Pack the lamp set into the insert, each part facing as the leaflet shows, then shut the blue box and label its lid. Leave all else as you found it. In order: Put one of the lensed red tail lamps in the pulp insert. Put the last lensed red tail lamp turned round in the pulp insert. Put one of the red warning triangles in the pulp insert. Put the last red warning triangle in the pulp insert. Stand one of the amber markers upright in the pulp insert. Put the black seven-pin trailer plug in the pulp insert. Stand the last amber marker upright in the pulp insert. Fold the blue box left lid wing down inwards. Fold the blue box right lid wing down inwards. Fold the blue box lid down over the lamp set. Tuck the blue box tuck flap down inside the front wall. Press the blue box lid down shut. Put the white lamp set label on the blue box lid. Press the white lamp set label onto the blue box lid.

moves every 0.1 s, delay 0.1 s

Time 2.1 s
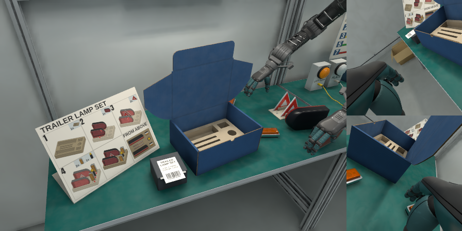C535 R613662532500600499406499467096t515488623i521606624m504606625r487607622e701599604 L630646412499600500594501534096t515512623i521394624m504394625r487393622e742617402

hold
L504498506500504499500
L510495516500511498500
L518492528499519497500
L524490536499525495500
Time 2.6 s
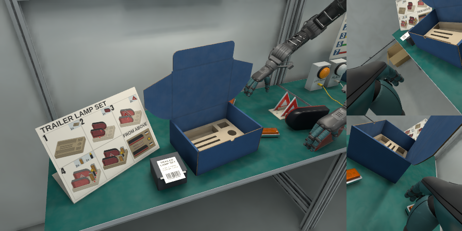C535 R613662532500600499406499467096t515488623i521606624m504606625r487607622e701599604 L632645415501600500596499528096t515512623i521394624m504394625r487393622e743617401

L527488542499528494500
L528486545499528494500
L528485546499528494500
L529485547499529493500
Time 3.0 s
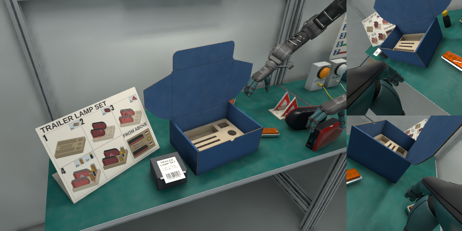C535 R613662532500600499406500467096t515488623i521606624m504606625r487607622e701599604 L644640433507600495599492487096t515512623i521394624m504394625r487393622e745615397

L529485547499529493500
L530485548499529493500
L530486549498529493500
L530486548498528493500
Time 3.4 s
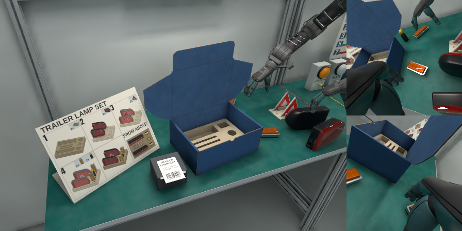C535 R613662532500600499406500467096t515488623i521606624m504606625r487607622e701599604 L657634452513598488585483450096t515512623i521394624m504394625r487393622e740614397

L526488541498525493500
L520491532498519495500
L512495519499511497500
L505497508
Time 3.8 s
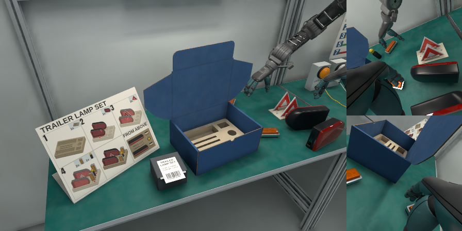C535 R613662532500600499406499467096t515488623i521606624m504606625r487607622e701599604 L666630467516597480563475427096t515512623i521394624m504394625r487393622e732615401

L502499501501501499500
L500500500
hold
hold
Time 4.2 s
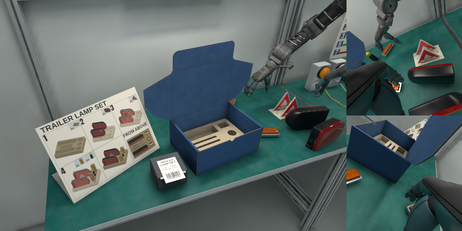C535 R613662532500600499406499467096t515488623i521606624m504606625r487607622e701599604 L667629468516597480561474425096t515512623i521394624m504394625r487393622e731615402

R502500499500501500500
R510499494500506503500
R520498489500512505500
R531497483500518508500
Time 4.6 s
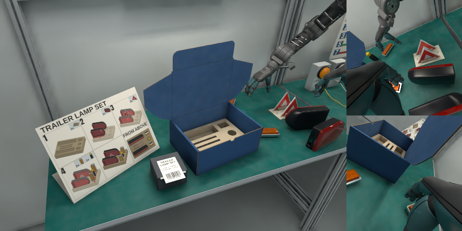C535 R615662531497600499404497472096t515488623i521606624m504606625r487607622e703601603 L667629468516597481562475425096t515512623i521394624m504394625r487393622e731615402

R536495481499522509500
R542491483497523507500
R545486488496523503500
R544480496498521496500
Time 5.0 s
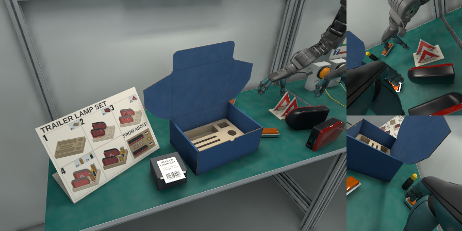C535 R630659524487599499401487502096t515488623i521606624m504606625r487607622e725609589 L667629468517597480562474426096t515512623i521394624m504394625r487393622e731615402

R540476500499518491500e530499479
R531478501501513490500
R522484502501508492500
R512493500501504495500
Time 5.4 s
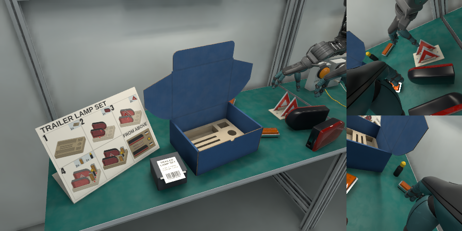C535 R645650524497600499403497525096t515488623i521606624m504606625r487607622e739609580 L667629468517597481562474425096t515512623i521394624m504394625r487393622e731615402

R504498500
hold
hold
hold
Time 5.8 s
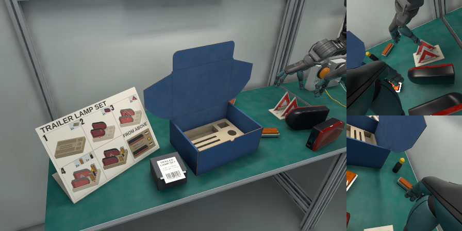C535 R647649524500600500404500527096t515488623i521606624m504606625r487607622e741609578 L667629468516597480562474425096t515512623i521394624m504394625r487393622e731615402

B501500497
B506500489
B512500476
B519500463
B525501450
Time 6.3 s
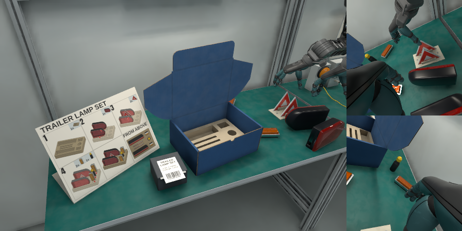C535 R647649526500600500404500530096t515488623i521606624m504606625r487607622e741609577 L665629469516597480559474424096t515512623i521394624m504394625r487393622e726615401

B531502440
B536504431
B539506425
B541508420
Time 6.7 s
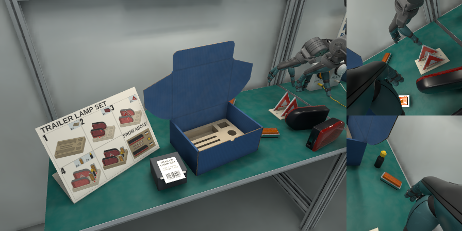C535 R641649538500600500412500547096t515488623i521606624m504606625r487607622e743609571 L649629478512597477544474414096t515512623i521394624m504394625r487393622e701615400

B542510418
B541513418
B539515420
B536516424
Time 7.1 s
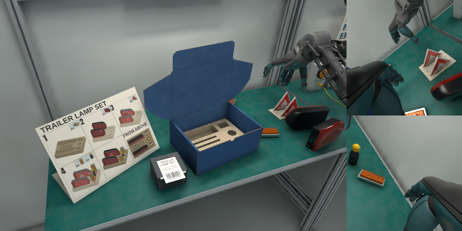C535 R638649549500600500425500566096t515488623i521606624m504606625r487607622e746609559 L632629489506597475523474406096t515512623i521394624m504394625r487393622e665615402

L500500500500500500500 B531516431
B526515439
L501500500 B521513450
B514510461
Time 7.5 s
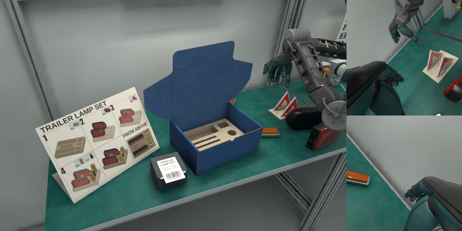C535 R639649556500600500438500579096t515488623i521606624m504606625r487607622e746609546 L622629499501597474505474404096t515512623i521394624m504394625r487393622e636615407

B505505474
B500500487
hold
hold
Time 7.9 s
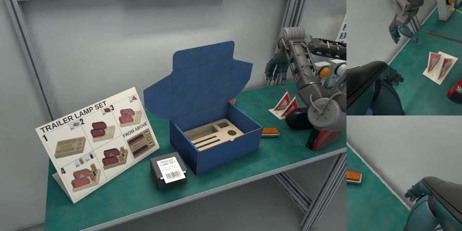C535 R642649558500600500444500583096t515488623i521606624m504606625r487607622e748609540 L621629503500597474499474403096t515512623i521394624m504394625r487393622e627615411

hold
hold
hold
L500500500
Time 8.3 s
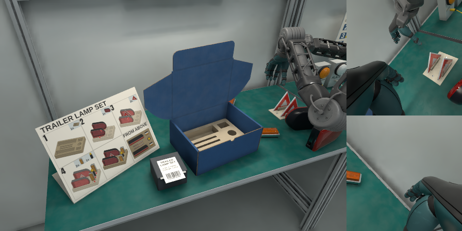C535 R642649558500600500443500582096t515488623i521606624m504606625r487607622e748609540 L621629502500597474499474403096t515512623i521394624m504394625r487393622e627615411

hold
hold
hold
L502512496502499501500t500496501i500505501m500505500r500505500
L505525491504497502500t500490501i500510501m500511500r500511500
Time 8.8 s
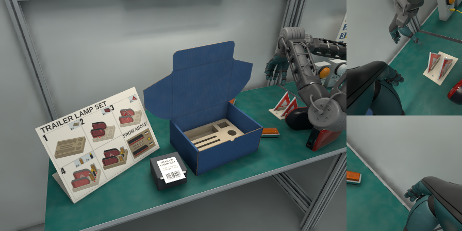C535 R642649558500600500443500582096t515488623i521606624m504606625r487607622e748609540 L621629502500597474499474403096t515512623i521394624m504394625r487393622e627615411

L509540483505495503500t500492501i500507501m500512500r500512500
L513548480507493505500t500494500i500505500m500505500r500505500
L522549476508491506500t500497500i500502500r500504500
L533542474509491507500t500490501i500506501m500502500r500502500
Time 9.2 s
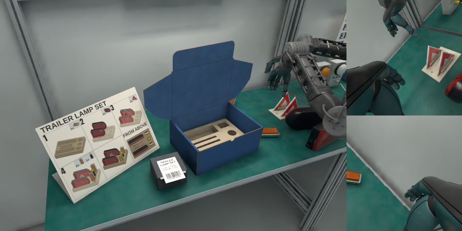C535 R642649558500600500443500582096t515488623i521606624m504606625r487607622e748609540 L624643497497598481506481402083t515502624i521404626m504405625r488405622e636615397

L544528473510491508500t500497500i500503500
L551515473510491508500t500490500i500505500m500504500
L556503474510492507500t500503499i500499499m500501500
L556497474510492506500
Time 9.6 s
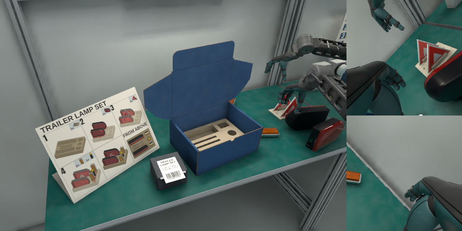C535 R642649558500600500443500582096t515488623i521606624m504606625r487607622e748609540 L639656487489599493520495402072t515495625i521409626m504408625r488407622e654608376

L554493474510491505500t500505500
L552492473512491503500
L544495472514491502500
L536500472515490500500e524455473
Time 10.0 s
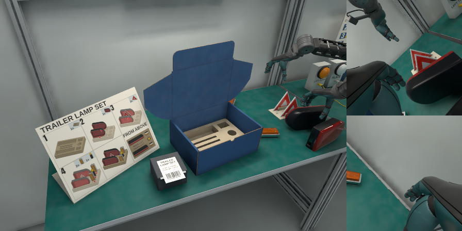C535 R642649558500600500443500582096t515488623i521606624m504606625r487607622e748609540 L659654478483599504531509405076t515499624i521408625m504408625r488407622e674594361

L530505473514490499500e509465479
L524507476514491498500e493478485
L517507480513493498500e485489490
L508505489
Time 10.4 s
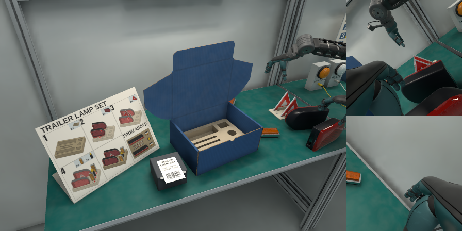C535 R642649558500600500443500582096t515488623i521606624m504606625r487607622e748609540 L675655467483596523544529415076t515499625i521407625m504408625r488407622e678579352

hold
hold
L499500500500500500500
hold
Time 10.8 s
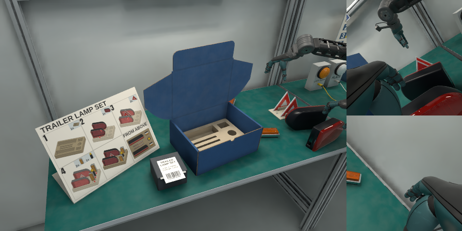C535 R642649558500600500443500582096t515488623i521606624m504606625r487607622e748609540 L677656464483594529547534418076t515499625i521407625m504408625r488407622e676578351

hold
L500507505
L500515509
L500520510
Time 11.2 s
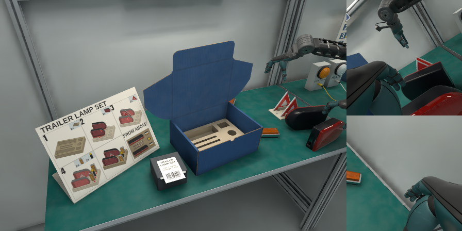C535 R642649558500600500443500582096t515488623i521606624m504606625r487607622e748609540 L677657464483594529547534418076t515499625i521407625m504408625r488407622e676579351

L501521507i500502500r500502500
L500522504t500495500i500504500m500502500
L501522502t500496500m500504500r500504500
L500520501t500490500i500506500
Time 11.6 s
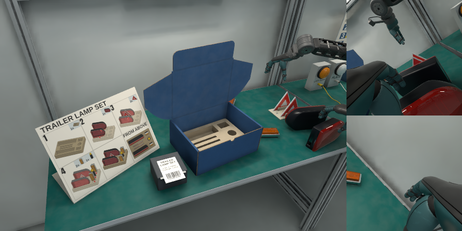C535 R642649558500600500443500582096t515488623i521606624m504606625r487607622e748609540 L677665468483594529547534419074t515497625i521409625m504408625r488408622e679585355

L501517500t499500500i500502500m500501500
L500511500t500502500i500499500m500501500
Li500498500
hold
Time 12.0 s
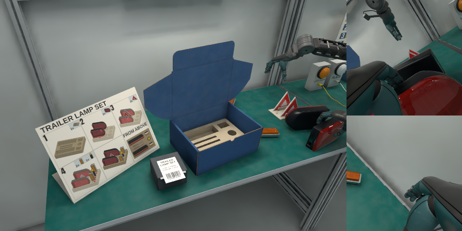C535 R642649558500600500443500582096t515488623i521606624m504606625r487607622e748609540 L677672468483594529547534419065t515493625i521413625m504411625r488411622e679588357

Lt500495500i500507500m500506500r500506500
Lt500489500i500513500m500512500r500512500
Lt500489500i500513500m500512500r500512500
Lt500490500i500498500m500512500r500512500
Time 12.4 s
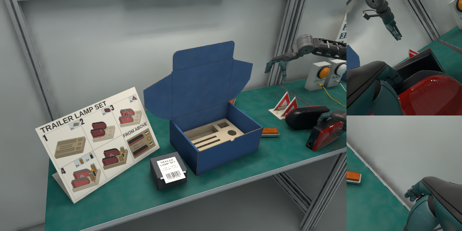C535 R642649558500600500443500582096t515488623i521606624m504606625r487607622e748609540 L677672468483594529547534419057t515490625i521419625m504418625r488417622e679588358

Lt500495500i500503500m500501500r500501500
Lt501477496i500512498m500504498r500503499
L500501499501500500500t503461490i499522496m500508497r500505499
Lt504458487i499522495m500512497
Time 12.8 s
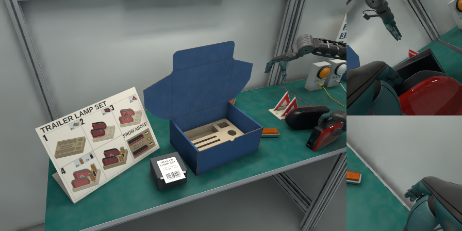C535 R642649558500600500443500582096t515488623i521606624m504606625r487607622e748609540 L677672468483594529547534418049t515486625i521423625m504423625r487422622e679588357

Lt504457485i499525493m500515496
L499500501500500500500r501507499
hold
Li500525494
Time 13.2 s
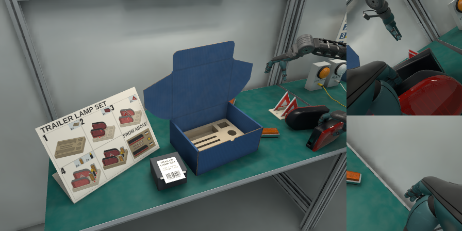C535 R642649558500600500443500582096t515488623i521606624m504606625r487607622e748609540 L677672468483594530546534418047t515485624i520424625m503424625r487423622e679588357

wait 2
L499489500
L496477498
L484471490
L469472482501499501500
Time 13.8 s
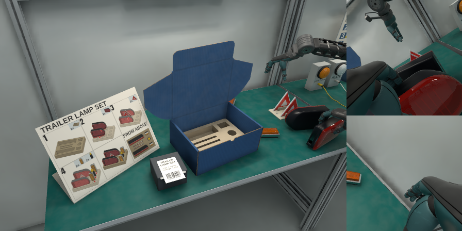C535 R642649558500600500443500582096t515488623i521606624m504606625r487607622e748609540 L676668468483594530547534418047t517486624i521424625m503424625r488423622e678586356

L457474477t501457486
L453476476502499501500
L452478478
L451479480501500501500
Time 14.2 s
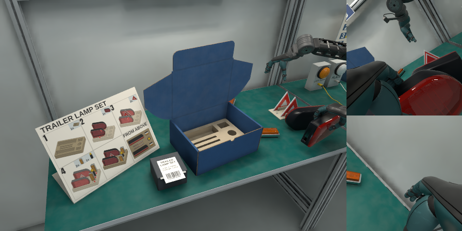C535 R642649558500600500443500582096t515488623i521606624m504606625r487607622e748609540 L664659461482594531547535419047t516486624i521424625m503424625r488424622e665575348

L450479482501500502500
L449479484
L448479486501499501500
L448479488501500501500
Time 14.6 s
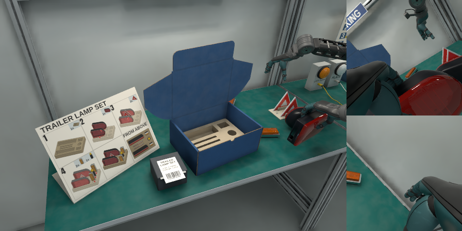C535 R642649558500600500443500582096t515488623i521606624m504606625r487607622e748609540 L644650453481593532547538420047t516486624i521424625m503424625r488424622e645561344

L447480489501500501500t500456486
L447481491501500502500
L446482494
L446483495501500501500
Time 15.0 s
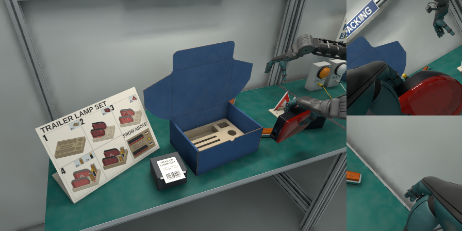C535 R642649558500600500443500582096t515488623i521606624m504606625r487607622e748609540 L620641448480592534546539420047t515486624i521424625m503424625r488423622e627544347

L445484497501500501500
L444485499
L444487501501500501500
L444488503501501501500
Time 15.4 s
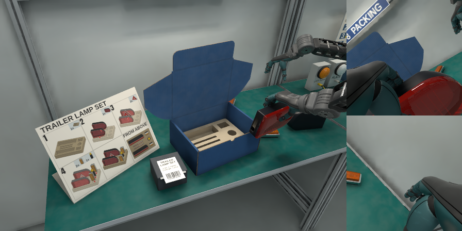C535 R642649558500600500443500582096t515488623i521606624m504606625r487607622e748609540 L598634447479591535545541421047t515486624i521425625m503424625r488423622e620533351

L444491505501501501500e508519494
L444493508501501502500
L448497508
L452499509e529577497
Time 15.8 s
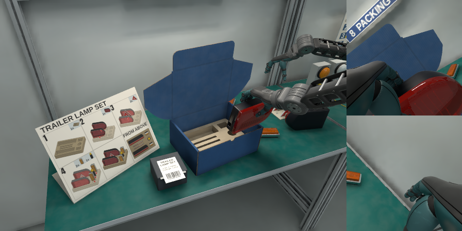C535 R642649558500600500443500582096t515488623i521606624m504606625r487607622e748609540 L575630449479591536544542420047t515486624i521425625m503424625r488423622e624540348

L454503511e517577511
L450507516501501501500e502572524
L449513519
L451518522501501500500
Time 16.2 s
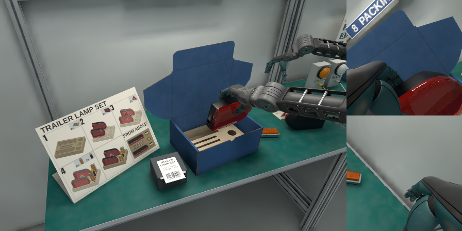C535 R642649558500600500443500582096t515488623i521606624m504606625r487607622e748609540 L555632453478590537543543421047t515486624i521425625m503424625r488423622e631572352

L455523524501501500500
L460529526
L467534526500501500500
L473538523500501500500
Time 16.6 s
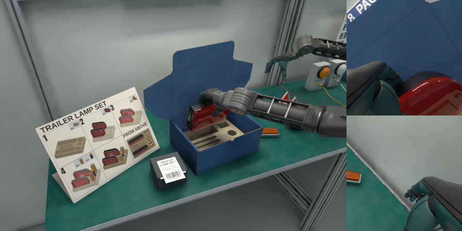C535 R642649558500600500443500582096t515488623i521606624m504606625r487607622e748609540 L539639462480590539542544420047t515486624i521425625m503424625r488423622e623592369

L482536516
L492531508
L498521501
hold
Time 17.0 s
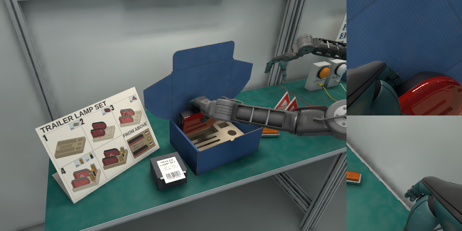C535 R642649559500600500443500582096t515488623i521606624m504606625r487607622e748609540 L529653471481590539541544420047t515486624i521425625m503424625r488423622e619601385

hold
hold
hold
L500500500498500499500
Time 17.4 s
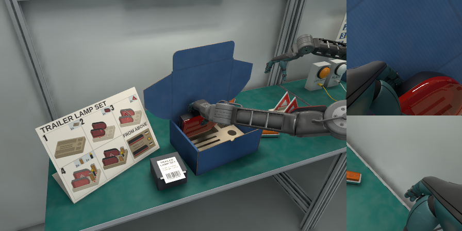C535 R642649558500600500443500582096t515488623i521606624m504606625r487607622e748609540 L529657471480590539541544420047t515486624i521425625m503424625r488423622e620602386

L500500500496501498500
L499499500496501498500
L500500500496501498500
L500503500497500498500
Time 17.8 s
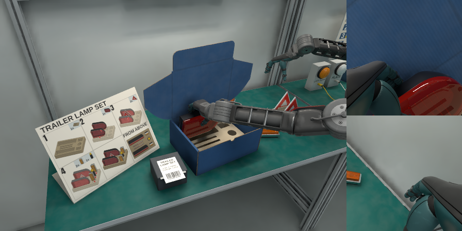C535 R642649558500600500443500582096t515488623i521606624m504606625r487607622e748609540 L529658470482592536541540418047t515486624i521425625m503424625r488423622e618600385

L500505500
L500505499
L501505498
L501504498
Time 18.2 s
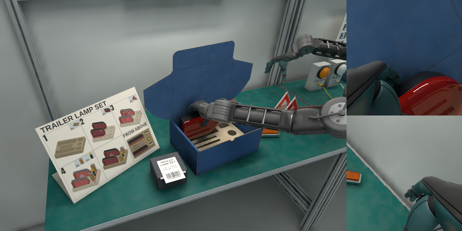C535 R642649558500600500443500582096t515488623i521606624m504606625r487607622e748609540 L529659470484593533542537417047t515486624i521425625m503424625r488423622e617600386

L501504498
L500505500499500500500
L499507502497500499500
L497509505496500498500
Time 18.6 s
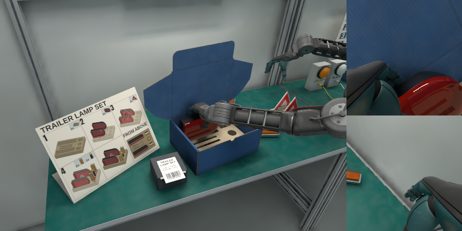C535 R642649558500600500443500582096t515488623i521606624m504606625r487607622e748609540 L530662470484593533542536417047t515486624i521425625m503424625r488423622e617601386

L497511505495500497500
L498512505495500497500
L498511504495500498500
L498509502
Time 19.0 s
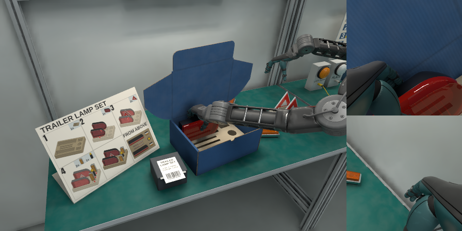C535 R642649558500600500443500582096t515488623i521606624m504606625r487607622e748609540 L529666471487595527543530415047t514486624i521425625m503424625r488423622e614600390

L499506501
L500503500
hold
hold
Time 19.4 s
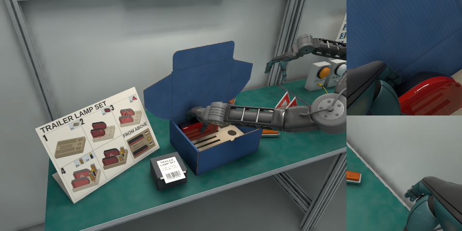C535 R642649558500600500443500582096t515488623i521606624m504606625r487607622e748609540 L528669472488596524543527414047t514486624i521425625m503424625r488423622e613601392

L500500500t501466491i500518496m501510497r500504499
Lt500488498i500506499m501503499r500501500
Lt500501500i500499500m500499500r500499500
Lt500503500i500497500m499497500r500497500
Lt500504500i500495500m499495500r500495500
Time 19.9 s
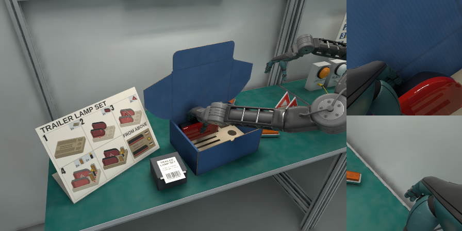C535 R642649558500600500443500582096t515488623i521606624m504606625r487607622e748609540 L528669472488596524543527414050t515488624i521424625m504424625r487423622e613601392

Lt500506499i500490500m500490500r500492500
Lt500503500i500493500m501490500r500496500
Lt500499500i500498500m501491500
R498499500500499500500 L500498500
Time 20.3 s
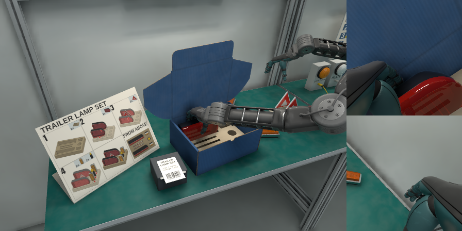C535 R642649558500600500443500582096t515488623i521606624m504606625r487607622e748609540 L528669472488596524543527414064t514494624i521415625m504416625r487415622e613601392

R489495500500494500500 L500490500
R476490499500487500500 L500480500t501498500
R461483499499480501500 L500470499500502500500
R452477498499474501500 L502466499500505500500t500506500i500493500m500491499r500493500
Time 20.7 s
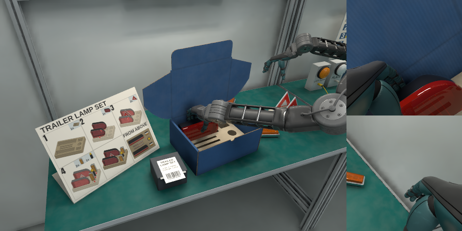C535 R638648558500600500437500577096t515488623i521606624m504606625r487607622e745611543 L529666472488596524543527414062t515491624i521416625m504412625r487416622e613599389

R449471497500471501500 L506469499500512500500t500508500i500492500m500490499r500491500
R451467495501470500500 L510474500500519501500m500493500r500493500
R453463494500471501500 L515477502499524502500
R454462493500471501500 L518478503499527502500m500500501
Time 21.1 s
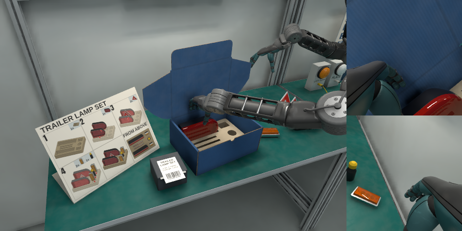C535 R618637557500600500412500548096t515488623i521606624m504606625r487607622e726617556 L531653471491596526530527409077t515498624i521408625m504403625r487408622e611595385

R456461491501471500500 L522480503498528501500m500505500
R456461489501471500500 L525483504498529501500m500505500
R456462487500471500500 L529485506498529502500
R458465486499473500500 L532487508498529502500
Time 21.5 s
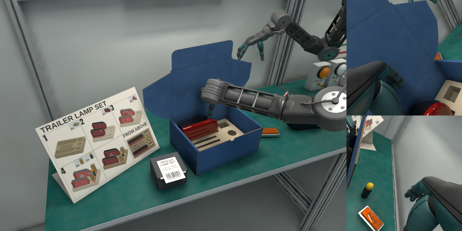C535 R600621553499600501400499509096t515488623i521606624m504606625r487607622e702616568 L540645473498597525493525403077t515499624i521408625m504406625r487407622e607592385

R466471488499478499500 L535489508497528503500
R476479491499484499500 L537491509497528503500
R488490496499492500500 L541494510496528503500e496500508
R496497498 L542495512496528503500
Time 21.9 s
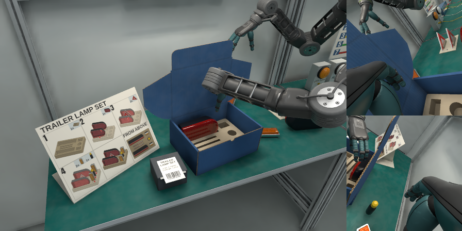C535 R586609548500600501403500477096t515488623i521606624m504606625r487607622e681611573 L554640475502598521455520413076t515499624i521408625m504407625r487407622e605590387

L545496512496528503500
L545498512497528503500
L547499513497528503500
L549501514497528503500
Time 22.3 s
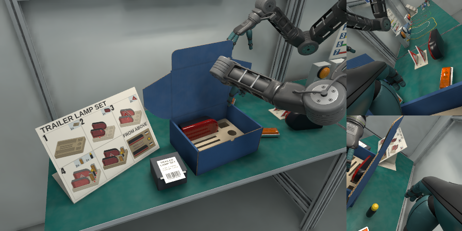C535 R585608548500600500403500475096t515488623i521606624m504606625r487607622e680610573 L569639479504599515427514433076t515499624i521408625m504407625r487407622e603590390

L550502513497528503500
L551503514497528504500
L551504514498527504500
L553505514498527503500
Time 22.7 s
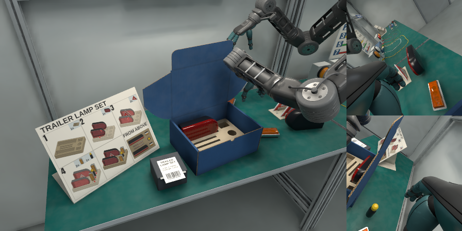C535 R585608548500600500403500475096t515488623i521606624m504606625r487607622e680610572 L591640485503600509405506470076t515499624i521408625m504407625r487407622e602592396

L552506514498528503500
L552506514498528504500
L551507514499528504500
L551508513500528503500e499506533
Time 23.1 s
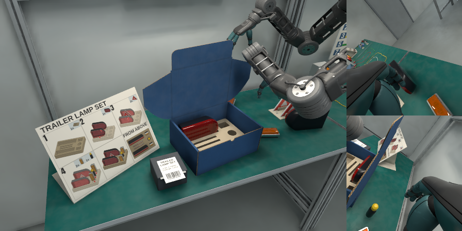C535 R585608548500600500403500476096t515488623i521606624m504606625r487607622e680610572 L612642490500600505400500508076t515499624i521408625m504407625r487407622e601595407

L550509512500528503500e497502535
L548509511500528503500e495498538
L546508510500528503500e500499539
L545508510501527502500e506503539
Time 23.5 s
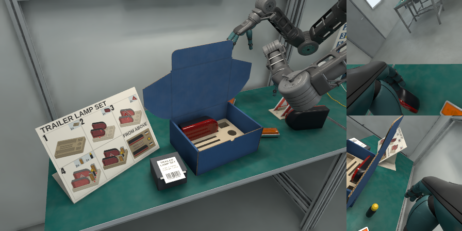C535 R585608548500600500403500476096t515488623i521606624m504606625r487607622e680611573 L632646495497600505411495546076t515499624i521408625m504407625r487407622e600596421

L543509509501527502500
L541509508502528502500
L537508507502528502500
L534507507502528502500
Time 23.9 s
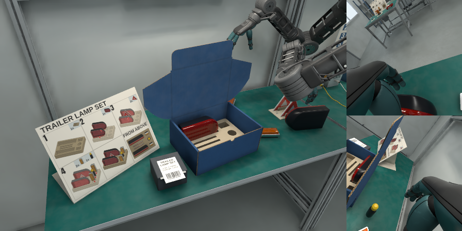C535 R585608548500600500403500476096t515488623i521606624m504606625r487607622e680611573 L650650499496600508436492576076t515499624i521408625m504407625r487407622e604598436

L531507505502528502500
L528506504503527502500e517504526
L522505502502523502500e520510516
L517504501502518501500e520512508
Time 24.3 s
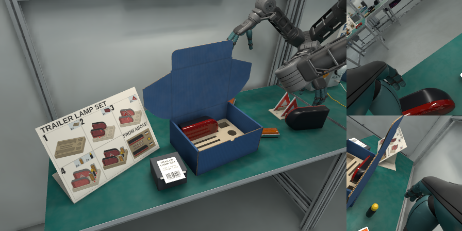C535 R585608548500600500403500476096t515488623i521606624m504606625r487607622e680611572 L663653501497599512471488595076t515499624i521408625m504407625r487407622e609598449

L510502501501510500500e512508503
hold
hold
L500500500500500500500
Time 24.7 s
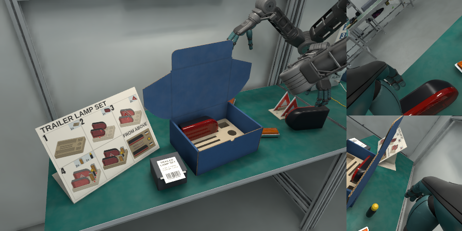C535 R585608548500600500403500476096t515488623i521606624m504606625r487607622e680611573 L667654502498599514487486598076t515499624i521408625m504407625r487407622e615602452

L500500500
L500505499e503504497
L500513497e508510491
L501521495e510512488
L501524495e508509490
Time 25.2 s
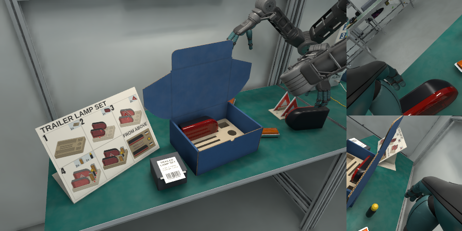C535 R585608548500600500403500476096t515488623i521606624m504606625r487607622e680611573 L667655502498599514487486598076t515499624i521408625m504407625r487407622e616603450

L500525497t500499500i500501500m500502500r500501500
L500524498
L500522499t500495500i500502500m500501500r500504500
L500521500t500486500i500507500m500503500e506505497
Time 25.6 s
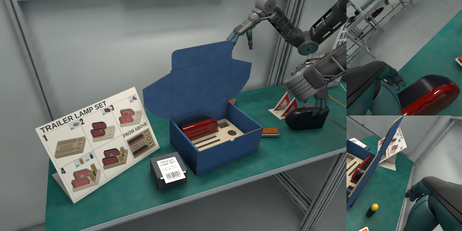C535 R585608548500600500403500475096t515488623i521606624m504606625r487607622e680611572 L667666500498599514487486598075t515498624i521409625m504408625r487408622e619606447

L500515500500499500500t500495500i500503500m500502500e508507496
L501507500t500502500m500502500
L500501500m500501500
Li500499500
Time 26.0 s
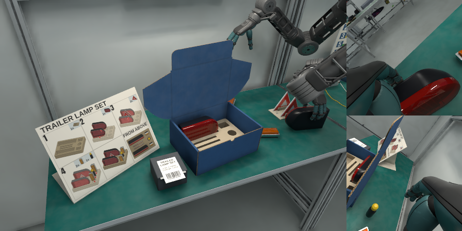C535 R585608548500600500403500476096t515488623i521606624m504606625r487607622e680611573 L668672500498599513486486598063t515490624i521413625m504411625r487411622e621608446

Lt500488500i500512500m500512500r500512500
hold
Lt500489500i500512500m500512500r500512500
Lt500502500i500497500m500509500r500512500
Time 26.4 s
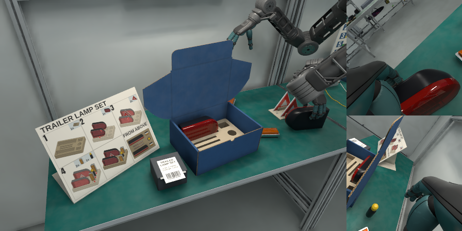C535 R585608548500600500403500476096t515488623i521606624m504606625r487607622e680611573 L667672500498599514486486598050t515485624i521421625m504420625r487421622e621608446

Lt501486498i500507499m500503499r500502500
Lt502467492i500516497m500505498r500504499
Lt503455485i499523494m500508497r501500499
Lt502459487m500511497r501507498
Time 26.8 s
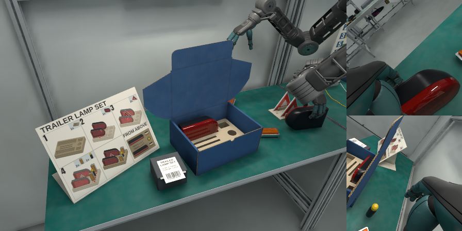C535 R585608548500600500403500476096t515488623i521606624m504606625r487607622e680611573 L667672500498599514486486598047t516484624i521423625m504423625r487424622e621608446

L500500500t502458485i499527493m501514496r501507498
hold
Lr501506499
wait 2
L499488500e493494503
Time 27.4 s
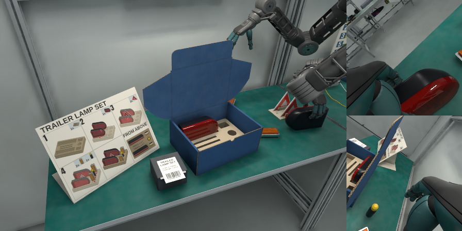C535 R585608548500600500403500476096t515488623i521606624m504606625r487607622e680611573 L667672500498599514486486598045t516483624i520422625m504423625r488424622e621608446

L499477500500498500500e486489506
L496470499500492500500e481486504
L494471498500485501500e479486499
L490471496500478501500e476484495
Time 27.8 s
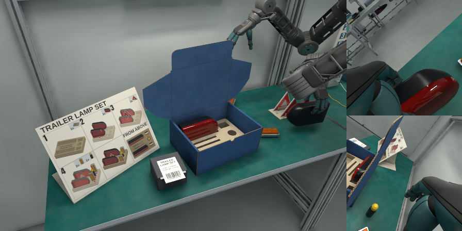C535 R585608548500600500403500476096t515488623i521606624m504606625r487607622e680611573 L667663500497599514479486597045t516483624i520422625m504423625r488424622e617605448

L487471496499474501500e479489488
L484472496499472501500t501459485i500527493e488498478
L483473496499471501500e493503473
L481474496500471501500
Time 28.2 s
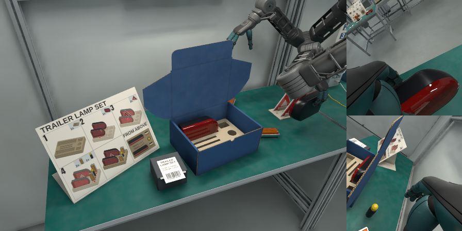C535 R585608548500600500403500476096t515488623i521606624m504606625r487607622e680611573 L662653498491599512451485586045t516483624i520422625m504423625r488424622e609601443

L478475497500472502500
L475475497500472502500
L474476497500472502500
L472477496500472501500
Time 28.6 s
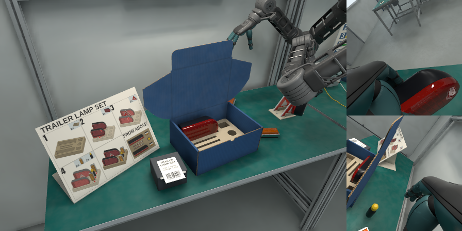C535 R585608548500600500403500476096t515488623i521606624m504606625r487607622e680611573 L652641497485599507418484555045t516483624i521423625m504423625r488423622e605600432

L471478496500472502500
L469479495500472502500
L468480495501472502500
L466482495501472502500
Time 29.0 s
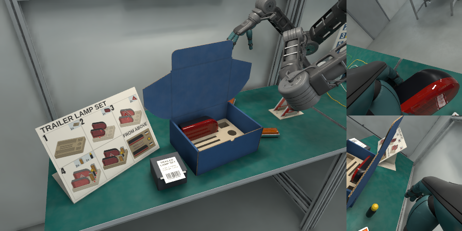C535 R585608548500600500403500476096t515488623i521606624m504606625r487607622e680611573 L640633494481598500404482520045t516483624i521423625m504423625r488423622e602598421

L465483494500472502500
L464484494500472502500
L462485493500472502500
L461486492500472502500t500459485r500506499e501493473
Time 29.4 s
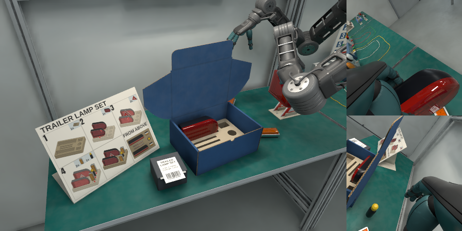C535 R585608548500600500403500476096t515488623i521606624m504606625r487607622e680611573 L626626492480598493404479481045t516483624i521423625m504423625r488423622e600594410

L460488491500471502500
L460491490501471501500
L458492489501472502500
L457494488500472502500
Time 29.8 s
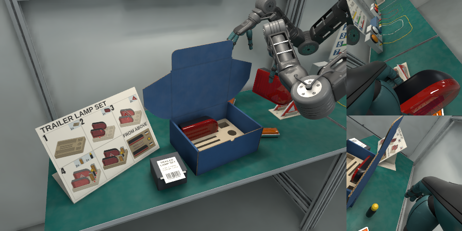C535 R585608548500600500403500475096t515488623i521606624m504606625r487607622e680610572 L609621488483598487420478444045t514483624i521423625m504422625r487423622e600591399

L457496487500472501500
L456499485500472501500
L455501482500472501500
L454505480500472501500
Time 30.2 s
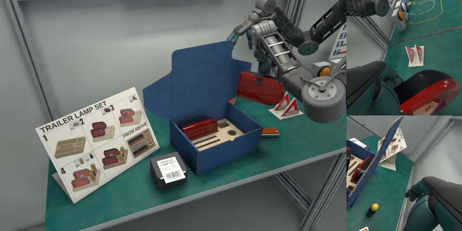C535 R585608548500600500403500476096t515488623i521606624m504606625r487607622e680610572 L594620483487597481444477420045t514483624i521423625m504422625r487423622e601587390

L454508478500472501500
L454512476500473501500t503458486i500526494
L454515474500473501500
L455519471500474501500
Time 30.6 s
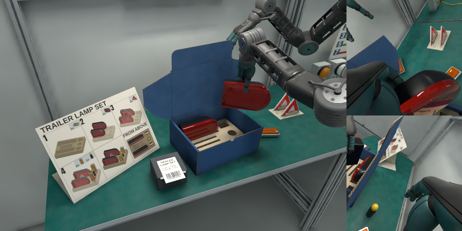C535 R585608548500600500403500476096t515488623i521606624m504606625r487607622e680610572 L573624473496597478483477404045t514483624i522423625m504423625r487423622e604585381

L457522469499474501500
L460526468499476500500
L462529467500478500500
L465531466500480500500
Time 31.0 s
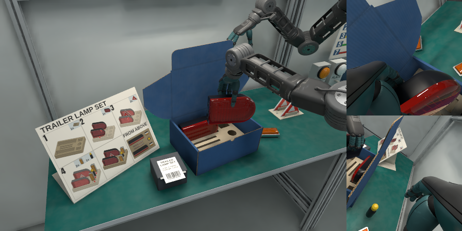C535 R585608548500600500403500476096t515488623i521606624m504606625r487607622e680610572 L557633460504597477518477404045t514483624i522423626m504423625r487423622e608583376

L469533465499482500500
L473535468499484500500
L478536473499487500500t504458485
L488533484500492500500
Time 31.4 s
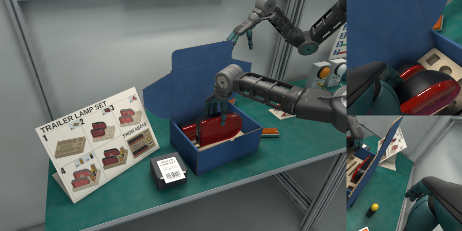C535 R585608548500600500403500476096t515488623i521606624m504606625r487607622e680610572 L544647447510597478540476412045t514483624i522423626m505423625r487423622e611584373

L496526495
L500515500
L500505501
hold
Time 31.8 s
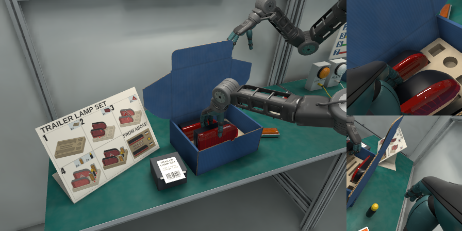C535 R585608548500600500403500476096t515488623i521606624m504606625r487607622e680610572 L543657444511597479544476414045t514483624i522423626m505423625r487423622e612587375

hold
hold
L499502501498500499500
L498505502497500498500
L498506503
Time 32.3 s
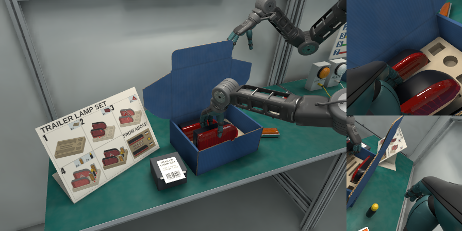C535 R585608548500600500403500476096t515488623i521606624m504606625r487607622e680610572 L542657444512597477544474414045t514483624i522423626m505423625r487423622e612588375

L499506502t505458485i498526493m500514496
L499506501
L499505502
L499504503
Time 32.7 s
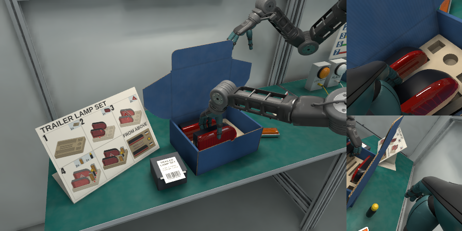C535 R585608548500600500403500475096t515488623i521606624m504606625r487607622e680610572 L542660445513596476544473414045t516483624i520423626m504423625r487424622e611589378

L499504502
L500505500501499501500
L501506498502499502500
L502509495504500502500
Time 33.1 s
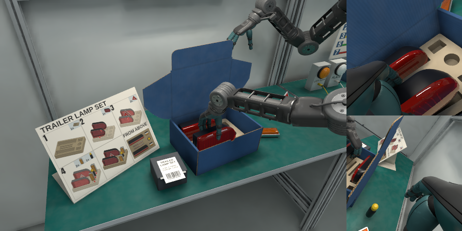C535 R585608548500600500403500476096t515488623i521606624m504606625r487607622e680610572 L542662446512597477545474414045t516483624i520423626m504423625r487424622e611590379

L503511494505500502500
L503513494505500503500t502458485i500526493r501506499
L503513494504500503500
L502511497
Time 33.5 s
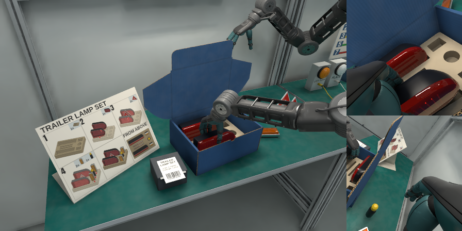C535 R585608548500600500403500476096t515488623i521606624m504606625r487607622e680610572 L542666444509598483545480413045t516483624i520423626m504423625r487424622e614591376

L500506499
hold
hold
hold
L500501499t500477495i500513497m500507498r500503500
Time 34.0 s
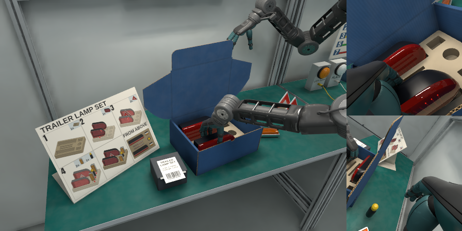C535 R585608548500600500403500476096t515488623i521606624m504606625r487607622e680610572 L543669444508599485545483412045t516483624i521423626m504423625r488424622e616591376

Lt501500500i500501500m500501500r500501500
Lt500502500i500498500m500498500r500498500
Lt500503500i500496500m500496500r500496500
Lt500509499i500491500m500491500r500491500
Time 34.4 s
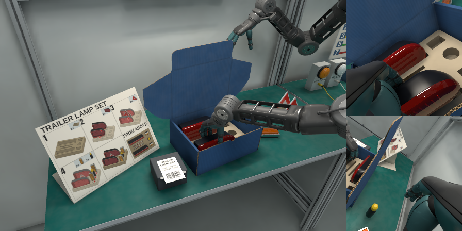C535 R585608548500600500403500476096t515488623i521606624m504606625r487607622e680610572 L543669443508599485545483412050t515487624i521421626m504421625r488422622e616592376

Lt500508500m500493500r500493500
Lt500503500i500498500m500498500r500497500
Lt500499500i500502500
L500494500m500502500
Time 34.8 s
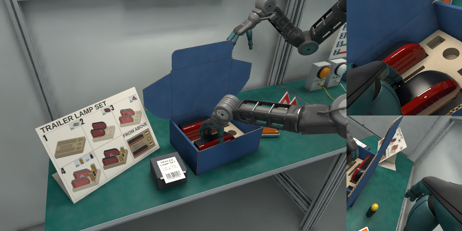C535 R585608548500600500403500476096t515488623i521606624m504606625r487607622e680610572 L543669443508599485545483413063t515493624i521415626m504415625r488415622e616592376

L500485501t500498500
L499475501
L499470501
L499470501
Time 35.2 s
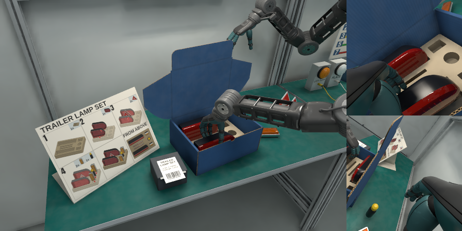C535 R585608548500600500403500476096t515488623i521606624m504606625r487607622e680610572 L543662444508599485545483413060t515491624i521416626m504416625r488415622e615590374

L499473501
L500481501
hold
hold
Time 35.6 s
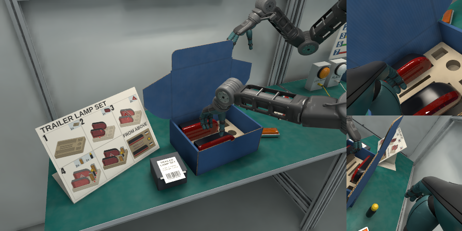C535 R585608548500600500403500476096t515488623i521606624m504606625r487607622e680610572 L542653444508599485545483413059t515490624i521416626m504416625r488415622e614586371

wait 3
Lt499502500i499497500m500505498r500501499
Lt500509501i498490501m500519489r500516495
Lt500516500i496483499m501536469r501538477
Lt500518499i495483498m502532461r502539458
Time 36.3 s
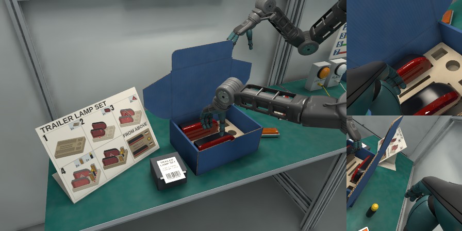C535 R585608548500600500403500476096t515488623i521606624m504606625r487607622e680610572 L543653444508598485545483413060t515492624i520414626m504420624r488417621e614586371

Lt500512498m502517464r503524456
hold
hold
Lt500501500m500500498r500500495
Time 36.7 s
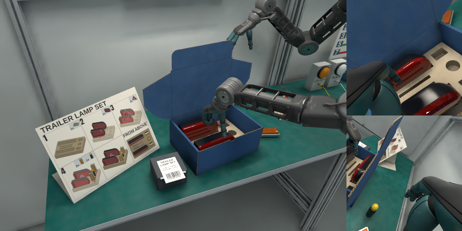C535 R585608548500600500403500476096t515488623i521606624m504606625r487607622e680610572 L543653444508599485545483413071t515511623i515395624m506456577r490460572e614586371

Lr500499496
hold
hold
hold
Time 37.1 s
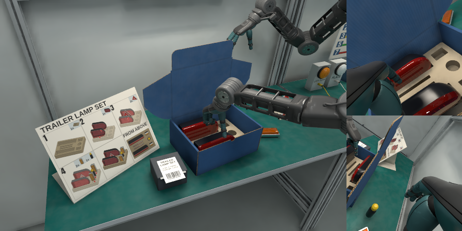C535 R585608548500600500403500476096t515488623i521606624m504606625r487607622e680610572 L543653444508598485545483413072t515512623i515395624m506456575r490460566e614586371

L509495505506504501500t500490502i500516502
L521490510512508502500t500489502i500517502
L533487514517512504500t500486501i500514501
L539485518521513505500t500490500i500511500
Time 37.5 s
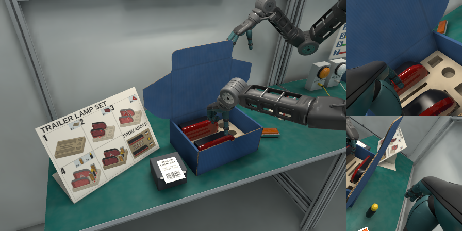C535 R585608548500600500403500476096t515488623i521606624m504606625r487607622e680610572 L546651446506599492541490409057t515504625i515408626m506456575r490460566e617585368

L544483521524512506500t500492499i500510499e525487474
L547484523525509506500t500491499i500510499
L549486525525505506500t500490500i500512500
L549489528524501505500t500489500i500511500
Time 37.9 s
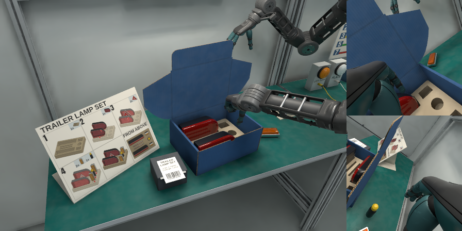C535 R585608548500600500403500475096t515488623i521606624m504606625r487607622e680611572 L565644457498597526524526406035t515490624i515423625m506456575r490460566e627580358

L549493530523497504500t500490500i500504500
L549496531521494503500t500490500i500504500
L549499531517492502500t500498499i500505499m500500499e555531509
L548501532514490500500t501486497i502519496m500500497r500500498e555530514
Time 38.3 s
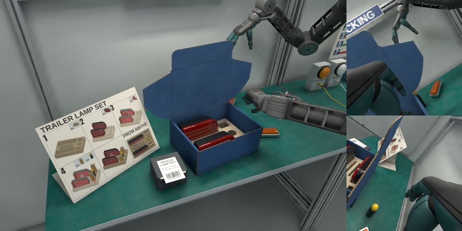C535 R585608548500600500403500475096t515488623i521606624m504606625r487607622e680611572 L585641470491584553526554420018t515477624i515431625m506456575r490460566e642586356

L547503533511488499500t500497499i500503499m499500500r501500500e547524515
L546505534508488497500t501484497i502511497m500500499r500500498
L542505533505489496500t500503502i499490503m500500502r500500501
L538504531503491495500t499505502m500500501e476500501
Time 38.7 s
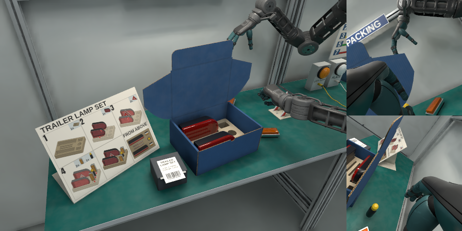C535 R585608548500600500403500476096t515488623i521606624m504606625r487607622e680611573 L604642483483576562539563433001t516466622i517444623m506456573r490460565e660595361

L536505530500492493500i498490502e467503505
L538508532497492491500i499497500e473512515
L542510536494494489500e482522525
L543511538491497488500
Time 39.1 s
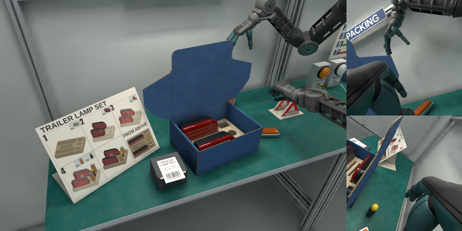C535 R585608548500600500403500475096t515488623i521606624m504606625r487607622e680611573 L619645496484579560553558438014t515474625i515433625m506456574r490460566e651598364

L542511539488501487500
L541511540487505486500
L539511541486509486500
L538511541485513486500e471519553
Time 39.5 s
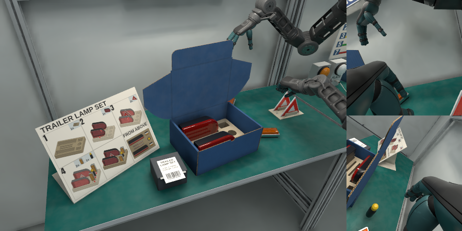C535 R585608548500600500403500476096t515488623i521606624m504606625r487607622e680611573 L637650512500589546560537429014t515474625i515433625m506456574r490460566e646609378

L536509540485517486500e465514557
L533508539486520486500e463508559
L529508535488519488500e467503556
L522506528490516490500e474499547
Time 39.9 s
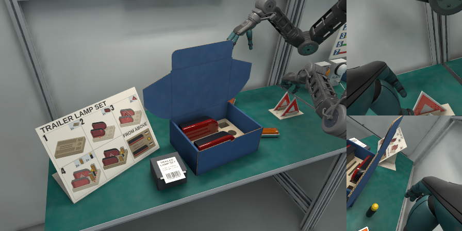C535 R585608548500600500403500476096t515488623i521606624m504606625r487607622e680611573 L652654527525594524545511411014t515474625i515433625m506456574r490460566e634615401

L514504519493511493500
L506501509497506496500
hold
hold
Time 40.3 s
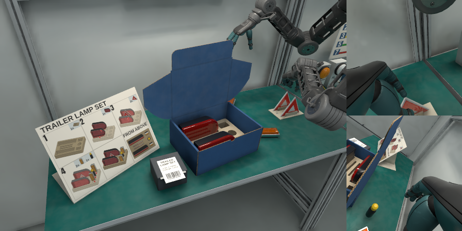C535 R585608548500600500403500476096t515488623i521606624m504606625r487607622e680611573 L658656533535593512533500406014t515474625i515433625m506456574r490460566e626615415

L499500500
hold
hold
L498505506
L496510512
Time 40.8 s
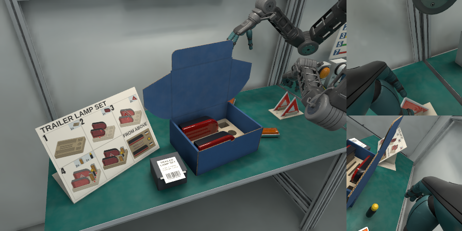C535 R585608548500600500403500476096t515488623i521606624m504606625r487607622e680611573 L657656533535593513533500406014t515474625i515433625m506456574r490460566e626615415

L495513516
L495515515
L496517511
L498518507t500497500i500501500
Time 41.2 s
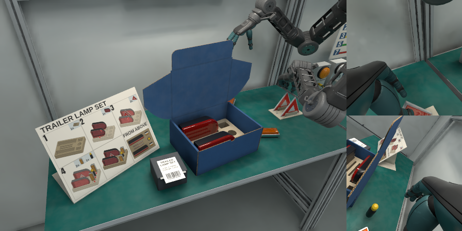C535 R585608548500600500403500476096t515488623i521606624m504606625r487607622e680611572 L656661539535593513533500406014t515474625i515433625m506456574r490460566e627615420

L500518503t501492499i501506499m500500499r500500499
L500516501t500498500i500501500m500501500r501500500
L500510500t501493498i501506498m500500499r500500499
Lt499502500i499499500m500500501r500500501
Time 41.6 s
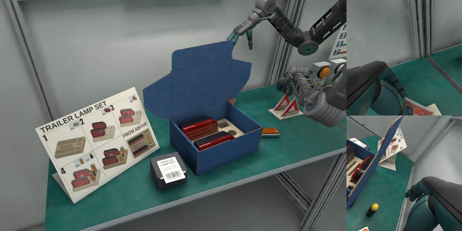C535 R585608548500600500403500476096t515488623i521606624m504606625r487607622e680611573 L655668540535593512533500406008t515469624i516436625m506457574r490460566e628616422

hold
Lt499499501i499501501
hold
Lt500495500i500504500
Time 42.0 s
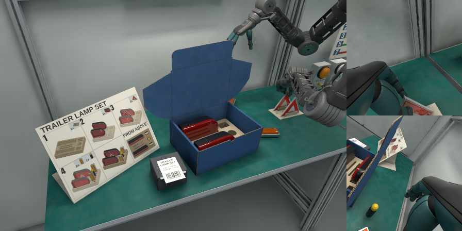C535 R585608548500600500403500476096t515488623i521606624m504606625r487607622e680611573 L655668540535593513533500406007t515468624i515437625m506457575r490460566e628616422

Lt500495500i500505500
Lt500495500
Lt500496500i500505500
hold
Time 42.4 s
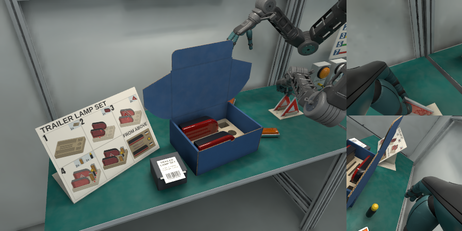C535 R585608548500600500403500476096t515488623i521606624m504606625r487607622e680611573 L655668540535593513533500406000t515463625i516442626m506457575r490460567e629616422

Lt501493497i501508497m500500499r500500499
Lt502485494i503515494m500500497r500500497
Lt503479491i504520491
Lm500500497r500500497
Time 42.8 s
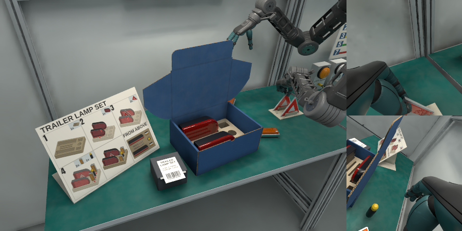C535 R585608548500600500403500476096t515488623i521606624m504606625r487607622e680611573 L655668540535593513533500406000t515462624i516444625m506457573r490460564e628616422

Lm500500497r500500497
Lm500500497r500500497
Lm500500497r500500497
hold
Lm500500497r500499497
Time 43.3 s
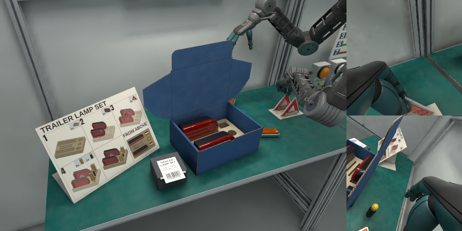C535 R585608548500600500403500476096t515488623i521606624m504606625r487607622e680611572 L655668540535593513533500406000t515461624i516444625m506456568r490460560e629616422

L500494500
L500485500m500500497r500499498
L499476500
L499471500m500499497r500499499
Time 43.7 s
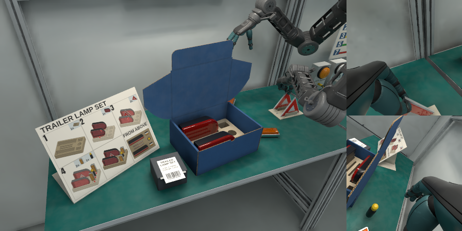C535 R585608548500600500403500476096t515488623i521606624m504606625r487607622e680611573 L655665540535593513533500406000t515461624i516444625m506456565r490458557e628616421

L495468496499499500500e489495498
L487466490499498501500
L476466481499498501500
L467468474499497501500
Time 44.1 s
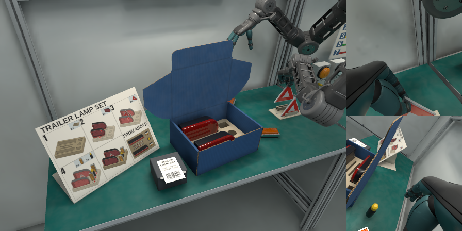C535 R585608548500600500403500476096t515488623i521606624m504606625r487607622e680611573 L652652537534593513535500406000t515461624i516444625m506455563r490458556e624614420

L461472470498497501500
L458475468498497501500
L456478468499498501500
L455481467499498501500
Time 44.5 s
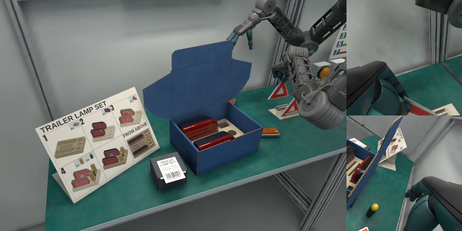C535 R585608548500600500403500475096t515488623i521606624m504606625r487607622e680611572 L638641527532594513539499408000t515461624i516444625m506455563r490458556e616608409

L455484467e481474465
L455485468500498500500e483472465
L454487467
L453489467
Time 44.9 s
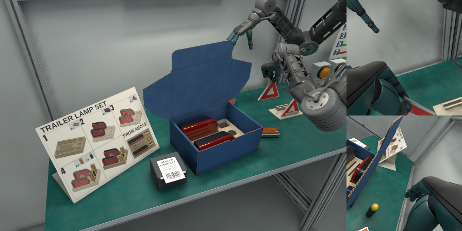C535 R585608548500600500403500476096t515488623i521606624m504606625r487607622e680611573 L618633512531594513542499409000t515461624i516444625m506455563r490458556e609598394

L452490467499499500500
L452491467
L453493467500499500500
L453495467500499500500
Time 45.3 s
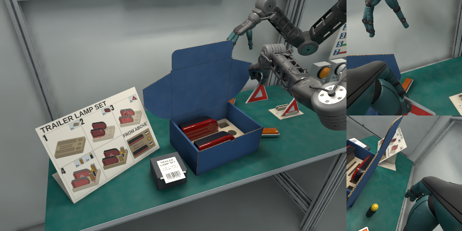C535 R585608548500600500403500476096t515488623i521606624m504606625r487607622e680611573 L599629499531594513543498410000t515461624i516444625m506455563r490458556e606587381

L452496468
L451497468500499500500
L451499468500499500500
L451501468500499500500
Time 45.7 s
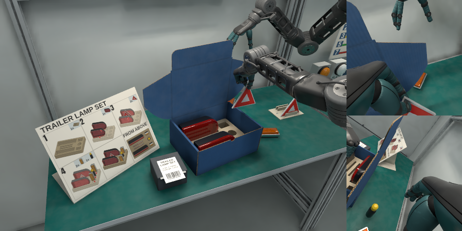C535 R585608548500600500403500476096t515488623i521606624m504606625r487607622e680611573 L582628487531594514544499410000t515461624i516444625m506455563r490458556e606578373

L451504468500499500500
L451506469
L452510470500499501500
L452513471
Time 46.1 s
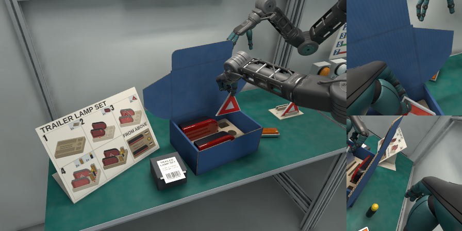C535 R585608548500600500403500476096t515488623i521606624m504606625r487607622e680611573 L559629473531594514545499411000t515461624i516444625m506455563r490458556e606575371

L453519474499499502500
L456526477499499503500
L466534484499499503500e493510517
L479539490
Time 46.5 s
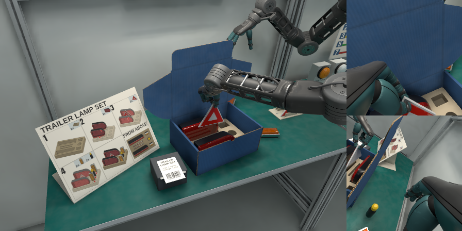C535 R585608548500600500403500476096t515488623i521606624m504606625r487607622e680611573 L541638463528595514546500411000t515461624i516444625m506455563r490458556e604578375

L490538496499500502500
L497534499
L499522500
L500510500
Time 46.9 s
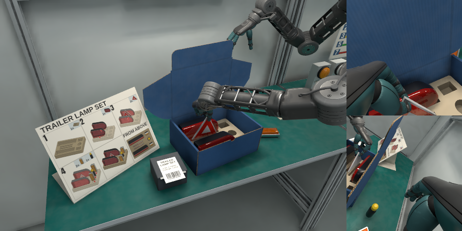C535 R585608548500600500403500476096t515488623i521606624m504606625r487607622e680611573 L537653461527595514546500411000t515461624i516444625m506455563r490458556e603583381

L500502500
hold
hold
L500500500500499500500
L500502500501497500500
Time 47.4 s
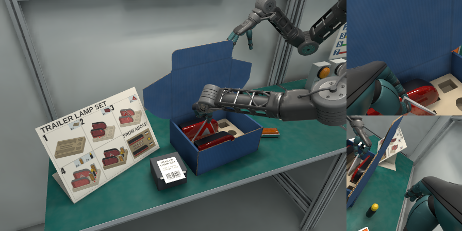C535 R585608548500600500403500476096t515488623i521606624m504606625r487607622e680611573 L537654461526596514546500411000t515461624i516444625m506455563r490458556e603584382

L500504500503494501500
L500505500503493501500
L500506500
L500506500
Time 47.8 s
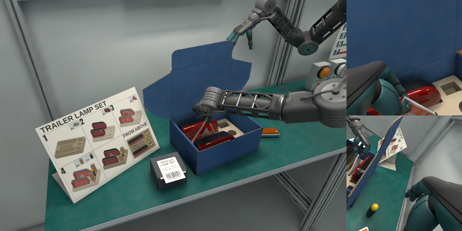C535 R585608548500600500403500475096t515488623i521606624m504606625r487607622e680611573 L536655461525595518552503415000t515461624i516444625m506455563r490458556e605585381

L500506501
L501505501
L502505501
L502505501
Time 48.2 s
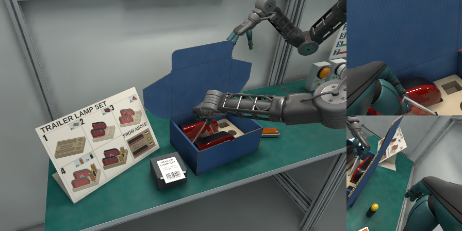C535 R585608548500600500403500476096t515488623i521606624m504606625r487607622e680611573 L537658461524595519553503415000t515461624i516444625m506455563r490458556e605586381

L501506501
L499506500501500499500
L498505499t504481493i504520491r500499499
L498505498501500498500
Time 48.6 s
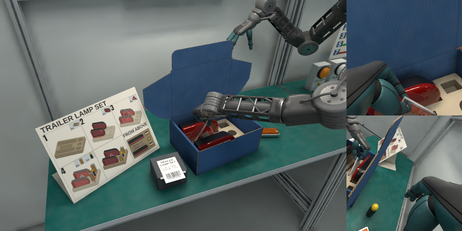C535 R585608548500600500403500476096t515488623i521606624m504606625r487607622e680611573 L537660462525595519553503415000t515461624i516444625m506455563r490458556e605587382

L498505499501500498500
L497506499501500498500
L497506499501500498500
L498506499
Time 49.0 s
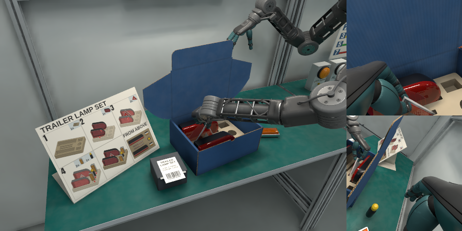C535 R585608548500600500403500476096t515488623i521606624m504606625r487607622e680611573 L536662461527594520553503415000t515461624i516444625m506455563r490457555e605588385

L498506499501500499500
L498506499501500499500
L499506499501500498500
L499506500
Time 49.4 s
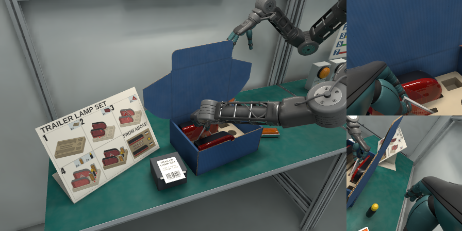C535 R585608548500600500403500476096t515488623i521606624m504606625r487607622e680611573 L535665461529593522553503415000t515461624i516444625m506455563r490457555e605590387

L499505500
L499504499
L500502500
hold
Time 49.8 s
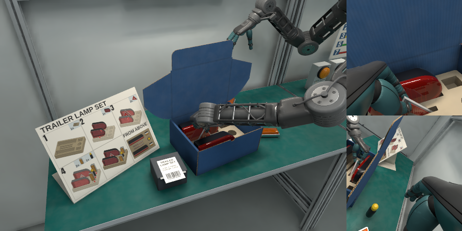C535 R585608548500600500403500476096t515488623i521606624m504606625r487607622e680611573 L535667461530593522553503415000t515461624i516444625m506455563r490457555e604591389

hold
hold
Lt503485495i503515494
Lt501495498i501505498
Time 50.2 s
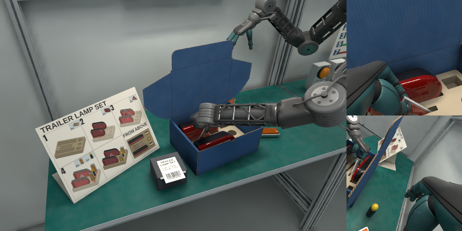C535 R585608548500600500403500476096t515488623i521606624m504606625r487607622e680611573 L535667461530593522553503415000t515461624i516444625m506455563r490457555e604591389

Lt500501500i500499500
Lt500503500i499497500
Lt500504500i499496500
hold
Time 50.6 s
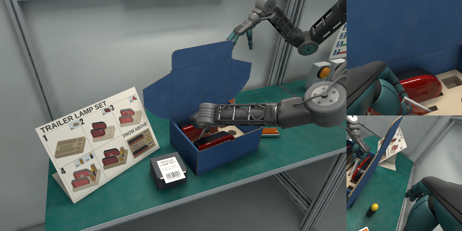C535 R585608548500600500403500476096t515488623i521606624m504606625r487607622e680611573 L535667461530593522553503415001t515464624i516442625m506455563r490457555e604591389

L500501500t500502500
Li499498500
L500499500
L500489500t500501500i500499500m500500502r500501502
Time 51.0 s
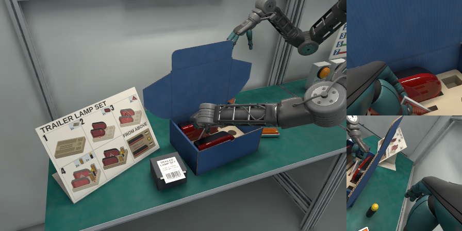C535 R585608548500600500403500476096t515488623i521606624m504606625r487607622e680611573 L535667461530593522553503415004t515466624i515439625m506455563r490457555e604591389

L501478500t500507500i500495500r500501505
L507467501498502503500i500495500m500501507r500501505e501482475
L517462504497503506500m500501504r500501505
L533465510496505508500m500502505r500501505
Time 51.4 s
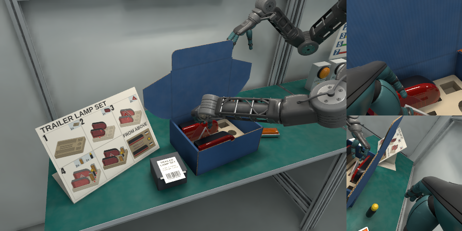C535 R585608548500600500403500476096t515488623i521606624m504606625r487607622e680611573 L537657461528594520552503414012t515472624i515434625m506456568r490458560e605588384

L546474517495506509500t500501500m500501504r500501504
L554484523496506508500i500499500r500501503
L555491526497505507500m500500502
L555496527498505505500m500499502
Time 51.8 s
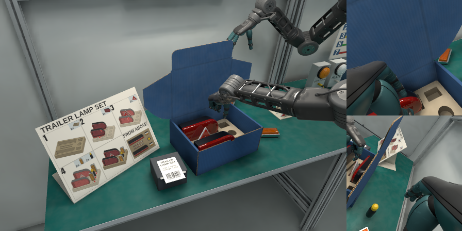C535 R585608548500600500403500475096t515488623i521606624m504606625r487607622e680611573 L555648468517598512545503411013t515473624i515433625m507457572r490459565e608580372

L555499528498504504500
L554501528498503503500
L554502528498503502500
L553503528499503502500
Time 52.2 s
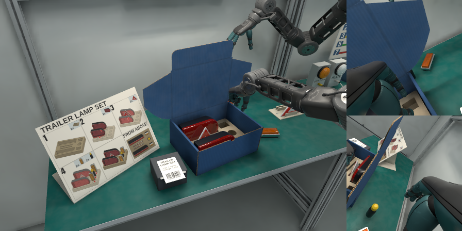C535 R585608548500600500403500476096t515488623i521606624m504606625r487607622e680611573 L577648479512599508540503408014t515473624i515432625m507457574r490460566e611581370

L553504528499503502500
L554505528499503502500
L554505527499502502500
L554505527499502502500
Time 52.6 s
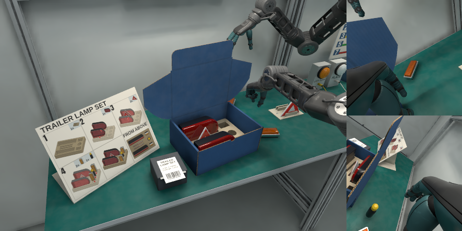C535 R585608548500600500403500476096t515488623i521606624m504606625r487607622e680611573 L598650490509599506536503407014t515473624i516432625m507457574r490460566e615589374

L554505526498502502500
L554505527498502502500
L554505526499502502500e518527526
L555505525499502502500e520526527
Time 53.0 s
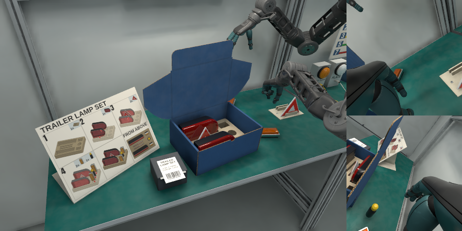C535 R585608548500600500403500476096t515488623i521606624m504606625r487607622e680611573 L620652500507600504534501406014t515473624i516432625m507457574r490460566e621601383

L555505524499501502500e523526529
L555505524499501502500e527525531
L555504524498501503500
L555503523498501503500
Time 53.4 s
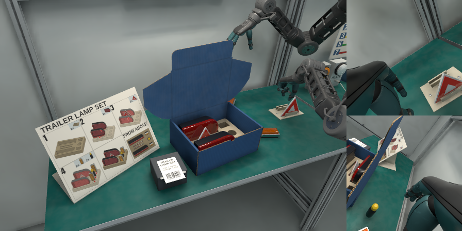C535 R585608548500600500403500476096t515488623i521606624m504606625r487607622e680611573 L642654510504600502532501405014t515473624i516432625m507457574r490460566e631612394

L553503521499501503500
L543503517499501502500
L530502512
L515501506
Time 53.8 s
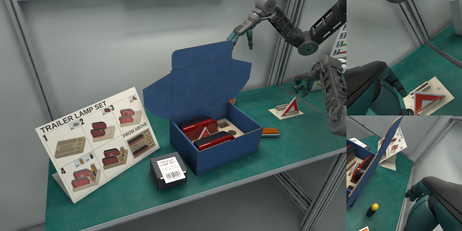C535 R585608548500600500403500476096t515488623i521606624m504606625r487607622e680611573 L661655518500600500531500405014t515473624i516432625m507457574r490460566e643619406

L506500502
hold
hold
hold
L497505505
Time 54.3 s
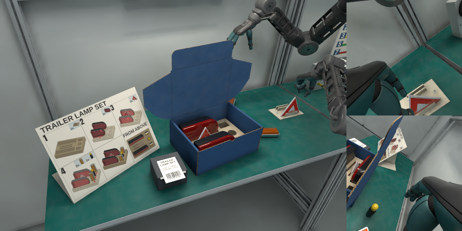C535 R585608548500600500403500476096t515488623i521606624m504606625r487607622e680611573 L664655519500600500531500405014t515473624i516432625m507457574r490460566e646620409

L495510511500499500500
L494514516
L495515516500499501500
L496518512500499501500
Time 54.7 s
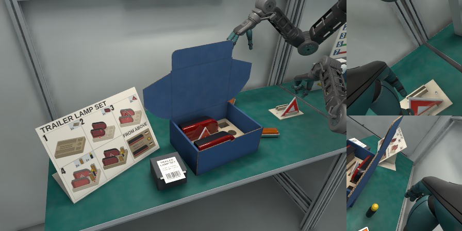C535 R585608548500600500403500476096t515488623i521606624m504606625r487607622e680611573 L663658522500600500532500405014t515473624i516432625m507457574r490460566e646620411

L497519508500499500500t500497500i499504500e499500507
L498519503t500495499i500505499e498500502
L499515501t500498500i500503500e499500500
L501510500t501494499i501507499r500500499e501500499
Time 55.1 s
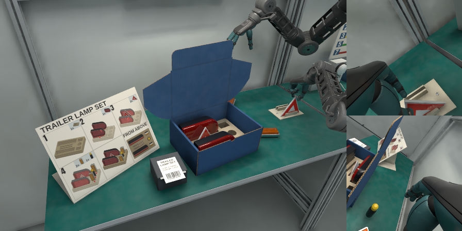C535 R585608548500600500403500476096t515488623i521606624m504606625r487607622e680611573 L661665526500600500533500406012t515472624i515434625m507457574r490460566e646621415

Lt500502500i500499500r500500501e500500499
L500500500t501495499i501505499m500500499r500500499
Lt500499501i500502501m500500501r500500501
Li500502501
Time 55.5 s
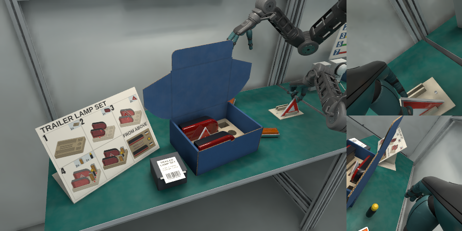C535 R585608548500600500403500476096t515488623i521606624m504606625r487607622e680611573 L661669526500600500533500406006t515469623i516438625m507456574r490460566e646621415

Lt500498501i500503501
Lt499496500i500505500
Lt500495500i501506500
Lt500495500i501506499
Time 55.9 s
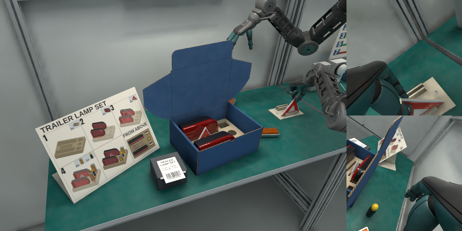C535 R585608548500600500403500476096t515488623i521606624m504606625r487607622e680611573 L661668526500600500533500406000t515465624i516443626m507457575r490460566e646621415

Lt500496499i501506498m500500499r500500499
Lt501488495i502513494m500500497r500500497
Lt502480492i503520491
Lt503479491i504520491m500500497r500500497
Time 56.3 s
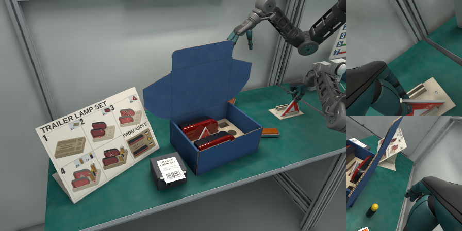C535 R585608548500600500403500476096t515488623i521606624m504606625r487607622e680611573 L661668526500600500533500406000t515464625i516445626m507457573r490460565e646621415

Lt502479492i502520491m500500497r500500497
Lm500500497r500500497
Lm500500497r500500497
Lm500500497r500500497
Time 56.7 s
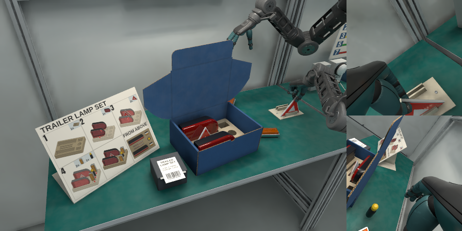C535 R585608548500600500403500476096t515488623i521606624m504606625r487607622e680611573 L661669526500600500533500406000t515463624i516446625m507456569r490460561e646621414

hold
Lm500500497r500499498
L500495500
L500485500
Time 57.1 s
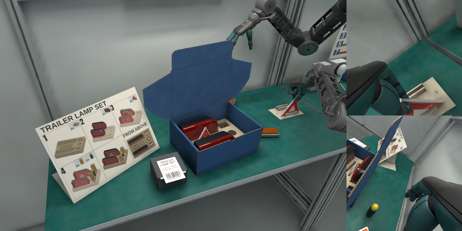C535 R585608548500600500403500476096t515488623i521606624m504606625r487607622e680611573 L661668526500600500533500406000t515463624i516446625m507456566r490459558e646621414

L500476500m500499498r500499499
L499471500
L491470499
L477471496499499501500r500499499
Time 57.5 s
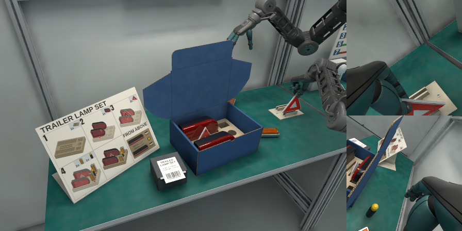C535 R585608548500600500403500476096t515488623i521606624m504606625r487607622e680611573 L661660526500600500533500406000t515463624i516446625m507455563r490458557e646621415

L462476493499498501500
L452481489499498502500e473492490
L447484486499498502500
L446483483499498501500
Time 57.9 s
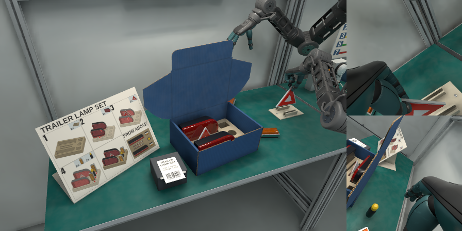C535 R585608548500600500403500476096t515488623i521606624m504606625r487607622e680611572 L648650524499600499535500406000t515463624i516446625m507455563r490457556e639619413

L448482481499498501500
L449480479499498501500
L450480477499498501500
L451479475
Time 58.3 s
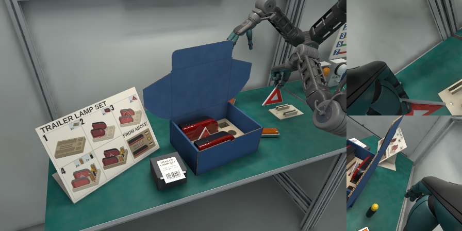C535 R585608548500600500403500476096t515488623i521606624m504606625r487607622e680611573 L627643516497600498537499407000t515463624i516446625m507455563r490457556e628614406

L452480473499498500500
L452480472
L453480471
L453481470499499501500
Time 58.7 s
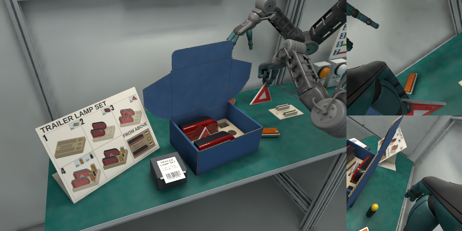C535 R585608548500600500403500475096t515488623i521606624m504606625r487607622e680611572 L607635505497600497540499408000t515463624i516446625m507455563r490457556e620607396

L453482469499498501500e485474472
L454484468500498500500e487473471
L454486466500498500500
L454489465
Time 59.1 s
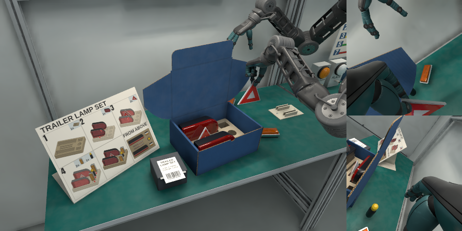C535 R585608548500600500403500476096t515488623i521606624m504606625r487607622e680611573 L591628495496600497541498409000t515463624i516446625m507455563r490457556e614597384

L454491465500498501500
L454495464
L455501463
L455506464500498501500
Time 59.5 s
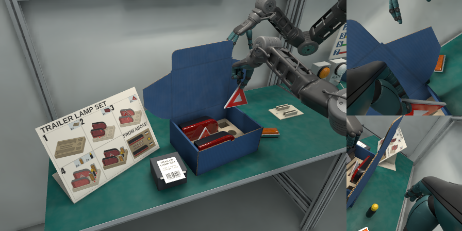C535 R585608548500600500403500476096t515488623i521606624m504606625r487607622e680611573 L570623479496600497543499410000t515463624i516446625m507455563r490457556e612587374

L456514465t504480492
L459522466500498501500
L462530469
L466537473500499502500
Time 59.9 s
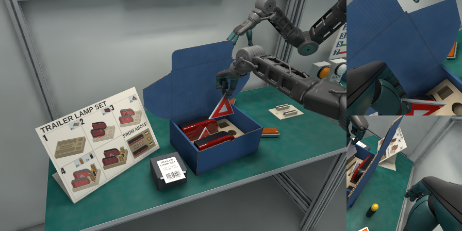C535 R585608548500600500403500476096t515488623i521606624m504606625r487607622e680611573 L552628465495600497545499411000t515463624i516446625m507455563r490457556e613582369

L474542480500499502500
L485544487
L493540494
L497533498
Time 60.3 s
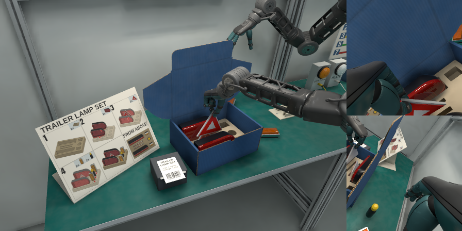C535 R585608548500600500403500476096t515488623i521606624m504606625r487607622e680611573 L541644456494600497546500411000t515463624i516446625m507455563r490457556e614585370

L499522500
hold
L500502500
hold
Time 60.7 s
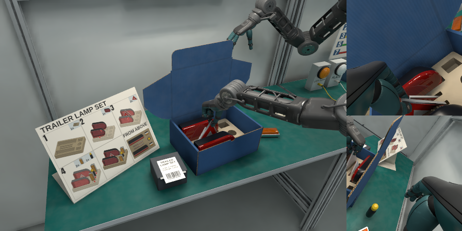C535 R585608548500600500403500476096t515488623i521606624m504606625r487607622e680611573 L540654455493600497546500411000t515463624i516446625m507455563r490457556e615588372

hold
hold
L500502501501499500500
L500504501501498500500
L501506501502498500500
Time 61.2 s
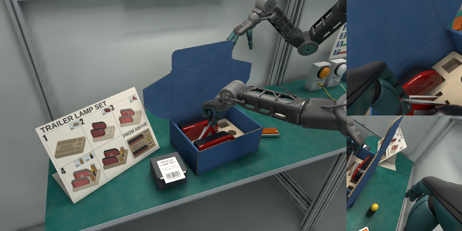C535 R585608548500600500403500476096t515488623i521606624m504606625r487607622e680611573 L540654456493600497547501412000t515463624i516446625m507455563r490457556e615588372

L500506501
L500506501
L501505501
L502505501
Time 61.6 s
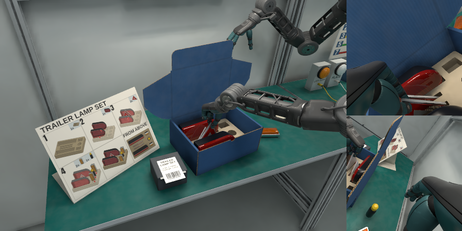C535 R585608548500600500403500476096t515488623i521606624m504606625r487607622e680611573 L540657456493600499548502412000t515463624i516446625m507455563r490457556e616589373

L502506501
L502505501
L500505500500499499500
L499505499
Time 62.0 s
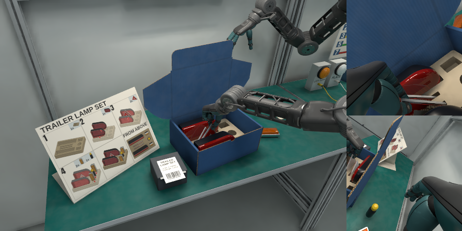C535 R585608548500600500403500476096t515488623i521606624m504606625r487607622e680611573 L541659456493600499548502412000t515463624i516446625m507455563r490457556e616590374

L497505499501500498500
L498505500
L497506499501500498500
L498506499501500498500
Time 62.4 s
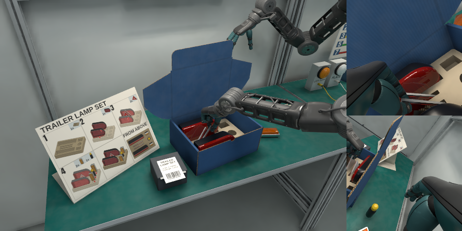C535 R585608548500600500403500476096t515488623i521606624m504606625r487607622e680611573 L540661456495600499549502413000t515463624i516446625m507455563r490457556e616591375

L498505498501500498500
L498505499501500499500
L498505499501500499500
L498506500501500498500
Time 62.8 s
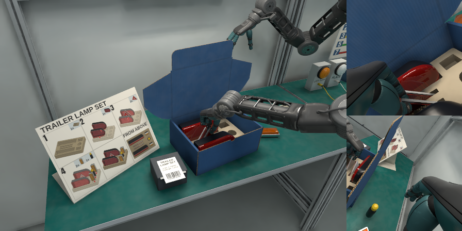C535 R585608548500600500403500476096t515488623i521606624m504606625r487607622e680611573 L539664456498600501549502413000t515463624i516446625m507455563r490457556e615592376

L498506500
L499506499
L500505499
L500505499500500499500
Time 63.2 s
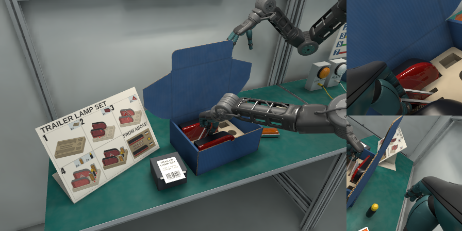C535 R585608548500600500403500476096t515488623i521606624m504606625r487607622e680611573 L539666456500600502549502413000t515463624i516446625m507455563r490457556e615593377

hold
L500501500500500500500
hold
Lt505479491
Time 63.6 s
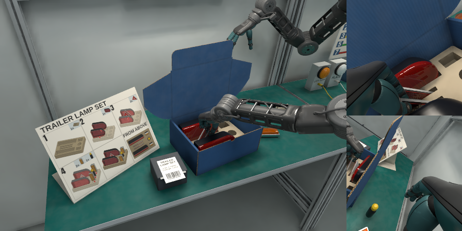C535 R585608548500600500403500476096t515488623i521606624m504606625r487607622e680611573 L539667456500600502549501413000t515463624i516446625m507455563r490457556e615593378

Lt504481493i503518493
Lt502492497i502508497
Lt500501500i500500499
Lt500503500i500498500
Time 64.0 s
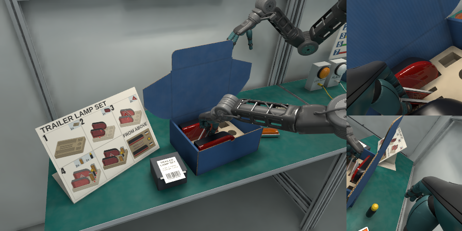C535 R585608548500600500403500476096t515488623i521606624m504606625r487607622e680611573 L539667456500600502549501413000t516463624i516445626m507455563r490457556e615593378

Lt500504500i499496500
Lt500505500i499494500m500501503r500501503
Lt499506501m500500504r500502506
Li500497500m500503505r500503507
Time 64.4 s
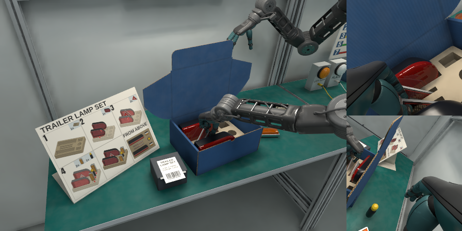C535 R585608548500600500403500476096t515488623i521606624m504606625r487607622e680611573 L539667456500600502549501413004t515467624i516439625m507456565r490458558e615593378

Lt500505500i500499500m499501506r500501505
L500493500r500500504
L500484500m500499504r500500503
L504473502500501500500
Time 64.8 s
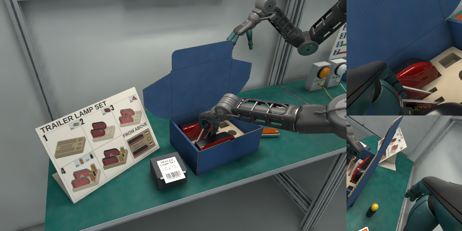C535 R585608548500600500403500476096t515488623i521606624m504606625r487607622e680611573 L539665456500600502549501413009t515472624i516438625m506457571r490459565e615593378

L510467505499502500500t500502500i499496500m500500502
L522465511498504500500t500513500i499484500
L534467517497505500500t500522500i500475500m500500501
L543472521497506500500i500480500
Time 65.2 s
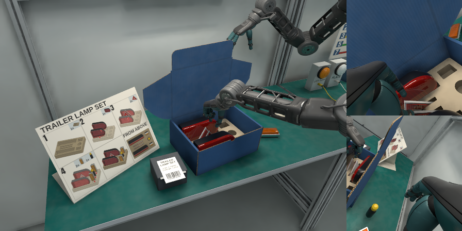C535 R585608548500600500403500475096t515488623i521606624m504606625r487607622e680611573 L545652458500600500545500411022t515479624i515427626m506457574r490460566e615589373

L547477523497507500500t500511500
L548484523498507500500
L550490523498507500500
L551498522499507500500
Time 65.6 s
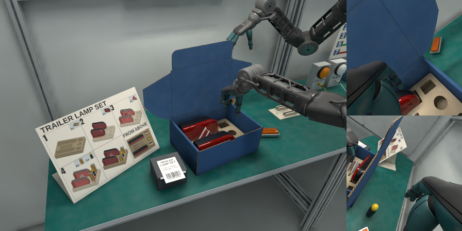C535 R585608548500600500403500476096t515488623i521606624m504606625r487607622e680611573 L561644466499600496538497408045t515495624i515412626m506457574r490460566e617586369

L552505521499508500500
L551515518500508501500
L549523515500509501500
L545531510501511501500
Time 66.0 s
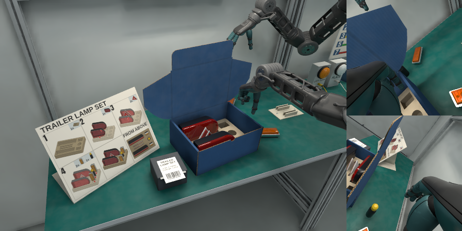C535 R585608548500600500403500475096t515488623i521606624m504606625r487607622e680611573 L584647475497600495527496404045t515495624i515412626m506457574r490460566e621589369

L540537506501512502500
L534543500502513502500
L529545497502513502500
L522539495502511502500
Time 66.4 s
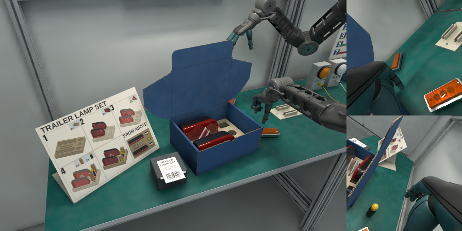C535 R585608548500600500403500476096t515488623i521606624m504606625r487607622e680611573 L600663477494600497510498401045t515495624i515412626m506457574r490460566e626594369

L515529496502508502500
L508517498
L503508499500502500500
hold
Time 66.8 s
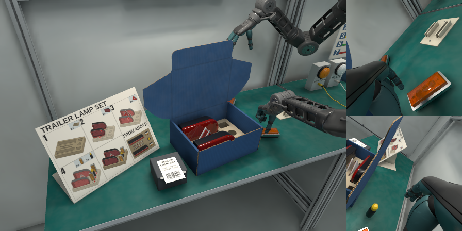C535 R585608548500600500403500476096t515488623i521606624m504606625r487607622e680611573 L605673476491600500501500400045t515495624i515412626m506457574r490460566e629595369

L499500500500500500500
hold
L500501501
L500507507
L500513513
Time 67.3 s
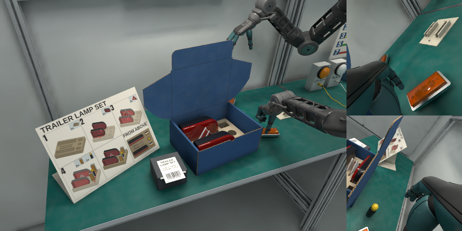C535 R585608548500600500403500476096t515488623i521606624m504606625r487607622e680611573 L605674476491600500500500400045t515495624i515412626m506457574r490460566e629596370

L500517517
L500519516t500499500
L500521510
L500521505t500498500
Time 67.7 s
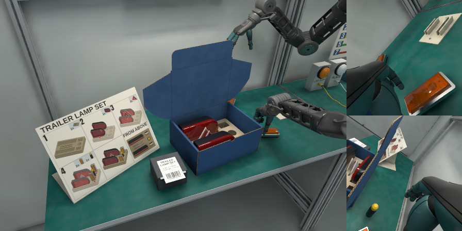C535 R585608548500600500403500476096t515488623i521606624m504606625r487607622e680611573 L605679481492600500500500400045t515495624i515412626m506457574r490460566e629601376

L500520502t500494500i500505500m500500499r500500499
L500517501t500499500i500499500m500499500r499500500
L500510500t500495500i500504500m500500499r500500499
Lt500499500i500501500m500500501r500500501
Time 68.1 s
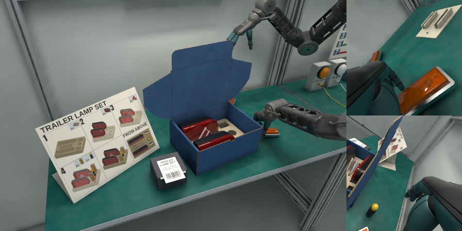C535 R585608548500600500403500476096t515488623i521606624m504606625r487607622e680611573 L605687483492600500500500400040t515491624i515415626m506457574r490460566e630604380

Lt500495500i500506500m500500499r500500499
Lm500500501r500500501
Lt500496500i500504500
Lt500497500i500505500
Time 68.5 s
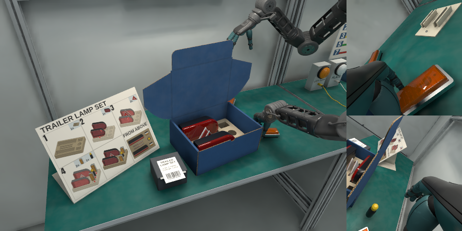C535 R585608548500600500403500476096t515488623i521606624m504606625r487607622e680611573 L605689483491600500500500400036t515488624i515418626m506457573r490460565e630604380

L500500500t500497500
Lt500497500i500499500
Lt500496500
Lt500497500i500505499m500500499r500500499
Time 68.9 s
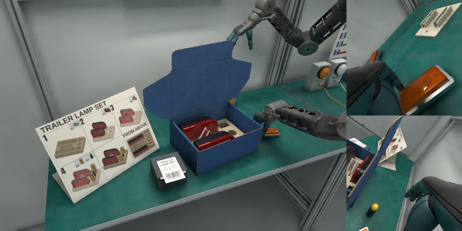C535 R585608548500600500403500476096t515488623i521606624m504606625r487607622e680611573 L605689483491600500500500400030t515484624i515422626m506457575r490460566e630604380

Lt501496499i501509499m500500497r500500497
hold
Lt501494499m500500497r500500497
Lt500494500m500500497r500500497
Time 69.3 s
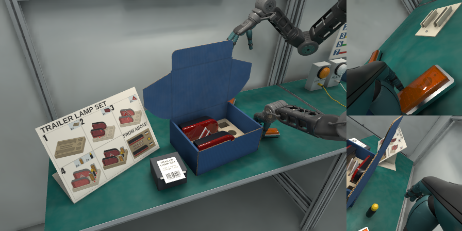C535 R585608548500600500403500476096t515488623i521606624m504606625r487607622e680611573 L605689483491600500500500400029t516484624i515423625m506457572r490460564e630604380

Li500505500m500500497r500500497
Lm500500497r500499498
hold
L501495500
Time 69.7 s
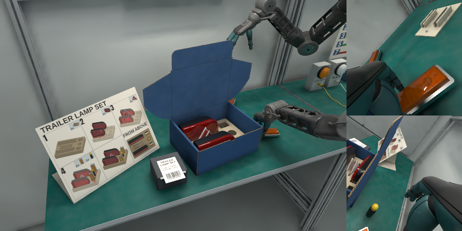C535 R585608548500600500403500476096t515488623i521606624m504606625r487607622e680611573 L605689483491600500500500400029t515483624i515423626m507457568r490459560e630604380

L502487500m500499499r500499499
L504480500500500501500
L505476500
L506474500
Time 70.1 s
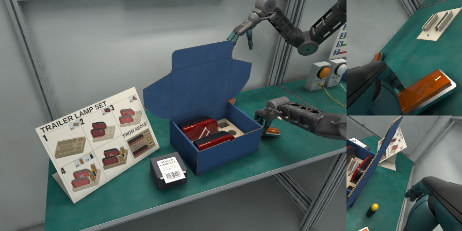C535 R585608548500600500403500476096t515488623i521606624m504606625r487607622e680611573 L606683483491600500500500400029t515483624i515423626m506456567r490458559e630603378

L506472500
L506471500
L507471501
L506473500500500501500
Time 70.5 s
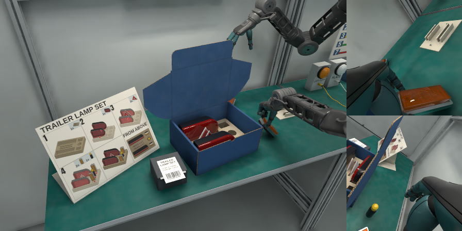C535 R585608548500600500403500475096t515488623i521606624m504606625r487607622e680611573 L609672483490600500500500400029t515483624i515423626m506456567r490458559e631601374

L505475500
L504478500
L504481501
L502487501
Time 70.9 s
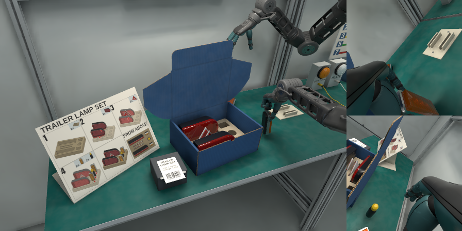C535 R585608548500600500403500476096t515488623i521606624m504606625r487607622e680611573 L611662483489599500500500400029t515483625i515423626m506456567r490458559e630598372

L501494500
hold
hold
hold
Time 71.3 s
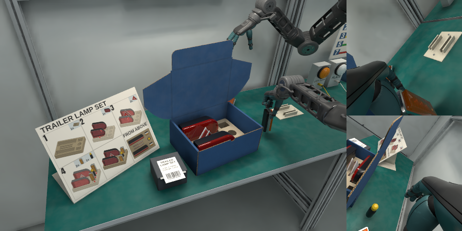C535 R585608548500600500403500476096t515488623i521606624m504606625r487607622e680611573 L611660483490599500501500400029t515483625i515423626m506456567r490458559e630598371

L494490502501505500500t499492499i501508499
L488479504503511500500t500486498i502514498
L478465507504517500500t500481496i502519496m500500498r500500498
L473458508505521500500t501481496m500500497r500499498
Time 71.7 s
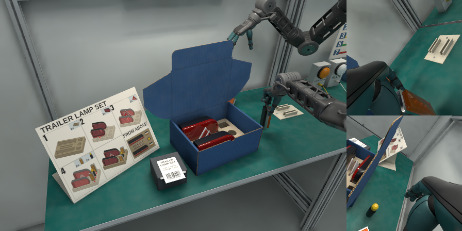C535 R585608548500600500403500476096t515488623i521606624m504606625r487607622e680611573 L608655484490599503491502400028t514483624i515424626m506456566r490458559e626596371

L467454508505523500500t502480496i502520496r500499498
L463456506506524500500
L459460504505525500500m500499499r500500499
L455464502505526501500
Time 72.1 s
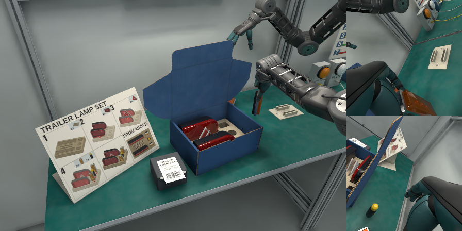C535 R585608548500600500403500476096t515488623i521606624m504606625r487607622e680611573 L595637487492599513460509409027t515482624i515424626m507456564r490457557e613587374

L451472501505526502500
L449483499506527502500
L450500498505528502500
L453516498504527503500
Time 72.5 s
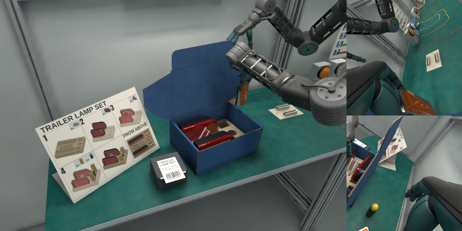C535 R585608548500600500403500476096t515488623i521606624m504606625r487607622e680611573 L575627487496597523429513431028t515482624i515424626m506455563r490457556e603585383

L464530499503521504500
L476538499502515503500
L489543498
L496542499
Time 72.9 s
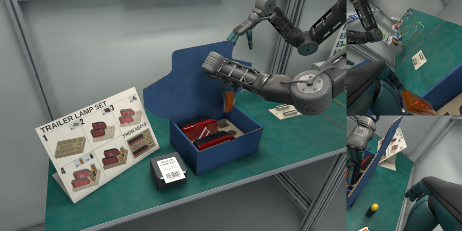C535 R585608548500600500403500476096t515488623i521606624m504606625r487607622e680611573 L562639487500596528413513453028t515482624i515424626m506455563r490457556e597587398

L500536500499500501500
L500528500
L500515500
hold
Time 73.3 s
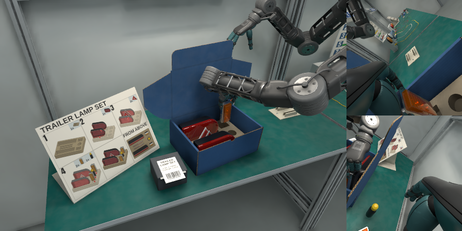C535 R585608548500600500403500476096t515488623i521606624m504606625r487607622e680611573 L562653487499596527412512454028t515482624i515424626m506455563r490457556e598591403

hold
hold
L499504500502499501500
L498508500503498502500
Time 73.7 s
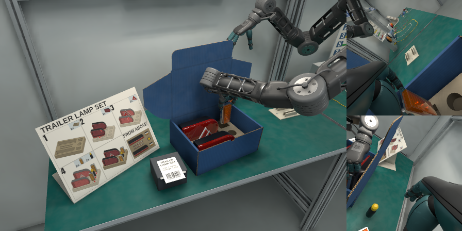C535 R585608548500600500403500476096t515488623i521606624m504606625r487607622e680611573 L562653487499596527412512453028t515482624i515424626m506455563r490457556e599591403

L499509500
L499507501501499501500
L498506500
L498505499
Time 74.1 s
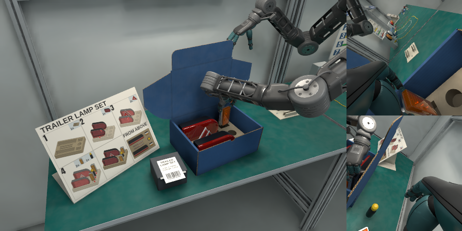C535 R585608548500600500403500476096t515488623i521606624m504606625r487607622e680611573 L561657487497595530413512452028t515482624i515424626m506455563r490457556e600593403

L498504498
L498504499
L500504498
L501503498500500501500
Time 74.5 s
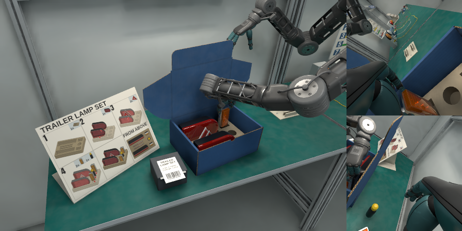C535 R585608548500600500403500476096t515488623i521606624m504606625r487607622e680611573 L560659487496595530413512452028t515482624i515424626m506455563r490457556e600593404

L503504498499500502500e500498496
L503504499499500502500
L503505502497500502500
L502507505495500502500
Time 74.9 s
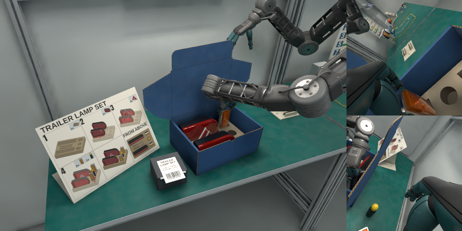C535 R585608548500600500403500475096t515488623i521606624m504606625r487607622e680610572 L561660486495596529413510452028t515482624i515424626m506455563r490457556e600593403

L503510509493501502500
L502511510492500502500
L501511508493500501500
L499509505495500500500
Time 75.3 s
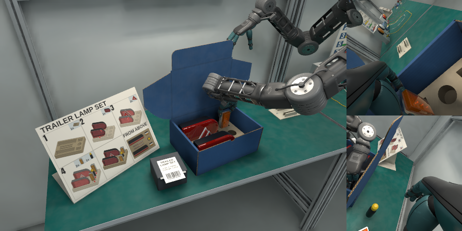C535 R585608548500600500403500476096t515488623i521606624m504606625r487607622e680610572 L562664489492598519413502452028t515482624i515424626m506455563r490457556e599593407

Lt503480496
hold
hold
hold
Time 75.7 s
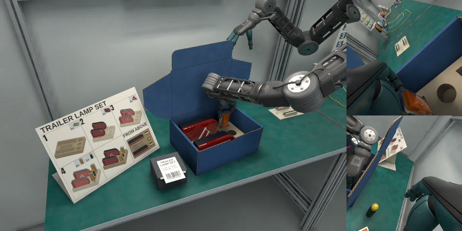C535 R585608548500600500403500476096t515488623i521606624m504606625r487607622e680610572 L562666490492598516412501452028t516482624i515424626m506455563r490457556e599593410

Ri499500500m500493500r500499500
Ri497500500m500467494r500480501 L500500500
Ri495500500m501445473r501448487
Rm502451457r502439457
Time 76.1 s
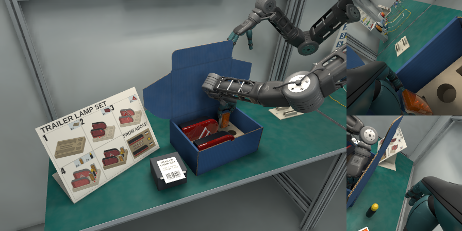C535 R585608548500600500403500476091t515488623i519606624m504582622r488592623e680610572 L562666490492598516412501452028t516482624i515424626m506455563r490457556e599593410

Ri497500500m502475462r502461448
Rm501493480r502488463
Rm500498493r501498488
Rm500499495r500500495
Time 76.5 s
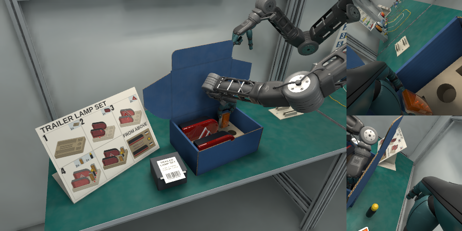C535 R585608548500600500403500476072t515488623i515605624m506544579r490540569e680610573 L562666490492598516412501452028t516482624i515424626m506455563r490457556e599593410

Lt500485497i501515497
Lt500495499i500505499
Lt500501500i500499500
Lt500503500i500497500
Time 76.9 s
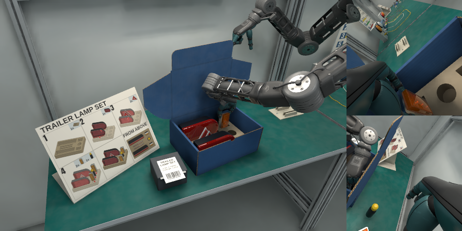C535 R585608548500600500403500476072t515488623i515605624m506543575r490540566e680610572 L562666490492598516412501452029t516483624i515423625m506455563r490457556e599593410

Lt500505500i500495500
Lt500505500i501495500m500501505r500502504
Lt499503500i500497500m500502507r500503506
Lm500502508r500502506
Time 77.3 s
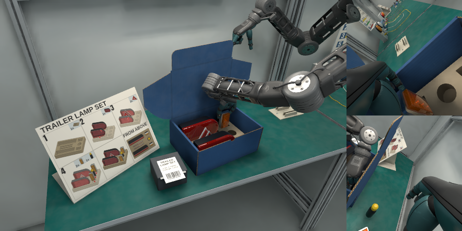C535 R585608548500600500403500476072t515488623i515605624m506543575r490540566e680610572 L562666490492598516412501452037t516488624i515418626m507456566r490459559e599593410

R499502500500499500500t500505501i500491501 L500499500m500500506r500500505
R496510497500496500500t500512501i500484501 L500490500r500500504
R491521494500493500500t500514501i500485501 L499479498
R485534489500490500500t500513500i500487500 L498468492499500500500m500500501
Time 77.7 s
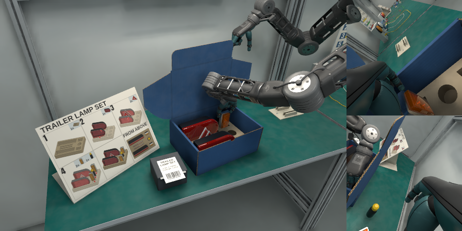C535 R584611547500600500404500472056t515497624i515592625m506543575r490540566e680611572 L562664490492598516412501452037t515489624i515417625m506456573r490460565e599593410

R481544487500487500500t500512500i500488500 L499463484497500499500
R479549486500485500500t500512500i500495500 L500462471496500498500
R478550486499485500500t500505500i500496500 L501466459495500498500e498482464
R478550485499485501500t500504500 L502471450495500498500
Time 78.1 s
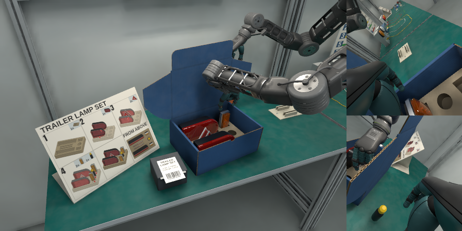C535 R576628542501600500411501455035t515512624i515580625m506543575r490540566e680611571 L562649481493599512412500452037t515489624i515417625m506456574r490460566e597589401

R478550484500485501500t500498500i500499500 L502474447495500497500
R479549486500485501500t500507499i500493499m500500499r500500499 L502477446496500497500
R479546487500486500500t500503500i500499500r501500500 L502479446496500497500
R484537489500488500500t500508500i500493500r500500499 L503481445496500498500
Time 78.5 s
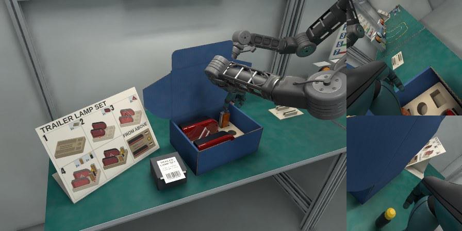C535 R567649536500600500422500437029t515515624i515575625m506543574r490540566e673611567 L563639460496600506413499452037t515489624i515417625m506456574r490460566e599581385

R489526492500492501500t500499500i500503500m500500501r500500501e485494495 L504481445497500498500
R494513497500496501500i500503500e493496500 L506482445497500498500
L506484448497500497500
R500500500 L505487458
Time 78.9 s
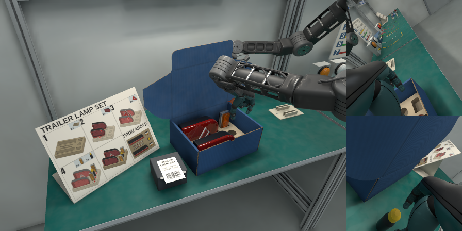C535 R563658534500600500429500430029t515516624i515577625m506543575r490540567e667608564 L565631437498600502413499451037t515489624i515417625m506456574r490460566e605573370

L504491470
Rr500500499 L502495485
L501499495
hold
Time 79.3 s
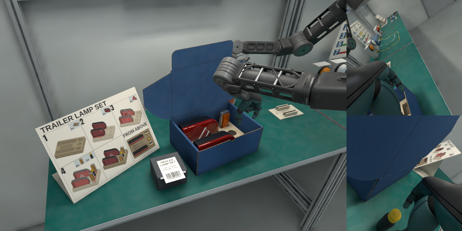C535 R563658533500600500429500430030t515516624i515578625m506543575r490540566e667609565 L566628427500600501413500451037t515489624i515417625m506456574r490460566e610567363

hold
hold
R496505496e495496502
R493511492e490494502
R491515490e489494498
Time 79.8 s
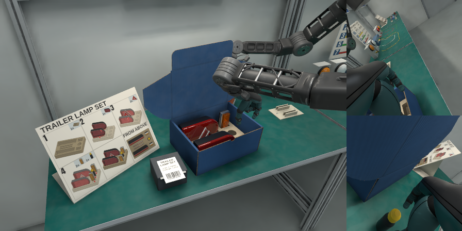C535 R563658533500600500429500430030t515515624i515578625m506543575r490540566e667608565 L566628427500600501413500451037t515489624i515417625m506456574r490460566e610567363

R492517490
R494518492
R496519495
R498518498t500505500i500495500m500500499
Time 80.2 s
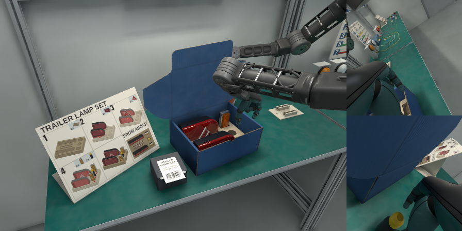C535 R560664530500600500429500430030t515515624i515578625m506543575r490540566e663606563 L566628427500600501413500451037t515489624i515417625m506456574r490460566e610567363

R499515499t500503500i500497500
R500509500t500506500i500494500
Rt500500501i500501500
Rt500499500i500501500m500500501
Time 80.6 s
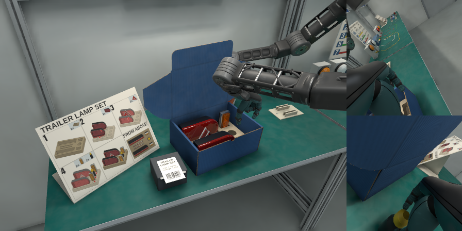C535 R559671529500600500429500430025t515519624i515575625m506543574r490540566e661607560 L566628427500600501413500451037t515489624i515417625m506456574r490460566e610567363

R500500500t500504500i500496500
Ri500496500
Ri500496500
Rt500504500i500496500
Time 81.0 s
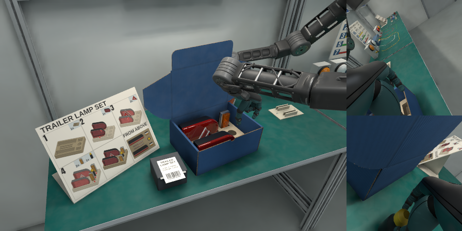C535 R559671529500600500429500430019t515523624i515571625m506543574r490540566e661607560 L566628427500600501413500451037t515489624i515417625m506456574r490460566e610567363

Rt500504500i500496500
Rt500504500i500495500
Rt500501500i499500500
Rt500505499i500494499m500501499
Rt501512497i502488497m500500497r500500497
Rt501517495i503483495m500500497
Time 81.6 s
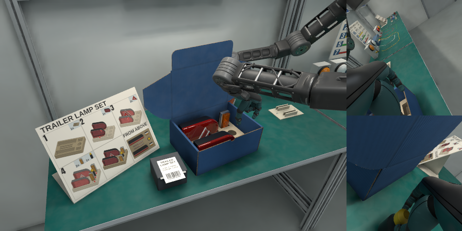C535 R559671529500600500429500430014t515526624i515568626m506543574r490540566e661607560 L566628427500600501413500451037t515489624i515417625m506456574r490460566e610567363

Rm500500497r500500497
Rt501517495i502483495m500500497r500500497
Rm500500497
Rm500500497r500500497
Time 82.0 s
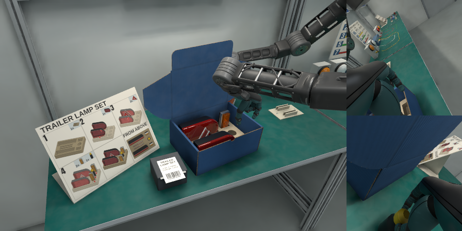C535 R559671529500600500429500430012t515528624i516567625m506543571r490540562e661607560 L566628427500600501413500451037t515489624i515417625m506456574r490460566e610567363

Rm500500497r500501497
hold
R500494500m500500497r500501498
R501483500
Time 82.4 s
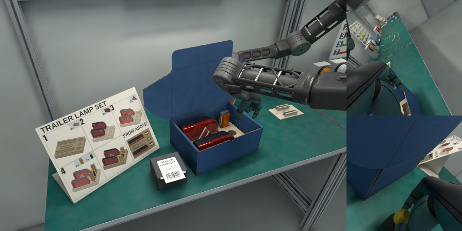C535 R559671529500600500429500430012t515528624i516567625m506543567r490541558e661607560 L566628427500600501413500451037t515489624i515417625m506456574r490460566e610567363

R507471503500501500500
R518463508500502499500m500501498r500501499
R529460512501503499500
R535459513501504499500
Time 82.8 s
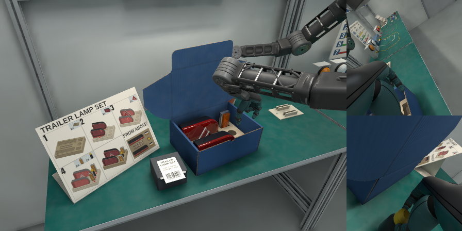C535 R562661530500600500428500431012t515528624i516567625m506544564r490542557e666607565 L566628427500600501413500451037t515489624i515417625m506456574r490460566e610567363

R537459513501504499500
R538459512501504498500
R538459510501505498500
R538458507501506498500
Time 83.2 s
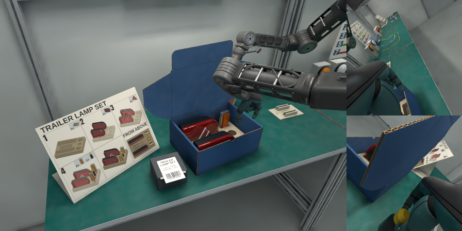C535 R577645535501600502424502435013t515528624i516567625m506544563r490543556e679609575 L566628427500600501413500451037t515489624i515417625m506456574r490460566e610567363

R537458504501507498500
R537457501501507498500
R536457495501508498500
R535457489501509498500e506500502
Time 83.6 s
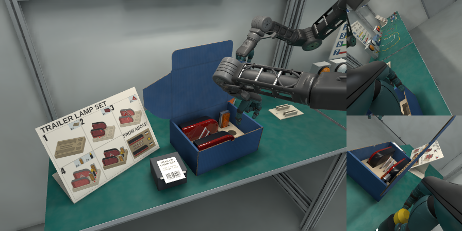C535 R590630537503600503419504441013t515528624i516567625m506544563r490543556e688607582 L566628427500600501413500451037t515489624i515417625m506456574r490460566e610567363

R531460479502511497500
R525464468502514497500
R513472457502515497500t503517495m500501500r500501499
R501485449502516498500
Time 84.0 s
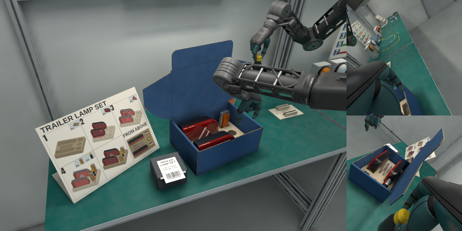C535 R605612530506600505411508456013t515528624i516567625m506544563r490543556e688608581 L566628427500600501413500451037t515489624i515417625m506456574r490460566e610567363

R489497447502515498500
R481508448501514499500
R474515452501512499500e465495473
R471520455501510499500e461485487
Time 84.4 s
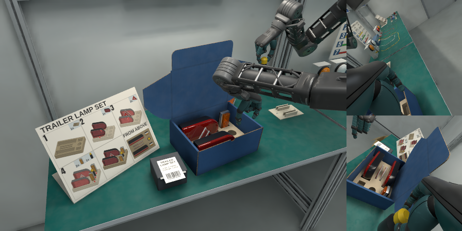C535 R602609509510599505404511476013t516528624i516567625m506545563r490544555e673611566 L566628427500600500413500451037t515489624i515417625m506456574r490460566e610567363

R468524460502509500500e459478495
R466527463501509500500e462477492
R465529465500508500500e470484482
R464530468500508500500e478492471
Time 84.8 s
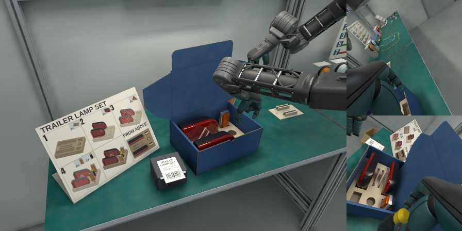C535 R590618492512599507401512489013t516528624i516567625m506545563r490544555e657603561 L566628427500600500413500451037t515489624i515417625m506456574r490460566e610567363

R464531469500507501500e482494466
R463532469500507501500e477485470
R467534474500506501500e474479479
R475536481500504501500e478480486
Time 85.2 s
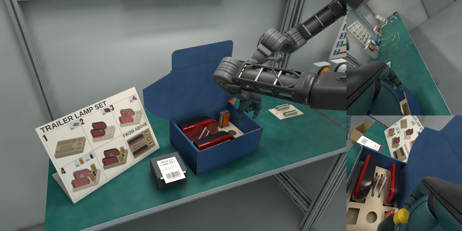C535 R576631479512599506401512500013t516528624i516567625m506545563r490544555e648599549 L566628427500600500413500451037t515489624i515417625m506456574r490460566e610566363

R485539489500502500500e485484493
R494542495t501516495e491489498
R498539500e494492502
R500532502e497496501
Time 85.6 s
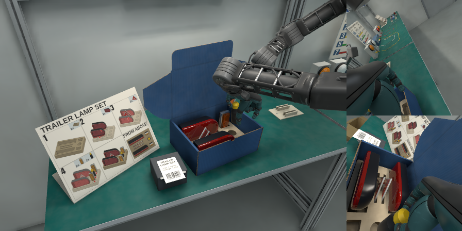C535 R568646474512599507401512504013t516528624i516567625m506545563r490544555e640592544 L566628427500600500413500451037t515489624i515417625m506456574r490460566e610567363

R500521501e499499500
hold
hold
hold
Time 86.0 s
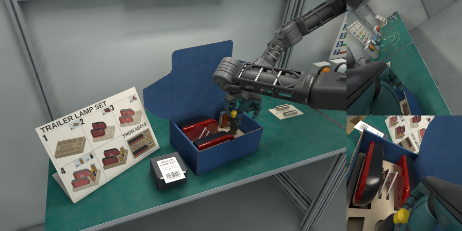C535 R568655474512599507401512504013t516528624i516567625m506545563r490544555e640591544 L566628427500600501413500451037t515489624i515417625m506456574r490460566e610567363

R499500501500501500500
hold
R500500500
R500500499
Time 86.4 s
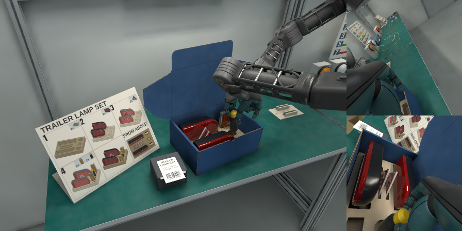C535 R568655474512599506401512505013t516528624i516567625m506545563r490544555e640591544 L566628427500600501413500451037t515489624i515417625m506456574r490460566e610567363

R500504499501500501500t500518495i502482494
R499508499
R499510499
R499508499
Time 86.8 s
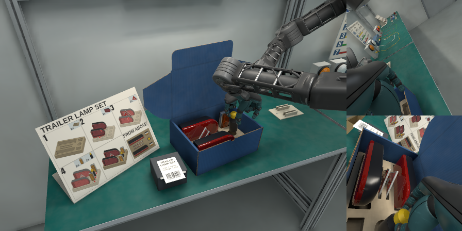C535 R568656474512599507401511505013t515528624i515567625m506545563r490544555e640591543 L566628427500600501413500451037t515489624i515417625m506456574r490460566e610567363

R498506499
R497505498
R497504498
R497505499
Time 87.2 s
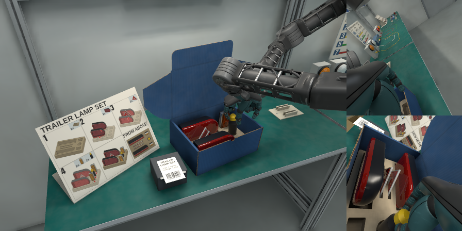C535 R568660473512599507401511505013t515528624i515566625m506545563r490544555e640592542 L566628427500600501413500451037t515489624i515417625m506456574r490460566e610567363

R500505501500500502500
R503507502499500503500
R507509503497500505500
R508512504496500507500
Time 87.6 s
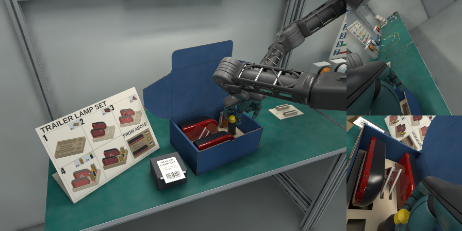C535 R567662473510599507401509505013t515528624i515566625m506545563r490544555e641593541 L566628427500600501413500451037t515489624i515417625m506456574r490460566e610567363

R508513504496500507500
R506513503497500506500
R503510502
R501506501
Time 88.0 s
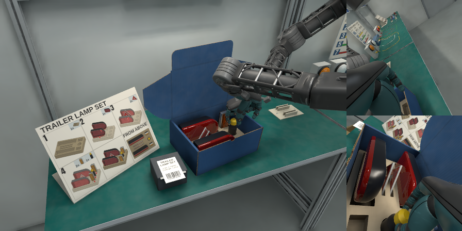C535 R570667474501600502400501504013t515528624i515566625m506545563r490544555e645597546 L566628427500600501413500451037t515489624i515417625m506456574r490460566e610567363

R500503500
hold
hold
hold
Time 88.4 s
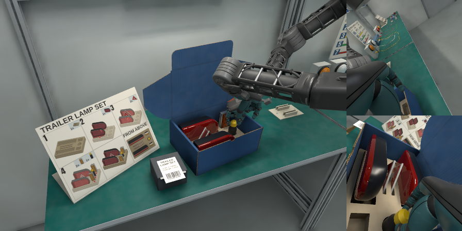C535 R570669475500600501400500504013t515528624i515566625m506545563r490544555e646598546 L566628427500600501413500451037t515489624i515417625m506456574r490460566e610567363

Rt501514496i502486496
Rt501505499i501495499
Rt500499500i500501500
Rt500497500i500503500
Rt500495500i500505500
Rt500494500i500506500m500499505r500498504
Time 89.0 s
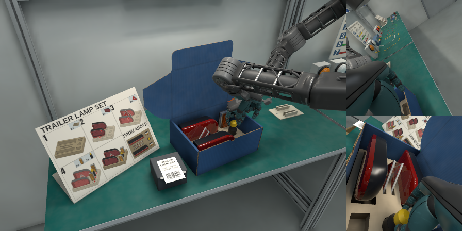C535 R570669475500600501400500504017t515526624i515569625m506545563r490544555e646598546 L566628427500600501413500451037t515489624i515417625m506456574r490460566e610567363

Ri500503500m500498507r500497506
Rt500498500i500501500m500498507r500498507
R500499500m500500506r500499506 L501500499
R500490500m500500504r500500504 L508500497
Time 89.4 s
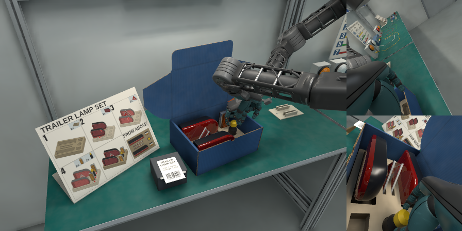C535 R570669475500600501400500504023t515520624i515573625m506543569r490541561e646598546 L566628427500600501413500451037t515489624i515417625m506456574r490460566e610567363

R500479500r500500503e495493509 L516500494
R504469499498500497500m500500502e493490512 L527499490
R510464497496500492500t500494500i500506500 L535499486
R519460492494501485500t500485500i500515500 L540499485
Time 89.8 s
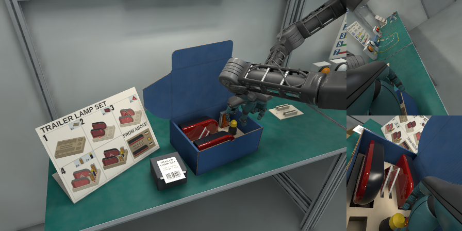C535 R571662474501600501400501504023t515520624i515574625m506543573r490540566e644596549 L572628425500600500413500451037t515489624i515417625m506456574r490460566e613563358

R526459490492502480500 L539500485
R532460490489503477500 L530500489500500499500
R537464493487503476500 L520500492
R541471498486505476500e509506513 L510500497
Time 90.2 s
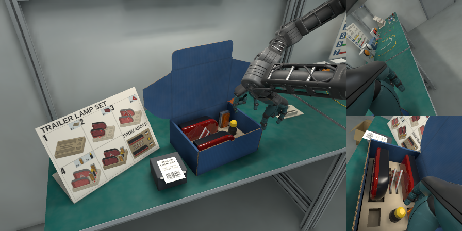C535 R581645471524596489403525506045t515506624i515588625m506543574r490541566e643594552 L587628419499600500413500451037t515489624i515417625m506456574r490460566e621551350

R544480505485507477500e517512519
R546495515484510481500e532520529 L501500500
R546509525483512485500e546525537
R541523534485513490500
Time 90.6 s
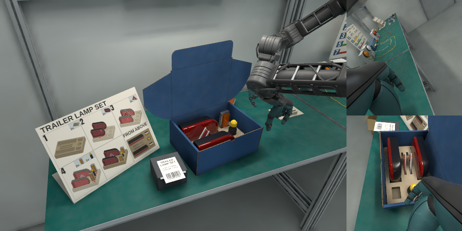C535 R599636471549581466415553505046t515505624i515588625m506543574r490541566e651598560 L589628418500600500413500451037t515489624i515417625m506456574r490460566e623549349

R532530539488513496500
R523534542491512501500 L499500500
R517535544493510504500
R511535546496509507500
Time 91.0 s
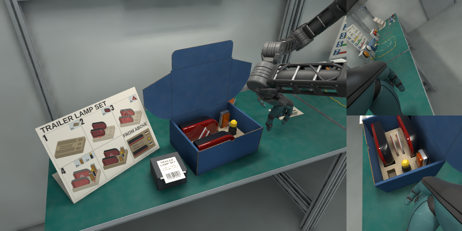C535 R613647485546569444421560509046t515505624i515588625m506543574r490541566e674606577 L589628418500600500413500451037t515489624i515417625m506456574r490460566e623549349

R506533547498509509500
R501532548499509510500
R497530549500508511500e532488522
R493527550502507512500
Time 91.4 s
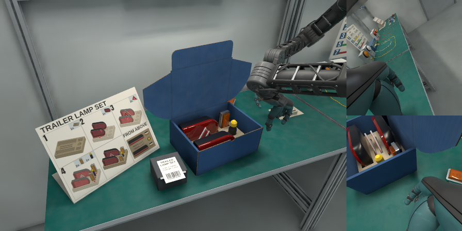C535 R615660504531571437416551517046t515505624i515588625m506543574r490541566e692604588 L589628418500600500413500451037t515489624i515417625m506456574r490460566e623549349

R489523551504506513500
R485519551505506514500
R482515550506506514500
R478511550507505514500
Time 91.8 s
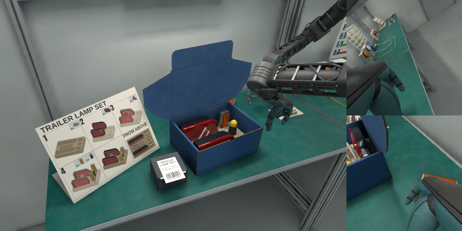C535 R610670524512578438410535526046t515505624i515588625m506543574r490541566e702599594 L589628418500600500413500451037t515489624i515417625m506456574r490460566e623549349

R476507549508504514500
R474503548509504514500
R474501545509504514500
R478500536507503511500
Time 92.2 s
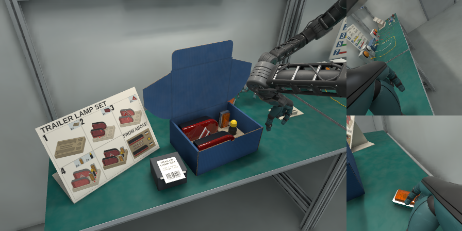C535 R600674545493584446407514534046t515505624i515588625m506543574r490541566e705597596 L589628418500600500413500451037t515489624i515417625m506456574r490460566e623549349

R485500525505502508500
R492500513503501504500
hold
hold
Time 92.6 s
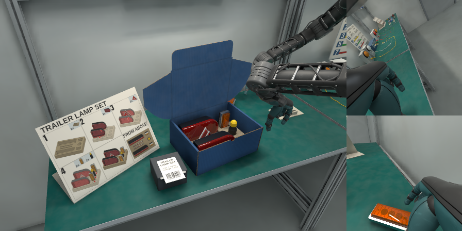C535 R593674556481586453407500538046t515505624i515588625m506543574r490541566e705598596 L589628418500600500413500451037t515489624i515417625m506456574r490460566e623549349

hold
R494506501
R488513504
R485519505
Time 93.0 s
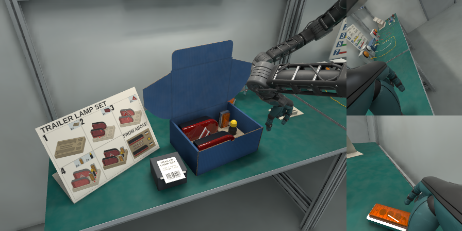C535 R592675557481587454407500538046t515505624i515588625m506543574r490541566e704598596 L589628418500600500413500451037t515489624i515417625m506456574r490460566e623549349

R486521506t500501500i500499500
R490523504
R494522502
R498521501t500506500i500495500m500500499r500500499
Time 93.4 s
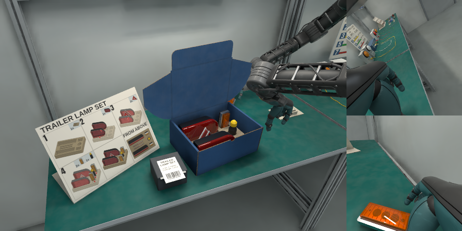C535 R587684559481586453407500538045t515506624i515588625m506543574r490541566e697600593 L589628418500600500413500451037t515489624i515417625m506456574r490460566e623549349

R500519500t500504500i500497500m499500500r500499500
R500512501t500505500i500495500m500500499r500500499
Rt501500500i500500501m500500501r500500501
Rt500499500i500501500
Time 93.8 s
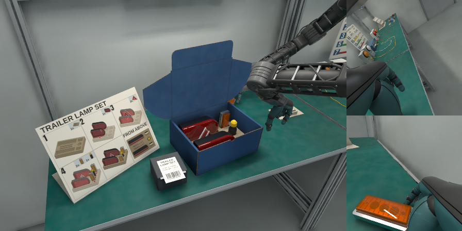C535 R586690559481586453407500538038t515511624i515583625m506543574r490540565e694603590 L589628418500600500413500451037t515489624i515417625m506456574r490460566e623549349

Rt500504500i500495500
Ri500497499
Ri500495500m500500499
Rt500504500i500495500
Rt500504500
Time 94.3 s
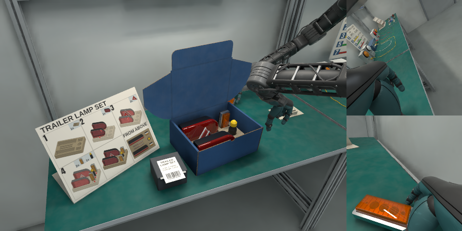C535 R586690559481587454407500538033t515514624i515580625m506543575r490540567e694603590 L589628418500600500413500451037t515489624i515417625m506456574r490460566e623549349

Ri501500500
Rt500501500i500497500r500500499
Rt500504499i500493499m500500498r500500497
Rm500500497
Rt501506499i501493499m500500497r500500497
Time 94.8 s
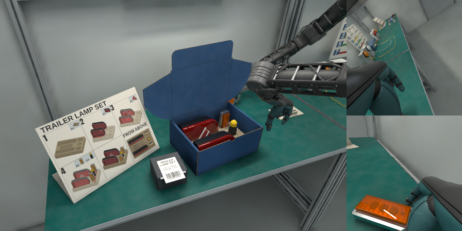C535 R586690559481587454407500538029t515516624i515576625m506543573r490540564e694603590 L589628418500600500413500451037t515489624i515417625m506456574r490460566e623549349

Rm500500497r500500497
Rt500506500i501495500m500500497r500500497
Rm500500497
Rm500500497r500501498
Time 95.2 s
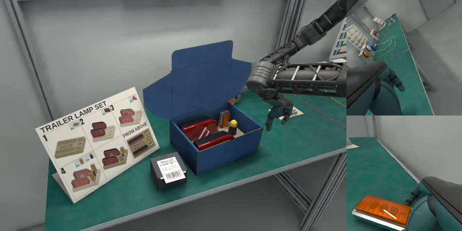C535 R586690559481587454407500538029t515516624i515576625m506544569r490540561e694603590 L589628418500600500413500451037t515489624i515417625m506456574r490460566e623549349

R499496498502499499500
R499489496505499498500
R498481494508500497500e505500501
R498476494510500496500e504499501
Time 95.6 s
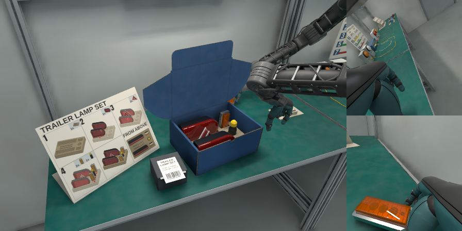C535 R586687558483589457407500537029t515516624i515576626m506543566r490541559e695603590 L589628418500600500413500451037t515489624i515417625m506456574r490460566e623549349

R496472494512500496500e500499501
R496471493513500495500
R496470492513500495500
R496470492513499495500
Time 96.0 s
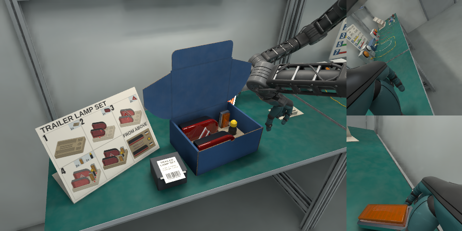C535 R585677556489596473407500538029t515516624i515576626m506543566r490541559e696603590 L589628418500600500413500451037t515489624i515417625m506456574r490460566e623549349

R497471493512499495500
R498474493511500495500
R498477493510500495500
R497480494509500496500
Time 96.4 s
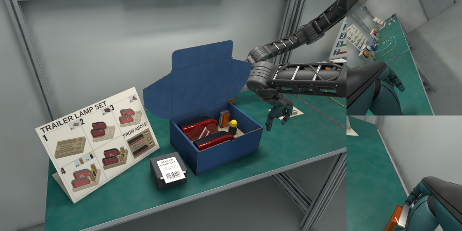C535 R585666554495599489407500537029t515516624i515576626m506543566r490541559e692602590 L589628418500600500413500451037t515489624i515417625m506456574r490460566e623549349

R498486496507500497500
R499493498
hold
hold
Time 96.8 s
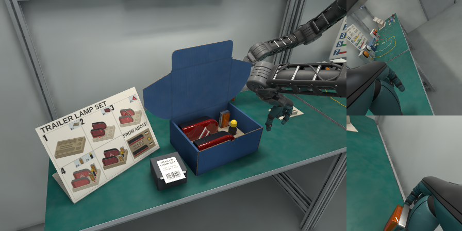C535 R584661553499600497407500537029t515516624i515576626m506543566r490541559e688602589 L589628418500600500413500451037t515489624i515417625m506456574r490460566e623549349

hold
R508499491500499501500t502508499i500492499m500501500
R518498481499498501500t502514498i501486497
R530498468499497502500t502519497i502481496m500501499r500501498e516504500
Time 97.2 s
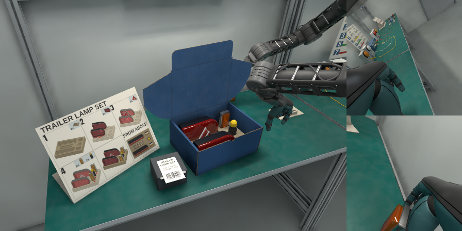C535 R586661550498600497407499537029t515516624i515576626m506544566r490541559e689602589 L589628418500600500413500451037t515489624i515417625m506456574r490460566e623549349

R535496462499497502500m500500498e519505498
R538495457499497503500t501520496i502481496m500500497r500501498e520507495
R538493455499496502500r500501498e518508492
R536492453499496502500e514510490
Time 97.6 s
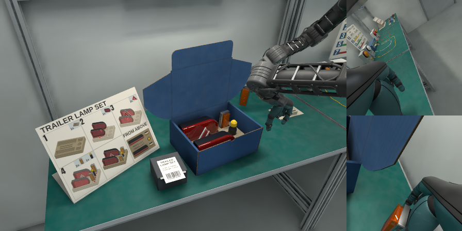C535 R600659535495600495406496533028t516517624i515575625m506544564r490543557e696604588 L589628418500600500413500451037t515489624i515417625m506456574r490460566e623549349

R532489452499495502500
R528486450499494501500
R523483449498494500500
R515479447498493499500
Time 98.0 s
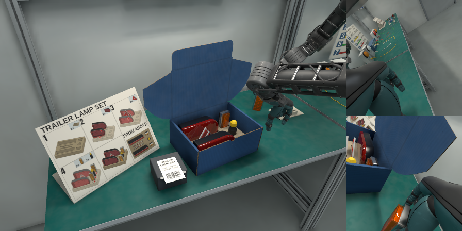C535 R612654515493600493403495526028t516517624i514575625m506544563r490543556e700609583 L589628418500600500413500451037t515489624i515417625m506456574r490460566e623549349

R507476447498492499500e481513472
R497472449498491498500e471511470
R488471452498490497500e464509468
R478470455498489496500e458505466
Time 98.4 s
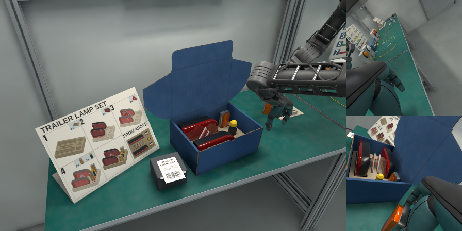C535 R614644494496599490401497515028t516517624i514575625m506544563r490543556e694614572 L589628418500600500413500451037t515489624i515417625m506456574r490460566e623549349

R471470458498489496500e454500466
R464471462498488496500
R459474466498487495500
R454477469498485495500
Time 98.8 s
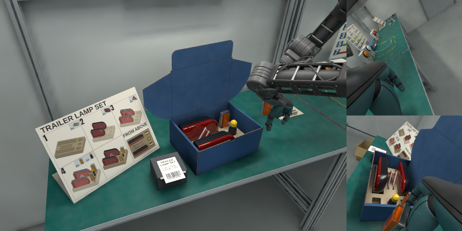C535 R602633477503599488400503499028t516517624i514575625m506544563r490543556e676615558 L589628418500600500413500451037t515489624i515417625m506456574r490460566e623549349

R451483471498484495500
R450496472498480496500e457476480
R453511474498477497500t500520496e456469492
R464527481499479499500e462468505
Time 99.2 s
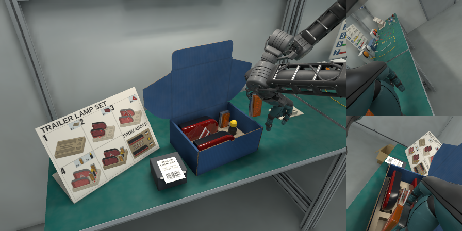C535 R583628465514598488404510474028t516517624i514575625m506544563r490543556e657607547 L589628418500600500413500451037t515489624i515417625m506456574r490460566e623549349

R477538488499485500500e472473510
R490545495499492501500e485483511
R497545500e495494507
R500539502e502502502
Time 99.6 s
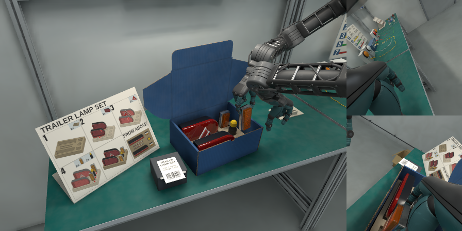C535 R575643460516598491411510456028t515517624i514575625m506544563r490543556e645596548 L589628418500600500413500451037t515489624i515417625m506456574r490460566e623549349

R501530501e502502500
R501517500
hold
hold
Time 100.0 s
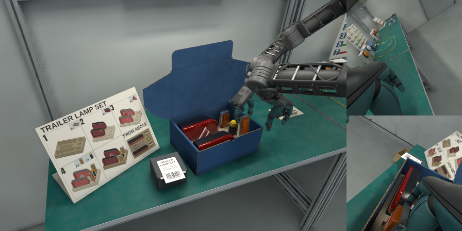C535 R575653461516598490411510456028t515517624i514575625m506544563r490543556e645596549 L589628418500600500413500451037t515489624i515417625m506456574r490460566e623549349

hold
hold
R499502501498500499500
R498505501496500498500
R498506502494500497500
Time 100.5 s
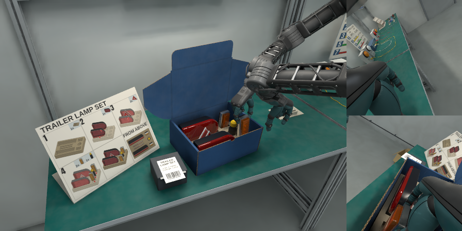C535 R575654461516598489411510456028t515517624i514575625m506544563r490543556e645596549 L589628418500600500413500451037t515489624i515417625m506456574r490460566e623549349

R498506501494499497500
R499507501
R499507500499500499500
R500506499e497498499
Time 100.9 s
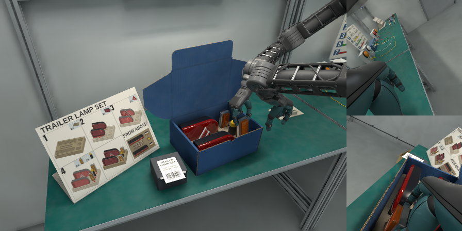C535 R575656461520597483411510454028t515517624i514575625m506544563r490543556e646597549 L589628418500600500413500451037t515489624i515417625m506456574r490460566e623549349

R498505499e495495500
R497503499e494493501
R498503499e495494500
R499503500
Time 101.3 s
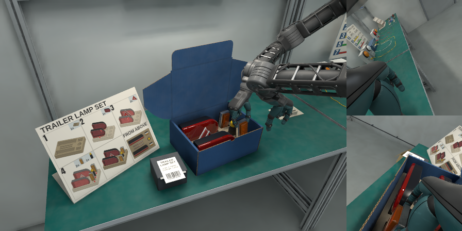C535 R574659461520597483411510455028t515517624i514575625m506544563r490543556e645596549 L589628418500600500413500451037t515489624i515417625m506456574r490460566e623549349

R499503502499500501500
R500504503499500502500
R501505504499500502500
R503506502500500504500
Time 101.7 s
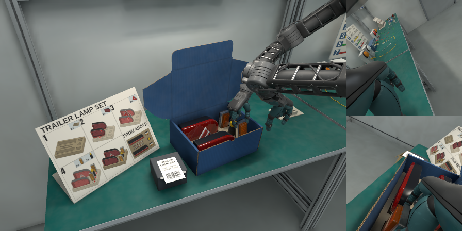C535 R574660461518597482411508455028t515517624i514575625m506544563r490543556e645596550 L589628418500600500413500451037t515489624i515417625m506456574r490460566e623549349

R506507500501500505500
R509510497502500507500
R510512496503500508500
R507512496503500507500
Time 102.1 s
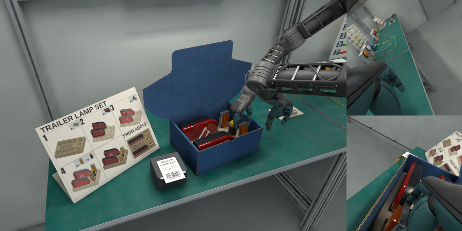C535 R576664461511598484411502455028t515517624i514575625m506544563r490543556e647598551 L589628418500600500413500451037t515489624i515417625m506456574r490460566e623549349

R504509497503500504500
hold
R500501499
hold
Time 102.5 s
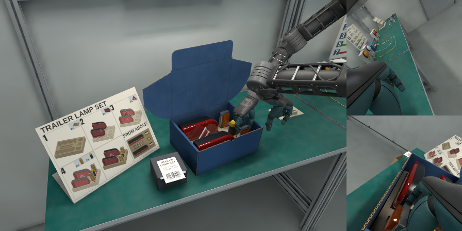C535 R577667460506599487411499455028t515517624i514575625m506544563r490543556e650601550 L589628418500600500413500451037t515489624i515417625m506456574r490460566e623549349

hold
hold
Rt500510499i501490499
Rt499500500i500499500
Rt500498500i500502500
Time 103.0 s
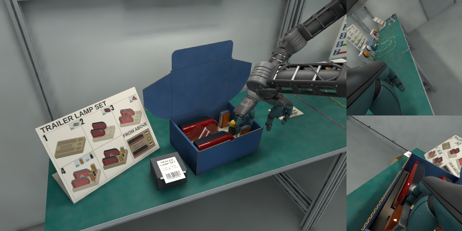C535 R577667460506599487411499455028t515517624i514576625m506544563r490543556e650601550 L589628418500600500413500451037t515489624i515417625m506456574r490460566e623549349

Rt500496500i500504500
Rt501495500i501506500m500499503r500499502
Rm500500506r500498506
Rt500498500i500502500m500499507r500497507
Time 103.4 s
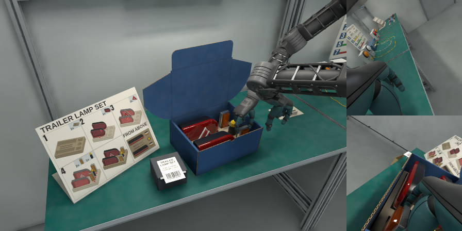C535 R577667460506599487411499455035t514513624i514580625m506544564r490543556e650601550 L589628418500600500413500451037t515489624i515417625m506456574r490460566e623549349

Rt500499500m500500506r500498506
R500495500m500500505r500500504 L494498502500497500500t500504500i500496500
R499485500 L483494505500491500500
R499474502499500501500t501499500m500500502r500500502 L469488510500484501500t500506500i500494500
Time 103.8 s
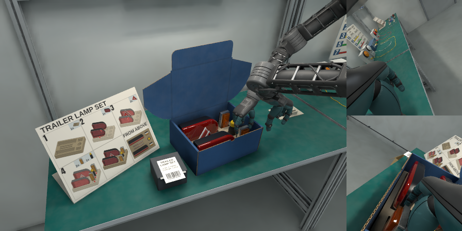C535 R577666460506599487411499455036t515512624i515582625m506544572r490540564e649600550 L589628418500600500413500450038t515490624i515416626m506456574r490460566e623549349

R500465506496502503500e500495520 L457483514501478501500
R504459513492504506500t500497500i500503500 L449480517501474501500i500498500
R508455520487507510500 L446479518501472501500
R512455527483508513500 L447479518501472501500e483511513
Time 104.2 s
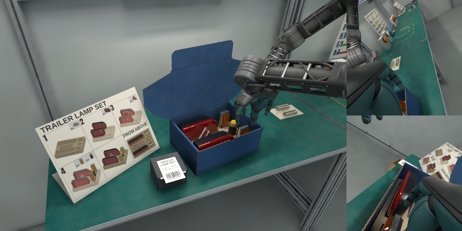C535 R577653462501598481410493457038t515510625i514583625m506544574r490540566e650599557 L573622423499600501430500428047t515495624i515411626m506456574r490460566e619554352

R514455531482509514500 L447479517502472500500
R514456534482509515500 L446478517502472500500
R514457536483510515500 L446479518502472500500
R514459538483510515500 L447479519502472500500
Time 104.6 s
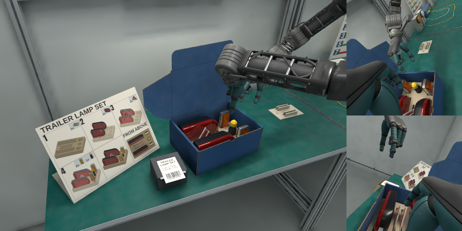C535 R581634473479589460410467473041t515508625i514585625m506544574r490540566e667604573 L551613430499600503463502407047t515496624i515411626m506456574r490460566e612559358

R512460539484510515500 L447480519502471500500
R509461540484510514500 L446481519501471500500
R506462540484511514500 L446483520501471500500
R501461539484512514500e548511492 L446485522501471499500e476501528
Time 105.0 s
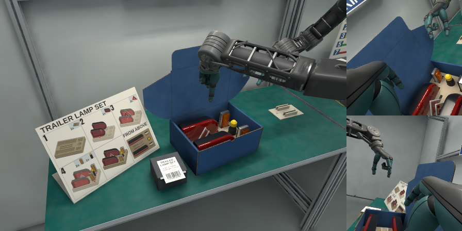C535 R586617488456572446416446495041t515508625i514585625m506544574r490540566e689608581 L530605438499600505503505400047t515496624i515411626m506456574r490460566e604563366

R496461537484512514500 L446488523500471499500e475498531
R489461534484512513500 L445490526500471499500
R482462531484512512500 L446494528499471499500
R480467525486510510500 L448501530498471499500
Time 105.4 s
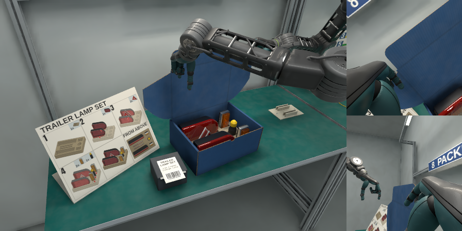C535 R584602501438553442427434517041t515508625i514585625m506544574r490540566e705613576 L511600446499600506537506407047t515496624i515411626m506456574r490460566e594563380

R482475519490508507500 L450507532496472500500
R488485512494505504500 L457510530495477500500
L468510524496483500500
R499499501 L480508514497489501500
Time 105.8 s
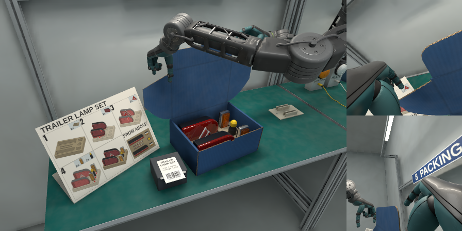C535 R576588511425534443439430538041t515508625i514585625m506544574r490540566e706618564 L488600460501600503572502431047t515496624i515411626m506456574r490460566e584561400

L491505506
hold
hold
hold
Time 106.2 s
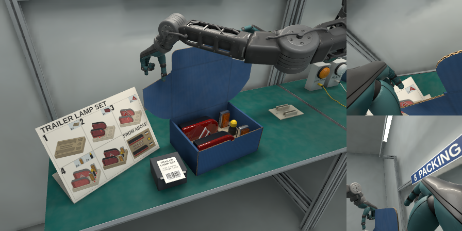C535 R576588512425533443440430539041t515508625i514585625m506544574r490540566e706618564 L483602463500600500579500438047t515496624i515411626m506456574r490460566e582560408

hold
hold
Le501507504
Le502511506
Le502514509
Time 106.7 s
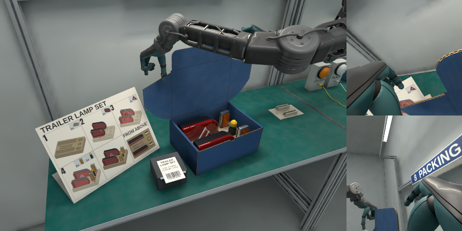C535 R576588511425533443440430539041t515508625i514585625m506544574r490540566e706618564 L483602463499600500579501438047t515496624i515411626m506456574r490460566e582560409

Le502512509
hold
Le501505505
hold
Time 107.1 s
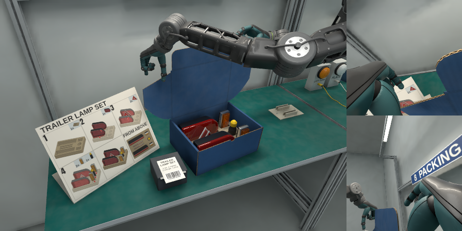C535 R576588511425533443440430539041t515508625i514585625m506544574r490540566e706618564 L483602463500600500579501438047t515496624i515411626m506456574r490460566e583565412

hold
hold
hold
Lt500502500i501497500m499500505r500500502
Lt500507500i503491500m499497522r500501516
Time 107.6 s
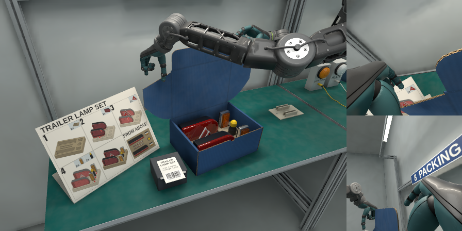C535 R576588511425533443440430539041t515508625i514585625m506544574r490540566e706618564 L483602463500600500578500438047t515496624i515411626m506456574r490460566e583566412

Lt500513499i505490500m498475543r498486542
Lt500513498i505491499m498449543r497456552
Lt500509499i503492499m499443525r497442536
Lm500468506r500450511
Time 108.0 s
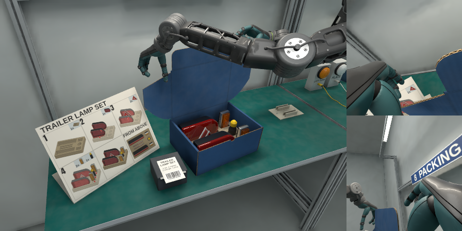C535 R576588511425533443440430539041t515508625i514585625m506544574r490540566e706618564 L483602463500600500578500438085t515509623i520399625m504419624r487432619e583566412

Lm500484499r501476500
Lr500489498
hold
Lr500497499
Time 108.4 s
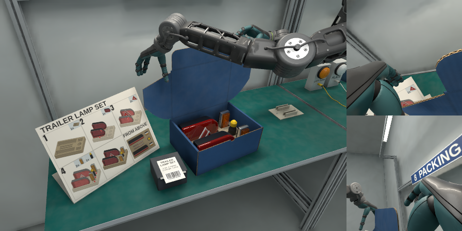C535 R576588511425533443440430539041t515508625i514585625m506544574r490540566e706618564 L483602463500600500578500438096t515512623i521394624m504395625r488396623e583566412

Ri501501500m500500501
Rt500495501i502506501m499501512r500499505
Rt500488500i504514500m499509531r499501524
Rt500483499i505516499m498537546r498527550
Rt500485498i504511499m499559536r498555548
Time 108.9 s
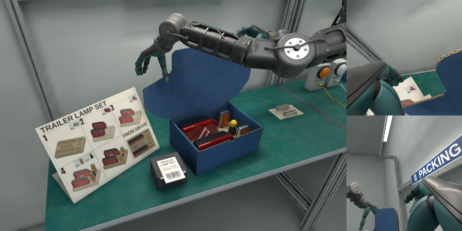C535 R576588511425533443440430539058t515499625i518596626m505548599r490539584e706618564 L483602463500600500578500438096t515512623i521394624m504394625r488393622e583566412

Ri502507498m499551516r498562526
Ri501503499m500525501r500534506
Rm500508499r500516498
Rr500507498
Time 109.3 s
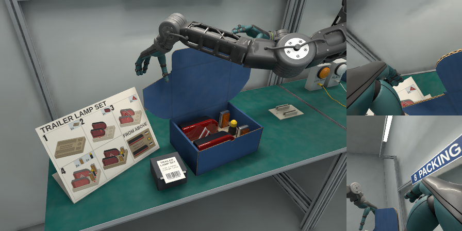C535 R576588511425533443440430539096t515488623i521603625m504603626r488600624e706618564 L483602463500600500578500438096t515512623i521394624m504394625r488393622e583566412

Rm500502500
hold
hold
R496502498t500503501i500499500m500497500r500497500 L500503500t500498501i500502501m500503500r500503500
R492505496t500507502i500495501m500495500r500495500 L500507500t500494501i500506501m500506500r500505500
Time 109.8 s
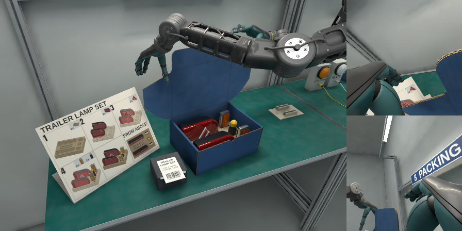C535 R576588511425533443440430539096t515488623i521604625m504606625r488607622e706618564 L483602463500600500578500438096t515512623i521394624m504394625r488393622e583566412

R489506495499500500500i500496500m500495500r500495500 L500510500t500496501r500505500
R489507496t500506500i500500499m500495500r500495500 L500510500t500496501m500502500r500507500
R489507496t500504500m500495500r500495500 L500510500t500491502i500505501m500502500r500505500
R488507496t500503500i500498498m500495500r500495500 L500510500t500496500i500506500m500506500r500505500
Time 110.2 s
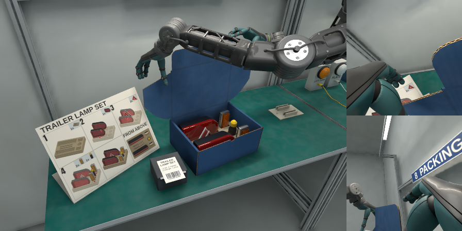C535 R572590510425533443440431540088t515495625i521595627m504600625r488600622e703619561 L483606463500600500578500438093t515507624i521400625m504399625r488400622e583567413

R488507495t500505500i500497498m500495500r500495500 L500510500r500504500
R488507495499500500500t500509500i500509498m500495500r500495500 L500510500t500496498i500503499m500506500r500505500
R489507495t500504500m500495500r500495500 L500511500500499499500t500497499i500504500m500505500r500505500
R489507496t500504500m500495500r500495500 L500511500t500496500m500505500
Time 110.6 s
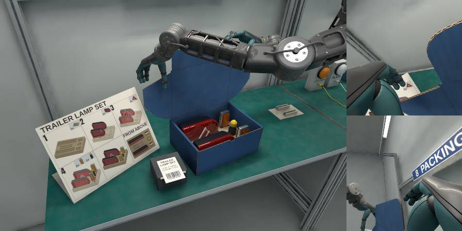C535 R568593508425533443440431540078t515502625i521596626m504594625r488594622e700620557 L483610463500600500578500438080t515501625i521407625m504405625r488406622e584568413

R488507496t500504500m500495500r500495500 L500511500t500497500i500503500m500502500
R488508496m500495500r500495500 L501511499t500490500i500506500m500502500
R488508495504501501500t500499500m499500500r500502500 L502511497t500497500i500502500
R489508495510501504500t500504500i500498501m500499500r500503500 L502510496t500501500i500498500
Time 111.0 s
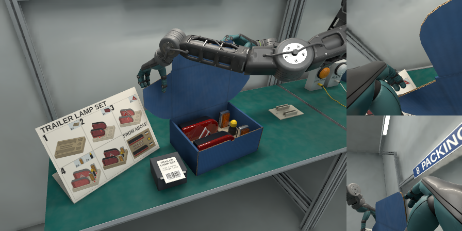C535 R562596506425532442440431540072t515507625i521602625m504587625r488587622e696620553 L483615463500600500579500439066t515492624i521413625m504410625r488410622e584570414

R492506496516501508500t500502500m500499500r500499500 L503508493t500504500
R497504497521500510500i500491500m500498500 L505504490500499501500
R502503496523501511500i500490500r500497500 L508502487503497502500
R503501495524501511500i501492499 L510503486505495502500
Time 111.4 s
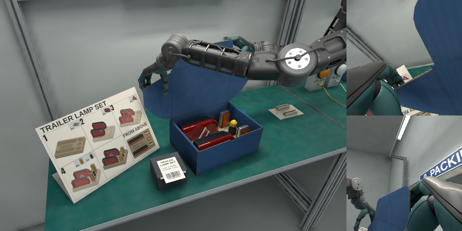C535 R560599505420537452449417522066t515509625i520594626m504586625r488587622e694620551 L485617460500600500580501439070t515496624i521410625m504411625r488410622e586572411

R505500491524501511500i501499500 L512504485509491503500
R505499490524501511500t500508500m500497500 L514503485511489504500
R505500489524502511500t499516499i500496501m500495500 L517504486513487504500
R505501489524502511500t497520497i500492500m500495499 L518504487514486504500e527517463
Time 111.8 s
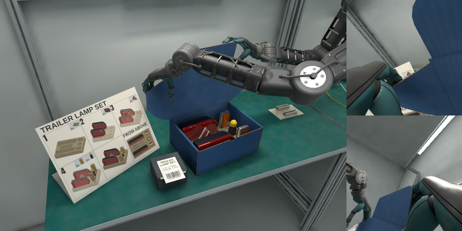C535 R561599502415538464461408497065t519509625i521591626m504585625r488586622e695620551 L489618455495599511585510449070t515496624i521410625m504411625r488408622e592580398

R503502491525501512500i500491500 L518505490516485504500r500503500
R502504492525501512500t494507499m500500499 L519504491516485503500r500504500
R502507493525501512500t493499501i501497500m500502501 L521503493517486502500r500505500
R502509493525502511500t493494501m500503501 L521502495518486502500r500505500
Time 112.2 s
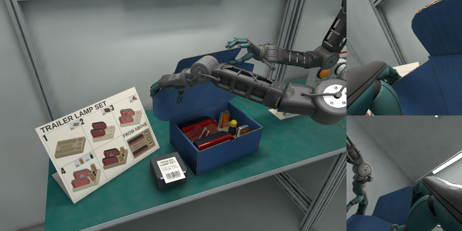C535 R563599498408533477475409468046t523522623i520585626m504580624r488586622e696621549 L496620451485595529593523470070t515496624i521410625m504411625r488407621e603587385

R501512493526502510500t493492501i501500500 L523503498519485501500r500506500
R500515494525502509500t493490501m500502500 L524503500520484500500
R499518495523503507500t494489501i501501500e501501495 L525502502521485499500
R499521496520504506500t494488501e504502490 L525501503522485499500
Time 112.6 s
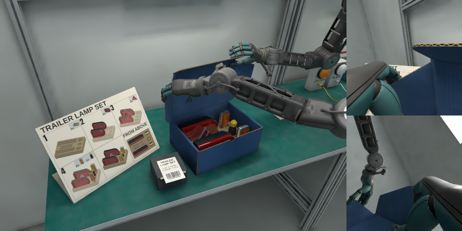C535 R564603495404524490487423437047t521523624i519585626m504584625r488586622e696621549 L505620451475582551596529500071t515496624i521409625m504411625r487411621e617595378

R498522497514504503500m500501500e506502485 L525500505523486498500i501502500
R498524500508504501500t495497500i502500500m500492500r500490500e507502481 L524500507523487497500
R497523501502504498500t496497500e507502476 L521500508519489497500i500503501r500499500
R497523502499504497500i502498500 L516499507515492498500r500497500
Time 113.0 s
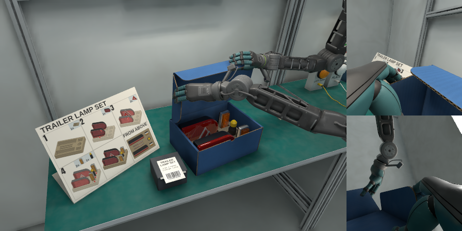C535 R564609494402520497488433427050t518521624i518589625m504582625r488584622e699622543 L514619453467566567594523524071t515496624i522409625m504411625r487413621e632607383

R498518502497503497500t498493501m500499500r500501500 L509499505509495499500i499504501
R501515502497502496500t498489501i502497501m501503500r500506500 L504500501i500505500
R509507502499501497500t498483501i502502501m501508500r500513500 L501500500
R519501502t498487500i502497500m502503500r500508500 Li500505500
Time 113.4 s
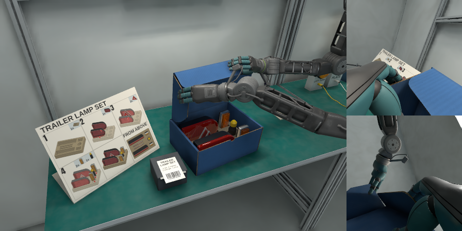C535 R564614494403523500484431430055t517517625i520590625m503585626r488581622e702622534 L518619455462557573592517534071t515496624i521409626m504411625r487410621e640613389

R528496501501500499500t497478499i501505500m502512499r500513500 Li499505500
R534494502t498482498i501504500m501510499r500510500
R539494506497499498500t500492499i501504500m500507499
R542497511492498495500t500495500i501504500m499506500r500507500
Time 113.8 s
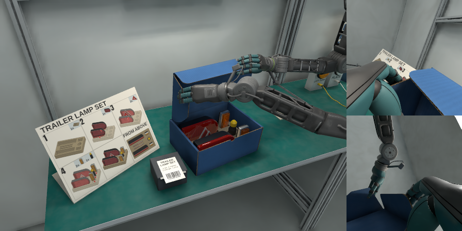C535 R573613495403524500483432429086t515496624i521598625m505596625r488595622e710622539 L518619455462557573592517534070t515496624i520411625m504411625r487410621e639613389

R543501519484497492500t500494499i501508498m499509500r500508500
R541504527478496490500i500506499r500508500
R535506533474496490500m500504500 Li501504500
R527506538473496491500i499499501
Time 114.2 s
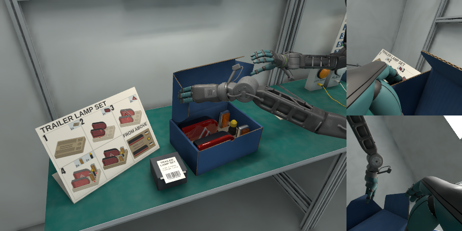C535 R590613501406532491478421442096t515489623i522607624m504605625r488605622e727619545 L518619455462557573592517534070t515496624i521411625m504411625r487410621e639613389

R515506542472496492500e519492503
R504508544472496492500e506497505
R491510543472496493500e491503506
R481512538472496494500e479507507
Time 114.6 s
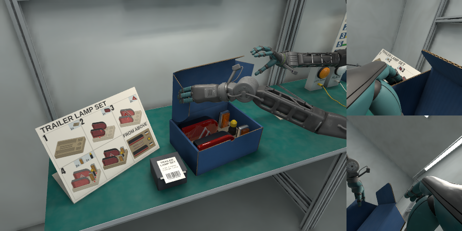C535 R598616519412536470469407478096t515488623i521605625m504606625r488607622e736615547 L518619455462557573592517534070t515496624i522411625m504411625r487410621e639613389

R471514530472496494500 Li499503501
R466517520472496493500 Li499502501
R463521506473497492500
R464524495475497491500
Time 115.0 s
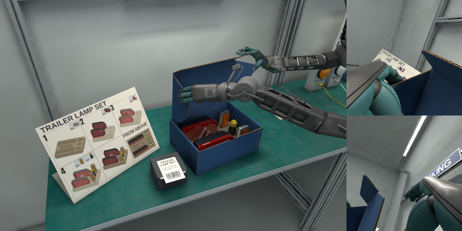C535 R586622529417528451462409513096t515488623i521605625m504606625r488607622e724619550 L518619455462557573592517534070t515496624i521411626m504411625r487410621e640613389

R470522490479497491500
R478517492485498493500 Li500503500
R488509496492499496500
R496504498
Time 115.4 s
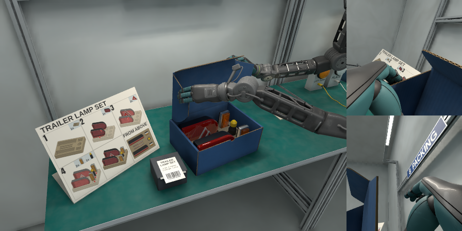C535 R575630525422522442452419534096t515488623i521605625m504606625r488607622e711621546 L518619455462557573592517534070t515496624i521410626m504411625r487410621e640613389

hold
Li500503500
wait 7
Li500504499
hold
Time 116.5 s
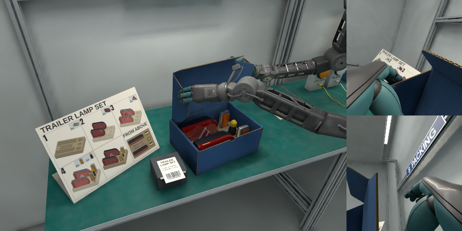C535 R575630525422522441451420535096t515488623i521605625m504606625r488607622e710621546 L518619455462557573592517534070t515496624i521410626m504411625r487410621e640612389

hold
hold
Li500502501
hold
hold
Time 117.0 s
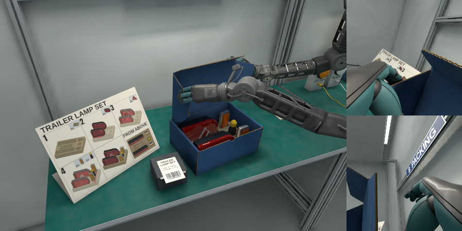C535 R575630525422522441451420535096t515488623i521605625m504606625r488607622e710621546 L518619455463557573592517534070t515496624i521411625m504411625r487410621e639612389

hold
Li499503500
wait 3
Li500502501
hold
hold
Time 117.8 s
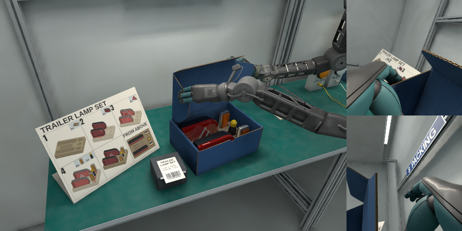C535 R575630525422522441451420535096t515488623i521605625m504606625r488607622e710621546 L518619455462557573592517534071t515496624i520410626m504411625r487410621e640612389

Li501503500
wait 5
R504500492499500499500
R508501484498500499500
R510502477496500498500
R508502476495500497500
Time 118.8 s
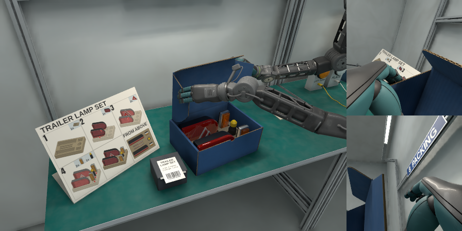C535 R576630522422522441450421536096t515488623i521605625m504606625r488607622e711622544 L518619455462557573592517534070t515496624i521410626m504411625r487410621e640612389

R504502474494500497500t502500500 Li499504499
R500502473493500497500
R495503472493500497500t505499500
R491502474493500497500
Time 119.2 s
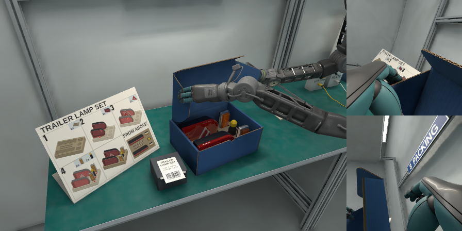C535 R578631512423521439447426541096t511488622i521605625m504606625r488607622e714622538 L518619455462557573592517534070t515496624i520411625m504411625r487410621e640613389

R487502476493500497500t506500500 Li501502501
R484502477493500497500t507501500
R480503480494500497500e481501488
R480503482t506501500e479501493 L501501499
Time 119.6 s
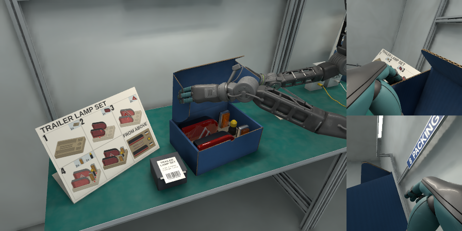C535 R574632503424518437444432548096t514487622i521605625m504606625r488607622e709622531 L518619455462557573592517534070t515496624i521411625m504411625r487410621e640613389

R488503483503500501500t504502501e485500497 L504504494501500500500i500502500
R498505482510500505500t505504501e492499498 L507509487
R505507482514501507500t502505502e497500501 L510514482502500501500
R506508484515501508500t501504501e498501503 L510517481502500501500
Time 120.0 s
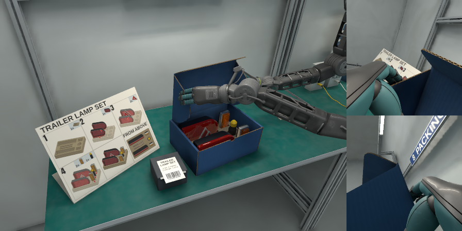C535 R568633497424519437444432547096t518488622i521605625m504606625r488607622e703622530 L519620454462557573592517534070t515496624i521411625m504411625r487410621e642612387

R507508484516500509500t500502501e498501504 L510518482502500501500
R507509485516500509500t499501500i501501500e497500505 L509519483502500501500i500502501
R506509486514500507500t498501500e496500505 L508518485502500501500
R504508490511500506500t498501500 L506515488502500501500
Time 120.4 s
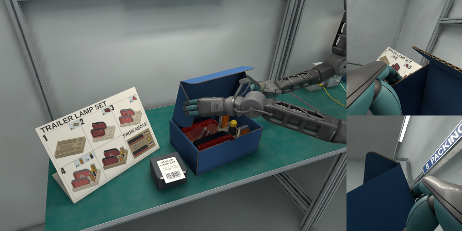C535 R571637490421523443454416529096t519491623i520606624m504606625r488607622e703622531 L523627446461554575592517535071t515496624i521410625m504411625r487410621e647611381

R502505494507500504500t497501500 L504509492
R501502497 L502504497i500503500
Rt497501500i501499501
Li499504500
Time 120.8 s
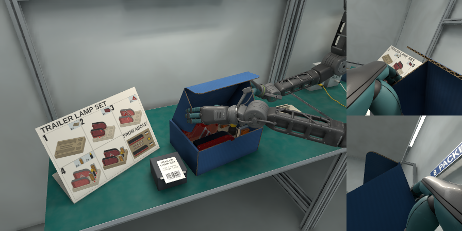C535 R573639487420525445459411520096t517491623i521607624m504606625r488607622e702622532 L525631442461552576592518535071t515496624i521410626m504411625r487410621e650609378

Rt497501500i501498501
hold
hold
Rt497502500 Li501504500
hold
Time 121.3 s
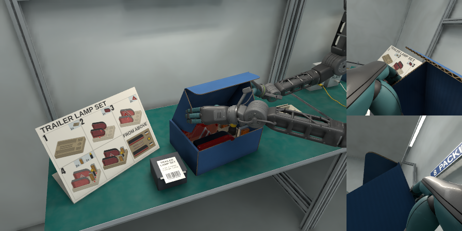C535 R573639487420525445459411520096t516491623i521606624m504606625r488607622e702622532 L525631442461552576592518535070t515496624i520410626m504411625r487410621e650609378

hold
Ri501498501
Li500502500
Rt498502501
Ri501498501
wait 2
Rt498501500
hold
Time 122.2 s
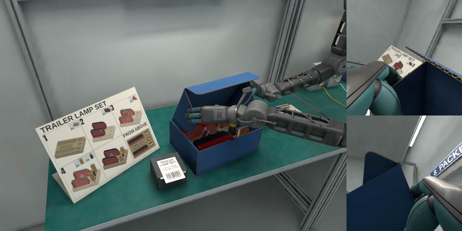C535 R573639488420525445458411520096t515492623i521606624m504606625r488607622e702622532 L525631442461552576592518535070t515496624i521411625m504411625r487410621e650609378

Li501502500
hold
Rt499501500 Li501501500
Li500501500
Ri500498501
hold
Rt499501500
R500500499502500500500 L500501499
R504498496508497497500 L500505496499501501500
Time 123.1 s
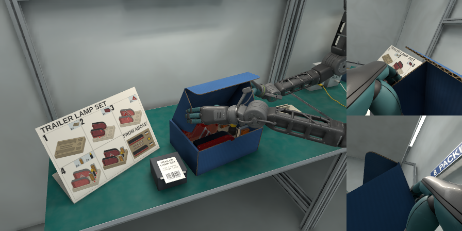C535 R573639487420525445458411520096t515492623i521605624m504606625r488607622e702622532 L525632442461552576592517535070t515496624i521410625m504411625r487410621e650609378

R508496493514495494500t500501500 L500509492498501501500
R510494491519493493500t500501500 L502510485498502501500
R510494490520492492500 L506505479498502502500
R509497492518493493500t500499500 L511492470498501501500
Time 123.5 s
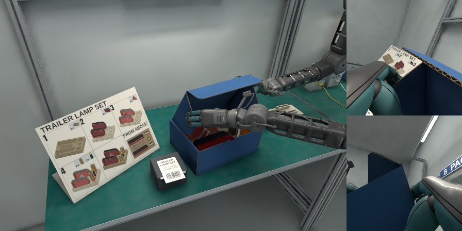C535 R575638486426540446451413503096t515492623i520605624m504606625r488607622e705622540 L525634440461553576592519534070t515496624i521410625m504411625r487410621e649607375

R508500495515494494500t500496500i502499500 L517483464498500500500
R507502495513494494500t500496500 L523487460494501496500i500499500
R506501496513494494500i503499501 L526498460489502492500
R505502497513495495500 L527508463484503488500
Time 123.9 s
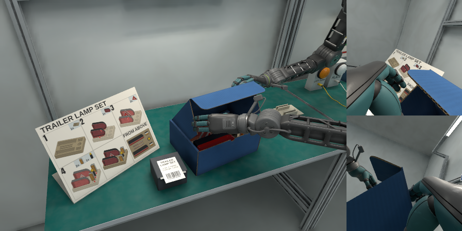C535 R579639484435558451444420479096t515488623i520606624m504606625r488607622e701620556 L531631426462557573593520532070t515496624i521412625m504411625r487410621e654597362

R505503496512495495500 L528516464482503485500
R506506493511495495500 L528520465480503484500
R506508493509496496500i503498501 L528521469479503485500
R507511492506497497500 L528519484478503487500e500483491
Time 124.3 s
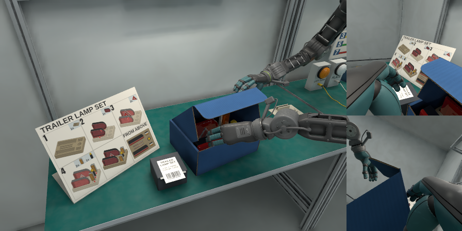C535 R581640482442570458440429463096t515488623i521606624m504606625r488607622e692615569 L543637410478578558596509525070t515496624i521411625m504411625r487410621e657580350

R507512491504498498500i502497501 L529516502476502489500e498498499
R505512491 L528513519474501491500
R504511492 L525510528474500493500
R504510494i502497501 L521507528478499495500
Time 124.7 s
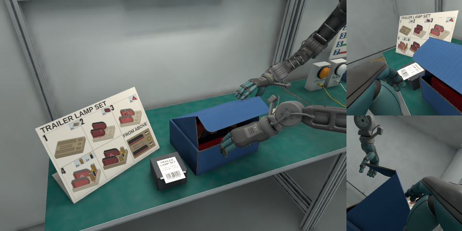C535 R583645480446574461439433457096t515488623i522607624m504606625r488607622e690615570 L555644408493595530598501521070t515496624i521411625m504411625r487410621e656578349

R503508496 L516505522483500497500
Ri501496501 L510503512490500498500
R501502498i501495501
Ri500494501
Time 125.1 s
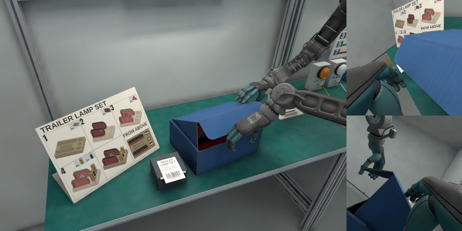C535 R584648478445574461439433457096t515488623i522606624m504606625r488607622e692616567 L561647416497600505598502521070t515496624i521411625m504411625r487410621e650584353

Ri500494502
Ri500492502
Ri500491503 L498501505
Ri500492502 L495501512
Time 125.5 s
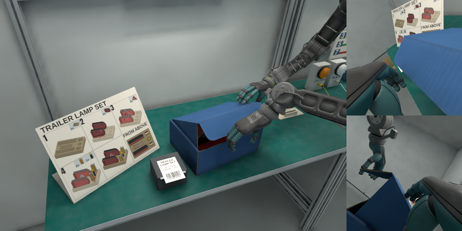C535 R584648477446574461439433457096t515488623i522603625m504606625r488607622e692616567 L562647416497600505598502522070t515496624i521411625m504411625r487410621e650584353

Ri500493502 L492505516
Ri500493501 L493513515
L493517514
L492516517i501498500
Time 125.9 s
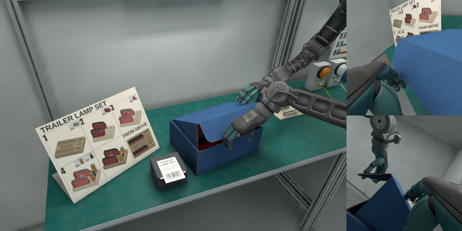C535 R584648477445574461440433457096t515488623i521600626m504606625r488607622e692616567 L559649421498600505598501522070t515496624i520412625m504411625r487410621e647589357

Ri500492502 L490513519
R501503500i500491502 L490510521
R502507498 L490505520i502498500e489512515
R503513496i500492502 L492501516
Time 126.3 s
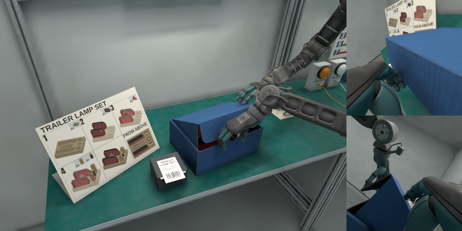C535 R584648477445574461440433457096t515488623i521599626m504606625r488607622e692616566 L556655427498600505598501522070t515496624i520412625m504411625r487410621e644596364

R505518494 L495499508
R505520493 L500499502i502498500
R504518494 L503497492
R503515496 L504493479i503497500
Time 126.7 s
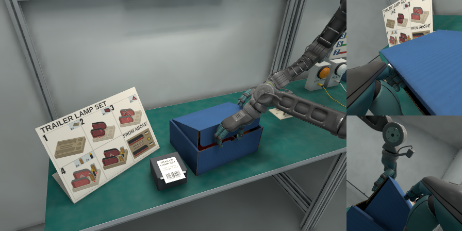C535 R585653475445574461440433457096t515488623i520600626m504606625r488607622e694618562 L554656431498600505598501522070t515496624i520411626m504411625r487410621e642598367

R502512497i501493501 L502488467
R501509498 L499485459i500500499
R501507498i501497500 L496485461i498502500
R501506499 L496487468
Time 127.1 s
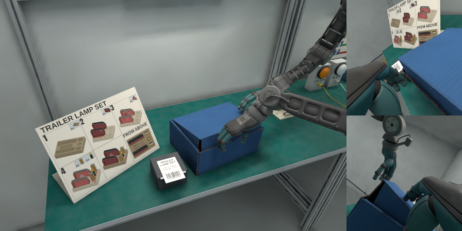C535 R586657474445574461439433457096t515488623i521597626m504606625r488607622e696619558 L555652420497600505598502522071t515496624i523409625m504411625r487410621e645590358

Ri501496501 L497492480e500481487
Ri500495502 L499496491
R501502499
Ri500495501
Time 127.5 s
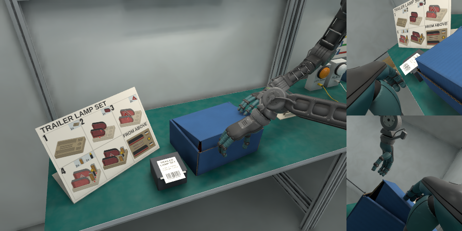C535 R586658474445574461440433457096t515488623i521597626m504606625r488607622e696620557 L553648411497600505598501521070t515496624i521411626m504411625r487410621e645582352

Ri501497500
Ri501500499
Ri501505498
Ri501507498 Li500499500
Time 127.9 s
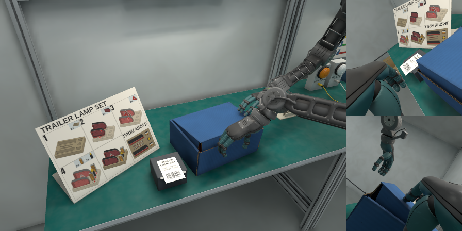C535 R586659473445574461440433457096t515488623i521593628m504606625r488607622e696620557 L553648411497600505598501521070t515496624i521411626m504411625r487410621e645582352

Ri501509497 Lt500503500i499495500m500512497r500505500
Ri501510497 Lt500509500i497492500m501534483r501527492
Ri501510497 Lt500513500i495487499m502540464r502546470
Ri500507498 Lt500512499i495492499m502527459r502539453
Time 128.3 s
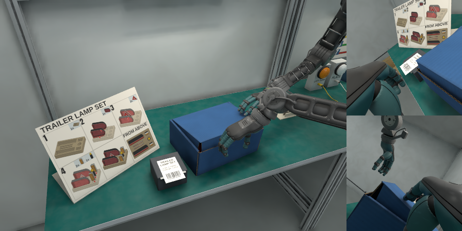C535 R586659473446574461439433457096t515488623i521598627m504606625r488607622e696620557 L553648411497600505598501522069t515498625i520407626m504419623r487414621e645582352

Li497494498m501512473r502519460
Lt500503499m500504490r501504479
Lm500501494r501502492
Lr500500495
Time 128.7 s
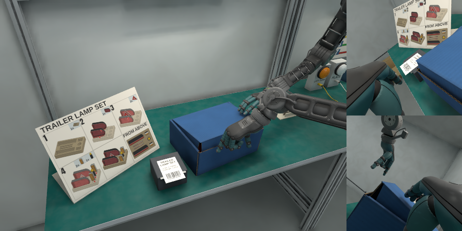C535 R586659473446574461439433457096t515488623i521606624m504606625r488607622e696620557 L553648411497600505598501522070t515511623i515397625m506456579r490460571e645582352

Lr500499497
hold
hold
R499496498502500497500t500502501i500498501m500497501r500498500 L497502498504494499500t500496501i500502501
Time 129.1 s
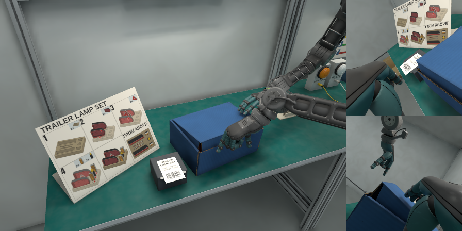C535 R586659473446574461439433457096t515488623i521606624m504606625r488607622e696620557 L553648411497600505598501522071t515512623i515397625m506456575r490460566e645582352

R497492496505500493500t500503501m500498501r500494500 L494504496509488497500t500483502i500512501
R495487495507499491500t500510503i499495502m500496501 L490506495513482496500t500484501
R496487494508499489500t500506501i500494501m500496500r500496500 L488506494515480496500t500488500i500510499
R497487493509499488500t500504500i500496500m500497499r500496500 L488507494516478495500t500490500i500509500
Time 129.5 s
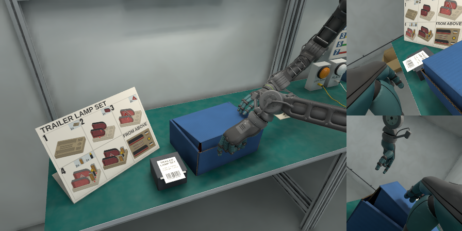C535 R585656472452580465435440453096t515492624i521603625m504604626r488601622e688617563 L551649410499599515594495535051t515498625i515408626m506456575r490460566e646585354

R497487493509499488500t500501499i500494499m500492499r500496500 L488507493517478495500t500487500i500511500
R496487493509499488500t500503499i500496498m500496499r500496500e456477508 L487508492517478495500t500487500i500512500
R496487492509499487500t500504500i500495498m500495500r500496500e458477503 L487509491517479496500t500490500i500511500
R496486492509499487500t500505500m500494500r500496500 L487509491517479496500t500500499i500503500m500500499
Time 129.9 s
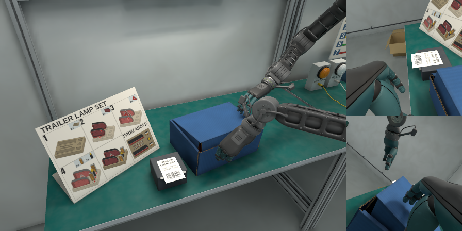C535 R585651469468592477426461446080t515499624i521592626m504596625r488596622e671609569 L546652408498591540576475560028t515482625i515423626m506456575r490460566e647593360

R496486492509499487500t500506500i500495500m500489500r500491500 L487510491517479496500t501493499i501509499m500500497r500500498
R496486492509499487500i500494500m500495500r500496500 L487510491517479496500t500498500i500503500m500501500r500500499e498513514
R495487492510499487500t500505500i500495500m500495500r500496500 L486511491517479496500t500501500i500501500m500500501r500500501
R494489491509499488500t500505500r500496500 L486510490517479496500t500495499i500506499m500500501r499500500
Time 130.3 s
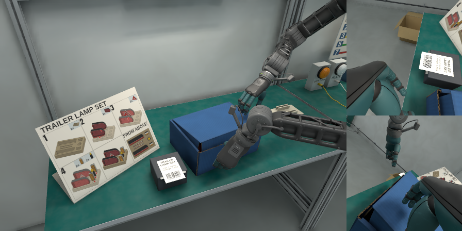C535 R584646467485598489421482441067t515505624i521586625m504587625r488589622e657601567 L540656405488579560554455571020t515478624i516429625m506457574r490460565e647599366

R492491490508499489500t500505500i500497500 L487512490518479496500t500499500i499500500r500500501
R491496491506500492500t500502500i500499500 L487512490518479496500
R490501491504500495500t500505500i500496500m500498500r500493500 L486513490518479496500
R492506493i500495500m500495500r500496500 L485512490518480496500i500499500
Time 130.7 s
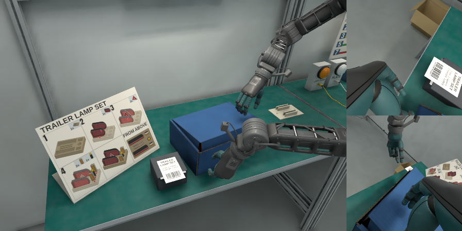C535 R581643464498600498420497439060t515509624i521583625m504585625r488585622e647595559 L534659402475565571533437570019t515477624i515430625m506456574r490460566e646604373

R492507494t500512500i500489500m500488500r500489500 L486513490519480496500
R493508495t500503500i500498500m500499500r500496500 L485514489519480496500
R494509495t500510499i500495500m500498500r500495500 L485514489519480496500
R496510496t500503500m500495500r500497500 L485514489519481497500
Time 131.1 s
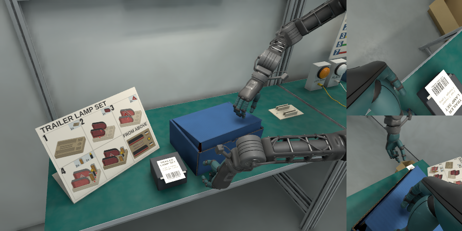C535 R578646461500600500420500440044t515518624i521576625m504578625r488576622e645594554 L527665397455545577508416554020t515477624i515429625m506456574r490460566e642608380

R497511497t500503500i500496500m500495500 L485514490519481497500
R499512498m500496500 L485515490520481497500
R499512499t500504500i500497500m500501500r500498500 L484514490520481497500
R500513499t500510498i500495499m500499499 L487513491517484497500
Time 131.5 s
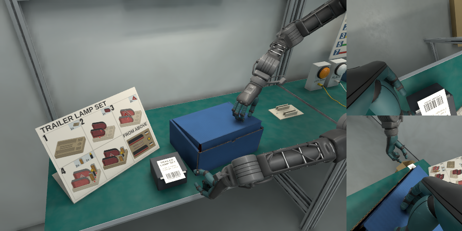C535 R577651460500600500420500439035t515522624i521571625m504573625r488573622e645595552 L520670393437526573493404528020t515477624i515429625m506456574r490460566e636610386

R501514500t501512498i500494499m500497499r500498500 L490510493512488498500
R501513499t501514496i500491498m500495499 L495506497507493499500
R501511500t501511497i500492498m500495499 L498502499
R501507500t499490502i500504501m500499501
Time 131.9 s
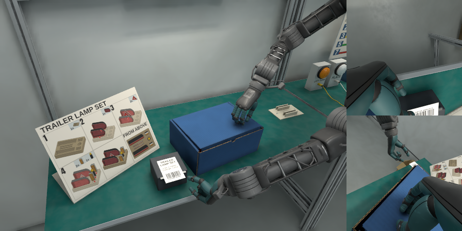C535 R577655459500600500420500440019t516534622i521565624m504570624r488571622e646597551 L516673391427517567488401512020t515477624i515429625m506456574r490460566e630610390

Ri500509503
Rt499488503i500510503
Ri500507501
hold
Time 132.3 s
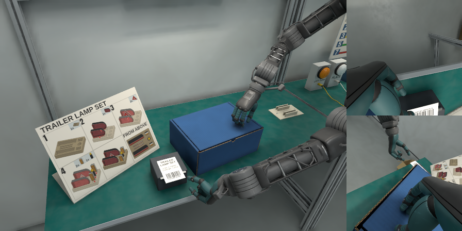C535 R577657460500600500420500440029t515525624i521569626m504569625r488570622e646597550 L516673391427517566488401511020t515477624i515429625m506456574r490460566e630610390

R500495500e496496502 L497500502t500498500i500503500r500500499
R500487500 L492501506t501493499i501508499m500500498r500500498
R499478501i500499500 L488501511t500497500i500503500m500500501r500500499
R498474503i500497500 L486501512501500500500t500501500i500499500m500500501r500500501
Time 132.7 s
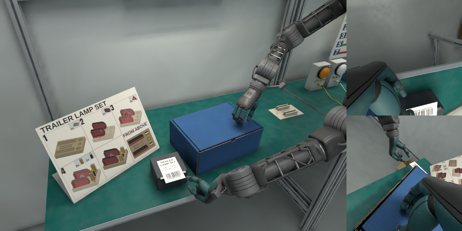C535 R577654460500600500420500440032t515524624i521573626m504569625r488570622e645596551 L514673392427517566488401511013t516474624i516434625m506456573r490460565e629610391

R496476509i500497500 L487502512t500501500i500501500r500500501
R492482518 L487502511t500495499i500507499m500500498r500500499
R489488526 L488503511t500499500i500501500m500499500r499500500
R488492530 L489503510t500495499i500504499m500500499r500500499
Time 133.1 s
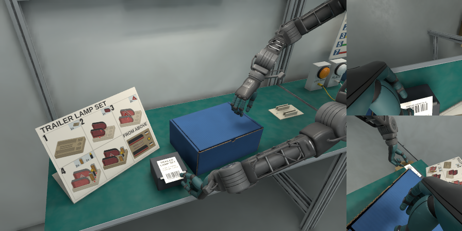C535 R575645464500600500420500440030t515524624i521570626m504569625r488570622e644593555 L508673397427516566488401510010t516472623i516437625m506457573r490460565e623608394

R487494531 L492502508t500501500i499500500m500500501r500500501
R487495531 Lt500495500i500506499m500500499r500500499
R489496528 Lt500491498i501510497m500500497r500500497
R491496524 Lt500501501i500497501m500500501r500500501
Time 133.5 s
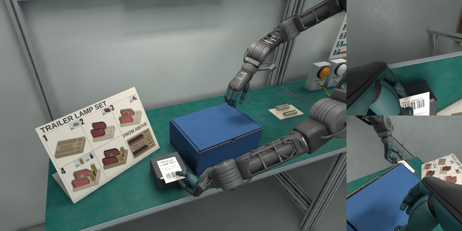C535 R570643477500600500420500440030t515524624i521570626m504569625r488570622e645591563 L506674400427516566488401510006t516469623i516440624m506456573r490460565e619606396

R493497517
Li499492502
hold
hold
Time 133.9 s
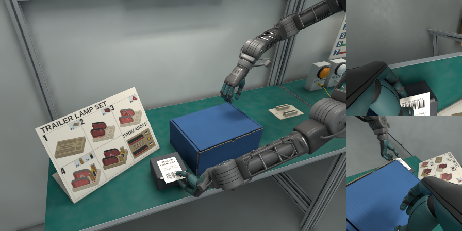C535 R568641483500600500420500440030t515524624i521570626m504569625r488570622e645589567 L506674400427516566488401510010t515471624i515435625m506456574r490460566e619606396

Lt500494500i500505500
Li500505500
Li500505500
Lt500496500i501505500
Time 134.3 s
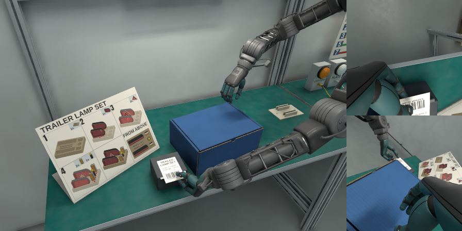C535 R568642483500600500420500440030t515524624i521570626m504569625r488570622e645589567 L506674400427516566488401511003t516466624i515439625m506456574r490460566e619607396

Lt500496500i501505500
Lt500496500i501505500
Lt499496500i500505500
Lt499496500i500505500
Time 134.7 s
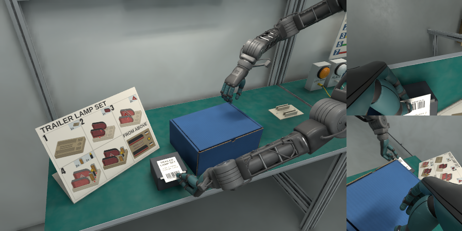C535 R568642482500600500420500440030t515524624i521570626m504569625r488570622e645589567 L506674400427516566488401511000t516462624i516445626m506456574r490460566e619607396

Lt499496500
Lt500495498i501507498r500500499
Lt501489496i502511496m500500497r500500497
Lt502485494i503515494
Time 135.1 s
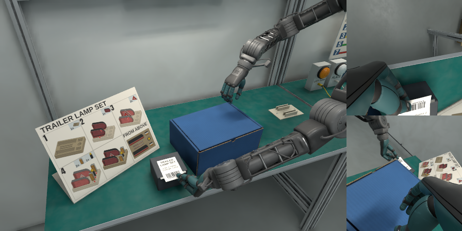C535 R568642482500600500420500440030t515524624i521570626m504569625r488570622e645589567 L506674399427516566487401511000t515460625i517448626m506456574r490460566e619607396

Li502513495m500500497r500500497
L499498499m500500497r500500497
L499490499i501510495m500500497
L500479500i502510496m500500497r500500497
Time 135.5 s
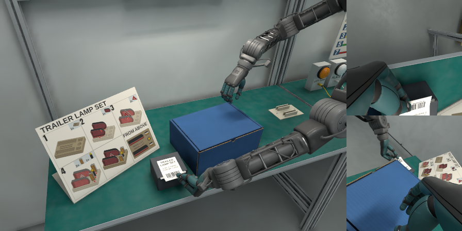C535 R568642483500600500420500440030t515524624i521570626m504569625r488570622e645589567 L506674400427516566487401510000t515461625i517451625m506456570r490460561e619607396

L500470499m500500497
L500465499t503484494m500500497r500499497
L500461500e513501487
L500458501i502512495m500500497r500499498
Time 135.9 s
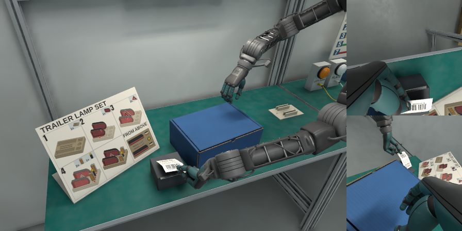C535 R568642482500600500420500440030t515524624i521570626m504569625r488570622e645589567 L506661399427517566487401511000t515459624i517449625m506456566r490459558e624608393

L501456501
L502456503
L509461511500500500500m500499499r500499499
L518471521499499500500
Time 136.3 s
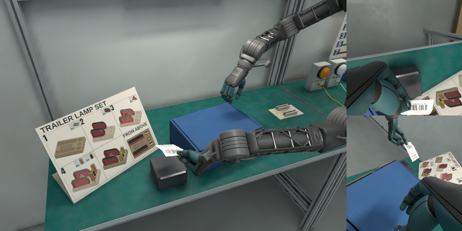C535 R568642482500600500420500440030t515524624i521570626m504569625r488570622e645589567 L506646400427517566487401511000t515459624i519449626m506456563r490458557e628608388

L526485531499498500500
R501500501 L529496535499498499500
L530502536499498499500
L530502536499498500500
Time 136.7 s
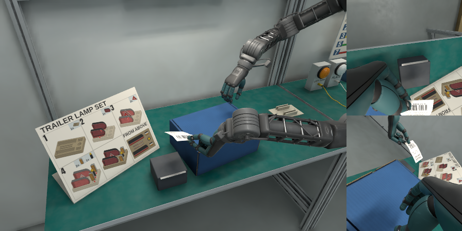C535 R568642483500600500420500440030t515524624i521570626m504569625r488570622e645589567 L517638412425519563486402513000t515459624i519449626m506455563r490457556e639613389

L531503536499498500500
R500500500 L531503536499498499500t503487495r500499500e529509510
Re498497502 L530503536499498499500
L530502535498498499500
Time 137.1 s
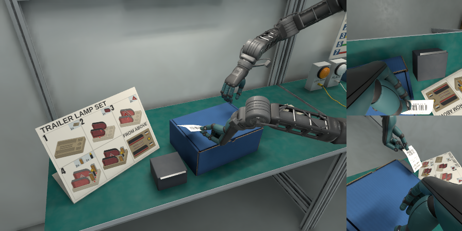C535 R568642483500600500420500440030t515524624i521570626m504569625r488570622e645589567 L529640426423521561485402514000t516459624i519449626m506455563r490457556e651617394

L530503536498498499500
L531503536499498499500
L530503536499498500500
L529502534499498500500e525502517
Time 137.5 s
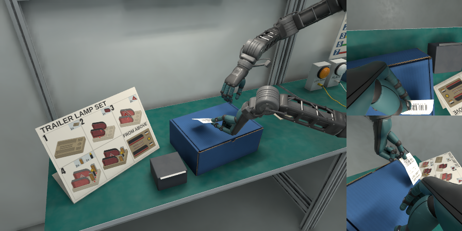C535 R568641483500600500420500440030t515524624i521570626m504569625r488570622e645589568 L542641441422523558483403515000t516459624i519449626m506455563r490457556e662620401

L524502529t504486495e520501513
L520502523499499499500e516500511
L517502520499499499500e514500512
L516502519499499499500e513500511
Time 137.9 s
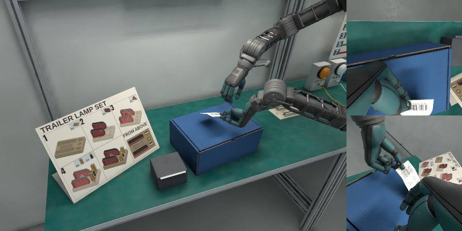C535 R568642483500600500420500440030t515524624i521570626m504569625r488570622e645589568 L550641451420524556483403516000t516458624i519449626m506455563r490457556e671620407

L510501512e508500507
L504500504e503500503
Le501500500
hold
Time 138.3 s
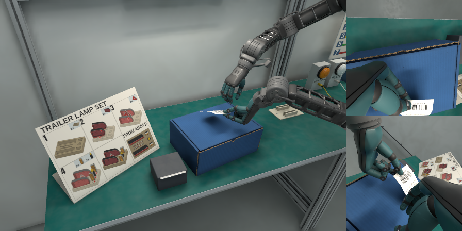C535 R568641482500600500420500440030t515524624i521570626m504569625r488570622e645589568 L555642456420525555482403517000t516458624i519449626m506455563r490457556e674620410

hold
R492502495500502500500 L499502500498500499500
R483504491500504500500 L499505500495500498500
R477505486500506500500 L498507501493500497500t505487495i500513494
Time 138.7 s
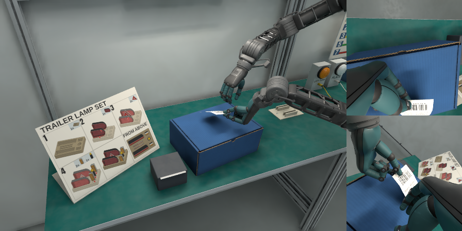C535 R566642481500600500419500441030t515524624i521570626m504569625r488570622e644589567 L555643456420527554481404519000t516458624i519449626m506455563r490457556e674620410

R475506486500507500500 L499508501491500496500
R476507486500506500500 L499508501490500495500
R477507488500504501500 L499509500488500494500i502512496
R479508489500503501500e488491477 L499509500486499492500
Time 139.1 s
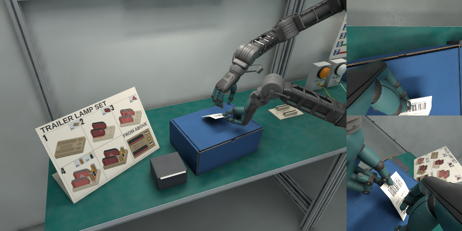C535 R557644477501600500415500447030t515524624i521570626m504569625r488570622e640588556 L554646456422536551476407529000t516458624i517448625m506455563r490457556e670621412

R480509490e487486480 L500509500484500491500
R482509491e486484480 L500508500483500490500
R484510492e489486480 L500508499483500491500
R486512493e493491478 L500505500487500494500
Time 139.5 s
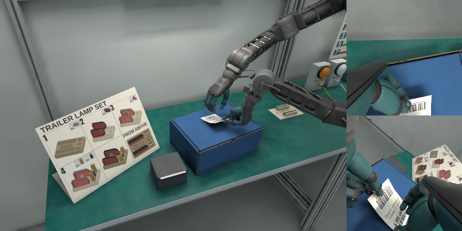C535 R549648472500600500414500449030t515524624i521570626m504569625r488570622e635584547 L555651455428557539465421550000t516458624i517448626m506455563r490457556e662622414

R488514494e497497477 L500503500492500496500
R492515495 L501502499
R495515497
R497510500
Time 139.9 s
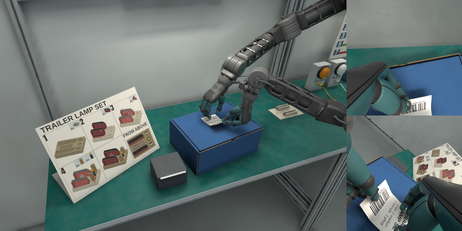C535 R544654470500600500414500449030t515524624i521570626m504569625r488570622e633581538 L555652455431564533461428558000t516458624i517448626m506455563r490457556e657622416

hold
R500500500
hold
hold
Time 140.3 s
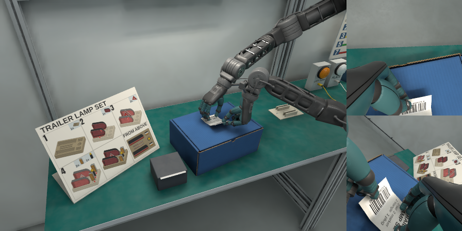C535 R544655470500600500414500449030t515524624i521570626m504569625r488570622e633582536 L555652455431564533461428558000t516458624i517448626m506455563r490457556e657622416

R500501501 Lt504487495i502513495
R500502501
R500502500
R500502499
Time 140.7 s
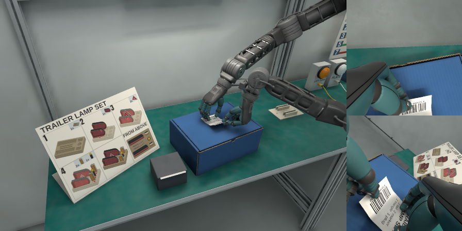C535 R544656470500600500414500449030t515524624i521570626m504569625r488570622e633582536 L555652455431564533461428557000t516459624i517449626m506455563r490457556e657622416

R500502499
R500502500
hold
hold
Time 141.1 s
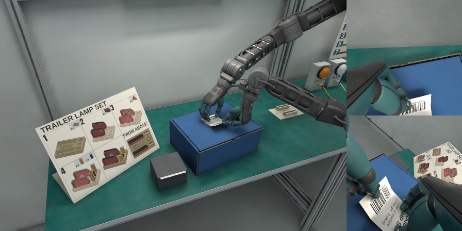C535 R544657470500600500414500449030t515524624i521569626m504569625r488570622e634582535 L555652455431564533461428557000t516459624i517449626m506455563r490457556e657622416

R501502500 Lt502493498i501506498
Lt500501500i500501500
Lt500502500i500498500
Lt500504500i499496500
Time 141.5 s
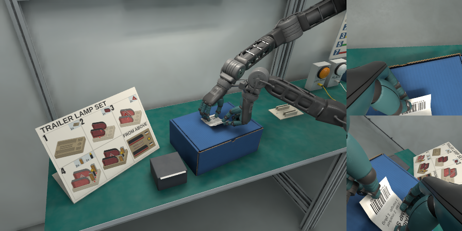C535 R544657469500600500414499449030t515524624i521569626m504569625r488570622e634582535 L555652455431564533461428557000t516459624i516448626m506455563r490457556e657622416

Lt500510500i498487500m500501503r500501502
Ri501500500 Lt499512500i498482499m500503504r500501505
L501500500i499484498m500501506r500501505
Li499489498r500501505
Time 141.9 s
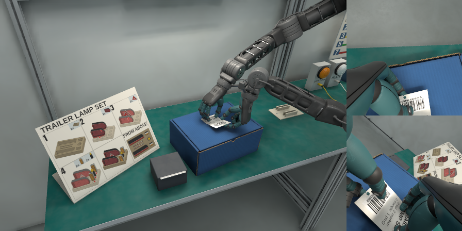C535 R544657470500600500414499449030t515524624i521569625m504569625r488570622e634582535 L554652455431564533461428557010t515470624i515434625m507457566r490458559e657622416

Ri500501500 Li500494499m500500503r500501504
R500502501 Li500497500m500500505r500502504
Ri499501500 Li500500501
Li500505501
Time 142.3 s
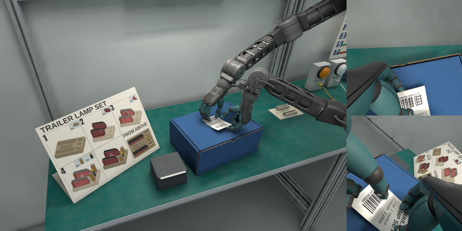C535 R544657469500600500414500449030t515524624i522569625m504569625r488570622e634582535 L555652455431564533461428557016t515473624i515426624m506457572r490460565e657622416

Li500507501m500499501
hold
Rt499500500i500501500
hold
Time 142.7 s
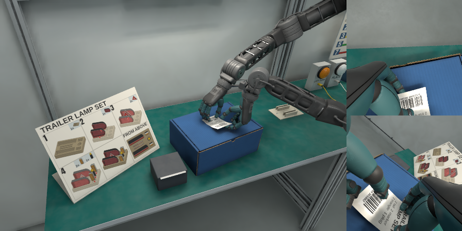C535 R544657469500600500414500449030t515524624i521569625m504569625r488570622e634582535 L555652455431564533461428557014t515473624i515432625m507457574r490460566e657622416

L502500497
L504500492
L507500487e507500488
L508500485
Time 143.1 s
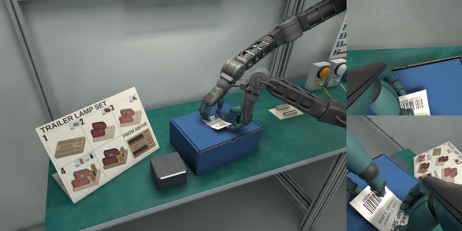C535 R544657469500600500414500449030t515524624i521569625m504569625r488570622e634582535 L556652453431564533461428557014t515473624i515433625m507456574r490460566e658622415

L510499482
L512497479
L514494474
Ri500501501 L516491469
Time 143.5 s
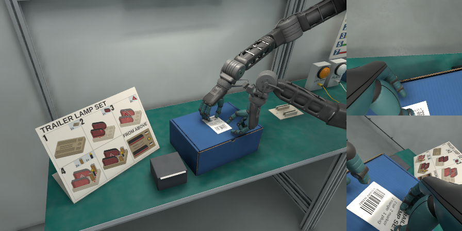C535 R544657469500600500414500449030t515524624i521569625m504569625r488570622e634582535 L560651445431564533461428558014t515473624i515433625m507456574r490460566e663621410

L517488466e521493477
L518487465e521492476
L516488469e520492480
L513491476e516493486
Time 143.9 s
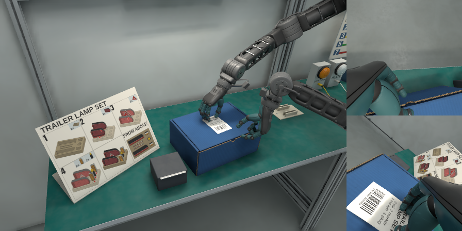C535 R544657469500600500414500449030t515524624i521569626m504569625r488570622e634582535 L566647433431564533461428557014t515473624i515433625m507456574r490460566e671619401

Ri500502500 L508494485
L504498493
hold
Rt501500500
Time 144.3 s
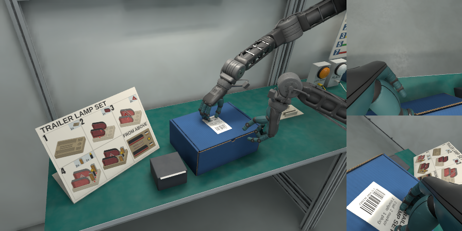C535 R544657469500600500414500449030t515525624i521569625m504569625r488570622e634582535 L570645426431564533461428557014t515473624i515433625m507456574r490460566e676617397

hold
R500501500
R502501496
R505501492
R508502487
R509502484
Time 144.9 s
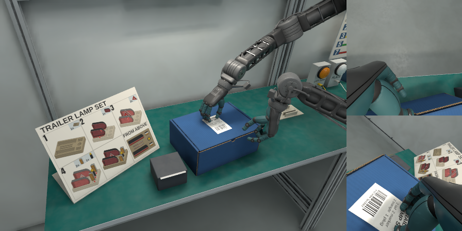C535 R544657468500600500414500449030t515525624i521570625m504569625r488570622e634582534 L570645426431564533461428557014t515473624i515433625m507456574r490460566e676617397

R510501482
R510501482
R510501483
R509502484
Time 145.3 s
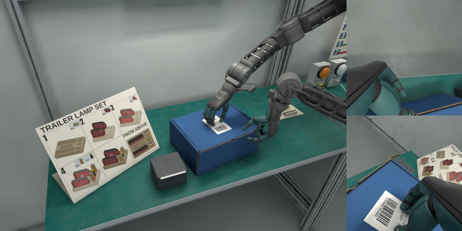C535 R548657461500600500414500449030t515525624i521570625m504569625r488570622e634583532 L570645426431564533461428557014t515473624i515433625m507456574r490460566e676617397

R508502486
R506501489
R504500494
Ri500499500
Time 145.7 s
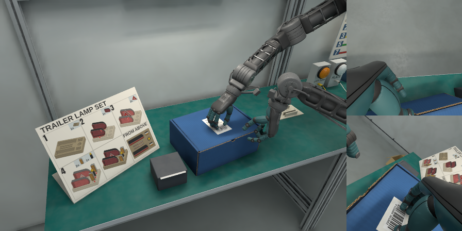C535 R551657456500600500414500449030t515525624i521570625m504569625r488570622e635584529 L570645426431564533461428557014t515473624i515433625m507456574r490460566e676617397

hold
hold
R500491500 L500499500t500502500i500498500
R501482501 L500497500t500506500i500495500
R504473505 L499495500i500495500
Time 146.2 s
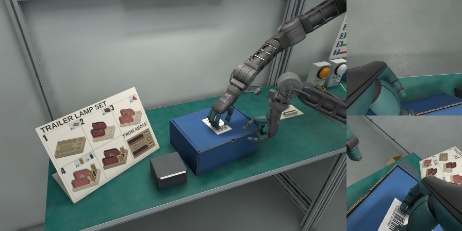C535 R552655455500600500414500449030t515525624i521569625m504569625r488570622e635584529 L570644426431564533461428557015t515474624i515432625m507456574r490460566e676617397

R509470511t500497500i500503500m500503500r500502500 L499495500t500506500i500494500
R518470518 L500494500t500506500i500494500
R526472524t500494500i500505500m500506500r500505500e502498548 L501493500t500505500i500495500
R531474529t500492500i500508500m500508500r500508500 L500493500t500508500i500493500
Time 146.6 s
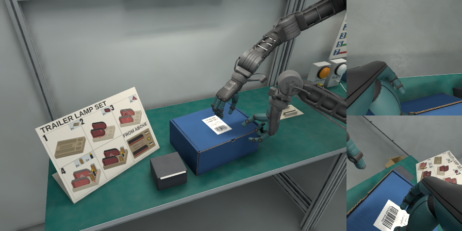C535 R557644460499600500414499449035t515522624i521572626m504572625r488572622e634583541 L570642426431564533461428557027t515482624i515424625m507456574r490460566e675617397

R533475530t500495500i500505500m500505500r500505500 L500493501t500505500i500495500
R532476530t500489500i500511500m500510500r500511500 L500494500t500506500i500494500
R530477527t500495500i500504500m500504500r500505500 L500495500t500504500i500496500
R523482522t500490500i500509500m500509500r500509499 L500497500t500505500i500496500
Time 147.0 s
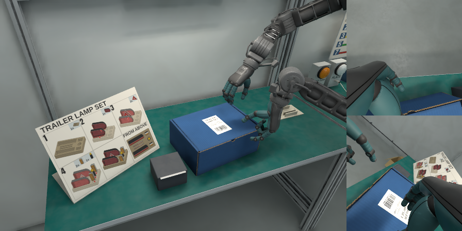C535 R570633472499600500414499450056t515512624i521582626m504582625r488583622e638583561 L570639426431564533461428557038t515489624i515417625m506456574r490460566e675617397

R516488515 L500497500
R509494508m500505500
R503498503501500499500r500502500 Li500499500
R500500500
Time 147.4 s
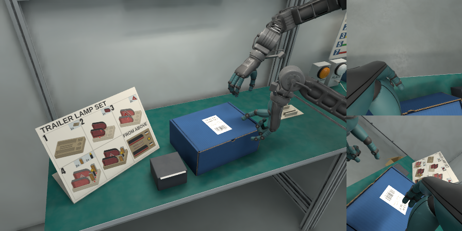C535 R576629478499600500414499449069t515505624i521589626m504589625r488589621e641582570 L570638426431564533461428557043t515493624i515414625m506456574r490460566e674617398

hold
hold
hold
hold
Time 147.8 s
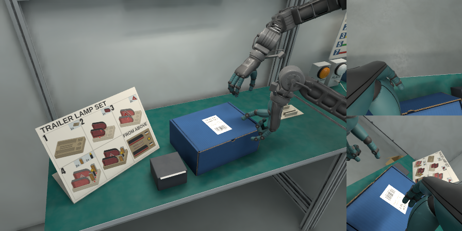C535 R576629478500600500414500450070t515504624i521589626m504589625r488590621e641582570 L570638426431564533461428557044t515493624i515413625m506456574r490460566e674617398

hold
hold
hold
hold
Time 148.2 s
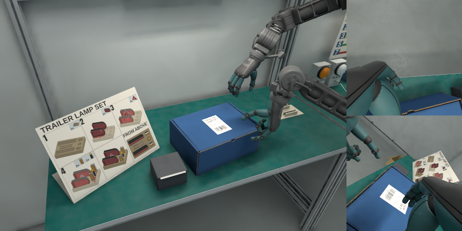C535 R575629478500600500414500450070t515504624i521589626m504589625r488590621e641582570 L570638426431564533461428557044t515493624i515413625m506456574r490460566e674617398

hold
hold
hold
hold
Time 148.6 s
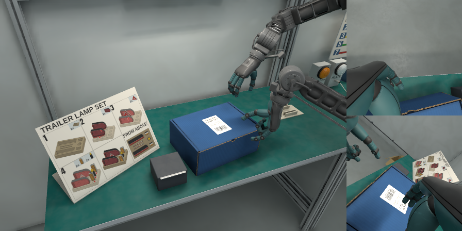C535 R575629478500600500414500450070t515504624i521589626m504589625r488590621e641582570 L570638426431564533461428557044t515493624i515413625m506456574r490460566e674617398

done
